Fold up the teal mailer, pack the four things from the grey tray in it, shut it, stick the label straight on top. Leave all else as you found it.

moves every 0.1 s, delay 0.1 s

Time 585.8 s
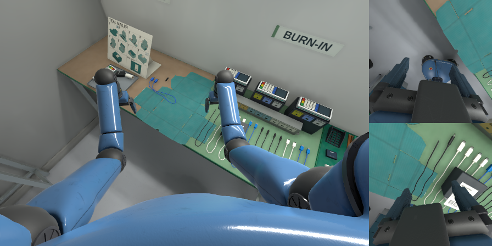C560 R548686377500600500599500511094e552639298 L428672364500600500599500511094e440637289

hold
B501502498
B504507493
B508515487
B512523480
R497500501 B516529474
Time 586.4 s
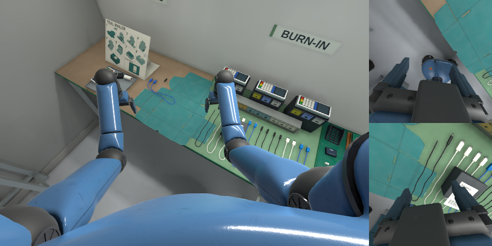C560 R547686378500600500599500511094e552639299 L428672365500600500599500511094e440637288

B520535469
B523541463
B526546458
B529550454
B532553451
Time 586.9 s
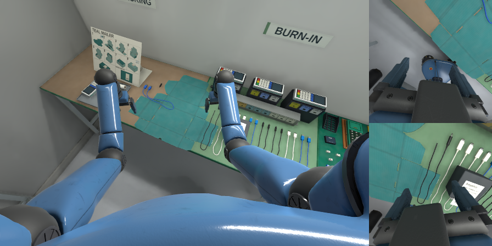C560 R548686377500600500599500511094e554639298 L428672365500600500599500511094e442637287

B533556448
B534558446
B535560445
B536560444
B536560445
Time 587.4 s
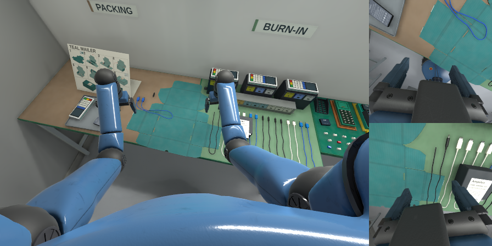C560 R548686377500600500599500511094e555639298 L428672365500600500599500511094e443637287

B535559446
B533556448
B531553450
B528549454
B526545459
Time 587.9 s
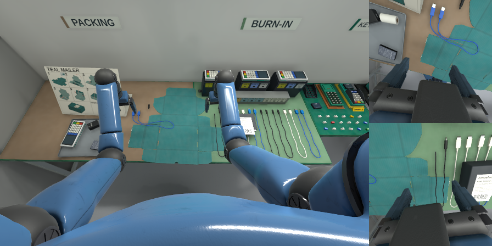C560 R548686377500600500599500511094e553639298 L428672364500600500599500511094e441637289

B523540463
B519535468
B515529474
B511522481
B508514487
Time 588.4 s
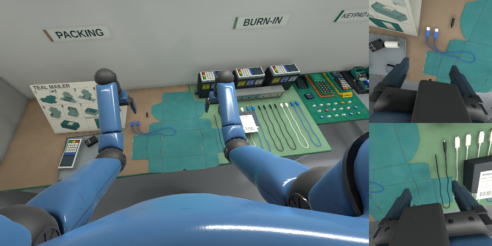C560 R548686377500600500599500511094e553639298 L429673364500600500599500511094e441637289

B504507493
hold
hold
hold
hold
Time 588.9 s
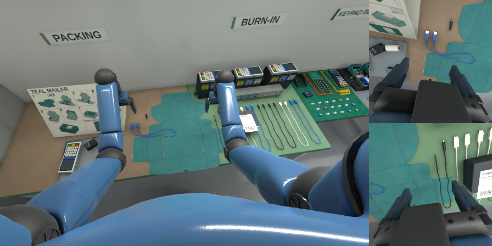C560 R547686377500600500599500511094e552639298 L428672365500600500599500511094e439637289

hold
L499500500
hold
hold
hold
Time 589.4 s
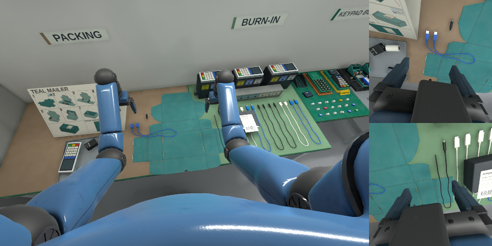C560 R548686377500600500599500511094e552639298 L428672364500600500599500511094e440637289

L528510495500507500460
L554522490500514500460
L562526489500517500460
L559525490500517500500
L555525490500517500460
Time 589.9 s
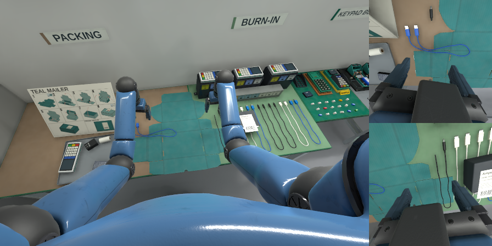C560 R548686377500600500599500511094e552639298 L452682360500600500599500488076e450642282

L549525491500517499460
L544524493500516499469
L540524494500516499500
L535524494500517500500
L531523495501517499500
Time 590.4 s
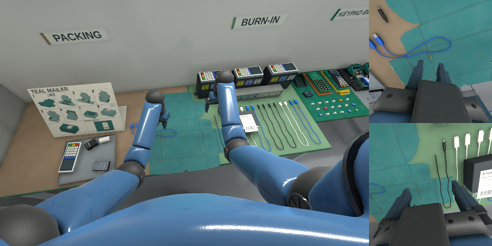C560 R548686377500600500599500511094e552639298 L476696356499600500590500457030e458643279

L527523498503516497500
L523523499506516495500
L519522500506512494500
L515522500505508494500
L512522501504507495500
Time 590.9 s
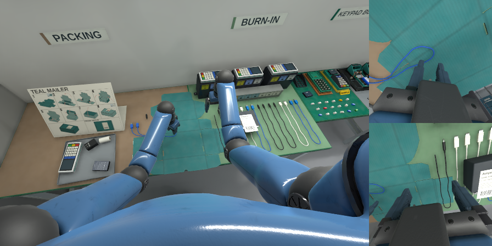C560 R548686377500600500599500511094e552639298 L489710355509599507576498435030e460645275

L508520501503507496500
L504512501
L501504500
hold
hold
hold
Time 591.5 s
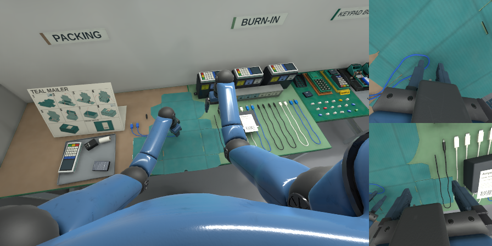C560 R548686377500600500599500511094e552639298 L491715356512599509572497431030e460645275

hold
L499510501503500499500
L498519501506501499500
L498518500
L499511500
L500506500
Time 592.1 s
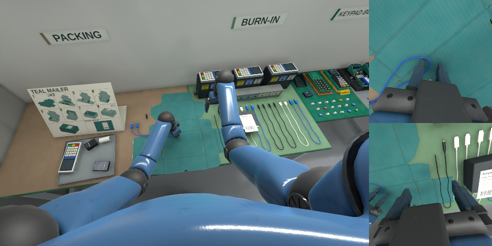C560 R548686377500600500599500511094e552639298 L490722356513598514572500430030e459645274

L500503500500500500470
hold
L500503500
hold
hold
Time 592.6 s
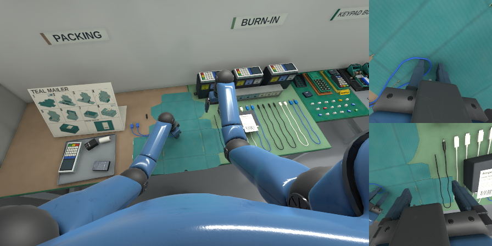C560 R548686377500600500599500511094e552639299 L490722356513598514572500430015e459645274

hold
hold
hold
L500502499
L498498497
L496493494499502501500
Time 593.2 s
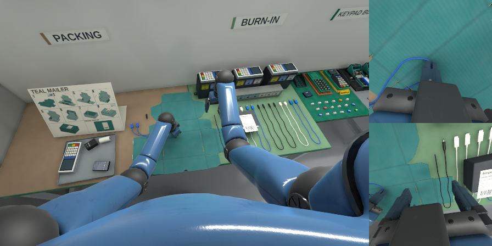C560 R548686377500600500599500511094e552639298 L490722356513598514572500430003e459646273

L494485491
L491480486499503501500
L486479473498509502500
L481478460498516503500
L474479448497518504500
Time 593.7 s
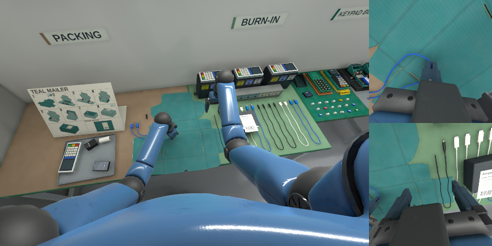C560 R548686377500600500599500511094e552639298 L485713346512599510564500423003e455650261

L467481443497519504500
L458484444497521504500
L451487448498522505500
L446490453498523505500
L445493458498522505500
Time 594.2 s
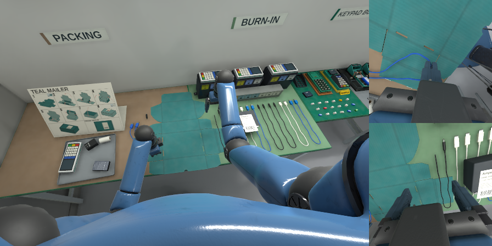C560 R548686377500600500599500511094e552639298 L460703315506600503526501403003e448653235

L447497465498519504500
L450500473499516503500
L449501481500514503500
L448502487500514503500
L447503494500514502500
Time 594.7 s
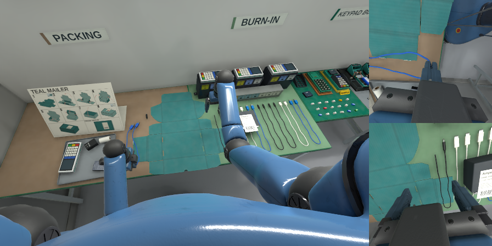C560 R548686377500600500599500511094e552639298 L434702303503600501498501400003e452652225

L451504499500513502500
L469503501500508502500
L488501501
L498500500500501501500
hold
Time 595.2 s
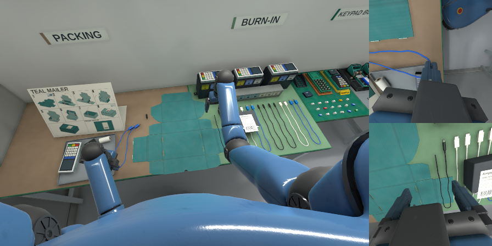C560 R548686377500600500599500511094e553639298 L418704302500600500483500401003e452653230

hold
hold
R484514488 L488517497500497500500
R469529475 L480533493500494500500
R464535469 L488537491500494500500
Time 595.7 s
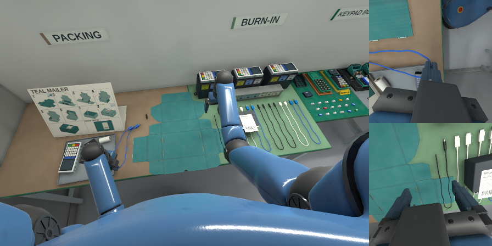C560 R543690373500600500599500511094e550642293 L415709301501600500486500401003e452653230

R464534469 L501532492500495500500
R465534469 L506523495
R465534470 L505514498500498501500
R465534471 L503509499
R467532473 L502509499500499499519
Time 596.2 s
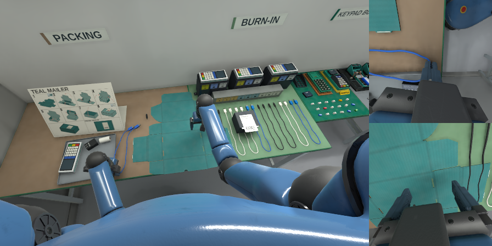C560 R523709358501600500599499511094e545648280 L414721299500600500492500400003e453653229

R479519483
L499503500
hold
hold
hold
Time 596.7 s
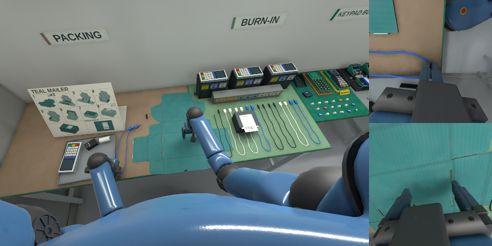C560 R516716352500600500599500511094e544649278 L415722298501600500493500400020e453653229

L499502504
R499501502 L500497504
L502491504500499501500
L504481501500498500500
L506474499
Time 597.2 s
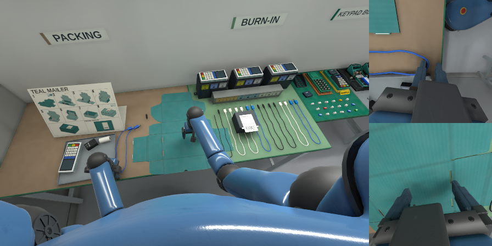C560 R516716351500600500599500511094e545648277 L416718298500600500494500400022e454653227

L504481498
hold
hold
hold
L500500501
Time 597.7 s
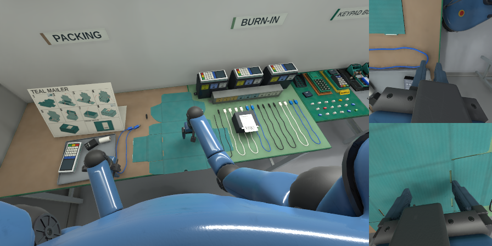C560 R516716352500600500599500511094e545649277 L417713298501600500495500400022e454653227

hold
L518499502500499500538
L548498505501498500500
L569497507501498500500
L576497508501497500500
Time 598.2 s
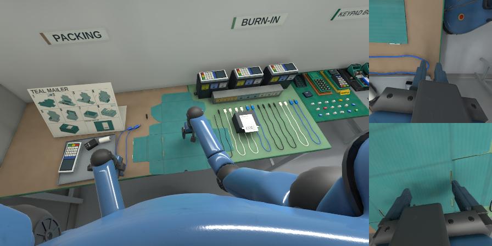C560 R516716352500600500599500511094e545649277 L431713300500600501497501400024e452652221

L576498508501497500500
R500501501 L574498508502497499500
L570499508502496499500
R500501500 L564499507502496499500
R500502500 L557499506502497499500
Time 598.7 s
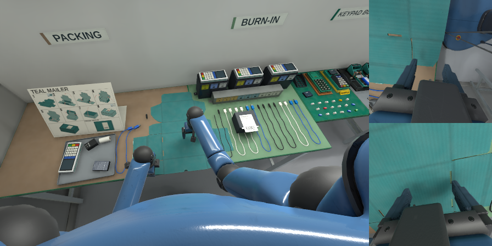C560 R516716352500600500599500511094e545648277 L473712304499600504503504400060e444653227

L547499505501497499500
R500502500 L538499504501496499500
R500504500 L527499503501496499500
R500507500 L517500502502497499500
R500510500 L508503501501498499500
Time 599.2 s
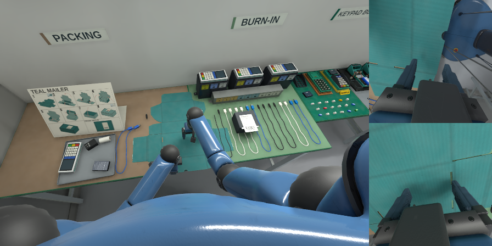C560 R516719352500600500599500511094e544648278 L491712306499600507510507401060e446653236

R500513499 L502507501
R500513499 L500512500
R500511500 L500516500
R500510500 L500513500
hold
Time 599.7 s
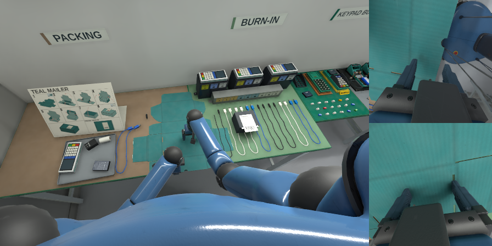C560 R516723353500600500599500511094e544648280 L492718306499600507511507401060e447653238

R500511500
hold
hold
hold
L499500503
L499500504
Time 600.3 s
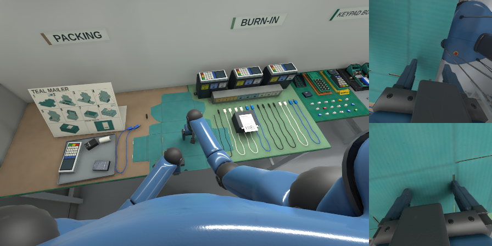C560 R516722353500600500599500511094e544648280 L492718307499600507511507401060e447653237

hold
L500501503
hold
hold
L500508501
L501515500
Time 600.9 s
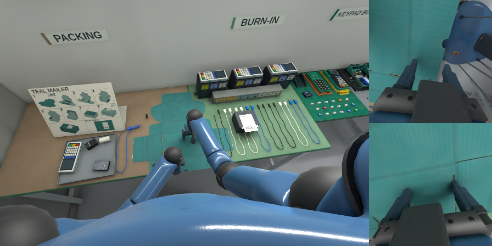C560 R516722353500600500599500511094e544648280 L492720307499600507511507401060e447653238

L501514501
L500508502
L499504505
L499501508
L498501510
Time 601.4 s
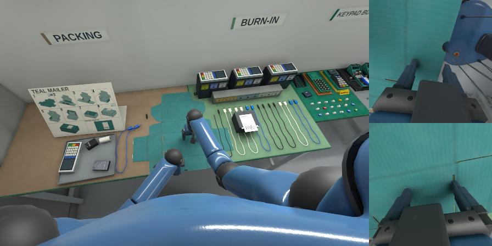C560 R516722353500600500599500511094e544648280 L492723308499600507511507401060e448653239

L498501510
L499500508
hold
L500497507
L500494507
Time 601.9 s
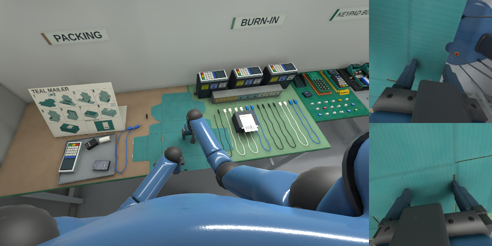C560 R516722353500600500599500511093e544648281 L492723309499600506511506401061e448653240

L500489507
L500485508
L500481511502499500500
L500478514503499500500
L500476519505500500500
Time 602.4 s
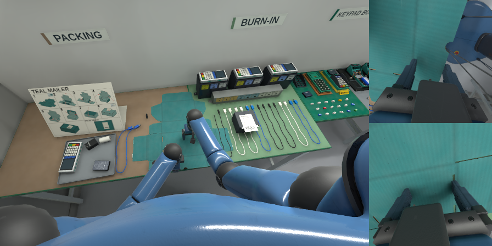C560 R516722353500600500599500510093e544648281 L491713312499600508511508401062e449653240

L499476524508500500500
L498478529509500500500
L497482534509500500500
L497489537510499501500
L497494537510499501500
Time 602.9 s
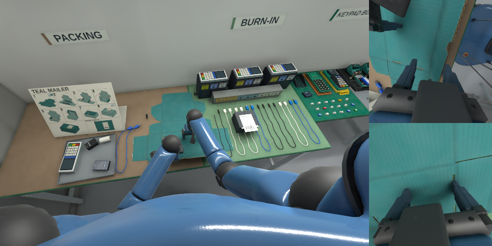C560 R516722353500600500599500510093e544648280 L490704324498598521510521403061e451653244

L496501535508500501500
L496509533506500501500
L497517527
L497519521502500500500
L498513513
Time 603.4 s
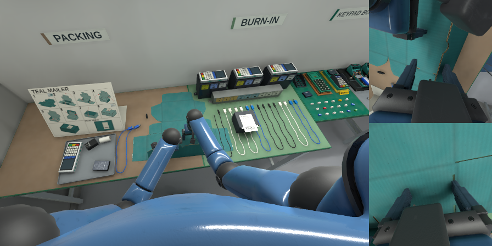C560 R516722353500600500599500510093e544648280 L488709339497596529510529405060e454653251

L498504505500500500500
L494485500495500499500
L487470500491497498500
L478477506491482496500
L470495512492465494500
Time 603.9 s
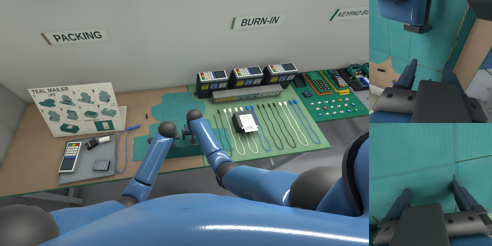C560 R516722353500600500599500510093e544648280 L483701339498598520522520404060e454652255

L465506519492458493500
L463509524493457493500
L465513530494458494500
L468518536495460495500
L472523540495461495500
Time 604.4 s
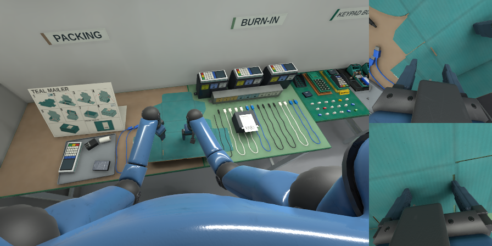C560 R516722353500600500599500510093e544648280 L464707353500600506585503448060e453648271

L476526540496461495500
L482526533496460495500
L488525523496463496500
L495521513498477497500
L499517505
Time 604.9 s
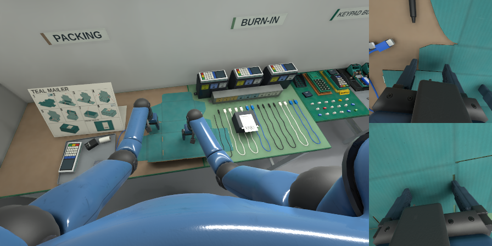C560 R516722353500600500599500510093e544648280 L456720367507600501599493511060e450637291

L500513502
L501509502
L506504503
L510503503
L509502503
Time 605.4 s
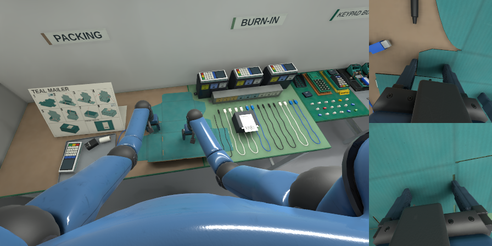C560 R516722353500600500599500510093e544648280 L457723367506600501599494511062e450636293

L507501503
L506499502
L507495502
L507491503
L508487503500500496500
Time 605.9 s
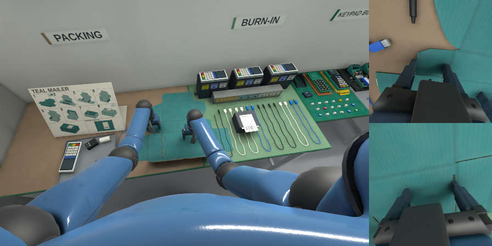C560 R517722353500600500599500510093e545648280 L458719367506600501599494511062e451637292

L511482503501500493500
L514479503501500490495
L517478504501501487500
L520479504502501486500
L524483505502501485500
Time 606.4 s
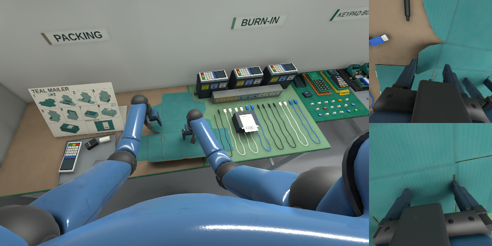C560 R517722353500600500599500510093e544648281 L463707368523597503597477511059e449639288

L526487505502501486500
L529494506502500488482
L530502506501500492471
L529512506501501495500
L525518506501501497481
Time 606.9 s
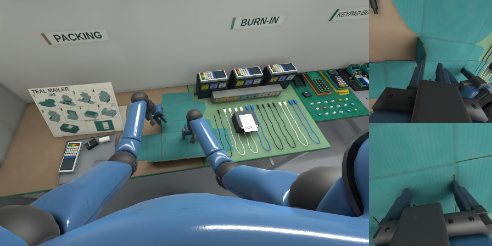C560 R516722353500600501599500510093e544648281 L476703370536593504593463510027e450639289

L515527504
L510528503500500500487
L507526502500500500500
L503528502
L498529502
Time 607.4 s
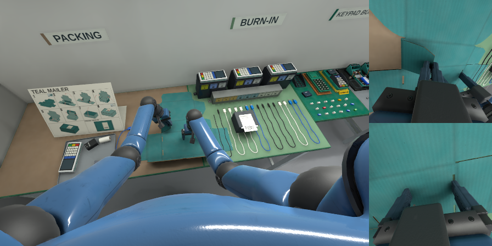C560 R515722354500600501599500510093e543648281 L482715371538593505592462510000e452636294

L497524502
L499513503
L499510501
hold
hold
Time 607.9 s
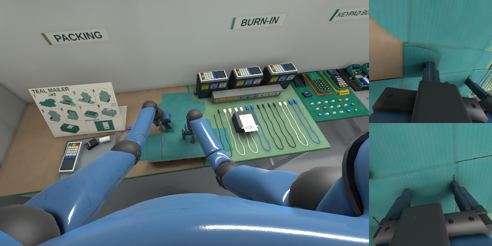C560 R516723354500600501599500510093e543648281 L482720371537593505592462510000e453633297

R502499502499499500467
R506489506
R516488519500500502500
R527495530500500503500 L499509501
R537500540499500503500
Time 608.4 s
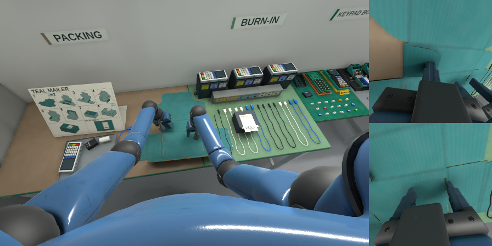C560 R523719360498600500599502511060e546647284 L482720371538593504592462510000e453633296

R542501546499500503500
R538501540500500503500
R528502530500500502500
R514508516
R504512507
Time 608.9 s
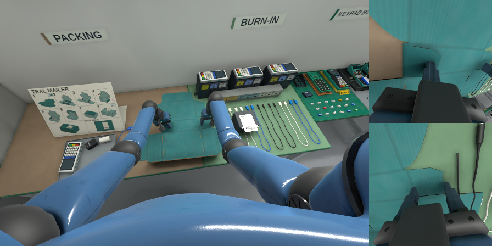C560 R540720376493600499599507511060e551639301 L482720370537593504592462510000e453633296

R500512502
R498508502500500500500
R494505501
R490503501
R491502502
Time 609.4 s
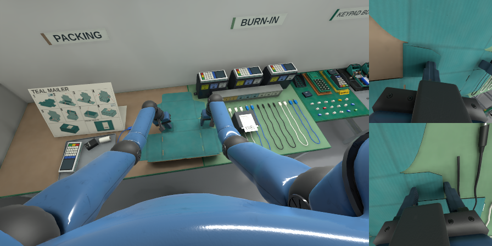C560 R539723376494600500599506511062e550638302 L482720371537593504592462510000e453633296

hold
R494499502
R494496502
R493491501
R492487501499500504500
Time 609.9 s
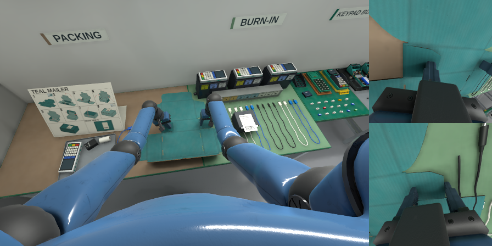C560 R538719376494600500599506510062e549638301 L482720370537593504592463510000e453633296

R490483501499499508500
R487480501499499510494
R483479500498500512500
R480480500498500513487
R477483500498499514500
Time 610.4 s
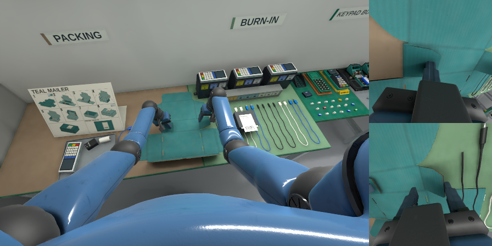C560 R533706376477597498597523510052e551640299 L482720371537593504592463510000e453633297

R474487499498499514481
R471495499498499512500
R470502499499500508487
R471511499
R475518499499499502482
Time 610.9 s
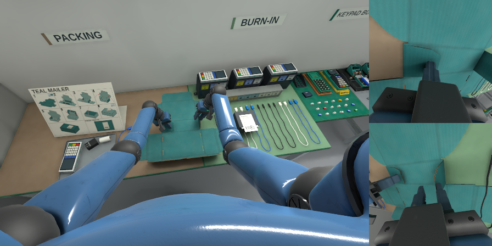C560 R521703375464593497593536510027e550640299 L482720371538593505592462510000e453633297

R484527500
R490530501500500501488
R493528502
R497529502
R502530503
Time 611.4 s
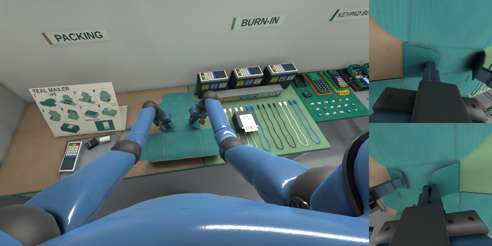C560 R514717374462592496592538510000e548638302 L483720371538592505592461510000e454633297

R505526503
R501514504
R500510501
hold
R502507501 L499506501
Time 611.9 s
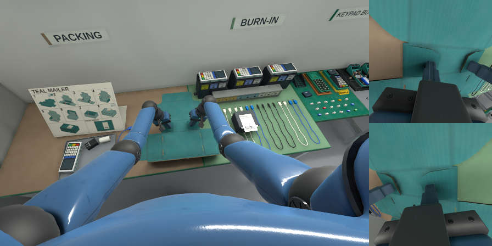C560 R514720375462593497592538510000e548637304 L482720371538593505592462510000e454633297

R505492500499500497500 L496492500499501502500
R508474497500500495500 L493474498499501505500
R510459490501500493500 L491459490500500508500
R513452482501500490530 L490452480500500511530
R516459474503508489500 L490459470500492511500
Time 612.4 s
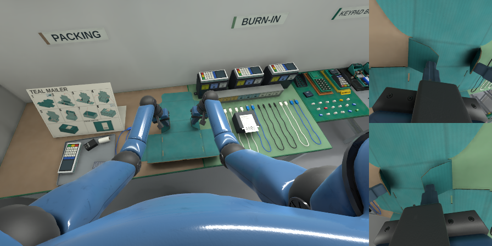C560 R519705368472596497595528510000e548643291 L478705365527596504596473510000e453641283

R519473467505521490500 L489473464502479510500
R521483461506530491500 L488483458504470510500
R525488455508536491500 L486487450506464511500
R529491448509539491500 L484491443507460511500
R528494450508538496500 L484495445508462506500
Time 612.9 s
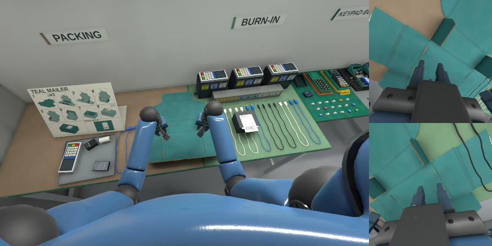C560 R531696347494598519590513459030e553653259 L471696341501598520579487559030e452652253

R526497456509535502500 L485497451509466500500
R524501461509533504500 L486500456509468498500
R523503464508532504500 L486503460509468498500
R522505467508532505500 L485506463509468497500
R522508469509532505500 L485508465510468497500
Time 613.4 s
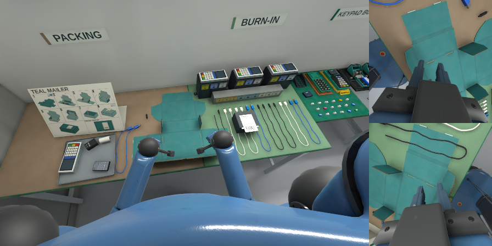C560 R545697324507593536542530415030e561651229 L462697316485593534524470592030e443652224

R522511473509532504500 L485511469510468498500
R520513477508530504500 L486513473509470498500
R512509487505518503500 L492509485506481498500
R504504496502506501500 L497504496
hold
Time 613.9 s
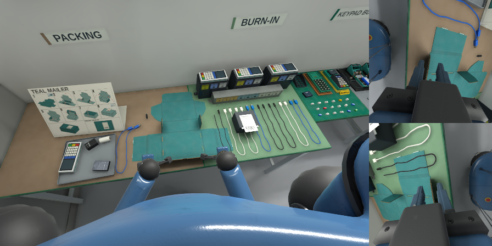C560 R552701316516590542510540409030e566646216 L457701307475589537490459591030e436649214

hold
hold
hold
L501499498
L501500497
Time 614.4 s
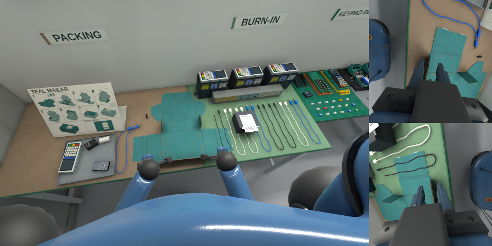C560 R552701316516590541510540409030e566646216 L457701307475589537491460591030e436649214

R499500500
hold
hold
hold
R499515509 L499515508
R497530517501501500500 L497529516
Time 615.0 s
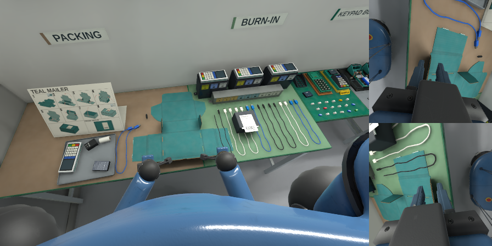C560 R552702317516590542510540409030e565647217 L457702307475589537491460591030e436649215

R497528516 L497528516501500500500
R498518511501500500470 L498518512501500500470
R499509505 L499509505
hold
hold
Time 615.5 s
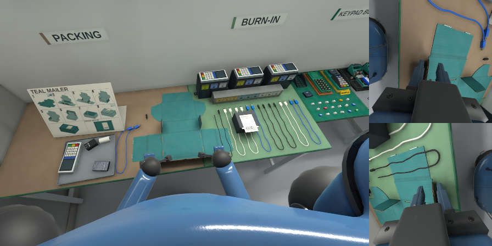C560 R551713323516589543510541410030e564649221 L456712312475589538491459591030e439651217

hold
hold
L500500501
hold
R500499501500498499500 L500499501500502501500
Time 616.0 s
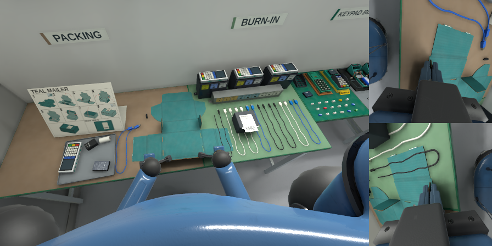C560 R551712323516589543510542410006e564649222 L456712313475589538491459591006e439651217

R499496506500489495500 L500496506500510505500
R497494513501478490500 L501494513499521510500
R492491519502467485500 L504491520498533515500
R486489522503459481500 L508489525498542519500
R480489521503454479500 L514489526498546521500
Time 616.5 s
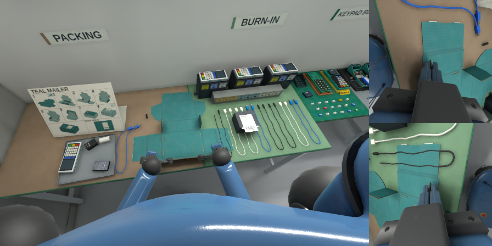C560 R548709329514586550550537422006e563649224 L457709319476586546533463587006e440651220

R476490518503452479500 L519490524498548522500
R472492513503452479500 L524492519498548522500
R469494508502452478500 L528495514498548521500
R468497502502452478500 L531497509497548521500
R469500497502452479500 L531499504497548522500
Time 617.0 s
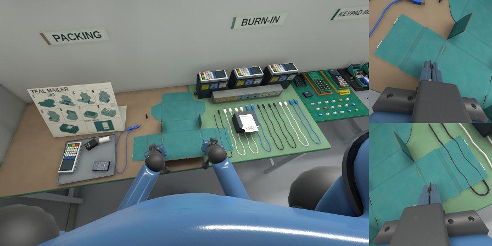C560 R534705337497581559600505497006e564650228 L469705330490580559597494524006e441652224

R470502491503452479500 L531502498497548522500
R472504486503451479500 L530505493498548521500
R476506481502451479500 L528507487497548521500
R480508478502453479500 L524509483497547521500
R486509478502459482500 L518509482498542519500
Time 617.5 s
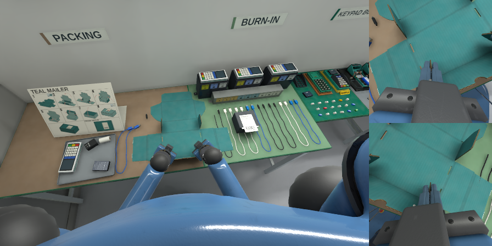C560 R518708329478584549550466580006e566650228 L487708325511584553566534433006e440652225

R492508481502467485500 L512508484498533515500
R496505488501479491500 L507505489499521509500
R498502495500491496500 L504502496499509503500
R498500499499498500500 L502501500500501500500
R499499504499505503500 L500499504500494496500
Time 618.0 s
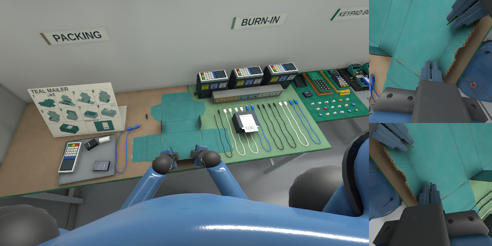C560 R516710324476587544518459590006e567650227 L489710321514587548536541416006e440652224

R503495512498521510500 L495495512501479489500
R508491521498536517500 L488492519502464483500
R515490524498544520500 L480490520503455480500
R520490523498548521500 L475491518503452479500
R524492518498547521500 L472493513503453479500
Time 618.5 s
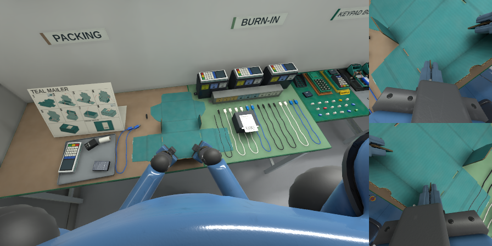C560 R521707332481583553571474566006e565650228 L483707328507582556583526451006e441652225

R525494513498544520500 L472495508503456480500
R522497508499535516500 L477497503502465485500
R516499504499524510516 L484498500502476490516
R509499502499513505500 L491499499501487494500
R503499501500505502500
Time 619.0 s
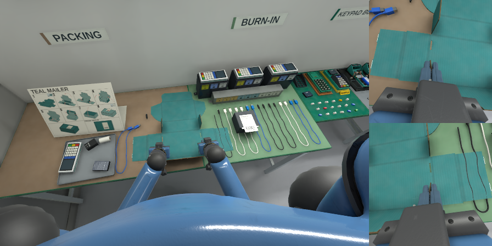C560 R532705337494580559600501509006e564650228 L472705330493580560599499512009e441652224

hold
L500500500
hold
R500498499 L500498499
R502489496 L501489496500499500500
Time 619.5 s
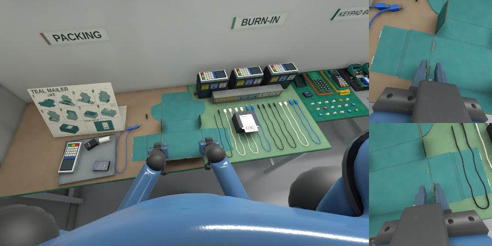C560 R532705337494580559600502507022e564650228 L471705330493580559599499513022e441652223

R503479492 L502479492
R502475488500501500500 L502475488500499500500
R498477488498501500540 L497476488498499499540
R486488496490500499540 L480488493487500497540
R474500506482498498540 L464501500475502495540
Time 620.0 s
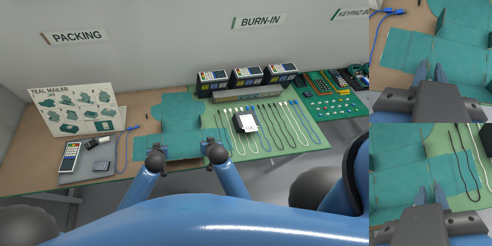C560 R532694332495582557600502506022e565650228 L470694326493582556599498515022e441652222

R465507514477497497540 L455507506469504493540
R459511520474497496533 L448509511466505493540
R458514522474497496500 L444510514466504493537
R469524517480498497500 L455513514479502494500
R481535511486500499500 L469519513493501496500
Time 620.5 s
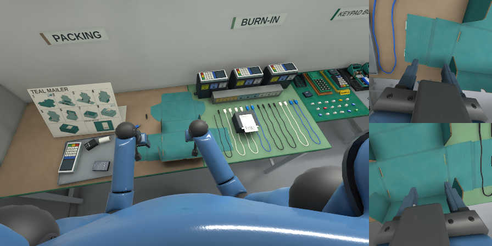C560 R511702341499599514599499511073e549652261 L443700330508600502599492510070e447652249

R490543505488500499500 L480526510499500498500
R496543502490500499500 L485530508501500498500
R499534501 L489532507501500498500
R500523501 L493531506
R500515500500500501500 L496527503500500499500
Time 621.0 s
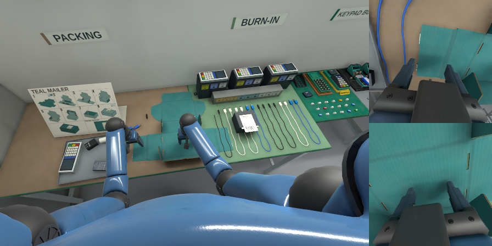C560 R508721344500600500599500511073e543650273 L435714335512599501599488510070e444651257

R500511499 L499520501
R501509499500500500500 L500512500
L501507501
L502504503
L505503503
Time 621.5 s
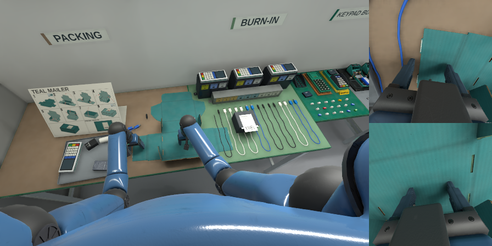C560 R508723345500600500599500511073e543649275 L434722336513599501599487510071e444651259

L510502503
L512502503
L509502503
hold
hold
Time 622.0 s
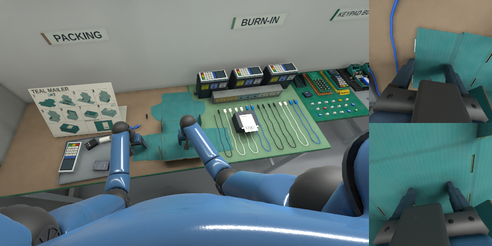C560 R508722345500600500599500511073e543649275 L438722337511599501599489510072e445651259

L503498502
L503495502
L504491502501500498500
L505488502
L507484502500500496500
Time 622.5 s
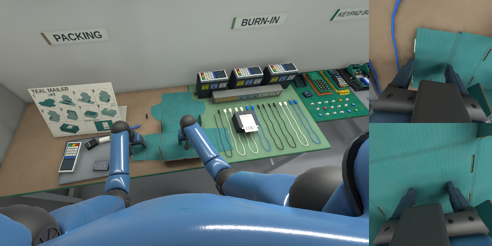C560 R508722345500600500599500511073e544649275 L438717337512599502599488510072e445651258

L509481503500500494500
L513480503501500494500
L516479503501500494500
L521480504500501493500
L523484504500501493500
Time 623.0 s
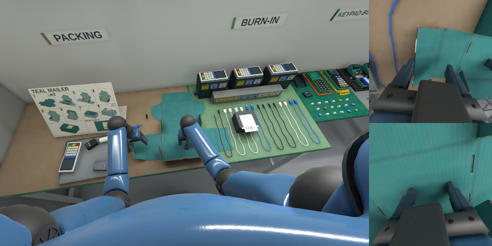C560 R508722345500600500599500511073e544649275 L444707337520598503597480510072e445651258

L526488505501500494500
L523492504501500495489
L502493502502501495500
L476496499503501494481
L456508496504500493500
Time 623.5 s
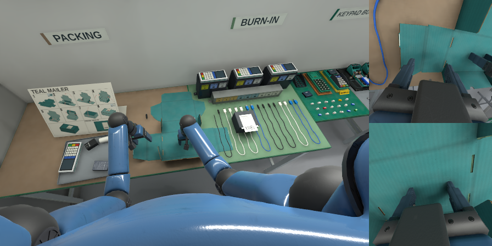C560 R508722344500600500599500511073e543649274 L445701337527596505596472509070e444652257

L452525495504500493477
L469539497504500494500
L491543500504500496480
L510528502504501495500
L521508504504501493468
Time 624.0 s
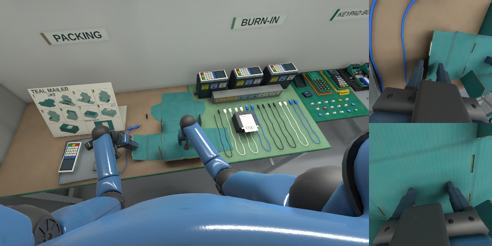C560 R508722344500600500599500511073e543649274 L435717336540591513591459505021e441652256

L525496505503500494500
R500509500 L528493503501501495500
L525498502
L517501502498502502500
L514496502498501506500
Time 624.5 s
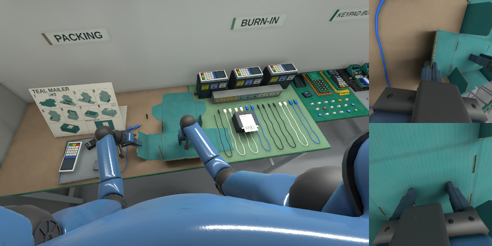C560 R508722345500600500599500511073e543649275 L443710338543589516590456507003e443652254

L516487502498501509500
L521478503498502512500
L526474504498502514500
L532475504498501515500
L534478505497500515500
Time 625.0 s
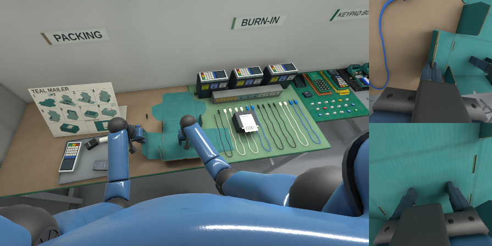C560 R508722345500600500599500511073e544649275 L453698339512598513599487510005e448653252

L532485505498500512500
L526491504498500507525
L510500502499500497500
L493505500500501488540
R501509500 L481498499501501486540
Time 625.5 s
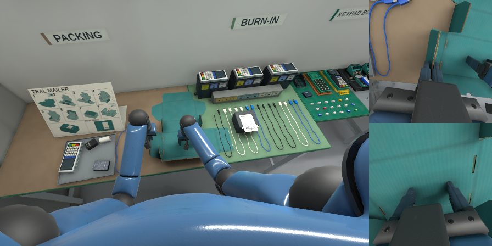C560 R508722344500600500599500511073e543649275 L456694338508599512599491509030e449652254

L479485499501501489538
L497478501
L517478506500500500489
L524489517500499504500
L521502530500499506500
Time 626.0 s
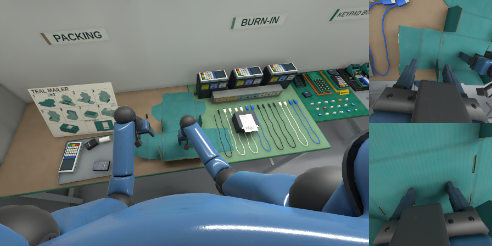C560 R508722345500600500599500511073e543649275 L459685343511599513599488509060e449651258

L517512544500499507500
L515518553500499506500
L512523555501499505500
L509527554501499505500
L507527551501500505500
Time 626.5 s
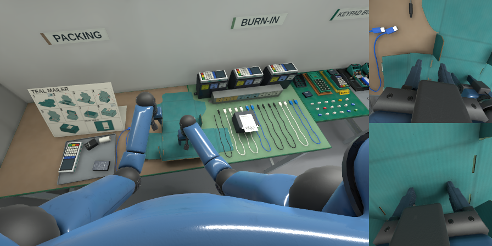C560 R508722344500600500599500511073e543649274 L467697370500599513599499510040e454643281

L504518535501500503500
L501507514
hold
L499501501
L500503502500500500486
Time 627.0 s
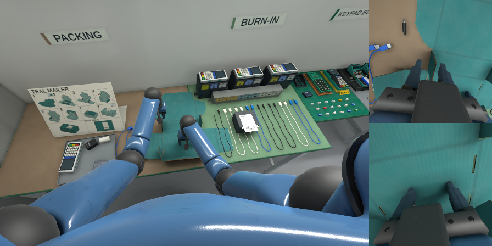C560 R508722345500600500599500511073e543649275 L467700375498599514599500510040e456638289

L502516502497500501500
L504531502495500502500
L505535501495500500500
L505531501496500497500
L503524501498500495500
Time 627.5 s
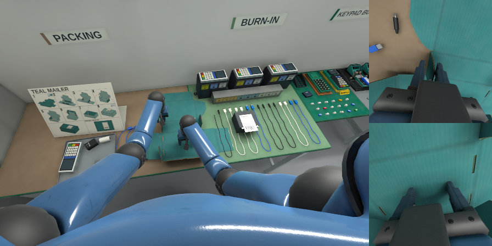C560 R508722344500600500599500511073e543649274 L470714375499600507599500510026e457633296

L501518501499500495474
L499512501498500497500
L497505500496500499500
hold
hold
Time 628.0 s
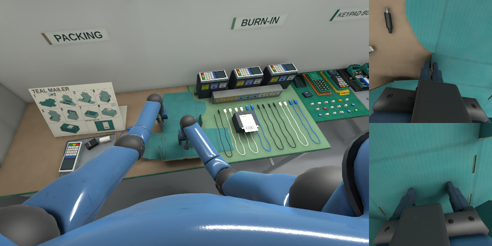C560 R508722345500600500599500511073e543649275 L469717375502600504599498510007e457630300

hold
L503503499498500498506
L503500497499500498500
L503496493501500501500
L504491487502500503500
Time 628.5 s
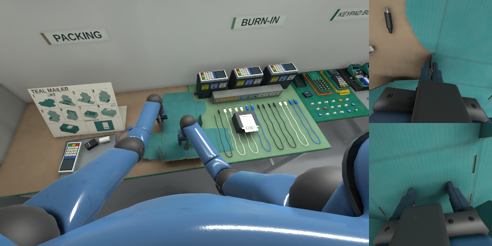C560 R508722344500600500599500511073e544649273 L469716374501600507599499510007e457633294

L505489481503500502500
L505489480505500500506
L505492478506500500500
L505494477507501500500
L505497475507501500500
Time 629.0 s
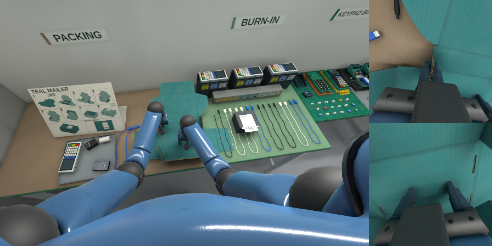C560 R508722344500600500599500511073e544649274 L470711364497598519599501511008e456645275

L505500475507500500500
L505504476507500500500
L505507478507501500500
L504509480506501501500
R501506500500499500500 L504510483505501501500
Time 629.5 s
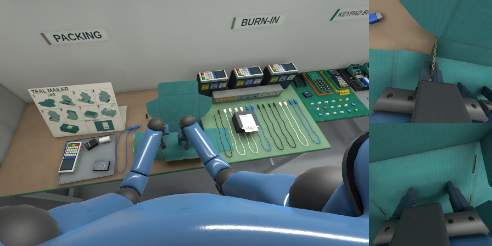C560 R508722344500600500599500511073e543649274 L471713353496594534599501512008e453652256

R504489497502491500500 L504509488503501500500
R507469494504481500500 L503508491502501500500
R510451490505477500500
R514447488504476500500
R519459490502470499500
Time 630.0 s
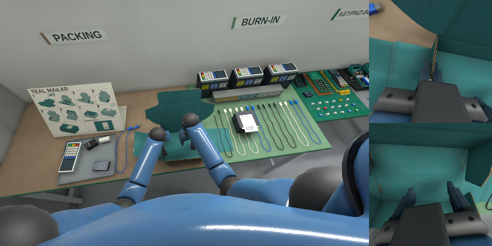C560 R512704340499600506591498541073e548652265 L472716349496592538599500511007e452652250

R523474494500463498500
R526486497499460497500
R528491499499460497500 L500502498499501500506
R526496498498460498500
R524499497498459498500
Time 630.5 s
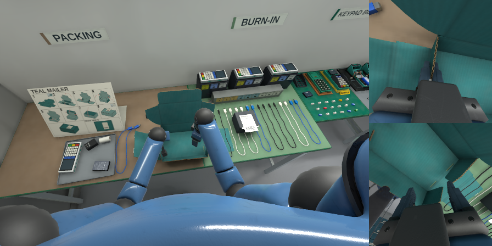C560 R526696337499600504540497592073e552653261 L472716349496592538599500510007e452653250

R522502497497459498500
R520503497497463498500
R512502499499477499500
R504501500
hold
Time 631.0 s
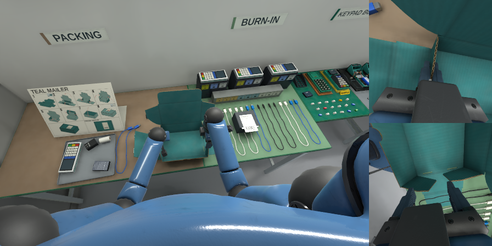C560 R534697336500600500489500599073e553653260 L471716349496592538599500510007e452653250

hold
R500500500
hold
R501500501
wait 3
R500504500 L501504497499500500490
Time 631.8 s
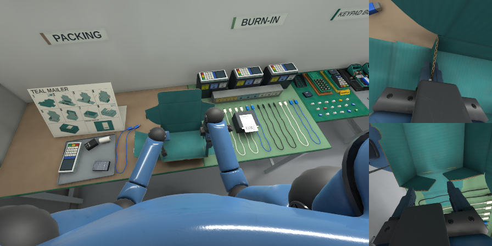C560 R534697337500600500490500599073e553653260 L471716349496592538599500511007e452653250

R501507499 L501506495
R501508499499499500500 L501508493
R501507501 L500509493
R499506505500500500500 L500509494
R498505509 L501510493
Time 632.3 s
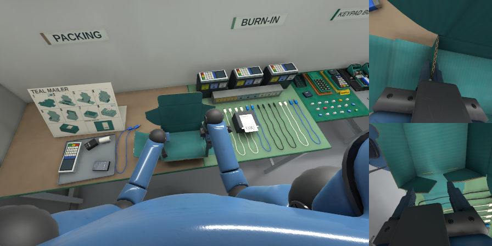C560 R534700337500600500489500599073e553653261 L472717348496592540599500511007e451653249

R497506512
R497508514
R497508513
R498509511500500500481 L500506496497501500510
R498510508
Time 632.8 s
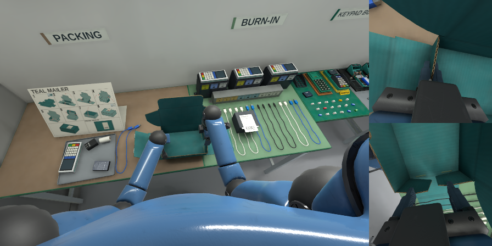C560 R533702343500600500489500599073e551652267 L472718347496592540599500511007e451653248

R499510504
R499509501
L501498499498500500500
L502483497496500500500
L503467495493500499500
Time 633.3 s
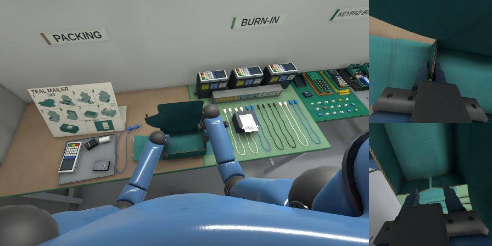C560 R532704345500600500489500599055e551652268 L472718346496593537599500510017e451653249

L502456492492500499500
L497454491492500499483
L477464489492501495500
L453478487492502490500
L432487486493502488500
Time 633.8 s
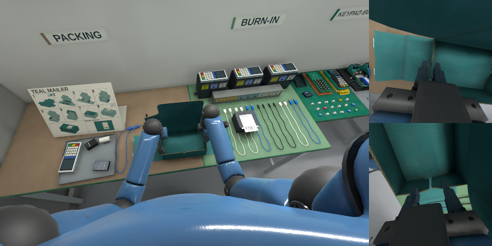C560 R532704346500600500489500599055e551652268 L466697340502597523599496509017e449653249

L422492487493502488500
L426499489492501489500
L438506492492501491500
L458521496491500493500
L477535498491500495500
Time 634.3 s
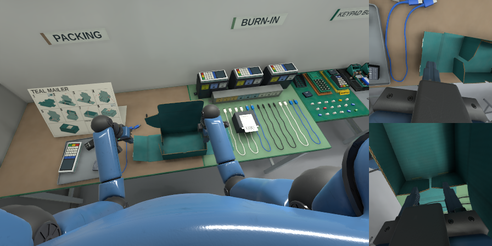C560 R532704345500600500489500599055e551652268 L429698334525597508596474509000e442652256

L493539500495500497500
L504537501499500498500
L511528501500500498500
L512518502500500498500
L508509502
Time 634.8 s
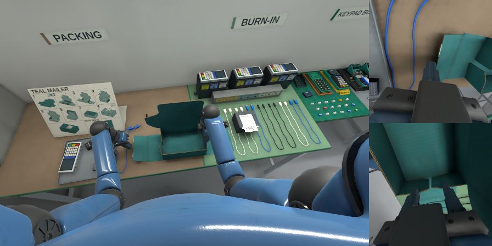C560 R532704346500600500489500599054e551652268 L429714334530595503595470510000e441651258

hold
hold
L496502497500499499500
L490503493500498497500
R500505500 L491508494500499496500
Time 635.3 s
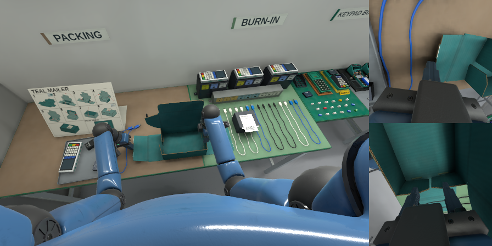C560 R532704345500600500489500599054e551652268 L428716333532595504594468512000e440651257

L496512499501500496500
L499509501
hold
L500500501
hold
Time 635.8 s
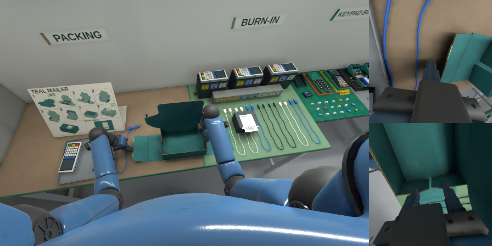C560 R532704345500600500489500599054e551652268 L427720332535593505593465511000e439651258

hold
hold
L500501502
hold
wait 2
L500485501505500500500
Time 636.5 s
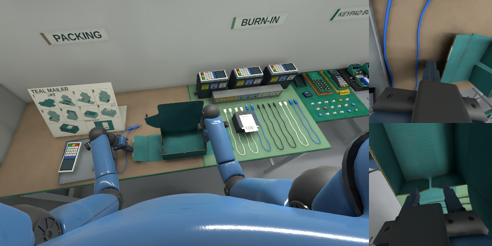C560 R532704345500600500489500599054e551652268 L427719333535593506593464511000e439651258

L502471502510500499540
L511472502508500499540
L518481502503500500540
L517495502501501498540
L512509502500501496540
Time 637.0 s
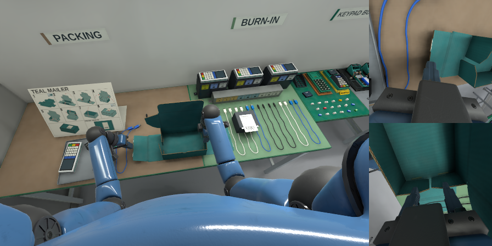C560 R532704346500600500489500599054e551652268 L432709333537592515592462507009e443652251

L509522503500500496539
L510527503500500497503
L515516502501500496500
L519501503501501495460
L521494504500501496460
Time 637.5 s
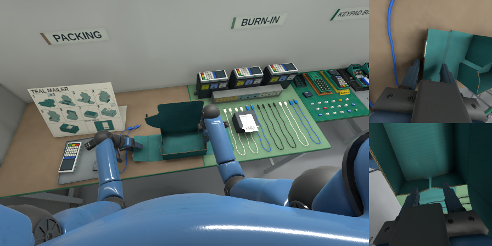C560 R532704345500600500489500599054e551652268 L440717334544589515589455506045e443652252

L522492505500500498460
L520494502500500500469
L515494501499500502500
L512491501499499505500
L512485501499499509500
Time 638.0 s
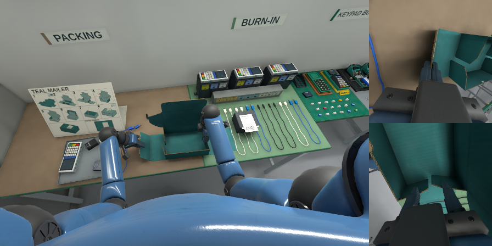C560 R532704346500600501489499599053e551652268 L447710335540590515591458507004e445653250

L516477502498499513500
L520473503498499516500
L527474504498499518500
L531477505498499518500
L530482505499499514500
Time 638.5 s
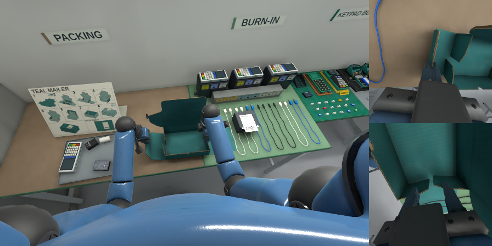C560 R533704346501600500489500599053e551651270 L458696337505599511599493511003e449653252

L524490505499499508527
L508499503501500498500
L492504501502501489540
L482498499502501486540
L478488499502500488495
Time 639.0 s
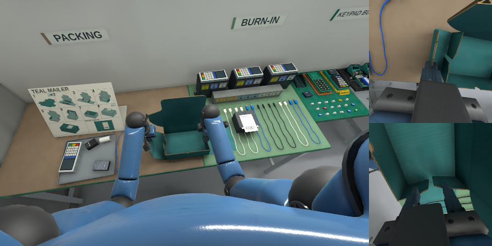C560 R532704346500600501489499599053e551652268 L457693336510599512599489510018e449652252

L476490499502500493500
L477500499502500498500
L475506498502500500500
L471508498
L459509497498500496500
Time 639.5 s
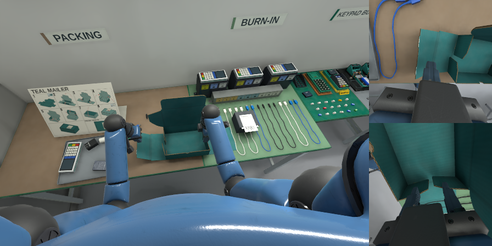C560 R532704346500600501489499599053e551652268 L443693335516598515598483510000e446653249

L450512496494501492500
L459524497492501492500
L476537498492500494500
L492542500495500496500
L503540502498500496500
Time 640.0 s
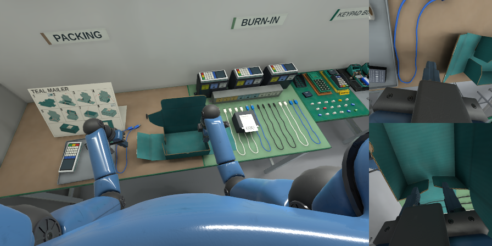C560 R532704346500600501489499599053e552652268 L426707333529596504595471511000e441651257

L507532503500500496500
L507522502501500497500
L504511501501500498500
L502504501
hold
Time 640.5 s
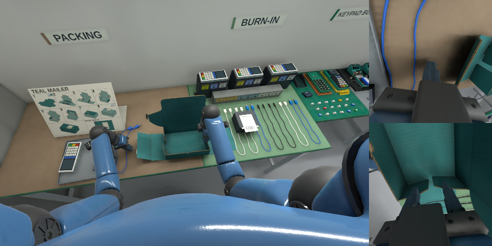C560 R532704346500600501489499599053e551652268 L428718333534594505593466511000e440651258

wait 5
L501501502
hold
hold
L500500502
R503507501499500500500 L502500502
R506507501499499500500 L506500501
R508507501 L511500501500500499500
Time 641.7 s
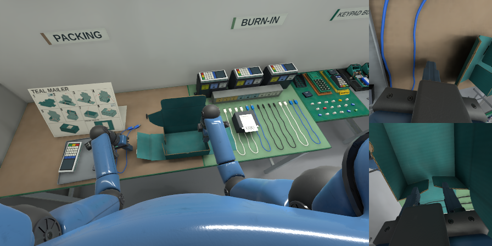C560 R533703346500600501488499599053e552652268 L429718333534594505593466511000e441651258

R509507501498499500500 L516500501
R507507501 L523498503500499497500
L531496505500499493500
L537491506500500493500
L539484507
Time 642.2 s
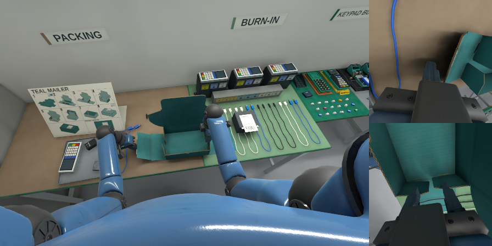C560 R535703346499600501487499599053e552652268 L441716334540591506591459512000e443652256

L535479506
L528476505
R501507501 L524476504
R501507501 L526479505
L527484505500500499520
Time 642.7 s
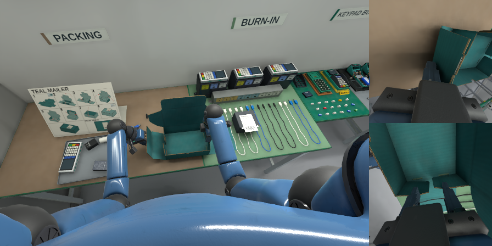C560 R535703346500600500487499599053e552652268 L459703336541591506590458512000e446652254

L526489505
L526495506500500500540
L526500506
L524505505500500500535
L520509505
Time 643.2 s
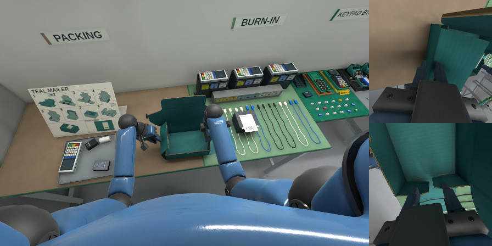C560 R535703346500600501487499599053e552652268 L472700338541591506590458511036e448652255

L516510504500500500500
L513512504500500502500
R501507500499500500500 L510515503499500507497
L508517502498500513500
L504518503499499518500
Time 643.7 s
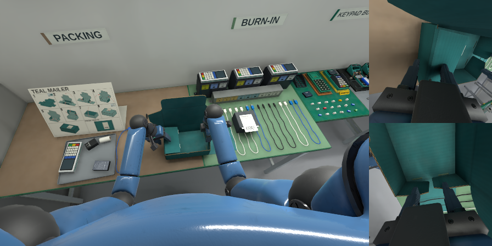C560 R536703346500600501487499599053e552652268 L479706339532595504594468512050e451651257

L499518505503499521500
L495517505509499521500
L493516502515498519500
R500507500 L493516499514498514500
L495518496505499506500
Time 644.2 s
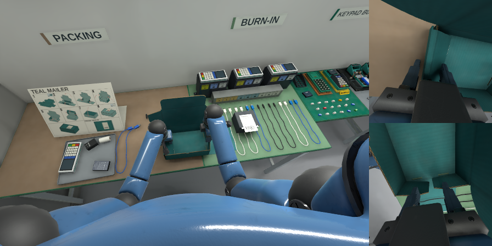C560 R535703346500600501487499599053e552652268 L477715340498597522599499513046e452652251

L497517496499500501500
L498514499
L499509501499500500460
L499505501499500501460
L499503500499500501460
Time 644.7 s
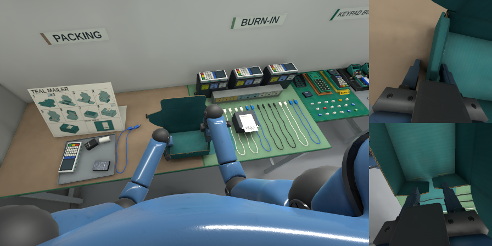C560 R535704346500600501487499599053e552652268 L476720339497598521599500513045e452652251

L498502500499500501460
L496502500499500501469
hold
hold
L500501501
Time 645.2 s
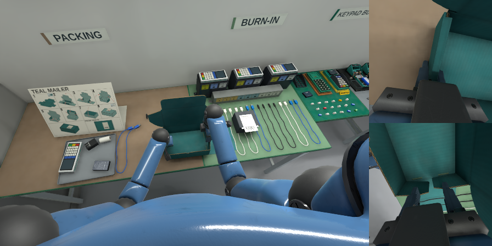C560 R536704346500600501487499599053e552652268 L476720338497598521599500513013e453652251

L500500501
L500498501
hold
L500499501
hold
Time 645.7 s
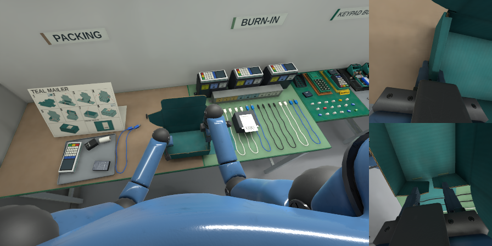C560 R535704346500600501487499599053e552652268 L476719338497598521599501513013e452652251

hold
L500499502502500500500
L500499504504500500500
L500501505506500500500
L499504507508500501500
L499507508509500501509
R500505500499501500477 L499511507509499501500
R502495499499505500500 L499516508509499501500
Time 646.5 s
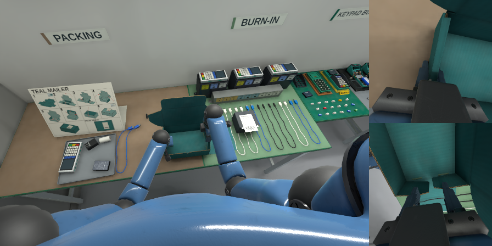C560 R535704347500600501487499599053e552652269 L476720340497596528599500512014e452653250

R505485498498511501500 L499521507508500501500
R514487500498525502500 L498523507507500501500
R524496501497539503500 L498523506506500501500
R530501503497545504500
R530502504497546504500 L499521505
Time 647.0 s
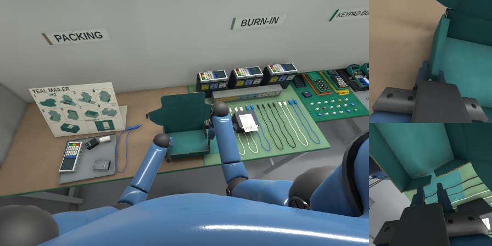C560 R543699345496600499532502595030e554652268 L476721343496593535599500512014e451653249

R522507505496548503500 L499512503502500501500
R513512506494550503500 L499503501499500501500
R508517506494551503500 L499501501
R505522504495548503500 L500501502500500500500
R501527500497530502500
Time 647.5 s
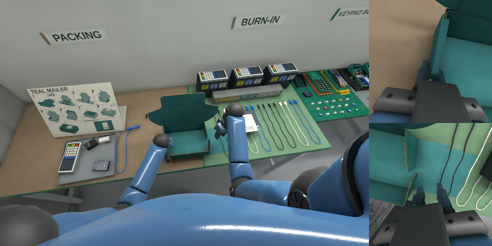C560 R553704344488599498595512531030e556652265 L476720340496594534599500512014e451653246

R498529498499511500500 L500502500
R498519499
R499507500
hold
hold
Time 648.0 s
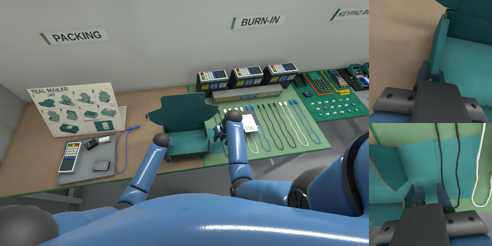C560 R552714344487599498598513513030e556652265 L476720341496594533599500512014e451653247

L500505504504500501500
L500509507507501501500
L500513507
L500517504
L500521504
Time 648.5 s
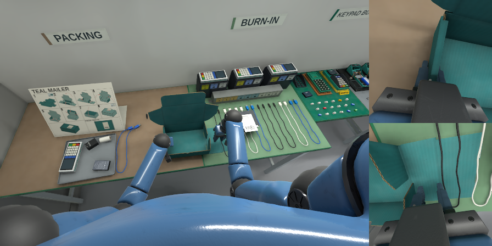C560 R552714345487599499598513513030e556652267 L476720344495593537599500512014e451653249

L500525504
L499526503
L499527504
L499528504
R500503505 L500503505499500500500
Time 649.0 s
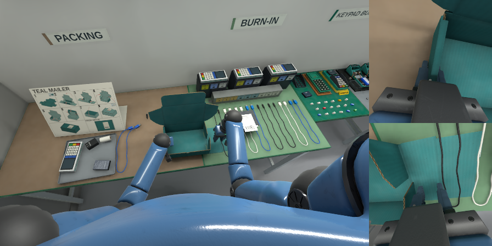C560 R552714346487599499598513513030e556652268 L476721344496593537599500511015e451653250

hold
hold
hold
hold
L499503499
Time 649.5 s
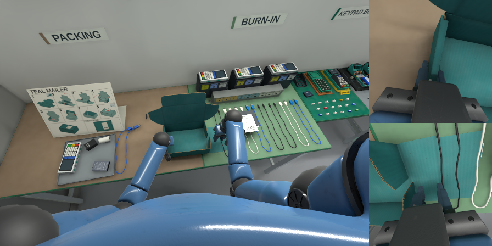C560 R552714344487599499598513513030e556652265 L476720343496594535599500511014e452653248

L499502500
hold
R500502500 L500501500502500500490
R499511500500501500500 L500501499502500501500
R497520501500502500500 L501502498501500501500
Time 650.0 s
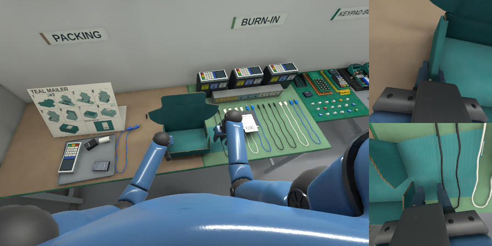C560 R552715344487599499598513513030e556652265 L476720343496593536599500511014e452653248

R498518502500502500500 L501503497
R500510502 L500503497500501500500
R500504501 L500503496500501500500
R500502499 L498502496
R500501499 L496502495
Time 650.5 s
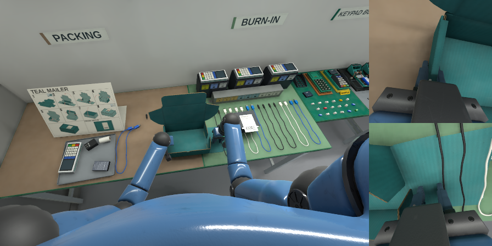C560 R551721345487599499599513510030e556652266 L476720343496594535599500511013e451653247

R500500499500500500510 L491502496500500501500
R498500499 L484502496
R495500499500500500520 L477502496
R494499499 L471502495
R494500498500500500523 L466502493
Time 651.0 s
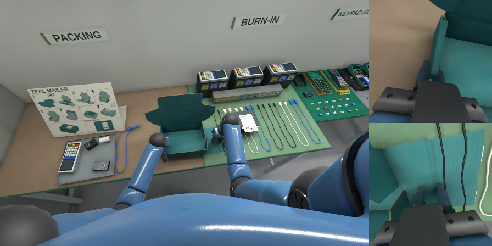C560 R550721345487599499599513511050e555652266 L468720341496594535599500511013e449653244

R495500495 L466502488
R495501492500500501510 L469502484
R495500488 L474502480
R496500486 L480502478
R498500488500500500500 L488502479
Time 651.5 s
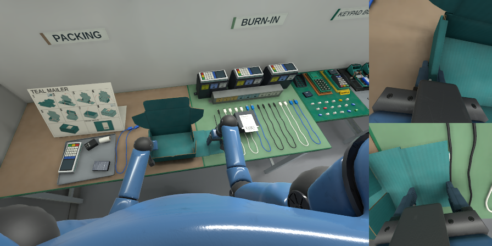C560 R547721340487599499599513510070e555653261 L454720334496594535599500511013e448653234

R500500490 L494502483
R500503494 L498502490
R500506497
R498505499
R496504498
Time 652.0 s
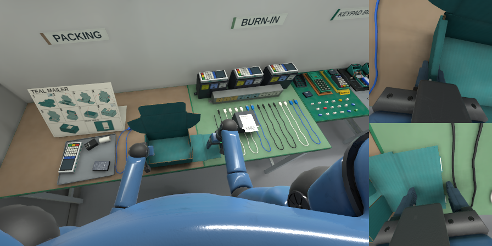C560 R547722337487599499599513510069e555653258 L452720329496594535599500511013e447653230

R492503498
R489503498
R490503498
hold
hold
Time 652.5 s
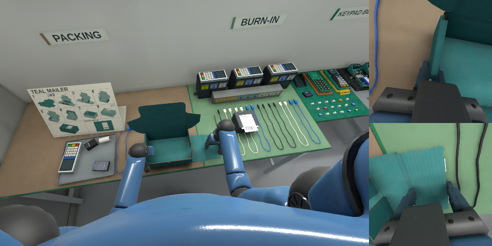C560 R545722337489599499599511510071e555653258 L451720329495594534599501511013e447653230

R496499499 L500502499
R496496499
R496491500
R495488500499499503500
R493484499499499504500
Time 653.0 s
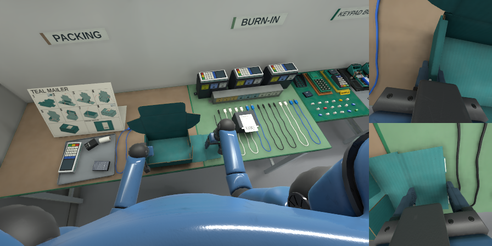C560 R545718336487599498599513511071e555653258 L451720329495594534599501511013e447653230

R491480499499500506500
R487478499499500506500
R484478498499500506500
R479480498500500507500
R477483497499500506500
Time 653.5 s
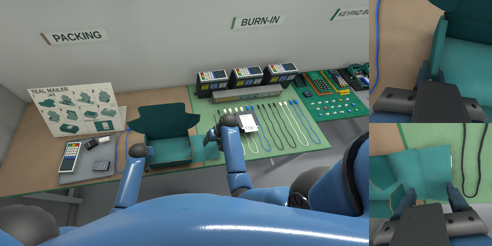C560 R537706335478598498597522511070e555653257 L452720329496594534599501511013e447653230

R478485498499500505500
R482488499500500504490
R503490501501500504500
R527493503502500505482
R544508505503500506500
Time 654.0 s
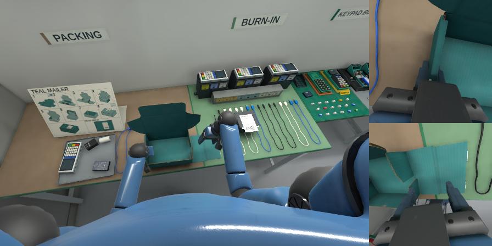C560 R537701336471596499595529511061e555653257 L452720329496594534599500511013e448653230

R548526506503499506484
R531539503502499506500
R510542501503500506480
R491527499503500506500
R479508497502499507468
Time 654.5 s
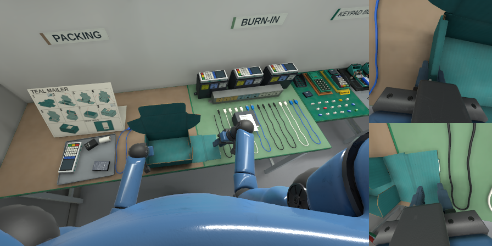C560 R549718336459591503591540514025e556653257 L452720329496594534599501511013e447653230

R474495497501499507500
R475490497500500505500
R483489499
R491489499500500499500
R492483500501501495500
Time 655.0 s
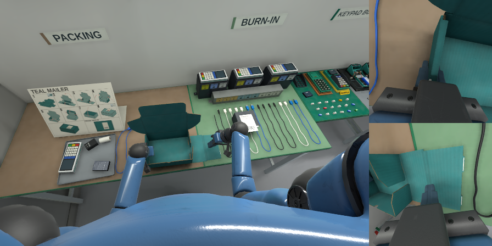C560 R538713336453588504588546515000e556653254 L452720329496594535599500511013e447653230

R490478499501501491500
R486475498501501487500
R482474498502502484500
R477475498502502482500
R475477497502502481500
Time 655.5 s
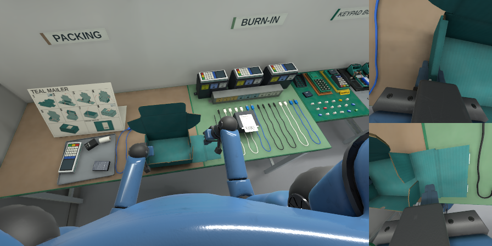C560 R528699335482598508598517512000e555653252 L452720329496594534599500511013e447653230

R476482498502501484500
R481488499502501489530
R498496500500500498500
R514499501499499507540
R523494502498499511540
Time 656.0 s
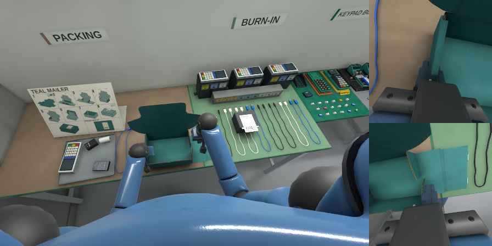C560 R527694334488599509599511512004e554653254 L452720329496594534599500511013e447653230

R525487503499499510500
R524493505500499505488
R523503506501500501500
R524509507502500500500
R528511507502500501500
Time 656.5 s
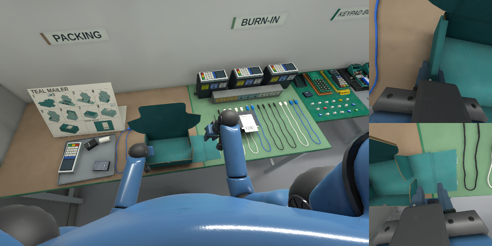C560 R540694337481598511598518513010e555653253 L452720329496594534599500511013e447653230

R540509508497500503500
R550509507492499505500
R540520505491499506500
R522534503491500504500
R506539500494500502500
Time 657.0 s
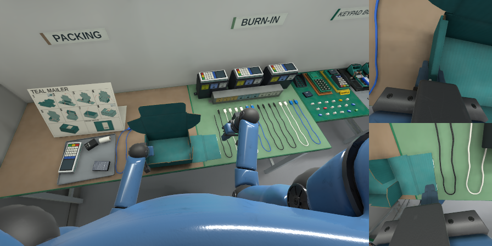C560 R558704339472596498595528511000e558652262 L451720329496594534599501511013e447653230

R495536499498500502500
R488527499500500502500
R487517499
R492508499
hold
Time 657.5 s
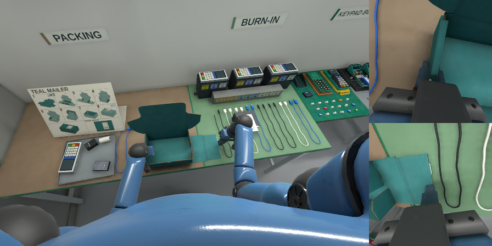C560 R554717339470595496595530511000e558652263 L452720329496594534599500511013e447653230

R500500500500500501500
hold
hold
R492499499501500496540
R484499497501500493540
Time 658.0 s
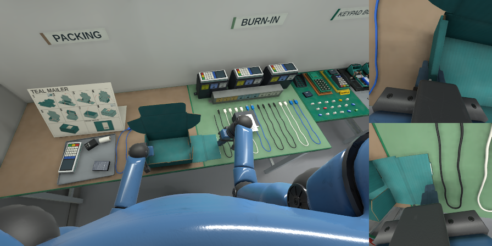C560 R552717339471596497595529511000e557653262 L452720329496594534599500511013e447653230

R484499497501500492540
R487499498501500492540
R492500498501500492540
R496502499501500493540
R498509500500500496540
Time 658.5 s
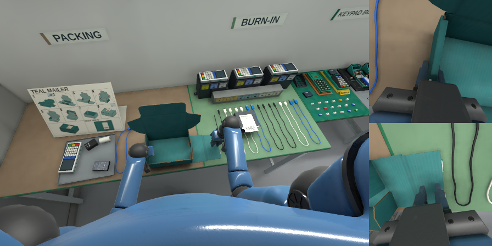C560 R547717338486599499598514511036e555653259 L452720329496594534599500511013e447653230

R499516500500500499534
R499514500500500500500
R499508499
R497503500
R495503499
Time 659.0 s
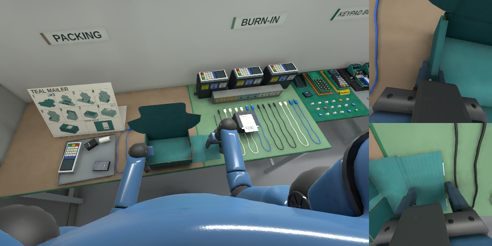C560 R546722338488599499599512511071e555653260 L452720329496594534599500511013e447653230

R491502499
R488502498
R490502498
hold
hold
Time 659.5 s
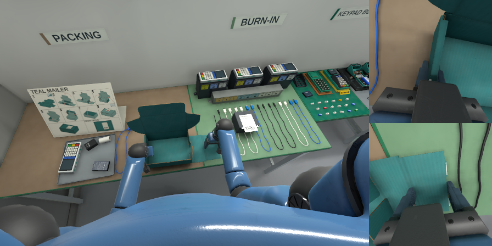C560 R544722338490599499599510511073e554653259 L451720329496594534599501511013e447653230

hold
R494499499
R495496499
R494491499
R493488498499500504500
R491485498499500505500
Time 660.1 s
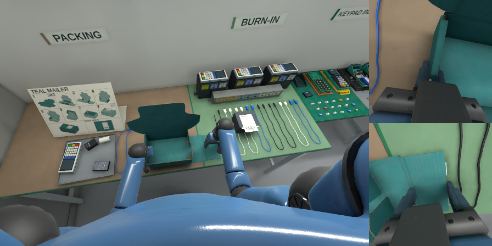C560 R544718338488599499599512511072e554653259 L451720329495594534599501511013e447653230

R489482498499500507500
R485479497499499507500
R482479497499499507500
R478482497499500508500
R475485496498500508500
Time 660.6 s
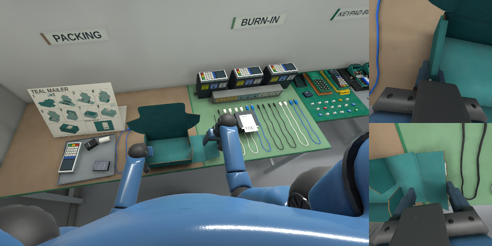C560 R539708337482598498598518511072e554653259 L451720329496594534599501511013e447653230

R473489496498499507500
R476493496499499506488
R499494499500500507500
R525496502501500508481
R544508506503500509500
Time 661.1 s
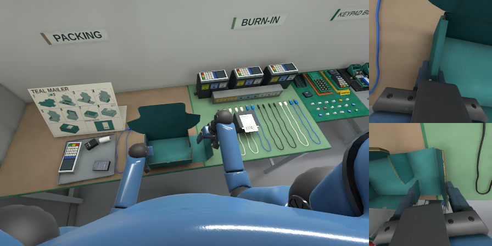C560 R535701336474596498596526511070e555653258 L452720329496594534599501511013e448653230

R549525506503499508480
R532538503503499506500
R509542501503500506480
R490528499503500507500
R479508498502499507468
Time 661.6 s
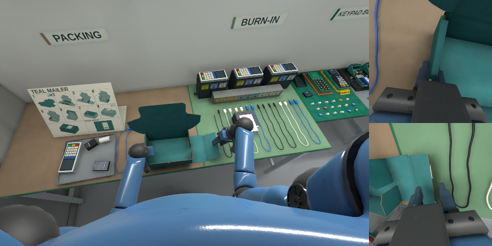C560 R549717338460592503591539513026e557653258 L451720329496594534599501511013e447653230

R474495497501499506500
R471493495500499505500
R476498495
R483502495499498498500
R484497496499499495500
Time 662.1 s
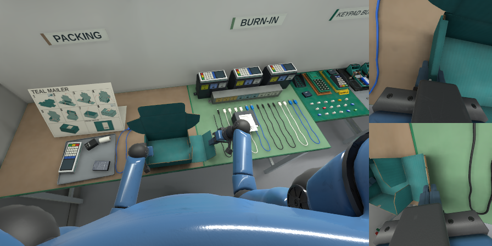C560 R539711338454589506588545514004e556653256 L451720329495594534599501511013e447653231

R483488496500499492500
R478479495501499489500
R474473495502499486500
R469475494502499485500
R467478494501500485500
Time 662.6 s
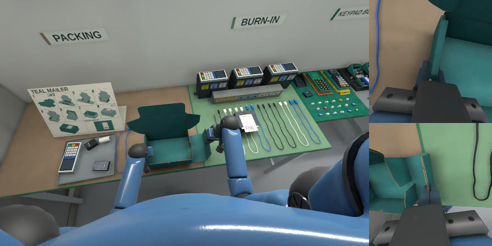C560 R532701337478597508597520512005e554653254 L451720329495594534599501511013e447653230

R469484495501500488500
R475491496500500494523
R491499498499499503500
R507504500498499511540
R518498501498499515540
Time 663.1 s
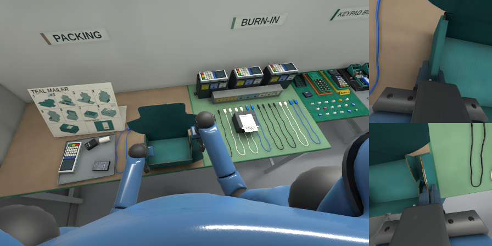C560 R524694336496599510599503512013e553653256 L451720329496594534599501511013e447653230

R524487502499499512479
R524489503500499507500
R523499504501499503500
R525505504502500501500
R529507504
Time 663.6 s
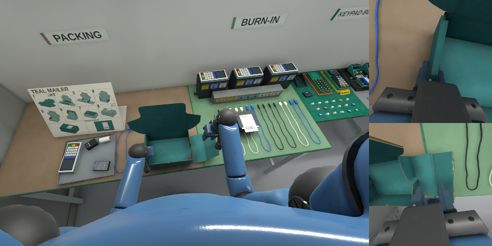C560 R537691337481598510597518514020e555653253 L452720329496594534599501511013e447653230

R541509506497500503500
R550511507492499506500
R540524505490499505500
R523537503491500504500
R506541501494500503500
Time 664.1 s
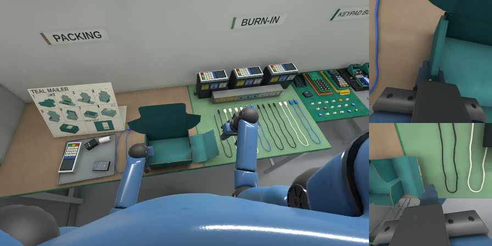C560 R557701339473596500596527512000e558653262 L451720328496594534599501511013e447653230

R496537500498500503500
R491528499499500504500
R490519499500500504500
R494510500500500502500
hold
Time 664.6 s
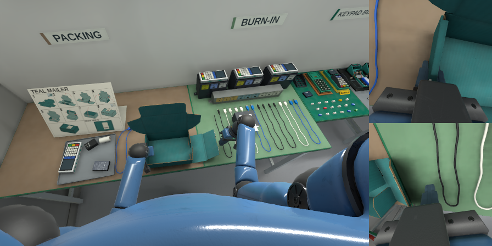C560 R555717339466594496593534511000e558652263 L452720329496594534599500511013e447653230

hold
hold
R479495494500501505500
R460490490499502509500
R457486491499501506500
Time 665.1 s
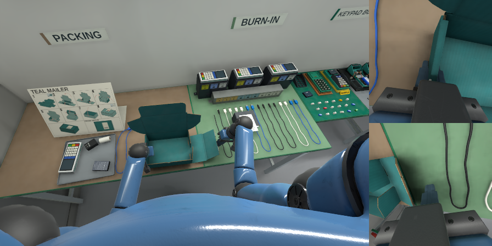C560 R546715337460592496591540509000e557653260 L452720329496594534599501511013e447653230

R463483494
R470480496500500501500
R475477498
R475478498
R473481497500500501520
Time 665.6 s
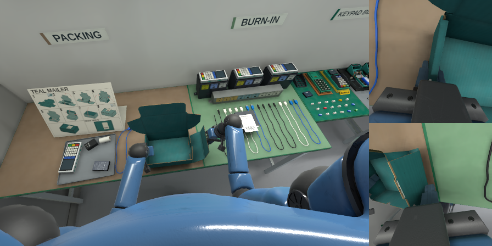C560 R530704335458591496590542509000e555653257 L452720329496594534599501511013e447653230

R474486497
R475492498500500501540
R475497498
R475502498500500500540
R479506498500500500540
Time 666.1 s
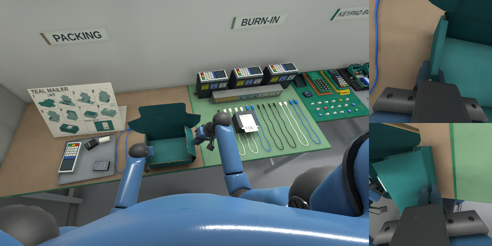C560 R515700333458591496590542509030e554653257 L452720329496594534599500511013e447653230

R484508499500500500527
R487510499500500499500
R489513499500500496496
R491515499501500490500
R494517500502500484500
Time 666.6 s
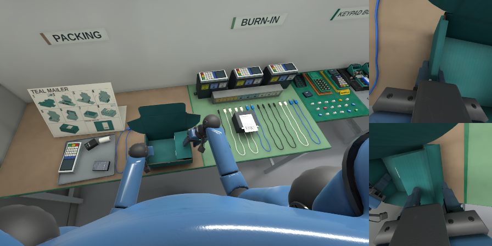C560 R509705333465594496593535509050e553653258 L451720329496594534599501511013e447653230

R499518503506501481500
R504518505510501480500
R507516504516502483500
R507514501520502488500
R506515498512501493500
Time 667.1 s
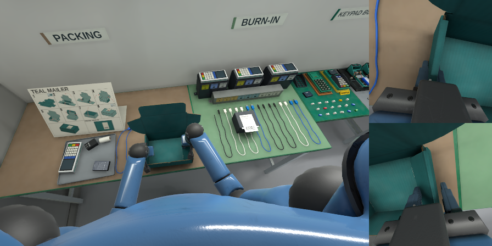C560 R510714334496598519599503510046e553653253 L452720329496594534599500511013e448653230

R505517496502500497500
R503516498498500500500
R502512499499500500460
R502506500500500500460
R501503499500500500460
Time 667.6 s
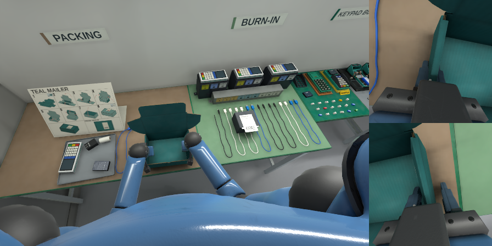C560 R512720333497598521600501510046e554653252 L452720329496594534599500511013e448653230

R501501499499500499500
R502500500499500499460
R502500501500500499471
R501500501500500500500
hold
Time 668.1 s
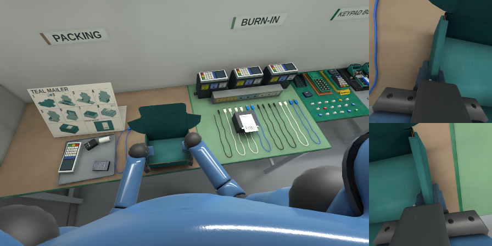C560 R512721333498598520599500510014e554653253 L452720329496594534599500511013e447653230

hold
R499498500
R499497500
R499497500
R499496501
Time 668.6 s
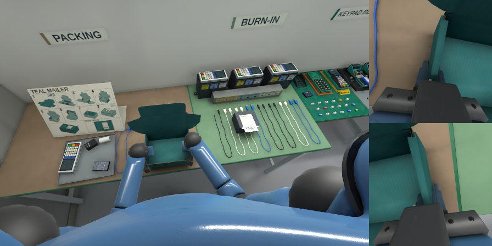C560 R512720332499598520599499510012e554653252 L452720329496594534599500511013e447653230

hold
hold
hold
R499498503502500502510
R498499506504500502500
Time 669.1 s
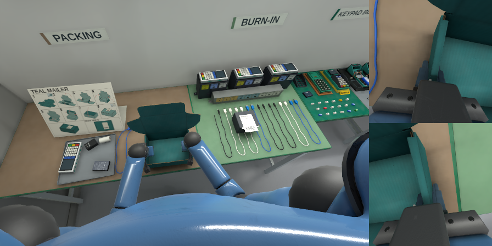C560 R512719333499598521599499511012e554653253 L452720329497594535599499511013e447653230

R498501507506500502500
R499503507507500503500
R501508504507500502500
R500511504507500501490
R501514503506500501500
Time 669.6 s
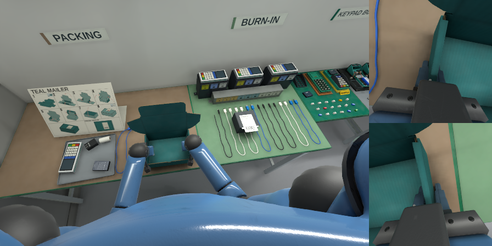C560 R511721337496594533599501511022e555653251 L452720330496594534599500512013e447653231

R502517503506500500500
R503519503505501499500
R503522503
R503523503506500500500
R503524503506500500493
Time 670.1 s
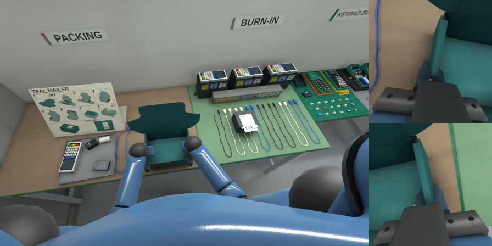C560 R510721338495594534599501511018e555653252 L452720330495594534599500512013e447653232

R503525503
R503523502
R500502503500500500504 L500501503500500500500
hold
hold
R499503501501500500500
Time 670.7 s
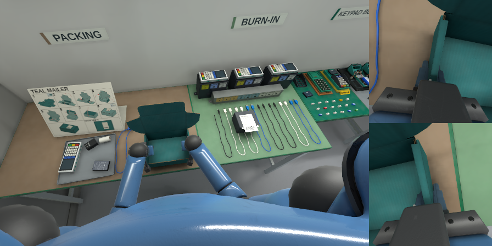C560 R511720337496594533599501511015e555653250 L451720329495594534599501513013e447653230

hold
R500502499500500500490
R501501496498500499500
R501501495497500499500
R500501497499500500500
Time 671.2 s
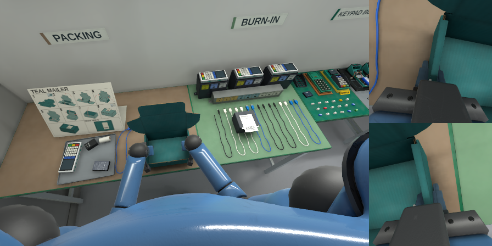C560 R511720336496595531599500511013e555653250 L451720329495594534599501512013e447653230

R500502499501500500497
R500503500503500500500
R500506501505500501500
R500510502505500501496
R501514501505500500508
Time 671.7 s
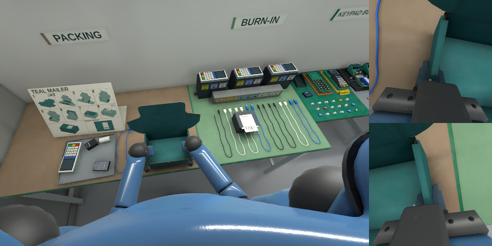C560 R511720337496594534599500511014e555653250 L451720329495594534599501512013e447653231

R502518501506500501500
R502522500505500501500
R503525499
R503528498
R504529498
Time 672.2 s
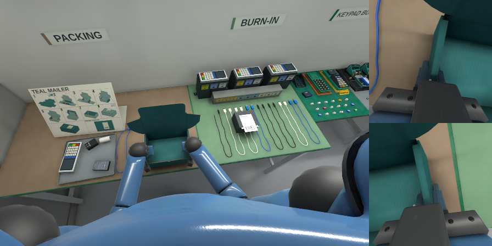C560 R511721339496593536599500511014e555653251 L451720330495594534599501512013e447653233

R500502503500500500500 L500501503
R500501503500500500500
hold
hold
hold
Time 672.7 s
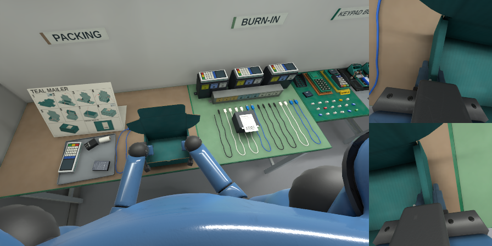C560 R511720338496593535599500512014e555653250 L451720330495594534599500513013e447653231

R500507500500501500512 L500504503500501500513
R500511499499501500500 L500507505500502500500
R500513499 L500509506
R500514500 L500511506
hold
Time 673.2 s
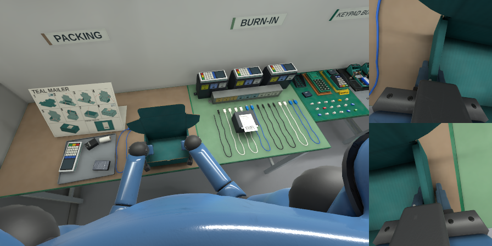C560 R510721340495594534599501511026e554653253 L451721331495594534599501512016e447653234

R501512500 L500510506499501499500
R501501500499500498500 L500499505498501499500
R501487498496500498500 L500485504496501500500
R500466498496501499500 L500466502495500500500
R500452496495501499500 L501452496494500499500
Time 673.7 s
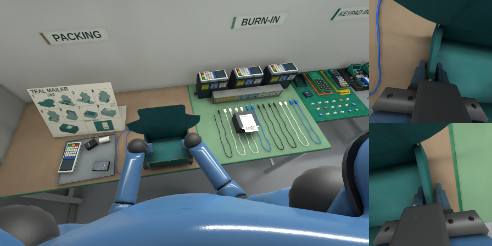C560 R511713336497596528599500511026e554653250 L452713329497596528599500511026e448653233

R501456494495500499500 L501455493494500499500
R503467494495500499500 L498465494494500500540
R511483496499500499500 L488481496495500500540
R522495498503500500500 L475493498496501499540
R537501496505500501500 L458498498496502499540
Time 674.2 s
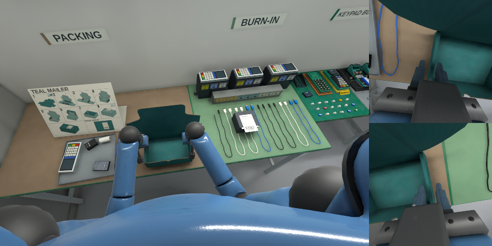C560 R516699335498597525599500511026e555653250 L446698328498598518599500510030e448653238

R550500495506500501500 L442498496497501500540
R562500493507500500500 L431498494497501500540
R565500493506500500500 L424499495496501501535
R541501495504500500500 L424500496496501501500
R513501499 L426501497496502501500
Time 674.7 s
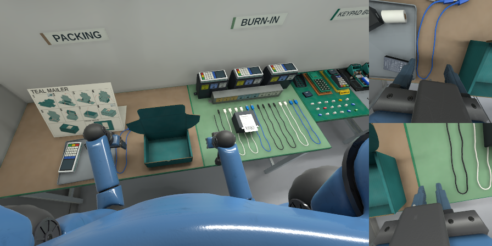C560 R544699332495594534599501511026e557652233 L409697327499599512600500508083e443653249

R501501501 L431503497496502500500
L436504497496501500500
L439507496497501501500
L439511496497501501500
L439514496496501501500
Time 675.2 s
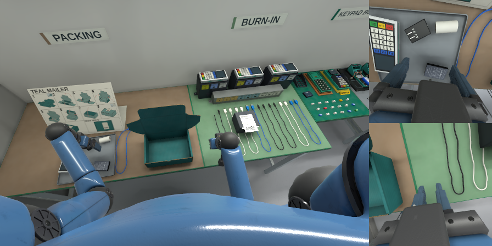C560 R544699331496594535599500511026e558652232 L371701324501600505600499505094e427648262

L440516496496501501500
L443518497497502501500
L447518498497502501500
L462512498
L483504499
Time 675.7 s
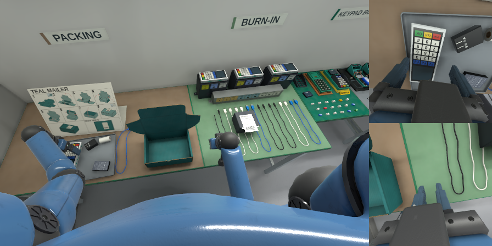C560 R544699331496594535599500511026e558652232 L346709323501600500600499502094e407635272

hold
hold
hold
hold
L502515498500499500500
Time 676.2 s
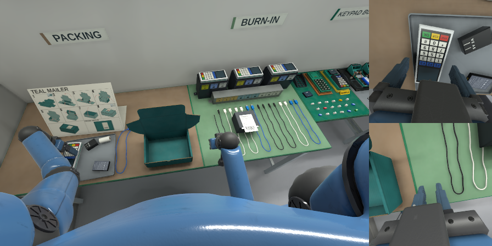C560 R544699331496594535599500511026e558652232 L345710323500600500600500502094e406635273

L504526496500498500500
L503523496
L501513499
L500507500500500500500
L500505500500500500460
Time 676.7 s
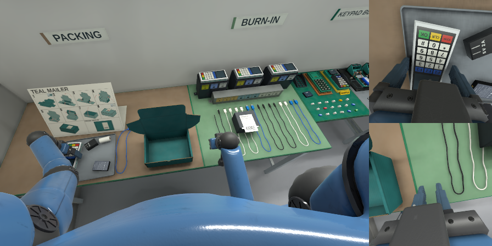C560 R544699331496594535599500511026e558652232 L346719322500600500600500504094e405634274

L500502500500500500460
L500501500500500500460
hold
L500500499500500500460
L501499499500500500460
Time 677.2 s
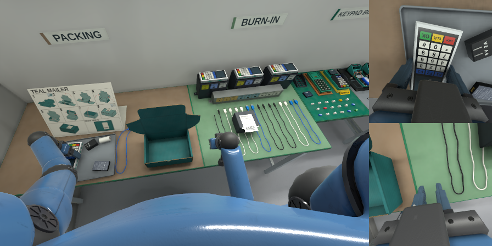C560 R544699331496594535599500511026e558652232 L346720322500600500600500504076e404634274

L501498500500500500490
L500491500500500500490
L500481500500500500490
L500473500
L502470500500501500500
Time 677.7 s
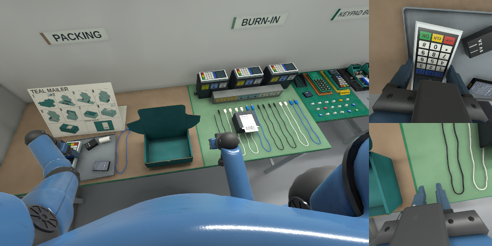C560 R544699331496594535599500511026e558652232 L347713322500600500600500504076e407636272

L510473499500508500500
L520477499500516500500
L537481498500520500500
L553482498500520500500
L566483498499520500500
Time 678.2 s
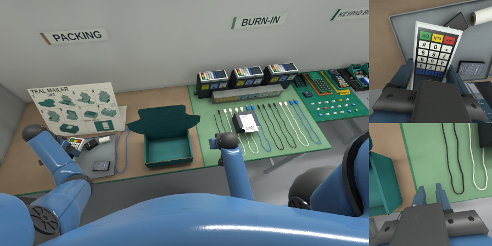C560 R544699331496594535599500511026e558652232 L366700321499600500596501473076e420645265

L575483498499520499500
L580486499500520499500
L581489500500520499500
L578492501500520499500
L573495503500520499500
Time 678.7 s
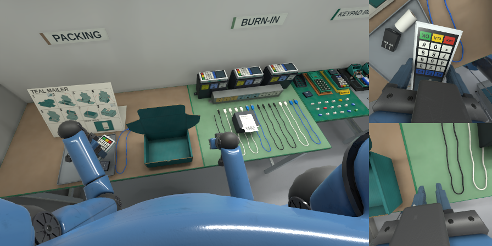C560 R544699331496594535599500511026e558652232 L408694320499600500579500439076e441652251

L567498506500519499500
L563499508500519500500
L561500510500519500500
L562501511500519499500
L562500513500520499500
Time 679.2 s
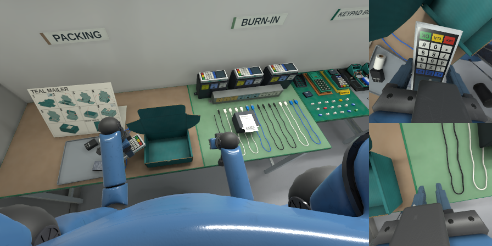C560 R544699331496594535599500511026e558652232 L442694324499600500552500415076e447653247

L561500514500520499500
L561501516500519499500
L562502517501519499500
L562502518500519499500
L557502518500518500500
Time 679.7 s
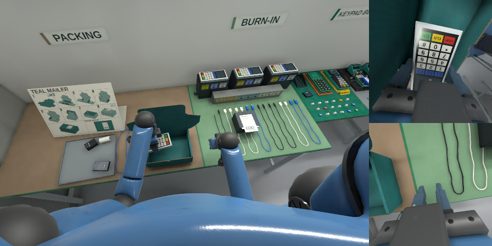C560 R544699331496594535599500511026e558652232 L472695332499600499521500402076e453651256

L536501512501511500500
L513500505501504499500
hold
L499499500
hold
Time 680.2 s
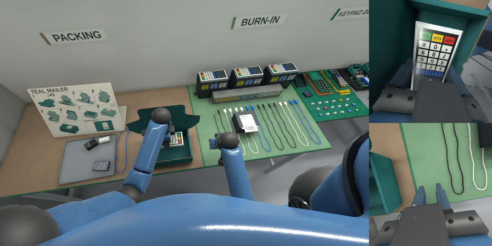C560 R544699331496594535599500511026e558652232 L481695335500600500511500401076e456650260

hold
L501499500
L501498499
hold
L500499499
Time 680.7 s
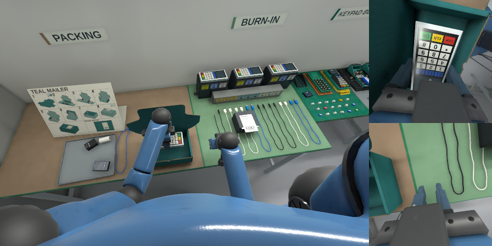C560 R544699331496594535599500511026e558652232 L481695334500600500511500401076e455650260

hold
hold
L500518500
L499537499
L499540499
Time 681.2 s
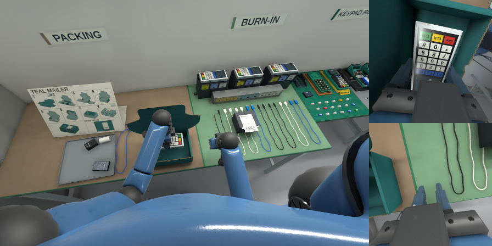C560 R544699331496594535599500511026e558652232 L481703334500600500511500401076e455651259

L499532500
L500525500
L500520499
L500515499
L500510500
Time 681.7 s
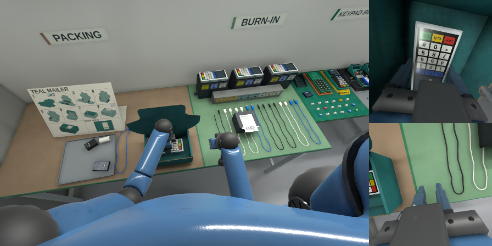C560 R544699331496594535599500511026e558652232 L481717334500600500511500401076e455651259

L500506500
L500505500500500500513
hold
hold
hold
hold
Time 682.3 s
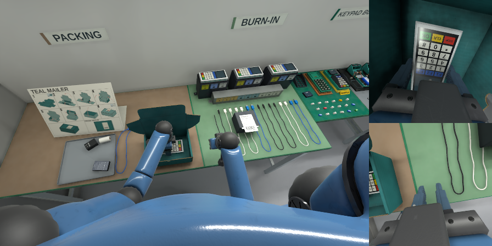C560 R544699331496594535599500511026e558652232 L481720334500600500511500401076e455651259

hold
hold
hold
L500497500
L500485500
L500471500
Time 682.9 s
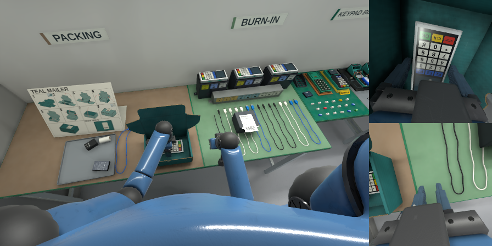C560 R544699331496594535599500511026e558652232 L481719334500600500511500401089e455651259

L500461500
L500458499
L500463499
L499472499499500500485
L491485498
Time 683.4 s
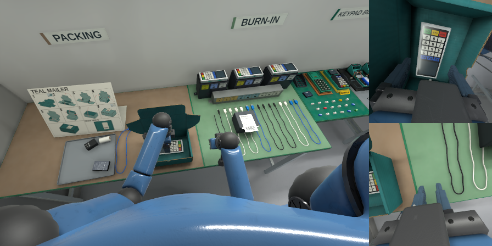C560 R544699331496594535599500511026e558652232 L481699334500600501511501401089e455651259

L479495495500501500500
L463500490500502500500
L450501486500502500500
L440501483500502500500
L435501481500502501500
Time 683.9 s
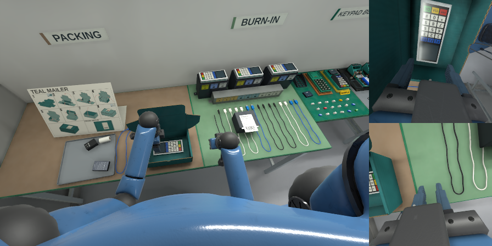C560 R544699331496594535599500511026e558652232 L462696329501600500509500400074e449653250

L435501481500502501500
L438502482500502501500
L443504484500502501500
L446506485500503501500
L447508486
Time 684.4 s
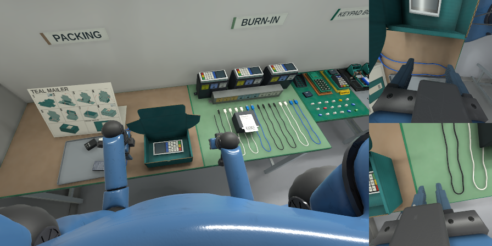C560 R544699331496594535599500511026e558652232 L426698319500600500504500400074e447653243

L448511486499502501500
L448514486500502501500
L448517486500502501500
L448518486500502501500
L451517487500502501500
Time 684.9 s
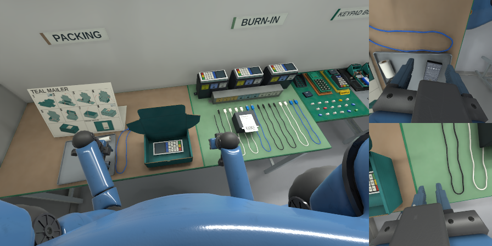C560 R544699331496594535599500511026e558652232 L401705312500600500501500400074e443653246

L469511492
L489504498
hold
hold
hold
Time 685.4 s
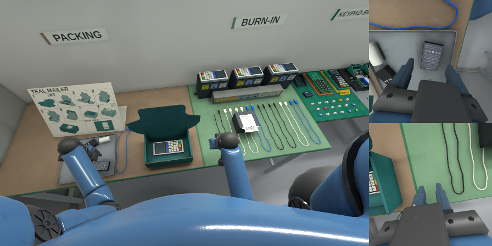C560 R544699331496594535599500511026e558652232 L390709310500600500499500400074e440653247

hold
L500514497500501500500
L501526495500502500500
L501526496
L500519499
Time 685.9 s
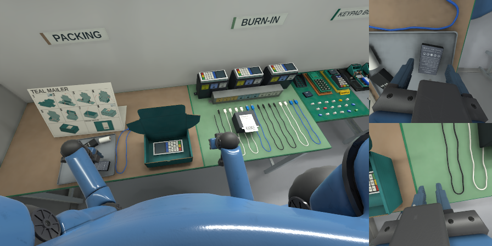C560 R544699331496594535599500511026e558652232 L390717308500600500497500400074e441653247

L500512500
L500508500500500500460
L500504500500500500460
L500501500500500500460
hold
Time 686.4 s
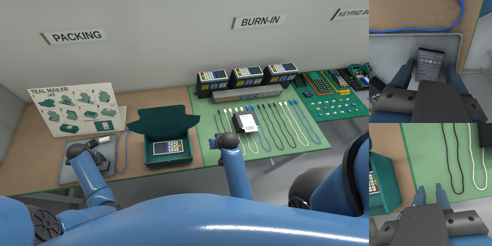C560 R544699331496594535599500511026e558652232 L390722308500600500497500400073e441653247

L500500500500500500460
L500500500500500500460
L500498500500500500490
L500491500500500500490
L500482500500500500490
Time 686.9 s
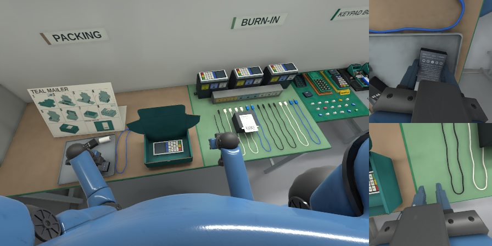C560 R544699331496594535599500511026e558652232 L390720308500600500497500400051e441653247

L500475500
L502471500
L509472503500499500500
L520476506500498500500
L535478511500498500500
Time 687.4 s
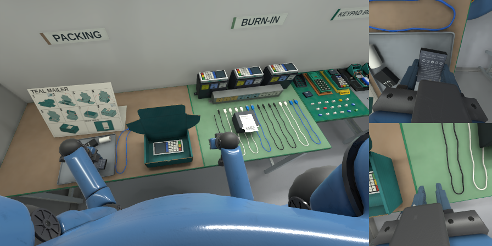C560 R544699331496594535599500511026e558652232 L394706310499600500499500400051e443653246

L548479515500498499500
L558480517500497499500
L564483518500497499500
L564488519500498499500
L560492519500498499500
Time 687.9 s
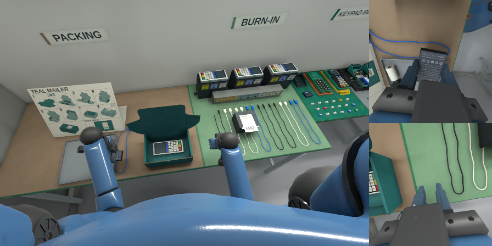C560 R544699331496594535599500511026e558652232 L422697318499600500503500400051e447653243

L556496517500497499500
L552499516
L550500516500498499500
L550500516500497499500
L551501516
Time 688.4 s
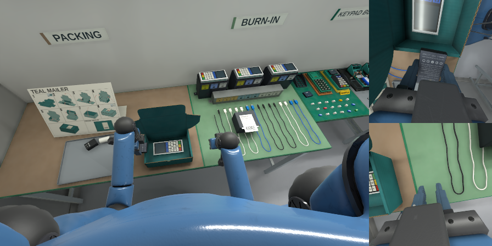C560 R544699331496594535599500511026e558652232 L451696326499600500507500400051e449653249

L551502516500498500500
L551503516500498500500
L547503515501498499500
L529502509
L510501503
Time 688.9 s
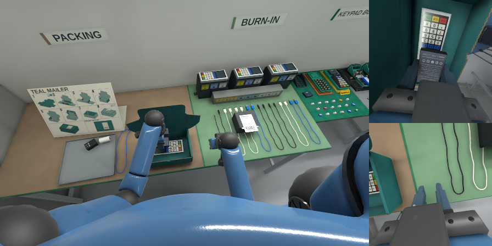C560 R544699331496594535599500511026e558652232 L478697334499600500511500401051e454651258

hold
hold
hold
hold
L500514500
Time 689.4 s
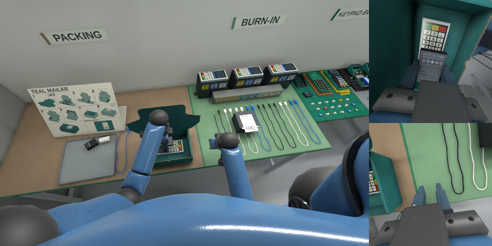C560 R544699331496594535599500511026e558652232 L478697334500600500511500401051e455651258

L500528500500499500500
L499529500
L499523500500500500500
L500518499
L500514500
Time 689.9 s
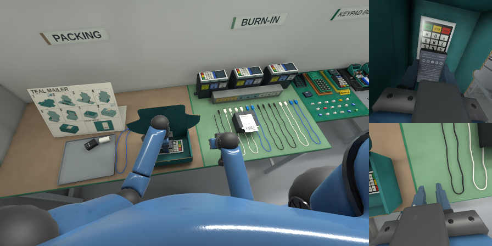C560 R544699331496594535599500511026e558652232 L478710334500600500512500401051e454651258

L500512500
L500510500
L500507500
L500505499500500500514
hold
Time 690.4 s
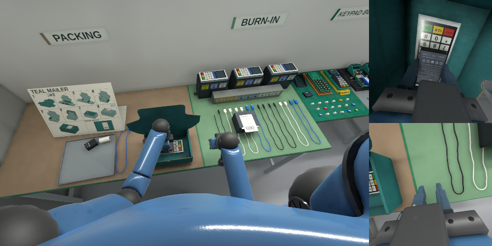C560 R544699331496594535599500511026e558652232 L478716334500600500512500401051e454651258

hold
L500500500
L500497500
L500485500
L500472500
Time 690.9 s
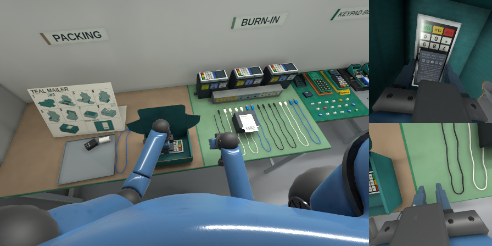C560 R544699331496594535599500511026e558652232 L478715334500600500512500401065e454651257

L500468500
L500471500
L500477500
L498483499500499500513
L485489494500496500500
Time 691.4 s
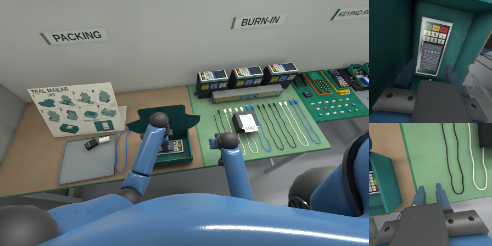C560 R544699331496594535599500511026e558652232 L478699334500600500512500401065e454651258

L469494487499492500500
L448497479500490500500
L432498474500490500500
L428498477500490500500
L430499483500488501500
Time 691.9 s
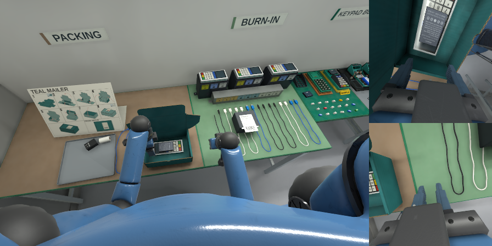C560 R544699331496594535599500511026e558652232 L453697325501600500527500404078e448653245

L437501490499477501500
L443502497499465501500
L445503503500460501500
L445505505500459501500
L444506507500458501500
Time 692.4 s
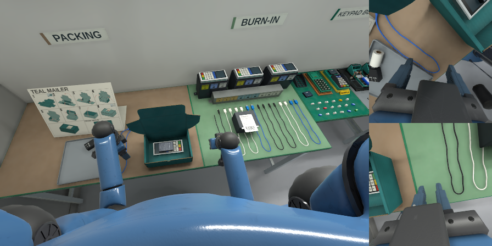C560 R544699331496594535599500511026e558652232 L420698322501600500574499433078e444653248

L443507509500458501500
L443509513500459501500
L444510517500459501500
L445511521500458501500
L445513524500458500500
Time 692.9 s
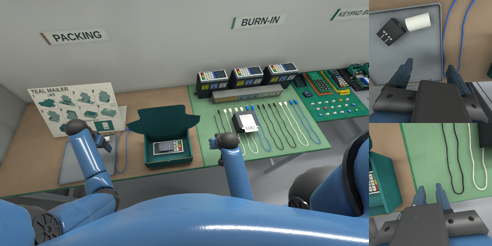C560 R544699331496594535599500511026e558652232 L390703328500600500600500504078e431648263

L448513527500460500500
L452512528500463501500
L468508520500475501500
L488502509
L499499502501498501500
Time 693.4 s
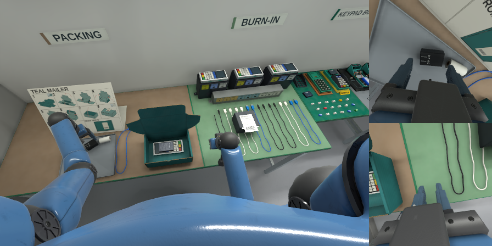C560 R544699331496594535599500511026e558652232 L367709340501600499580500560078e416637278

hold
L501501500
L500511502
L501524503
L501526502
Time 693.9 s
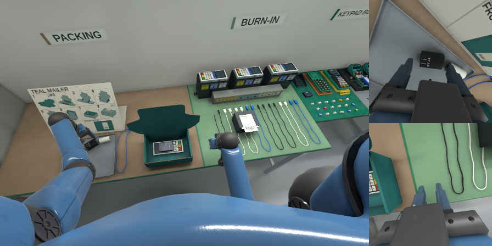C560 R544699331496594535599500511026e558652232 L367712341500600500580500561078e415636280

L500520501
L500513500
L501509499500500500460
L500504500500500500460
L500501500500500500460
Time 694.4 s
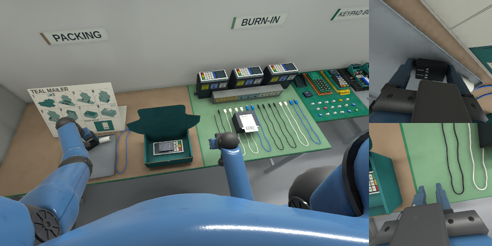C560 R544699331496594535599500511026e558652232 L368721341500600500580500560078e413634282

hold
L500500500500500500460
L500499500500500500490
L500499500500500500490
L500493500500500500490
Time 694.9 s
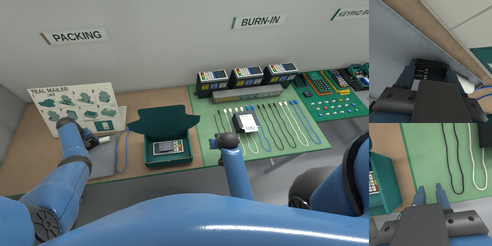C560 R544699331496594535599500511026e558652232 L368721341500600500580500560062e414634282

L500484500
L500476499
L501471499
L509472498500503500500
L520475496500506500500
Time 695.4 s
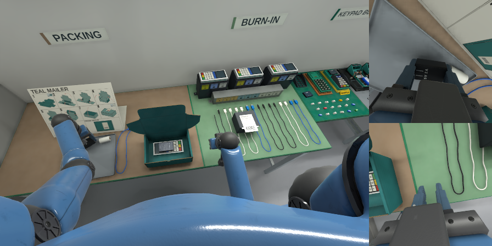C560 R544699331496594535599500511026e558652232 L369709340500600500581500559062e417638278

L537478492500508500500
L554479489500509500500
L567481486499509500500
L574482485499509499500
L575487484500509499500
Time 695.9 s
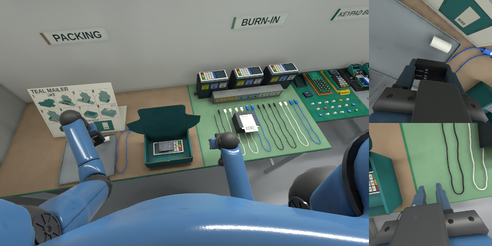C560 R544699331496594535599500511026e558652232 L394699335499600500588501547062e435649264

L572492485500509499500
L566497486499509499500
L561500487499509499500
L559501488500509499500
L559501488500509499500
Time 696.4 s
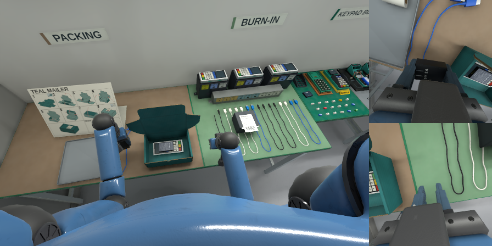C560 R544699331496594535599500511026e558652232 L431695327499600500595501531062e446653249

L560502488500509499500
L560503488500509499500
L559503488500508499500
L557504488500508499500
L539503493500506499500
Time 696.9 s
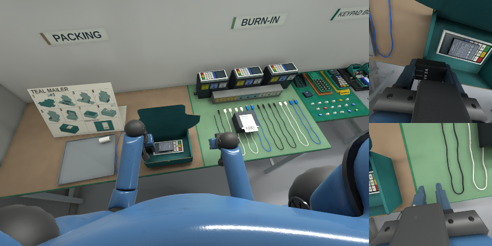C560 R544699331496594535599500511026e558652232 L465696319500600500599500514062e449653243

L516502497
hold
hold
L501520500
L502538500
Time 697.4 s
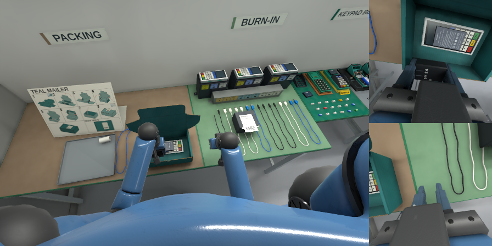C560 R544699331496594535599500511026e558652232 L469698319501600500599499512062e449653242

L501541499
L500534500
L500527500500500500500
L500521500
L500515499
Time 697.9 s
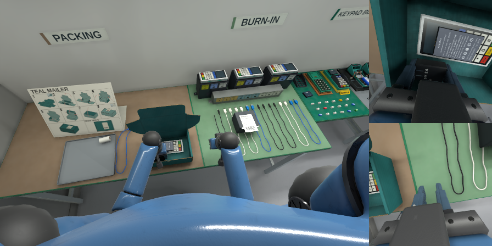C560 R544699331496594535599500511026e558652232 L470718319500600500599500512062e449653242

L500511499
L500507500
L500504500500500500514
L500502500
hold
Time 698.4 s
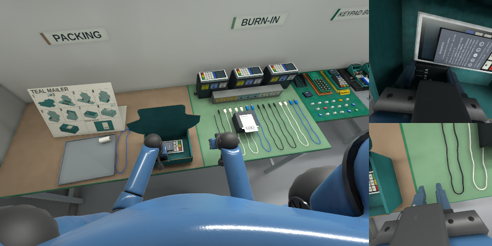C560 R544699331496594535599500511026e558652232 L470722319500600500599500512062e449653242

hold
hold
hold
L500497500
L500485500
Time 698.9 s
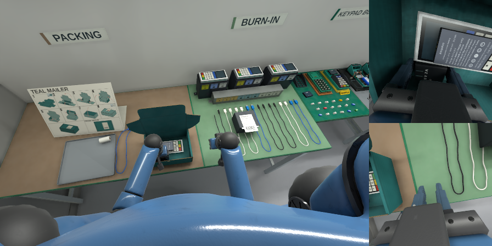C560 R544699331496594535599500511026e558652232 L470722318500600500599500512076e449653242

L500471500
L500462500
L500459499
L500463499
L497471500500500500504
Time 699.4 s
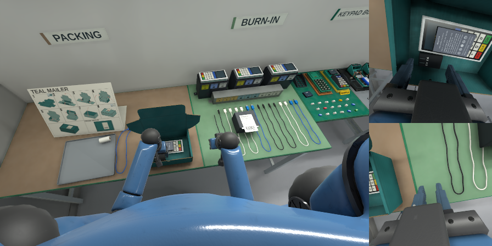C560 R544699331496594535599500511026e558652232 L470703318500600500599500512076e449653242

L483482502500499500500
L465492504500497500500
L441497507500496501500
L424498511499497501500
L420498515499497500500
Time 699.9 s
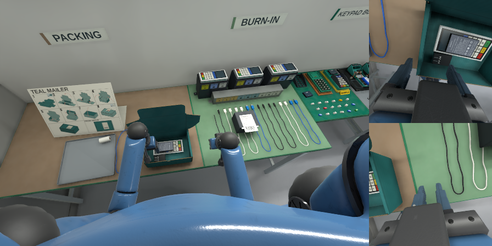C560 R544699331496594535599500511026e558652232 L450697321500600500599500516080e448653244

L424499518500497500500
L435501520500497501500
L444504522500497502500
L450507523
L452510524501498501500
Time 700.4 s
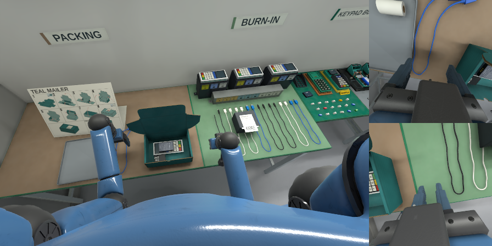C560 R544699331496594535599500511026e558652232 L412699333501600499598500521080e440651259

L454514525501497501500
L456516526500497501500
L460519527500497501500
L465519526
L479511517
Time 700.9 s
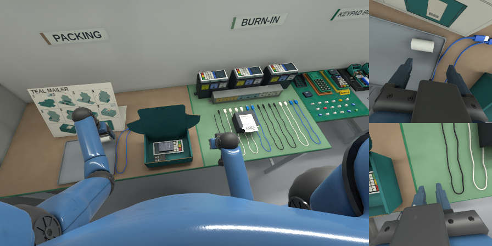C560 R544699331496594535599500511026e558652232 L389708346500600499597500526080e427642277

L493503507
hold
hold
L501499500500499500500
L500500500
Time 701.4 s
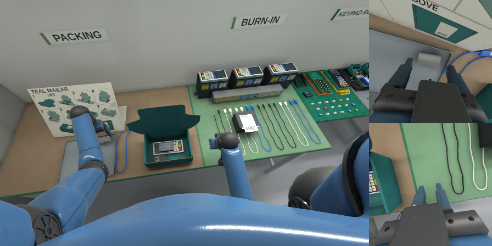C560 R544699331496594535599500511026e558652232 L387709348500600500596500527080e425641279

L500508500500501500500
L500521499500502500500
L500524498
L500517499
L500510500
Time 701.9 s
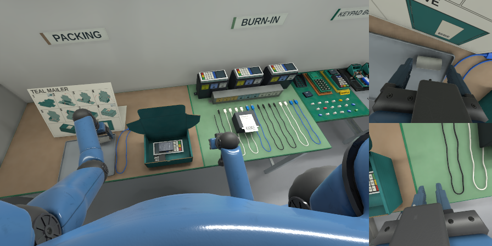C560 R544699331496594535599500511026e558652232 L387717348500600499597500525080e425640280

L500506500
L500503500501501500460
L500501500500501500460
L500500500500500500460
hold
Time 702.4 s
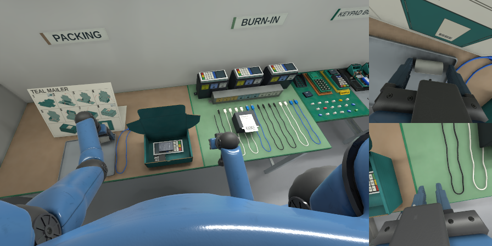C560 R544699331496594535599500511026e558652232 L387719348500600500597500524077e425639281

L500499500500500500460
L500500500500500500460
L500500500500500500490
L500499500500500500490
L500495500500500500490
L500487500
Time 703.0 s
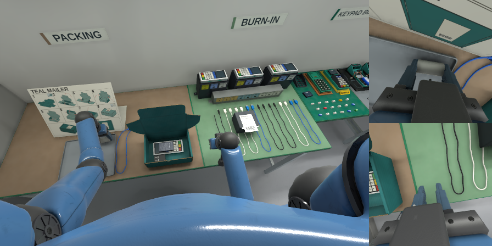C560 R544699331496594535599500511026e558652232 L387719348500600500597500525056e425640280

L500479499
L500472499
L506471495
L516474489500501500500
L532478480500502500500
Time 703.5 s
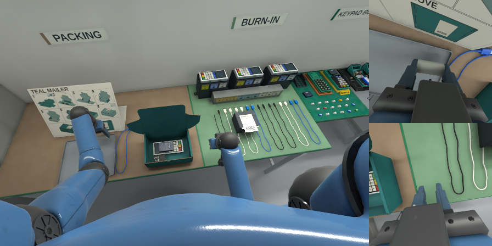C560 R544699331496594535599500511026e558652232 L390705345500600500597500524056e428643275

L549479470500502500500
L562480462499502500500
L570482458499502499500
L571486460499503499500
L566490465
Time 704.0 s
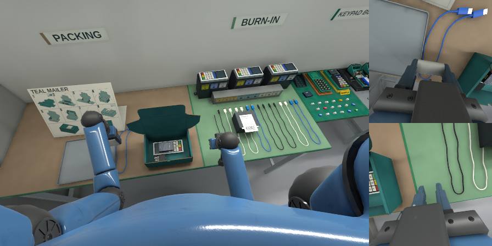C560 R544699331496594535599500511026e558652232 L423695326499600500598501520056e444652251

L560495473500502499500
L554499480500502499500
L551501487499502499500
L551501491499502499500
L552501495500502499500
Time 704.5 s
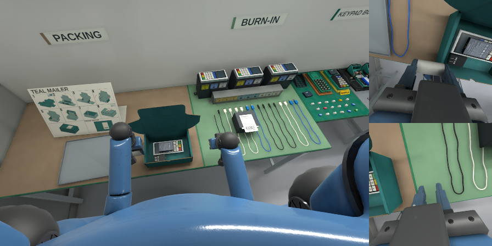C560 R544699331496594535599500511026e558652232 L450693316499600500599501517056e448653239

L553501498
L554502503500501499500
L554503507500502499500
L552503510500502499500
L551503513500502499500
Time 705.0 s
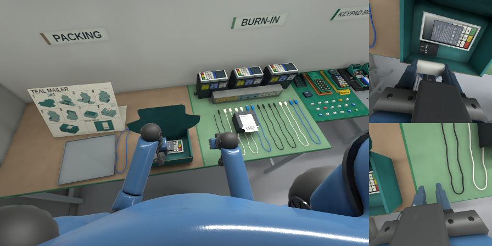C560 R544699331496594535599500511026e558652232 L478694317499600500599501514056e451653245

L540502512
L520501506
hold
hold
L500500500
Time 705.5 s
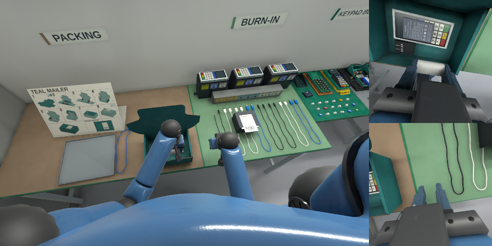C560 R544699331496594535599500511026e558652232 L491695320500600500599500512056e455652251

R496495505499493502519 L500511501
R490488514496480506500 L501529501
R486482521496470510500 L501539500
R484480523499467512500 L500537500
R484479522503466512500 L500531500500500500500
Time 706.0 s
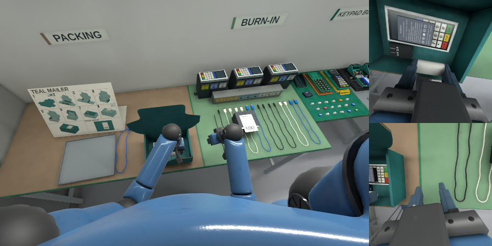C560 R540693338476593527590511542045e555653246 L491707320500600500599500512056e454652250

R484478521506466513500 L500524500
R484478521510466514500 L500518499
R485478522514466515500 L500513499
R485477522517467515500 L500508500
R485476522520468516500 L500505500
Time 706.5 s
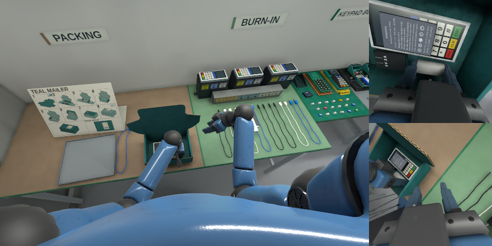C560 R531682350440579515542515590045e557652266 L491719320500600500599500512056e454652250

R489482517517476513500 L500503500500500500514
R495491508509489506500 L500502500
hold
R500500499500500500500
hold
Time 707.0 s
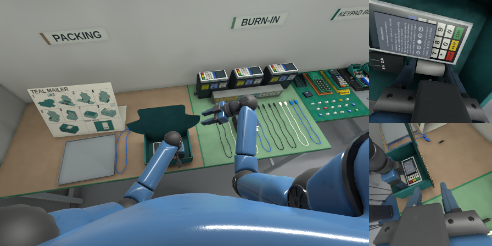C560 R527675356426567510514501599045e559651272 L491720320500600500599500512070e454652250

hold
L500491500
L500477500
L500466499
L500462499
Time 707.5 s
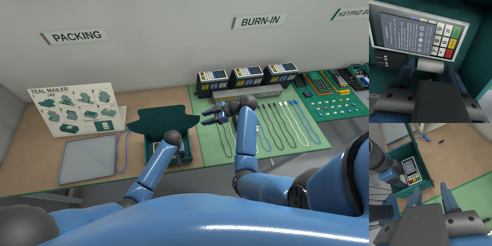C560 R527676356426567510514501599045e559650272 L491713320500600500599500512070e454652249

L500462500
L500465500
L491473501501506496475
L476481502502515487500
L465486502506520482500
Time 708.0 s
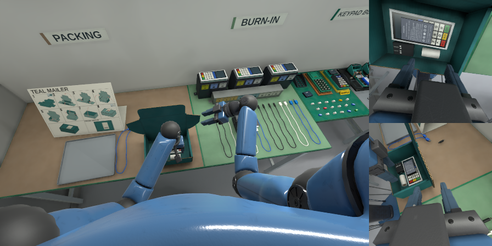C560 R527676356426567510514501599045e558650272 L488695321505600501600495505070e452653248

L461487502511521481500
L461487503516520483500
L461487504520518485500
L461486505524516488500
L461486506528514492500
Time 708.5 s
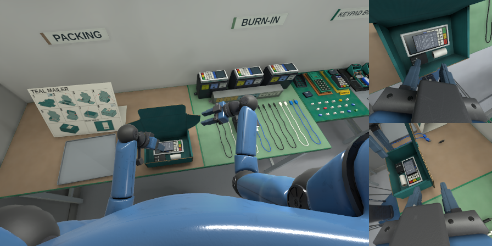C560 R528676356426567510514501599045e559651272 L465687323543588522586468460045e449653233

L460486507531511496500
L458485507534507500500
L457485507534505505500
L456485507532504510500
L462488514522509509500
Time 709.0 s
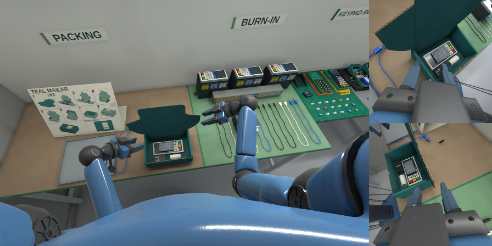C560 R527676356426567510514501599045e559651272 L442678327548563562578503437045e457652224

L474493526506520504500
L480496535494529502500
L481497536488532501500
L485496527489526501500
L493496512494513501500
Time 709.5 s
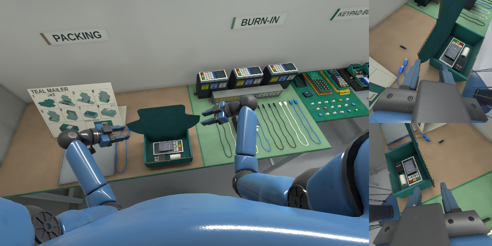C560 R528676355426567509514501599045e559650271 L431676342568566531540501409045e435650258

hold
L502498497
hold
hold
hold
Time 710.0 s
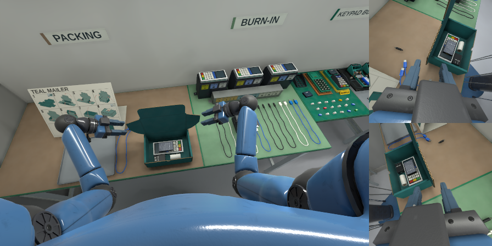C560 R527675356426567510514501599045e558651273 L430675343569567528538500407045e433649262

R498501502 L498501502
hold
hold
hold
R486502501500498500500 L514503505500503500500
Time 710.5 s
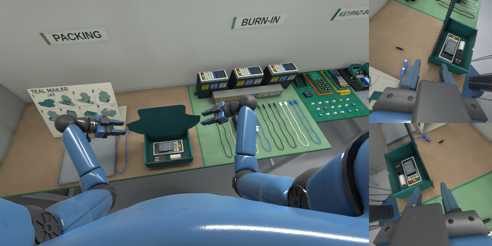C560 R527676356426567510514501599045e559650272 L430675343569567528538499407045e433649261

R473505502500495500500 L527506510501505500500
R474506502501494500500 L526506510501506500500
R482504502501495500460 L518504506500505500460
R491501500500496500460 L509501502500504500460
R497499498500496500460 L503500499500504500460
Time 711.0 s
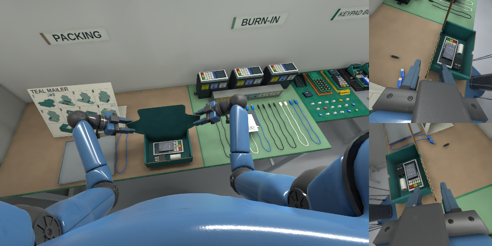C560 R517678357426567504505500600045e557650275 L441678347571567522530500405045e435649263

R500499498500497500500 L501499499500503500500
R500500499500497500460 L500500499500503500460
R500500499500497500472 L500500499500503500472
R500500498 L500500498
R501500495500505500500 L501500495500495500500
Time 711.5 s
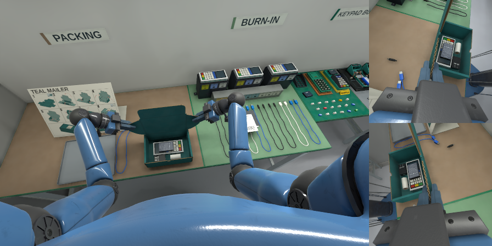C560 R516678356426567499499500600007e556649277 L441678346572567518524500403007e434648265

R500500491500514500500 L502500491500486500500
R499500488500525500500 L505500488500475500500
R497501486500535500500 L507500487500465500500
R494501485499540500500 L510501487500460500500
R492501486499542500500 L511501489500459501500
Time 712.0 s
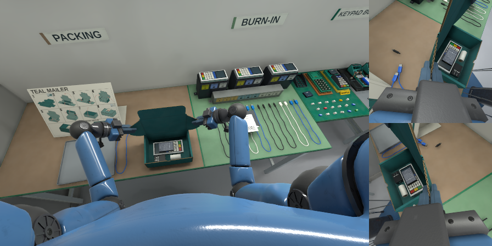C560 R515678351434567536548500588006e555653251 L443678341554567551568500427007e447653241

R492502489501537500500 L511501492501463500500
R492502491502531500500 L511502493502469500500
R493503491502528501500 L510502494502472500500
R493503492503525501500 L509503494503475500500
R494504492504522502500 L508503495504478500500
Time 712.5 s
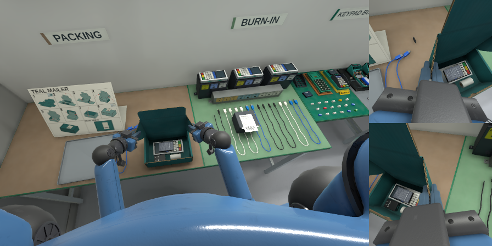C560 R512678346463563568587499549006e563651232 L448678337519564574596502473007e452650215

R494505492504520502500 L508504494505480500500
R495505492505519503500 L508505494506482499500
R496507491507516503500 L507506493508485499500
R497508491509513503500 L506507492510487499500
R498509490510511504500 L505508492511489499500
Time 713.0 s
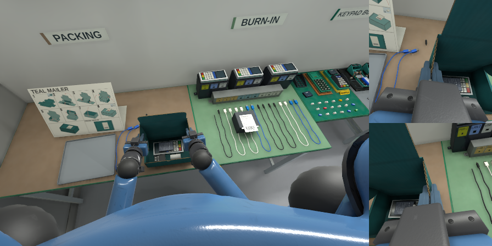C560 R509680341486551585598499517006e572650233 L452680334493552585600501507007e441647205

R499510490511507504500 L504509491512493500500
R500510490512504503500 L503510491513496501500
R501511490513503503500 L503510490513497501500
R501512491513502503500 L503511490513498501500
R501512491513501503500 L502512491514500502500
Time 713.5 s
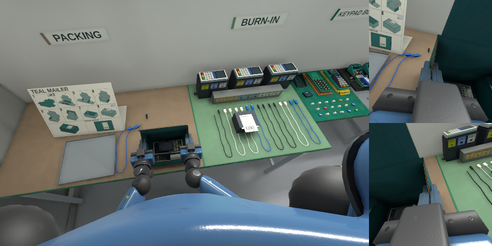C560 R509684335492527596600502508006e577649235 L454684328483528594598499518007e432645203

R501512492513500502500 L502511492513501502500
R501511493511500502500 L502510493511500501500
R501508495507500502524 L502507495507500501500
hold
R501502499500500500500 L500501500500500500500
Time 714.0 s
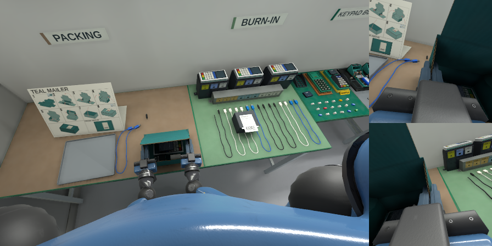C560 R509689332492506599600504508006e576650238 L455689324483507598599497517007e430646206

hold
R501501499
hold
hold
hold
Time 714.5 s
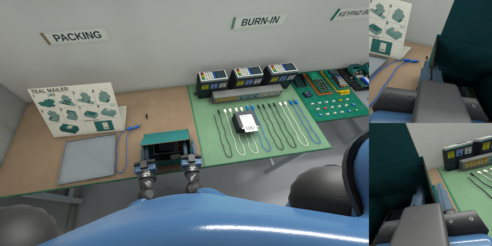C560 R509689332492506599600504508030e576650238 L454689325483507598599497517007e430646206

hold
R500500500
R501501495500498499500
R502504486500496497500
R504505476500492497500
R506504469501487497500
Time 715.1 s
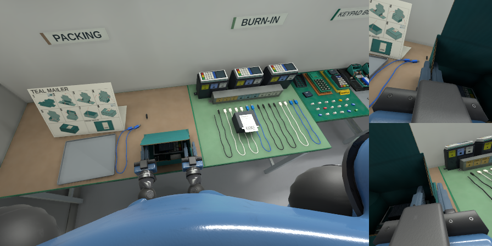C560 R510691326485507599599501515030e582649237 L454689325483507598599497517007e430646206

R513499475496491493500
R521492490488504487500
R527487501482514483500
R530485503480515481500
R533483502480513480500
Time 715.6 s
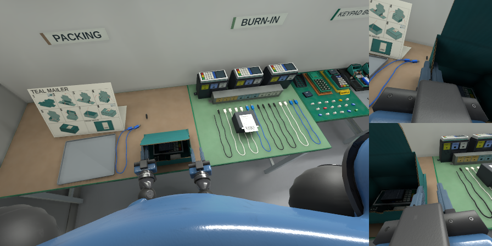C560 R524685320501536593597477508030e593643233 L454689325483507598599497517007e430646206

R533482502480504483500
R529483502481495488500
R519481506483491489500
R502479515484491486500
R491478522484488483500
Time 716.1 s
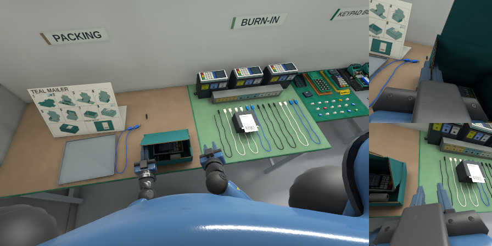C560 R533675325506564577586458528030e584643219 L454689325483507598598497517007e430646207

R487478524484482483500
R486478524486476484500
R485477524488471486500
R485476524491466487500
R485476525496462488500
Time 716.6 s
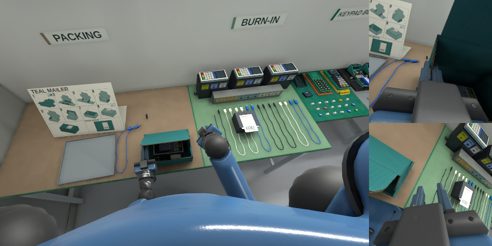C560 R526663336493579561552451570030e562652236 L454689325483507598599497517007e430646206

R477479517499465488534
R461485501500476487500
R449490489501485486500
R445491485502489487500
R444490484503491488500
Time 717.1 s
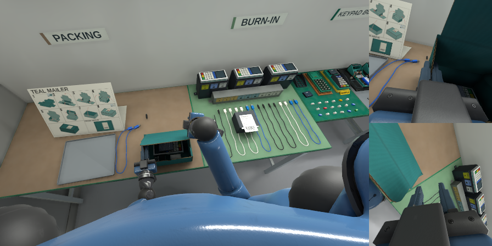C560 R501654336489582556502444583059e553653253 L454689325483507598599497517007e430646206

R444491485504491489500
R455493489503493492500
R478496495
R495499499500499500500
hold
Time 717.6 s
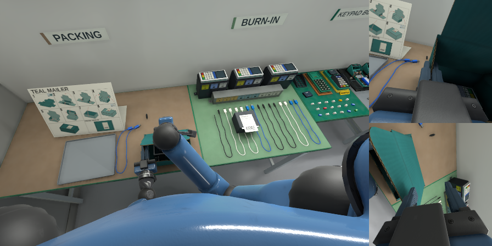C560 R486652332492581558490441580064e543652260 L455689325483507598599497517007e430646206

hold
hold
hold
R501500500
hold
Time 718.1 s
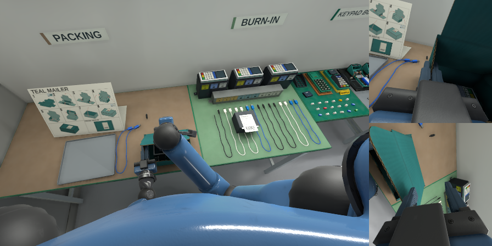C560 R486652332492581558490441580064e543652259 L454689325483507598599497517007e430646206

hold
hold
R503504495
R505509490
R504511488499500500500
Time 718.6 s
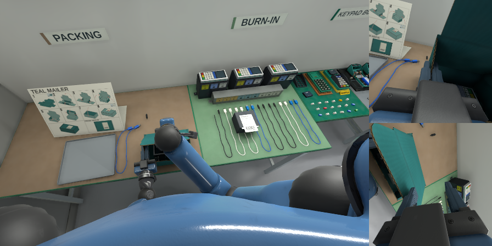C560 R488654329492581558490441580064e545653257 L454689325483507598599497517007e430646206

R502511488497500499500
R502515487496500499500
R502521486495500499500
R502528488494500499500
R501531493494500499500
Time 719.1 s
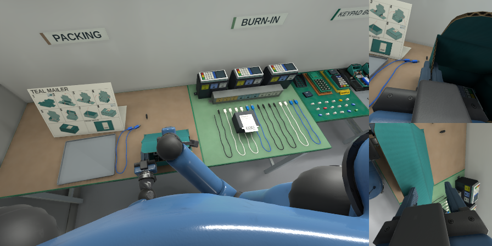C560 R488663323493585553490447584063e550653253 L454689324483506598599497517007e430646206

R501530499
R500525502 L501499501498500500524
R500516502
hold
hold
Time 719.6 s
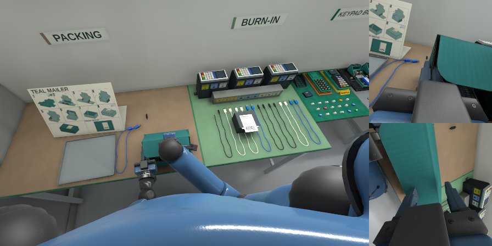C560 R488673324493586550489449586064e553653252 L455689325483507598599497517028e430646207

hold
hold
hold
hold
L500500499
L502503492500502502500
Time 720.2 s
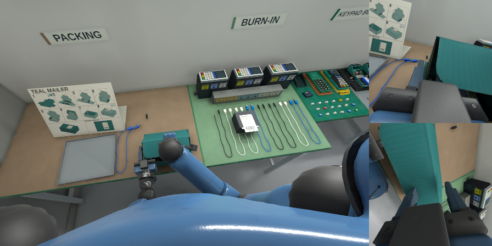C560 R488673324493586550490450586064e553653252 L455689324483507598599497517031e430646206

L505505483500505503500
L503505473499506504500
L499503469498504505500
L490502479491496506500
L482503493482488507500
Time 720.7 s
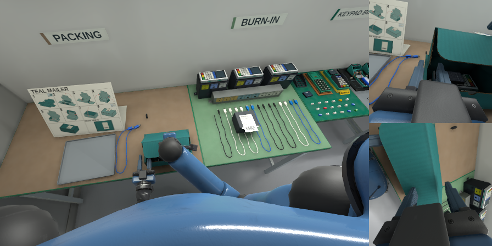C560 R488673324493586550490450586064e553653252 L453691312484516597598509515031e419641203

L479504499478485507500
L477504498476487505500
L474504497474491502500
L474503496476496499500
L477502497484500496500
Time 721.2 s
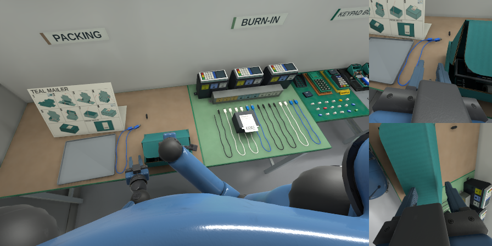C560 R488673324493587550490450586064e553653252 L440693311467551579594523525031e429640194

L478501499491503495500
L479498501498504497500
L481497502503504499500
L483497503505503500540
L488497519497504501540
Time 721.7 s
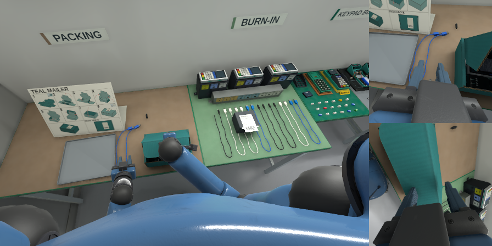C560 R488673324493586550490450586064e552653252 L429692311474555580597519518031e455638189

L496498541486508501540
L502498555480514500540
L505498557480519498534
L506497556484525497500
L507495556488531496500
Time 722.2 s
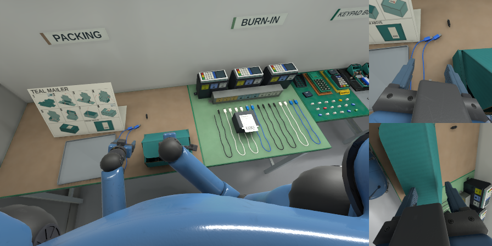C560 R488673324493587550490450586065e553653252 L430691338496576564597518484071e452652223

L508494555492536496500
L509493554496540496500
L521501541496539498500
L535512524494535502500
L544520514493533504500
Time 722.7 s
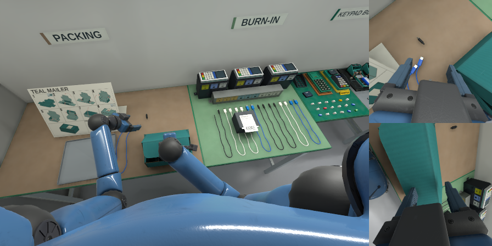C560 R489673323493587550490450586065e553653252 L440692362537583541564509424080e442650261

L545520512493532503500
L545520513493533501500
R501502501 L543520513494532500500
R501514500 L541519505496521500500
R501529498 L538518495498508500500
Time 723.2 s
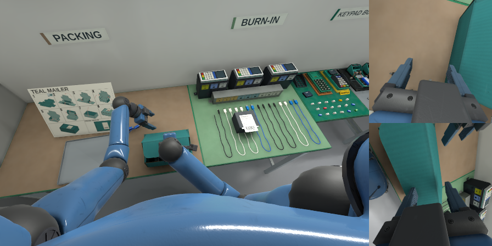C560 R488675323493586550490450586064e554653251 L464703367549587507513501401080e444640284

R501533497 L529513491
R501528499 L517507493
R500522502 L506503497
R500519504 L501502500
R500517504
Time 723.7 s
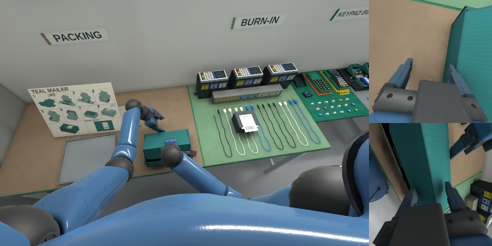C560 R488689323493586550490450586065e557653250 L473707365549587506512500401080e447642283

R500516501
R501515498
R501514496
R501510495
R501506494
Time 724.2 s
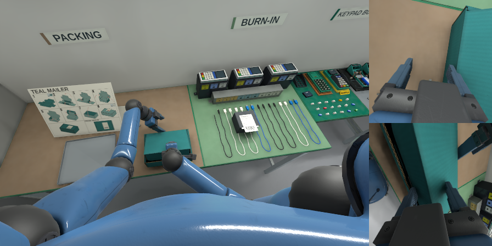C560 R489696321493586551490449585066e559653248 L473707365549587506512500401080e447642283

R501505491
R502506486
R502511486
R502516489 L500499499
R501518493
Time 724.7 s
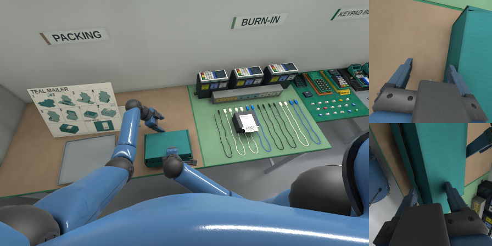C560 R489700316493586551489449585065e562653246 L473707365549587506512500401080e447642282

R501517496499500500500 L499500500
R501515498 L488497502
R500511499 L473492503
R500507499 L458490500
R500502499 L449491495
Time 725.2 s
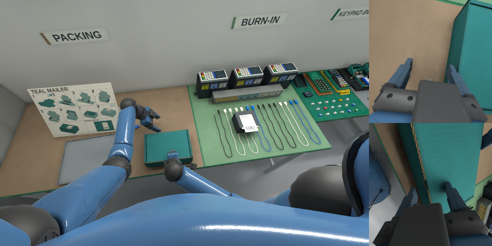C560 R489707315493586550489449585065e563653246 L459704365549587506512500401080e442641283

R506490496498500500500 L447495490
R514478493496500500500 L449500486
R522470496494500499500 L461506473
R530469501492500499500 L475511458
R539468509491500499500 L490514449
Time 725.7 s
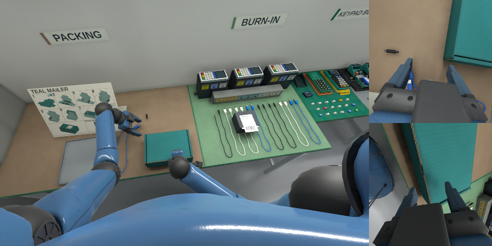C560 R501694314494591541489459590064e567652241 L438706350549587506512500401080e436645274

R545469515491500498500 L502513449
R533478512494500499500 L509512452
R513491506 L512510457
L511508468
L509506481
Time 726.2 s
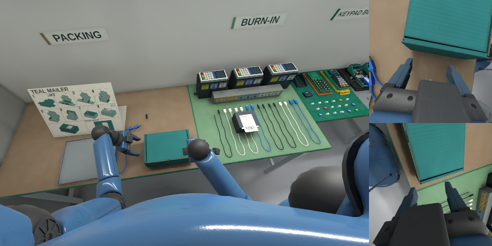C560 R512687318494594534488466593064e564652239 L442711329549587507512500401080e443652252

L506503491
hold
hold
R500500500
hold
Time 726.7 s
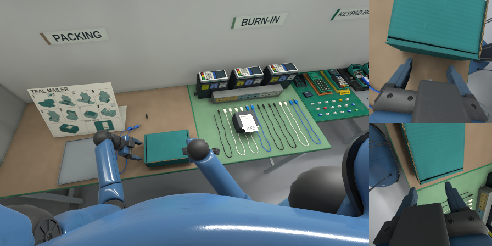C560 R512687318495594534488465593064e565652239 L443712327549587506512500401080e444653249

hold
R500500499 L501499499
hold
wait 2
R520499507495514507466 L506500499
R540498515491527514500 L512501498
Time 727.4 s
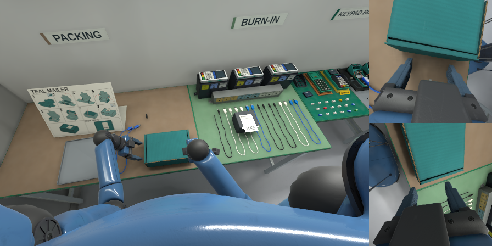C560 R515687319493595532497468595064e564652238 L445712326549587506512500401080e444653248

R547498517490532516500 L515500498
R546499515490533517500 L515499500
R545499515491534518500 L518500501
R544500515491534518500 L524501501
R543501514492535518500 L531500502
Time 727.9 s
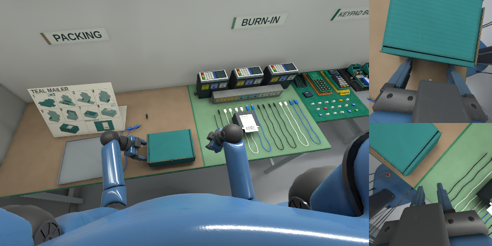C560 R543686328476594523566498575030e556652237 L455712326549587506513500401080e447653246

R544501513492535519500 L535500502
R544501513493535520500 L537499502
R543502512494535520500 L537500502
R541502511494536520500 L534500502
R541503510495536521500 L531500501
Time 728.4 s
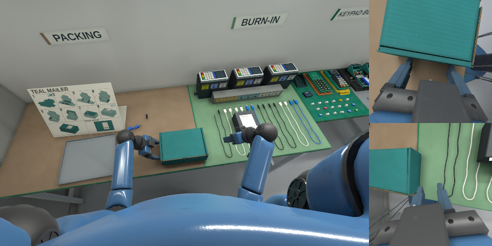C560 R563687334460586533591533523030e552653244 L471712327549587506513500401080e448653244

R541503510496535521500 L526500501
R541504509497535522500 L522500502
R540504508498536522500 L515500501
R540505507499536523500 L508499501
R540505505501535524500 L500498500
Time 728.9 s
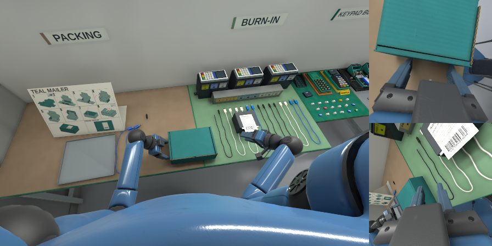C560 R585689338457569558563569465030e554653248 L481712328549587506513500401080e449653244

R541505504503535524500 L493497499
R540506503504535524500 L485494498
R536508503504532522500 L479491497
R519516511503520513500 L485493498
R501522518501507504500
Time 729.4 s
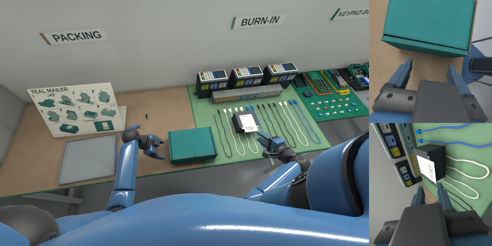C560 R604695343474549583504587450030e554653249 L474709327549587506512500401080e448653244

R495516514
hold
L500499500
hold
hold
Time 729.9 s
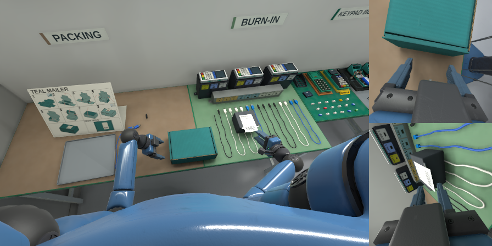C560 R603698345474550583505586450030e555653250 L474709327549587506512500401080e448653243

hold
R495505512500498500500
R491510523500497500500
R492511522500498500500
R495508515
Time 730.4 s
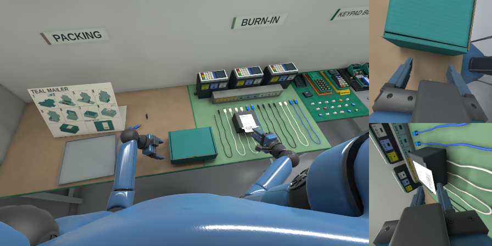C560 R600702352472550582506586450030e558653252 L474709327549587506512500401080e448653243

R496505509
R497503505500500500470
R499501503
R500500501
hold
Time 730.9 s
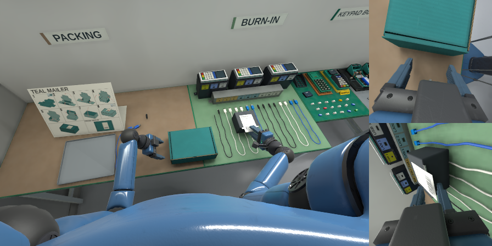C560 R599703355472550582507586450025e559653254 L474709327549587506512500401080e448653243

hold
hold
R500503499
hold
hold
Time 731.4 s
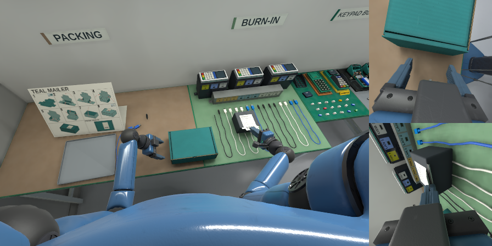C560 R600702356472548583507588452001e560653254 L474709327549587506512500401080e448653244

R500506498
R500504499
R500501499
R500499499
R500494496
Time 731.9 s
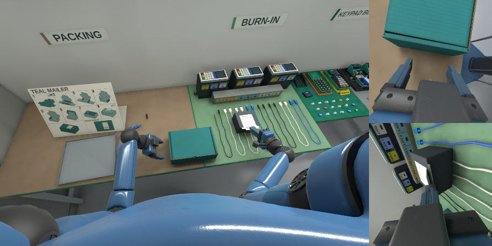C560 R599701355472549583506587451000e559653253 L474709327549587506512500401080e448653243

R501488493
R501479489
R502472486
R502464485
R499460488499500500500
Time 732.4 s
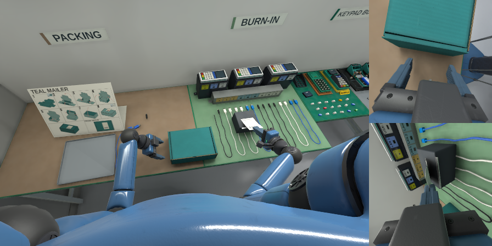C560 R600688350472550582506586450000e555653250 L474709327549587506512500401080e448653244

R485473499492501501500
R470488510484503502500
R462495512483504501500
R459496508486505499500
R457496503490505497500
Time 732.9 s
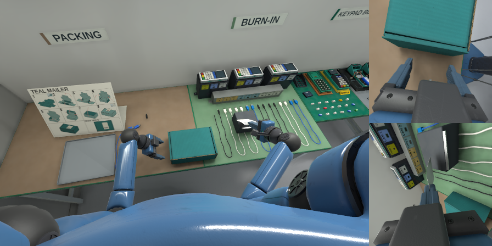C560 R582680352478569569502571429000e553653246 L474709327549587506512500401080e448653243

R455495499494505496500
R452496494498504495500
R450497490502502495500
R447497486505501497500
R444497482508499499500
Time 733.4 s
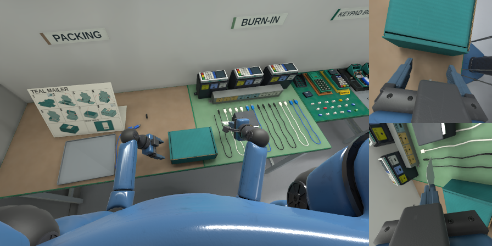C560 R558678349487571569504570429000e552651231 L474709327549587506512500401080e448653243

R441497477510497500500
R440498474512495502500
R441499472512493505500
R443500470512492506500 L500500500
R453502474510492506500
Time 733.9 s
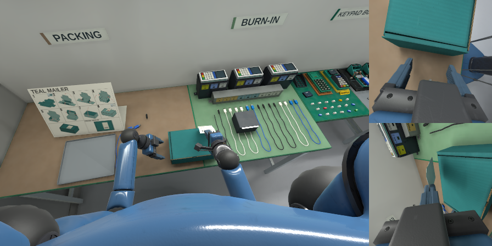C560 R526677335478554581506584446000e571645215 L474709327549587506512500401080e448653244

R475507486
R493509497
R499506500
hold
hold
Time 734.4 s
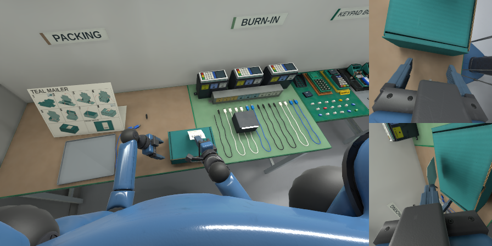C560 R519680332473550582506586450000e577644215 L474709327549587506512500401080e448653243

hold
hold
R500506500
R499511499
R499514499
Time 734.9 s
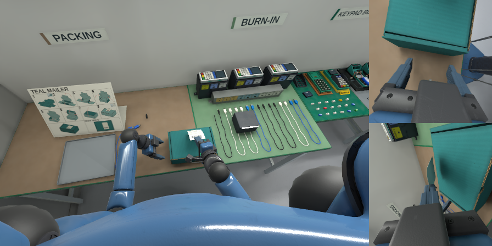C560 R519683331473550582506586450000e576644215 L474709327549587506512500401080e448653243

R500514498
R501515495
R502515491
R502516490
R501518491
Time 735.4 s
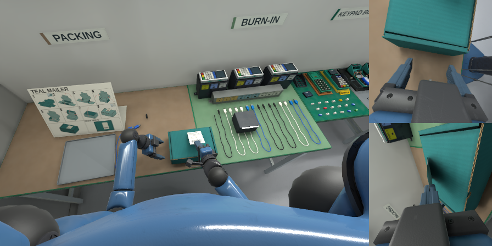C560 R519692328473550582506586450000e578643215 L474709327549587506512500401080e448653243

R500517493
R501515495
R500512496
R500510497500500500512
hold
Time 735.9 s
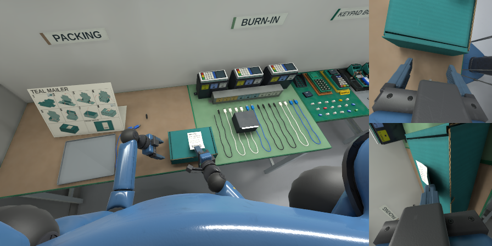C560 R520698326473550582506586450000e580643216 L474709327549587506512500401080e448653243

hold
hold
hold
hold
hold
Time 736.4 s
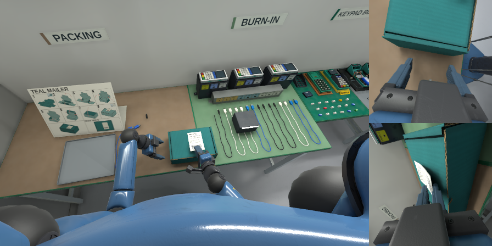C560 R520699325473550582506586450012e580643216 L474709327549587506512500401080e448653243

R500499500
R500498500
R501497496
R503496492
R504495489
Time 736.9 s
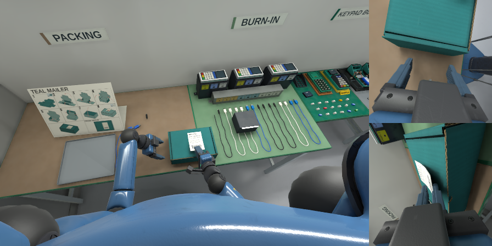C560 R520698324473550582506586450012e582642215 L474709327549587506512500401080e448653243

R504494487
R504490487
R504486490499501499500
R503489502493509495500
R501495514487517491500
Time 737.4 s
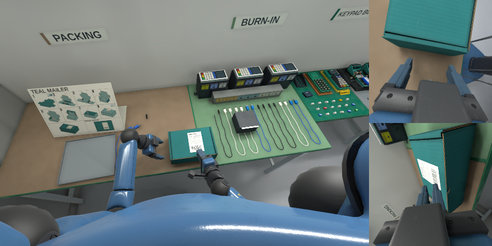C560 R522692320482556581505582444012e588640216 L473709327549587506512500401080e448653244

R499498519481519489500
R498502520473517489500
R496504520467513491500
R494506519463505494500
R493508519460498498500
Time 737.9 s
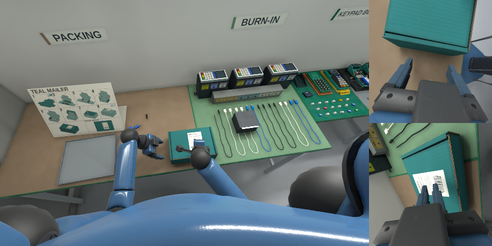C560 R521694330508589545500545411012e563652239 L474709327549587506512500401080e448653243

R492510519460491502500
R493511517466488505500
R496514509481492504500
R499516502
R500514498
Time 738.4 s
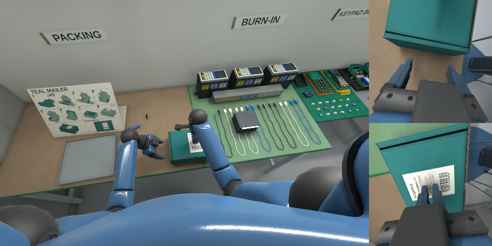C560 R518701336501600499512499401012e549652263 L474709326549587506512500401080e448653242

R501509498
R501505498500500500500
R501504498499500500540
R500498499499500500540
R500494498499500499540
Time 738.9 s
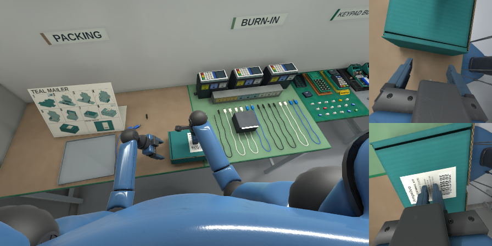C560 R518702336500600500512500401012e550652263 L474709327549587506512500401080e448653243

R500493499500500499540
R500496499500500500540
R500499499500500500533
R500501500
R500507501
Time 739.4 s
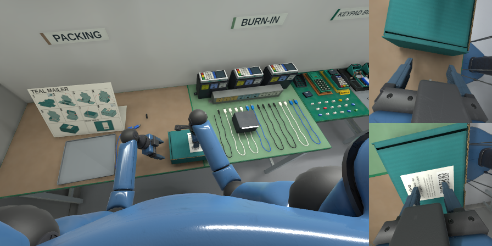C560 R518701336501600500512500401062e549652264 L474709327549587506512500401080e448653243

R500511501 L494500498500500502460
R501508499 L476500489501501507460
R501502498 L460500481502501512460
R501488499 L453500478502501514500
R502474499499499500500 L452500479500500515464
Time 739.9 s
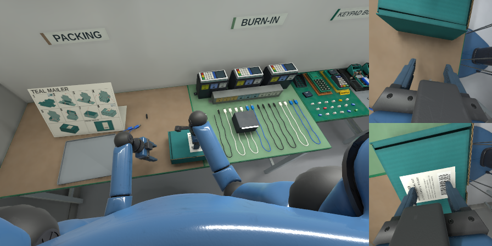C560 R518700336501600500512500401066e550652263 L459709320536593508511505401052e448653236

R506470499503495500500 L453499478499500515500
R513474498507492500500 L453499477498500515500
R522476495508490499500 L452499476497500514500
R531478493508490499500 L452498476496500514500
R539482491508490500500 L453498476495500514500
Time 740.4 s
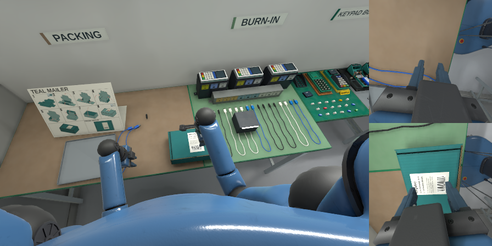C560 R530685334500599513528513405066e553653256 L430708307508600504510503401030e451653230

R548485488508490500500 L457500478495499512500
R556489486508490499500 L468507484
R553493486507491499500 L481510490498500503500
R531496492504495499500 L491507494
R509499498
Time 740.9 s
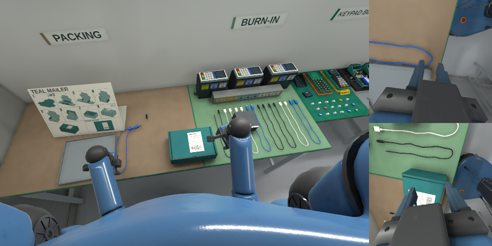C560 R552681328497597524542523412066e555653239 L418711301500600500510500401030e452653229

L500501500500500500500
L500500501
hold
hold
R501500499
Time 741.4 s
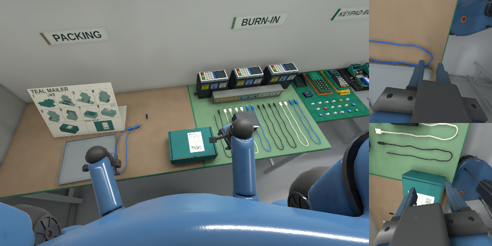C560 R552681328498597524542523412066e556653239 L418711301500600500510500401030e453653229

hold
hold
L499514498500500500494
L499526495
L499525495
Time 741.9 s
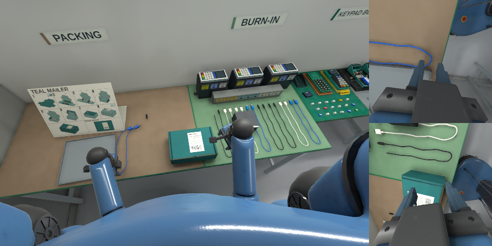C560 R552681328498597524542523412066e556653239 L418718299500600500510500401024e453653228

L499518497
L500512499
L500507500
L500503500
hold
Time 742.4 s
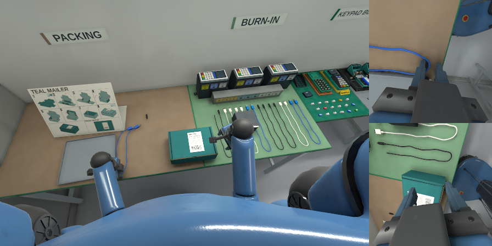C560 R552681328498597524542523412066e556653239 L417723299500600500510500401024e453653228

L500501500
L500500500500500500476
hold
L500500500
hold
hold
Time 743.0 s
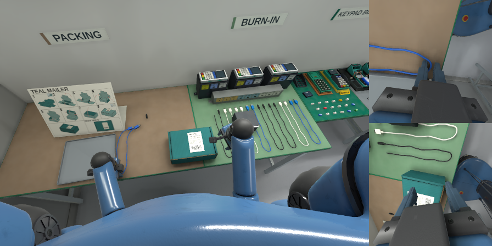C560 R552681328498597524542523412066e556653239 L417723299500600500510500401004e453653228

hold
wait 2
L500499500
L501495500
L502490501
L505486503498498500500
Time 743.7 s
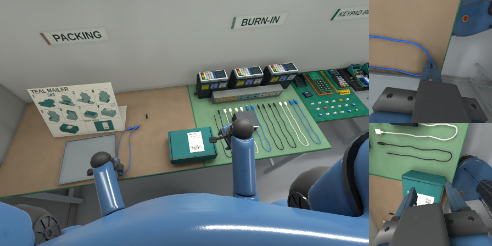C560 R552681328498597524542523412066e556653239 L418721299499600500510500401003e453653228

L507484504496497499500
L505489503497498499500
hold
hold
hold
L515492501498494500500
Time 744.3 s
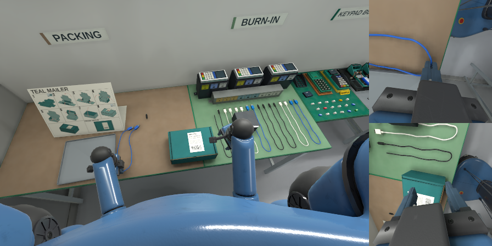C560 R552681328498597524542523412066e556653239 L420717300500600496513496401003e452653229

L531485503497487499500
L541482506496482499500
L547481510495479498500
L549480517495477497500
L549480522496475496500
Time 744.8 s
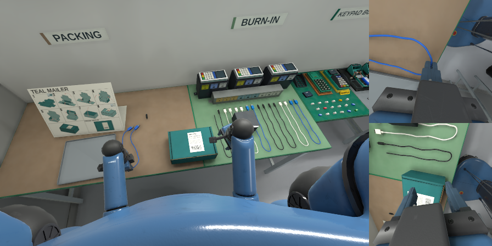C560 R552681328498597524542523412066e555653239 L439708304503599490541490409003e449653232

L549480528496473496500
L547481534495473495500
L543482538494473493500
L539483541494474492500
L535485545495474491500
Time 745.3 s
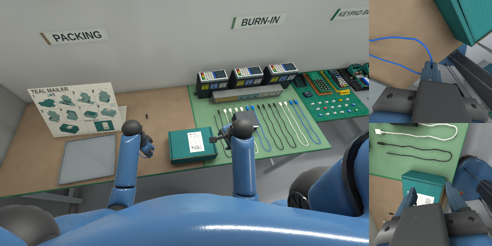C560 R552681328498597524542523412066e556653239 L464698321518597486578477442003e449652253

L531488546496474491500
L528492546498474493500
L525496547499475495500
L522501547500476495500
L519505546501476495500
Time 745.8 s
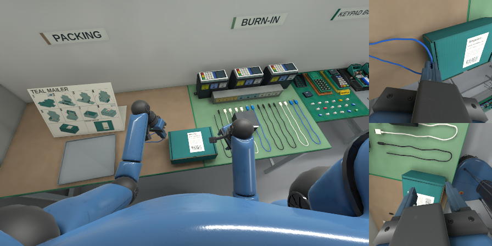C560 R552681328498597524542523412066e556653239 L481694348536593494592464488003e452647272

L516511542501478497500
L513517539501481499500
L511524533501484500500
L510529527501487500500
L508530519501491500500
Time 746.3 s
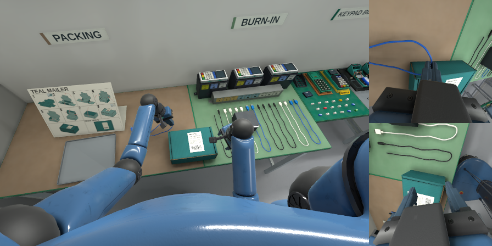C560 R552681328498597524542523412066e556653239 L488703366538592506591461517003e455640285

L505527512501494500500
L502520506
L501513502
L501506500
L500502499
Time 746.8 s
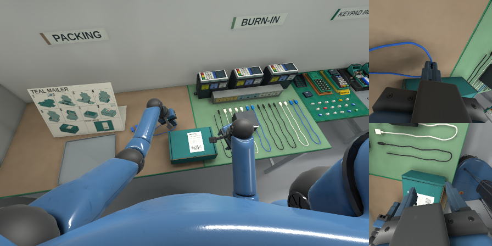C560 R552681328498597524542523412066e556653239 L490714371538592510589461523003e456637289

hold
hold
L498504495500504501500
L496508489499507502500
L495511487499509502500
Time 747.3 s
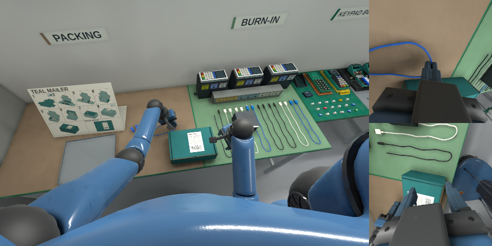C560 R552681328498597524542523412066e556653239 L490716369537593508590462520003e456638289

L495511488500509502500
L496510490500506502500
L497507493500503502513
L499504497
L500501499500501501500
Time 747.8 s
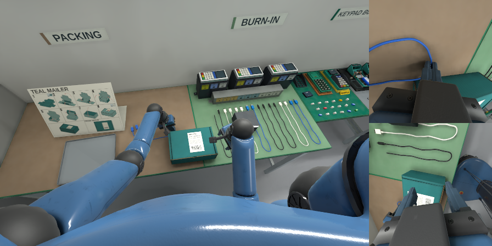C560 R552681328498597524542523412066e556653239 L487721364535594504593465510003e456638287

hold
hold
hold
L499498500
L498490500
L495480500
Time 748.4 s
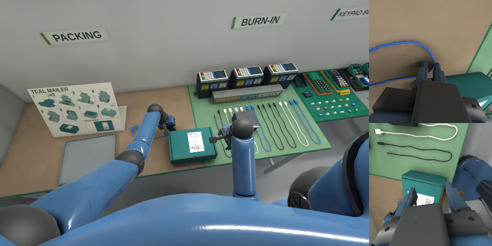C560 R552681328498597524542523412066e556653239 L487719364534594504594466509016e456639287

L489466499500502500500
L482455496499504500500
L474452490499508503500
L468455485500512506500
L467466482500515508500
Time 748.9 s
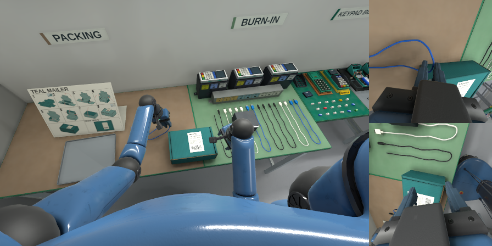C560 R552681328498597524542523412066e556653239 L478699361531595501595469501016e452643281

L468477481500516509500
L468485478500516509500
L466489476501517509540
L460493469503521511540
L455496463505525513540
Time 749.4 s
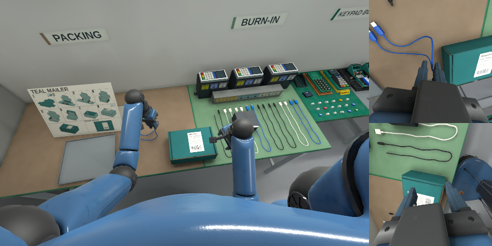C560 R552681328498597524542523412066e555653239 L459688350515599496594485471016e448647271

L453497460506526513540
L454498460506526512540
L460500464505524510533
L467502471505521508500
L472503476506520507500
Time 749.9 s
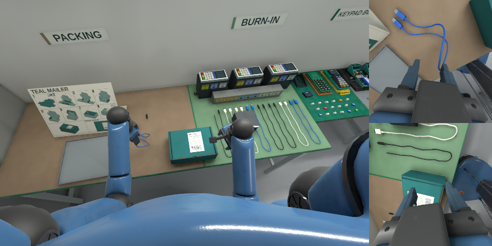C560 R552681328498597524542523412066e556653239 L434687329494600507569510429056e447653249

L478504481505518506500
L487503488503511504500
hold
hold
hold
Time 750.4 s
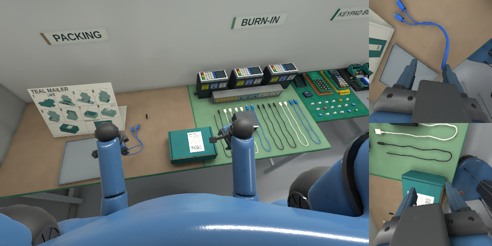C560 R552681328498597524542523412066e556653239 L428688323490598514555518418060e448653239

hold
hold
hold
L500500500500501500460
L500500500500501500460
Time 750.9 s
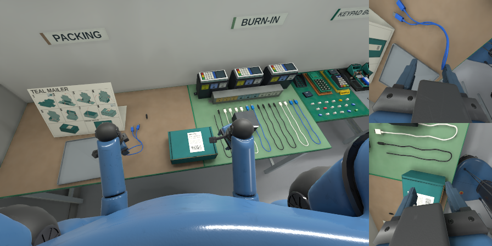C560 R552681328498597524542523412066e556653239 L428689323490598514555517418060e448653239

L500499500500500500460
hold
L500500500
L500500500500500500460
L500500500500500500467
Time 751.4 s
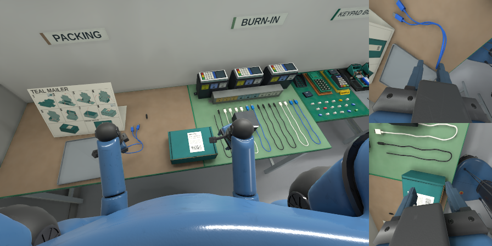C560 R552681328498597524542523412066e556653239 L428689323490598514555517418020e448653239

hold
hold
hold
hold
hold
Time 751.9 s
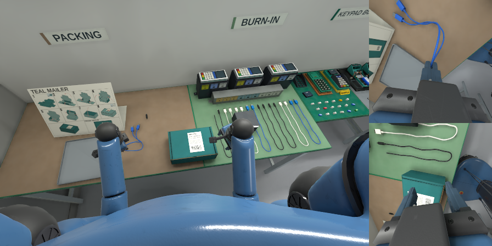C560 R552681328498597524542523412066e556653239 L428689323490598514555517418003e448653239

hold
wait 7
L514501500497495497500
L529502502494490495500
L540502506492485494500
L546503511492481492500
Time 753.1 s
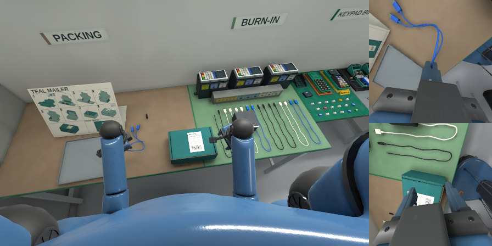C560 R552681328498597524542523412066e556653239 L439689324494600506566508426003e448653245

L549503517493478491500
L550504524493475490500
L547504531494473490500
L543504536496473490500
L537504541498473491500
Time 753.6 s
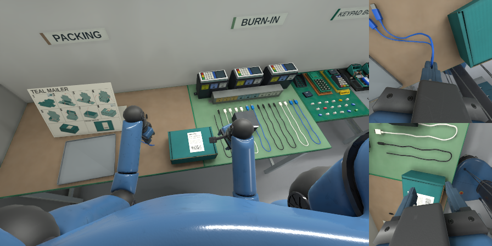C560 R552681328498597524542523412066e556653239 L465692338511599495592488464003e451650263

L531505544499473492500
L526508543500475493500
L520512540501478493500
L516518534501482494500
L513522526501486496500
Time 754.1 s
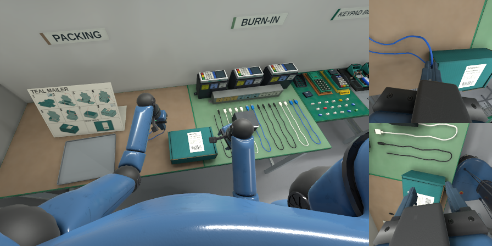C560 R552681328498597524542523412066e555653239 L478698359524597500597476506003e453643280

L511523516501492498500
L508522508501496500500
L505517503501498500500
L503510501
L501504500
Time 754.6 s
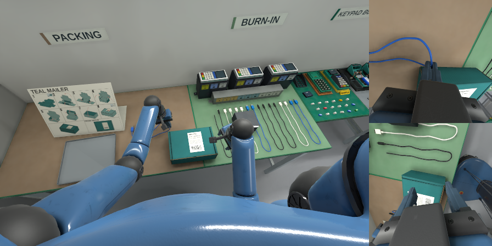C560 R552681328498597524542523412066e555653239 L482708364526597503596474513003e455641283

L500501500
hold
hold
L504506497500502499500
L508512494500504498500
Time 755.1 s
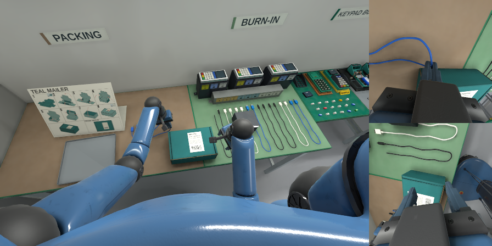C560 R552681328498597524542523412066e556653239 L483710363526596503596473512003e455641283

L509514493500504499500
L507512495501503500540
L504507498501501500540
L501502499500500500540
L500499500500500500540
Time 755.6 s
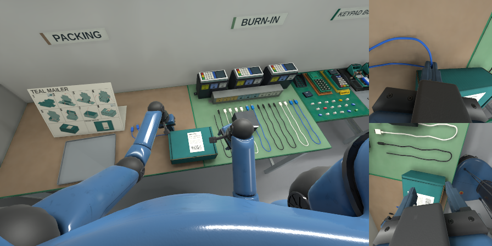C560 R552681328498597524542523412066e556653239 L486715361527596502596473508015e456641283

L500499500500500500540
L500500500500500500540
L500500500500500500534
hold
hold
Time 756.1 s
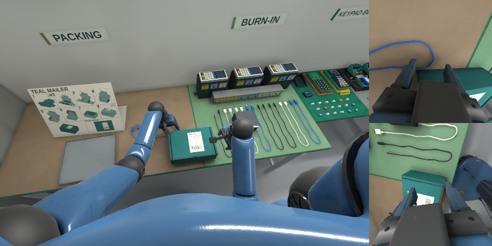C560 R552681328498597524542523412066e556653239 L486715361527596502596473508070e456641283

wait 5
L500498500
L502490500
L503481501
L503469501
L500459499
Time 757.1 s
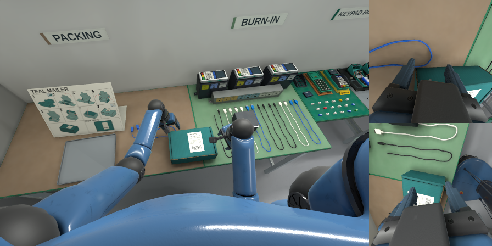C560 R552681328498597524542523412066e556653239 L487709362527596502596473508070e456642282

L496455496499502501500
L490456493499504502500
L482459488500508504500
L475465483500510506500
L474475483499510506500
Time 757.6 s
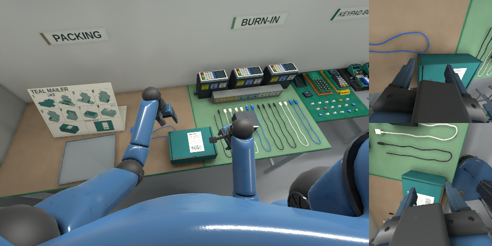C560 R552681328498597524542523412066e555653239 L480684357522598500598478498070e455643279

L478486485499509505500
L487494491499506503500
L496498497
hold
hold
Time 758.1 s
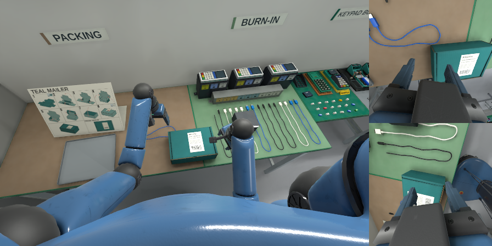C560 R552681328498597524542523412066e556653239 L474680353517598498598483490070e454644278

hold
hold
hold
hold
hold
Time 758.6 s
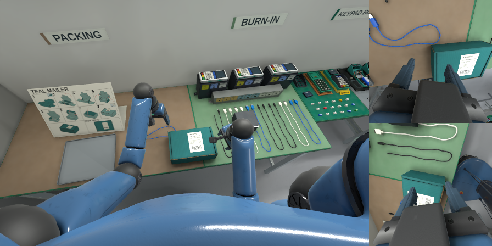C560 R552681328498597524542523412066e556653239 L474680353517598498598483490070e454644278

hold
hold
hold
hold
hold
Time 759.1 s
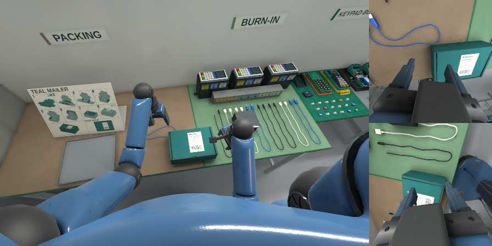C560 R552681328498597524542523412066e556653239 L474680353517598498598483490070e453644278

done
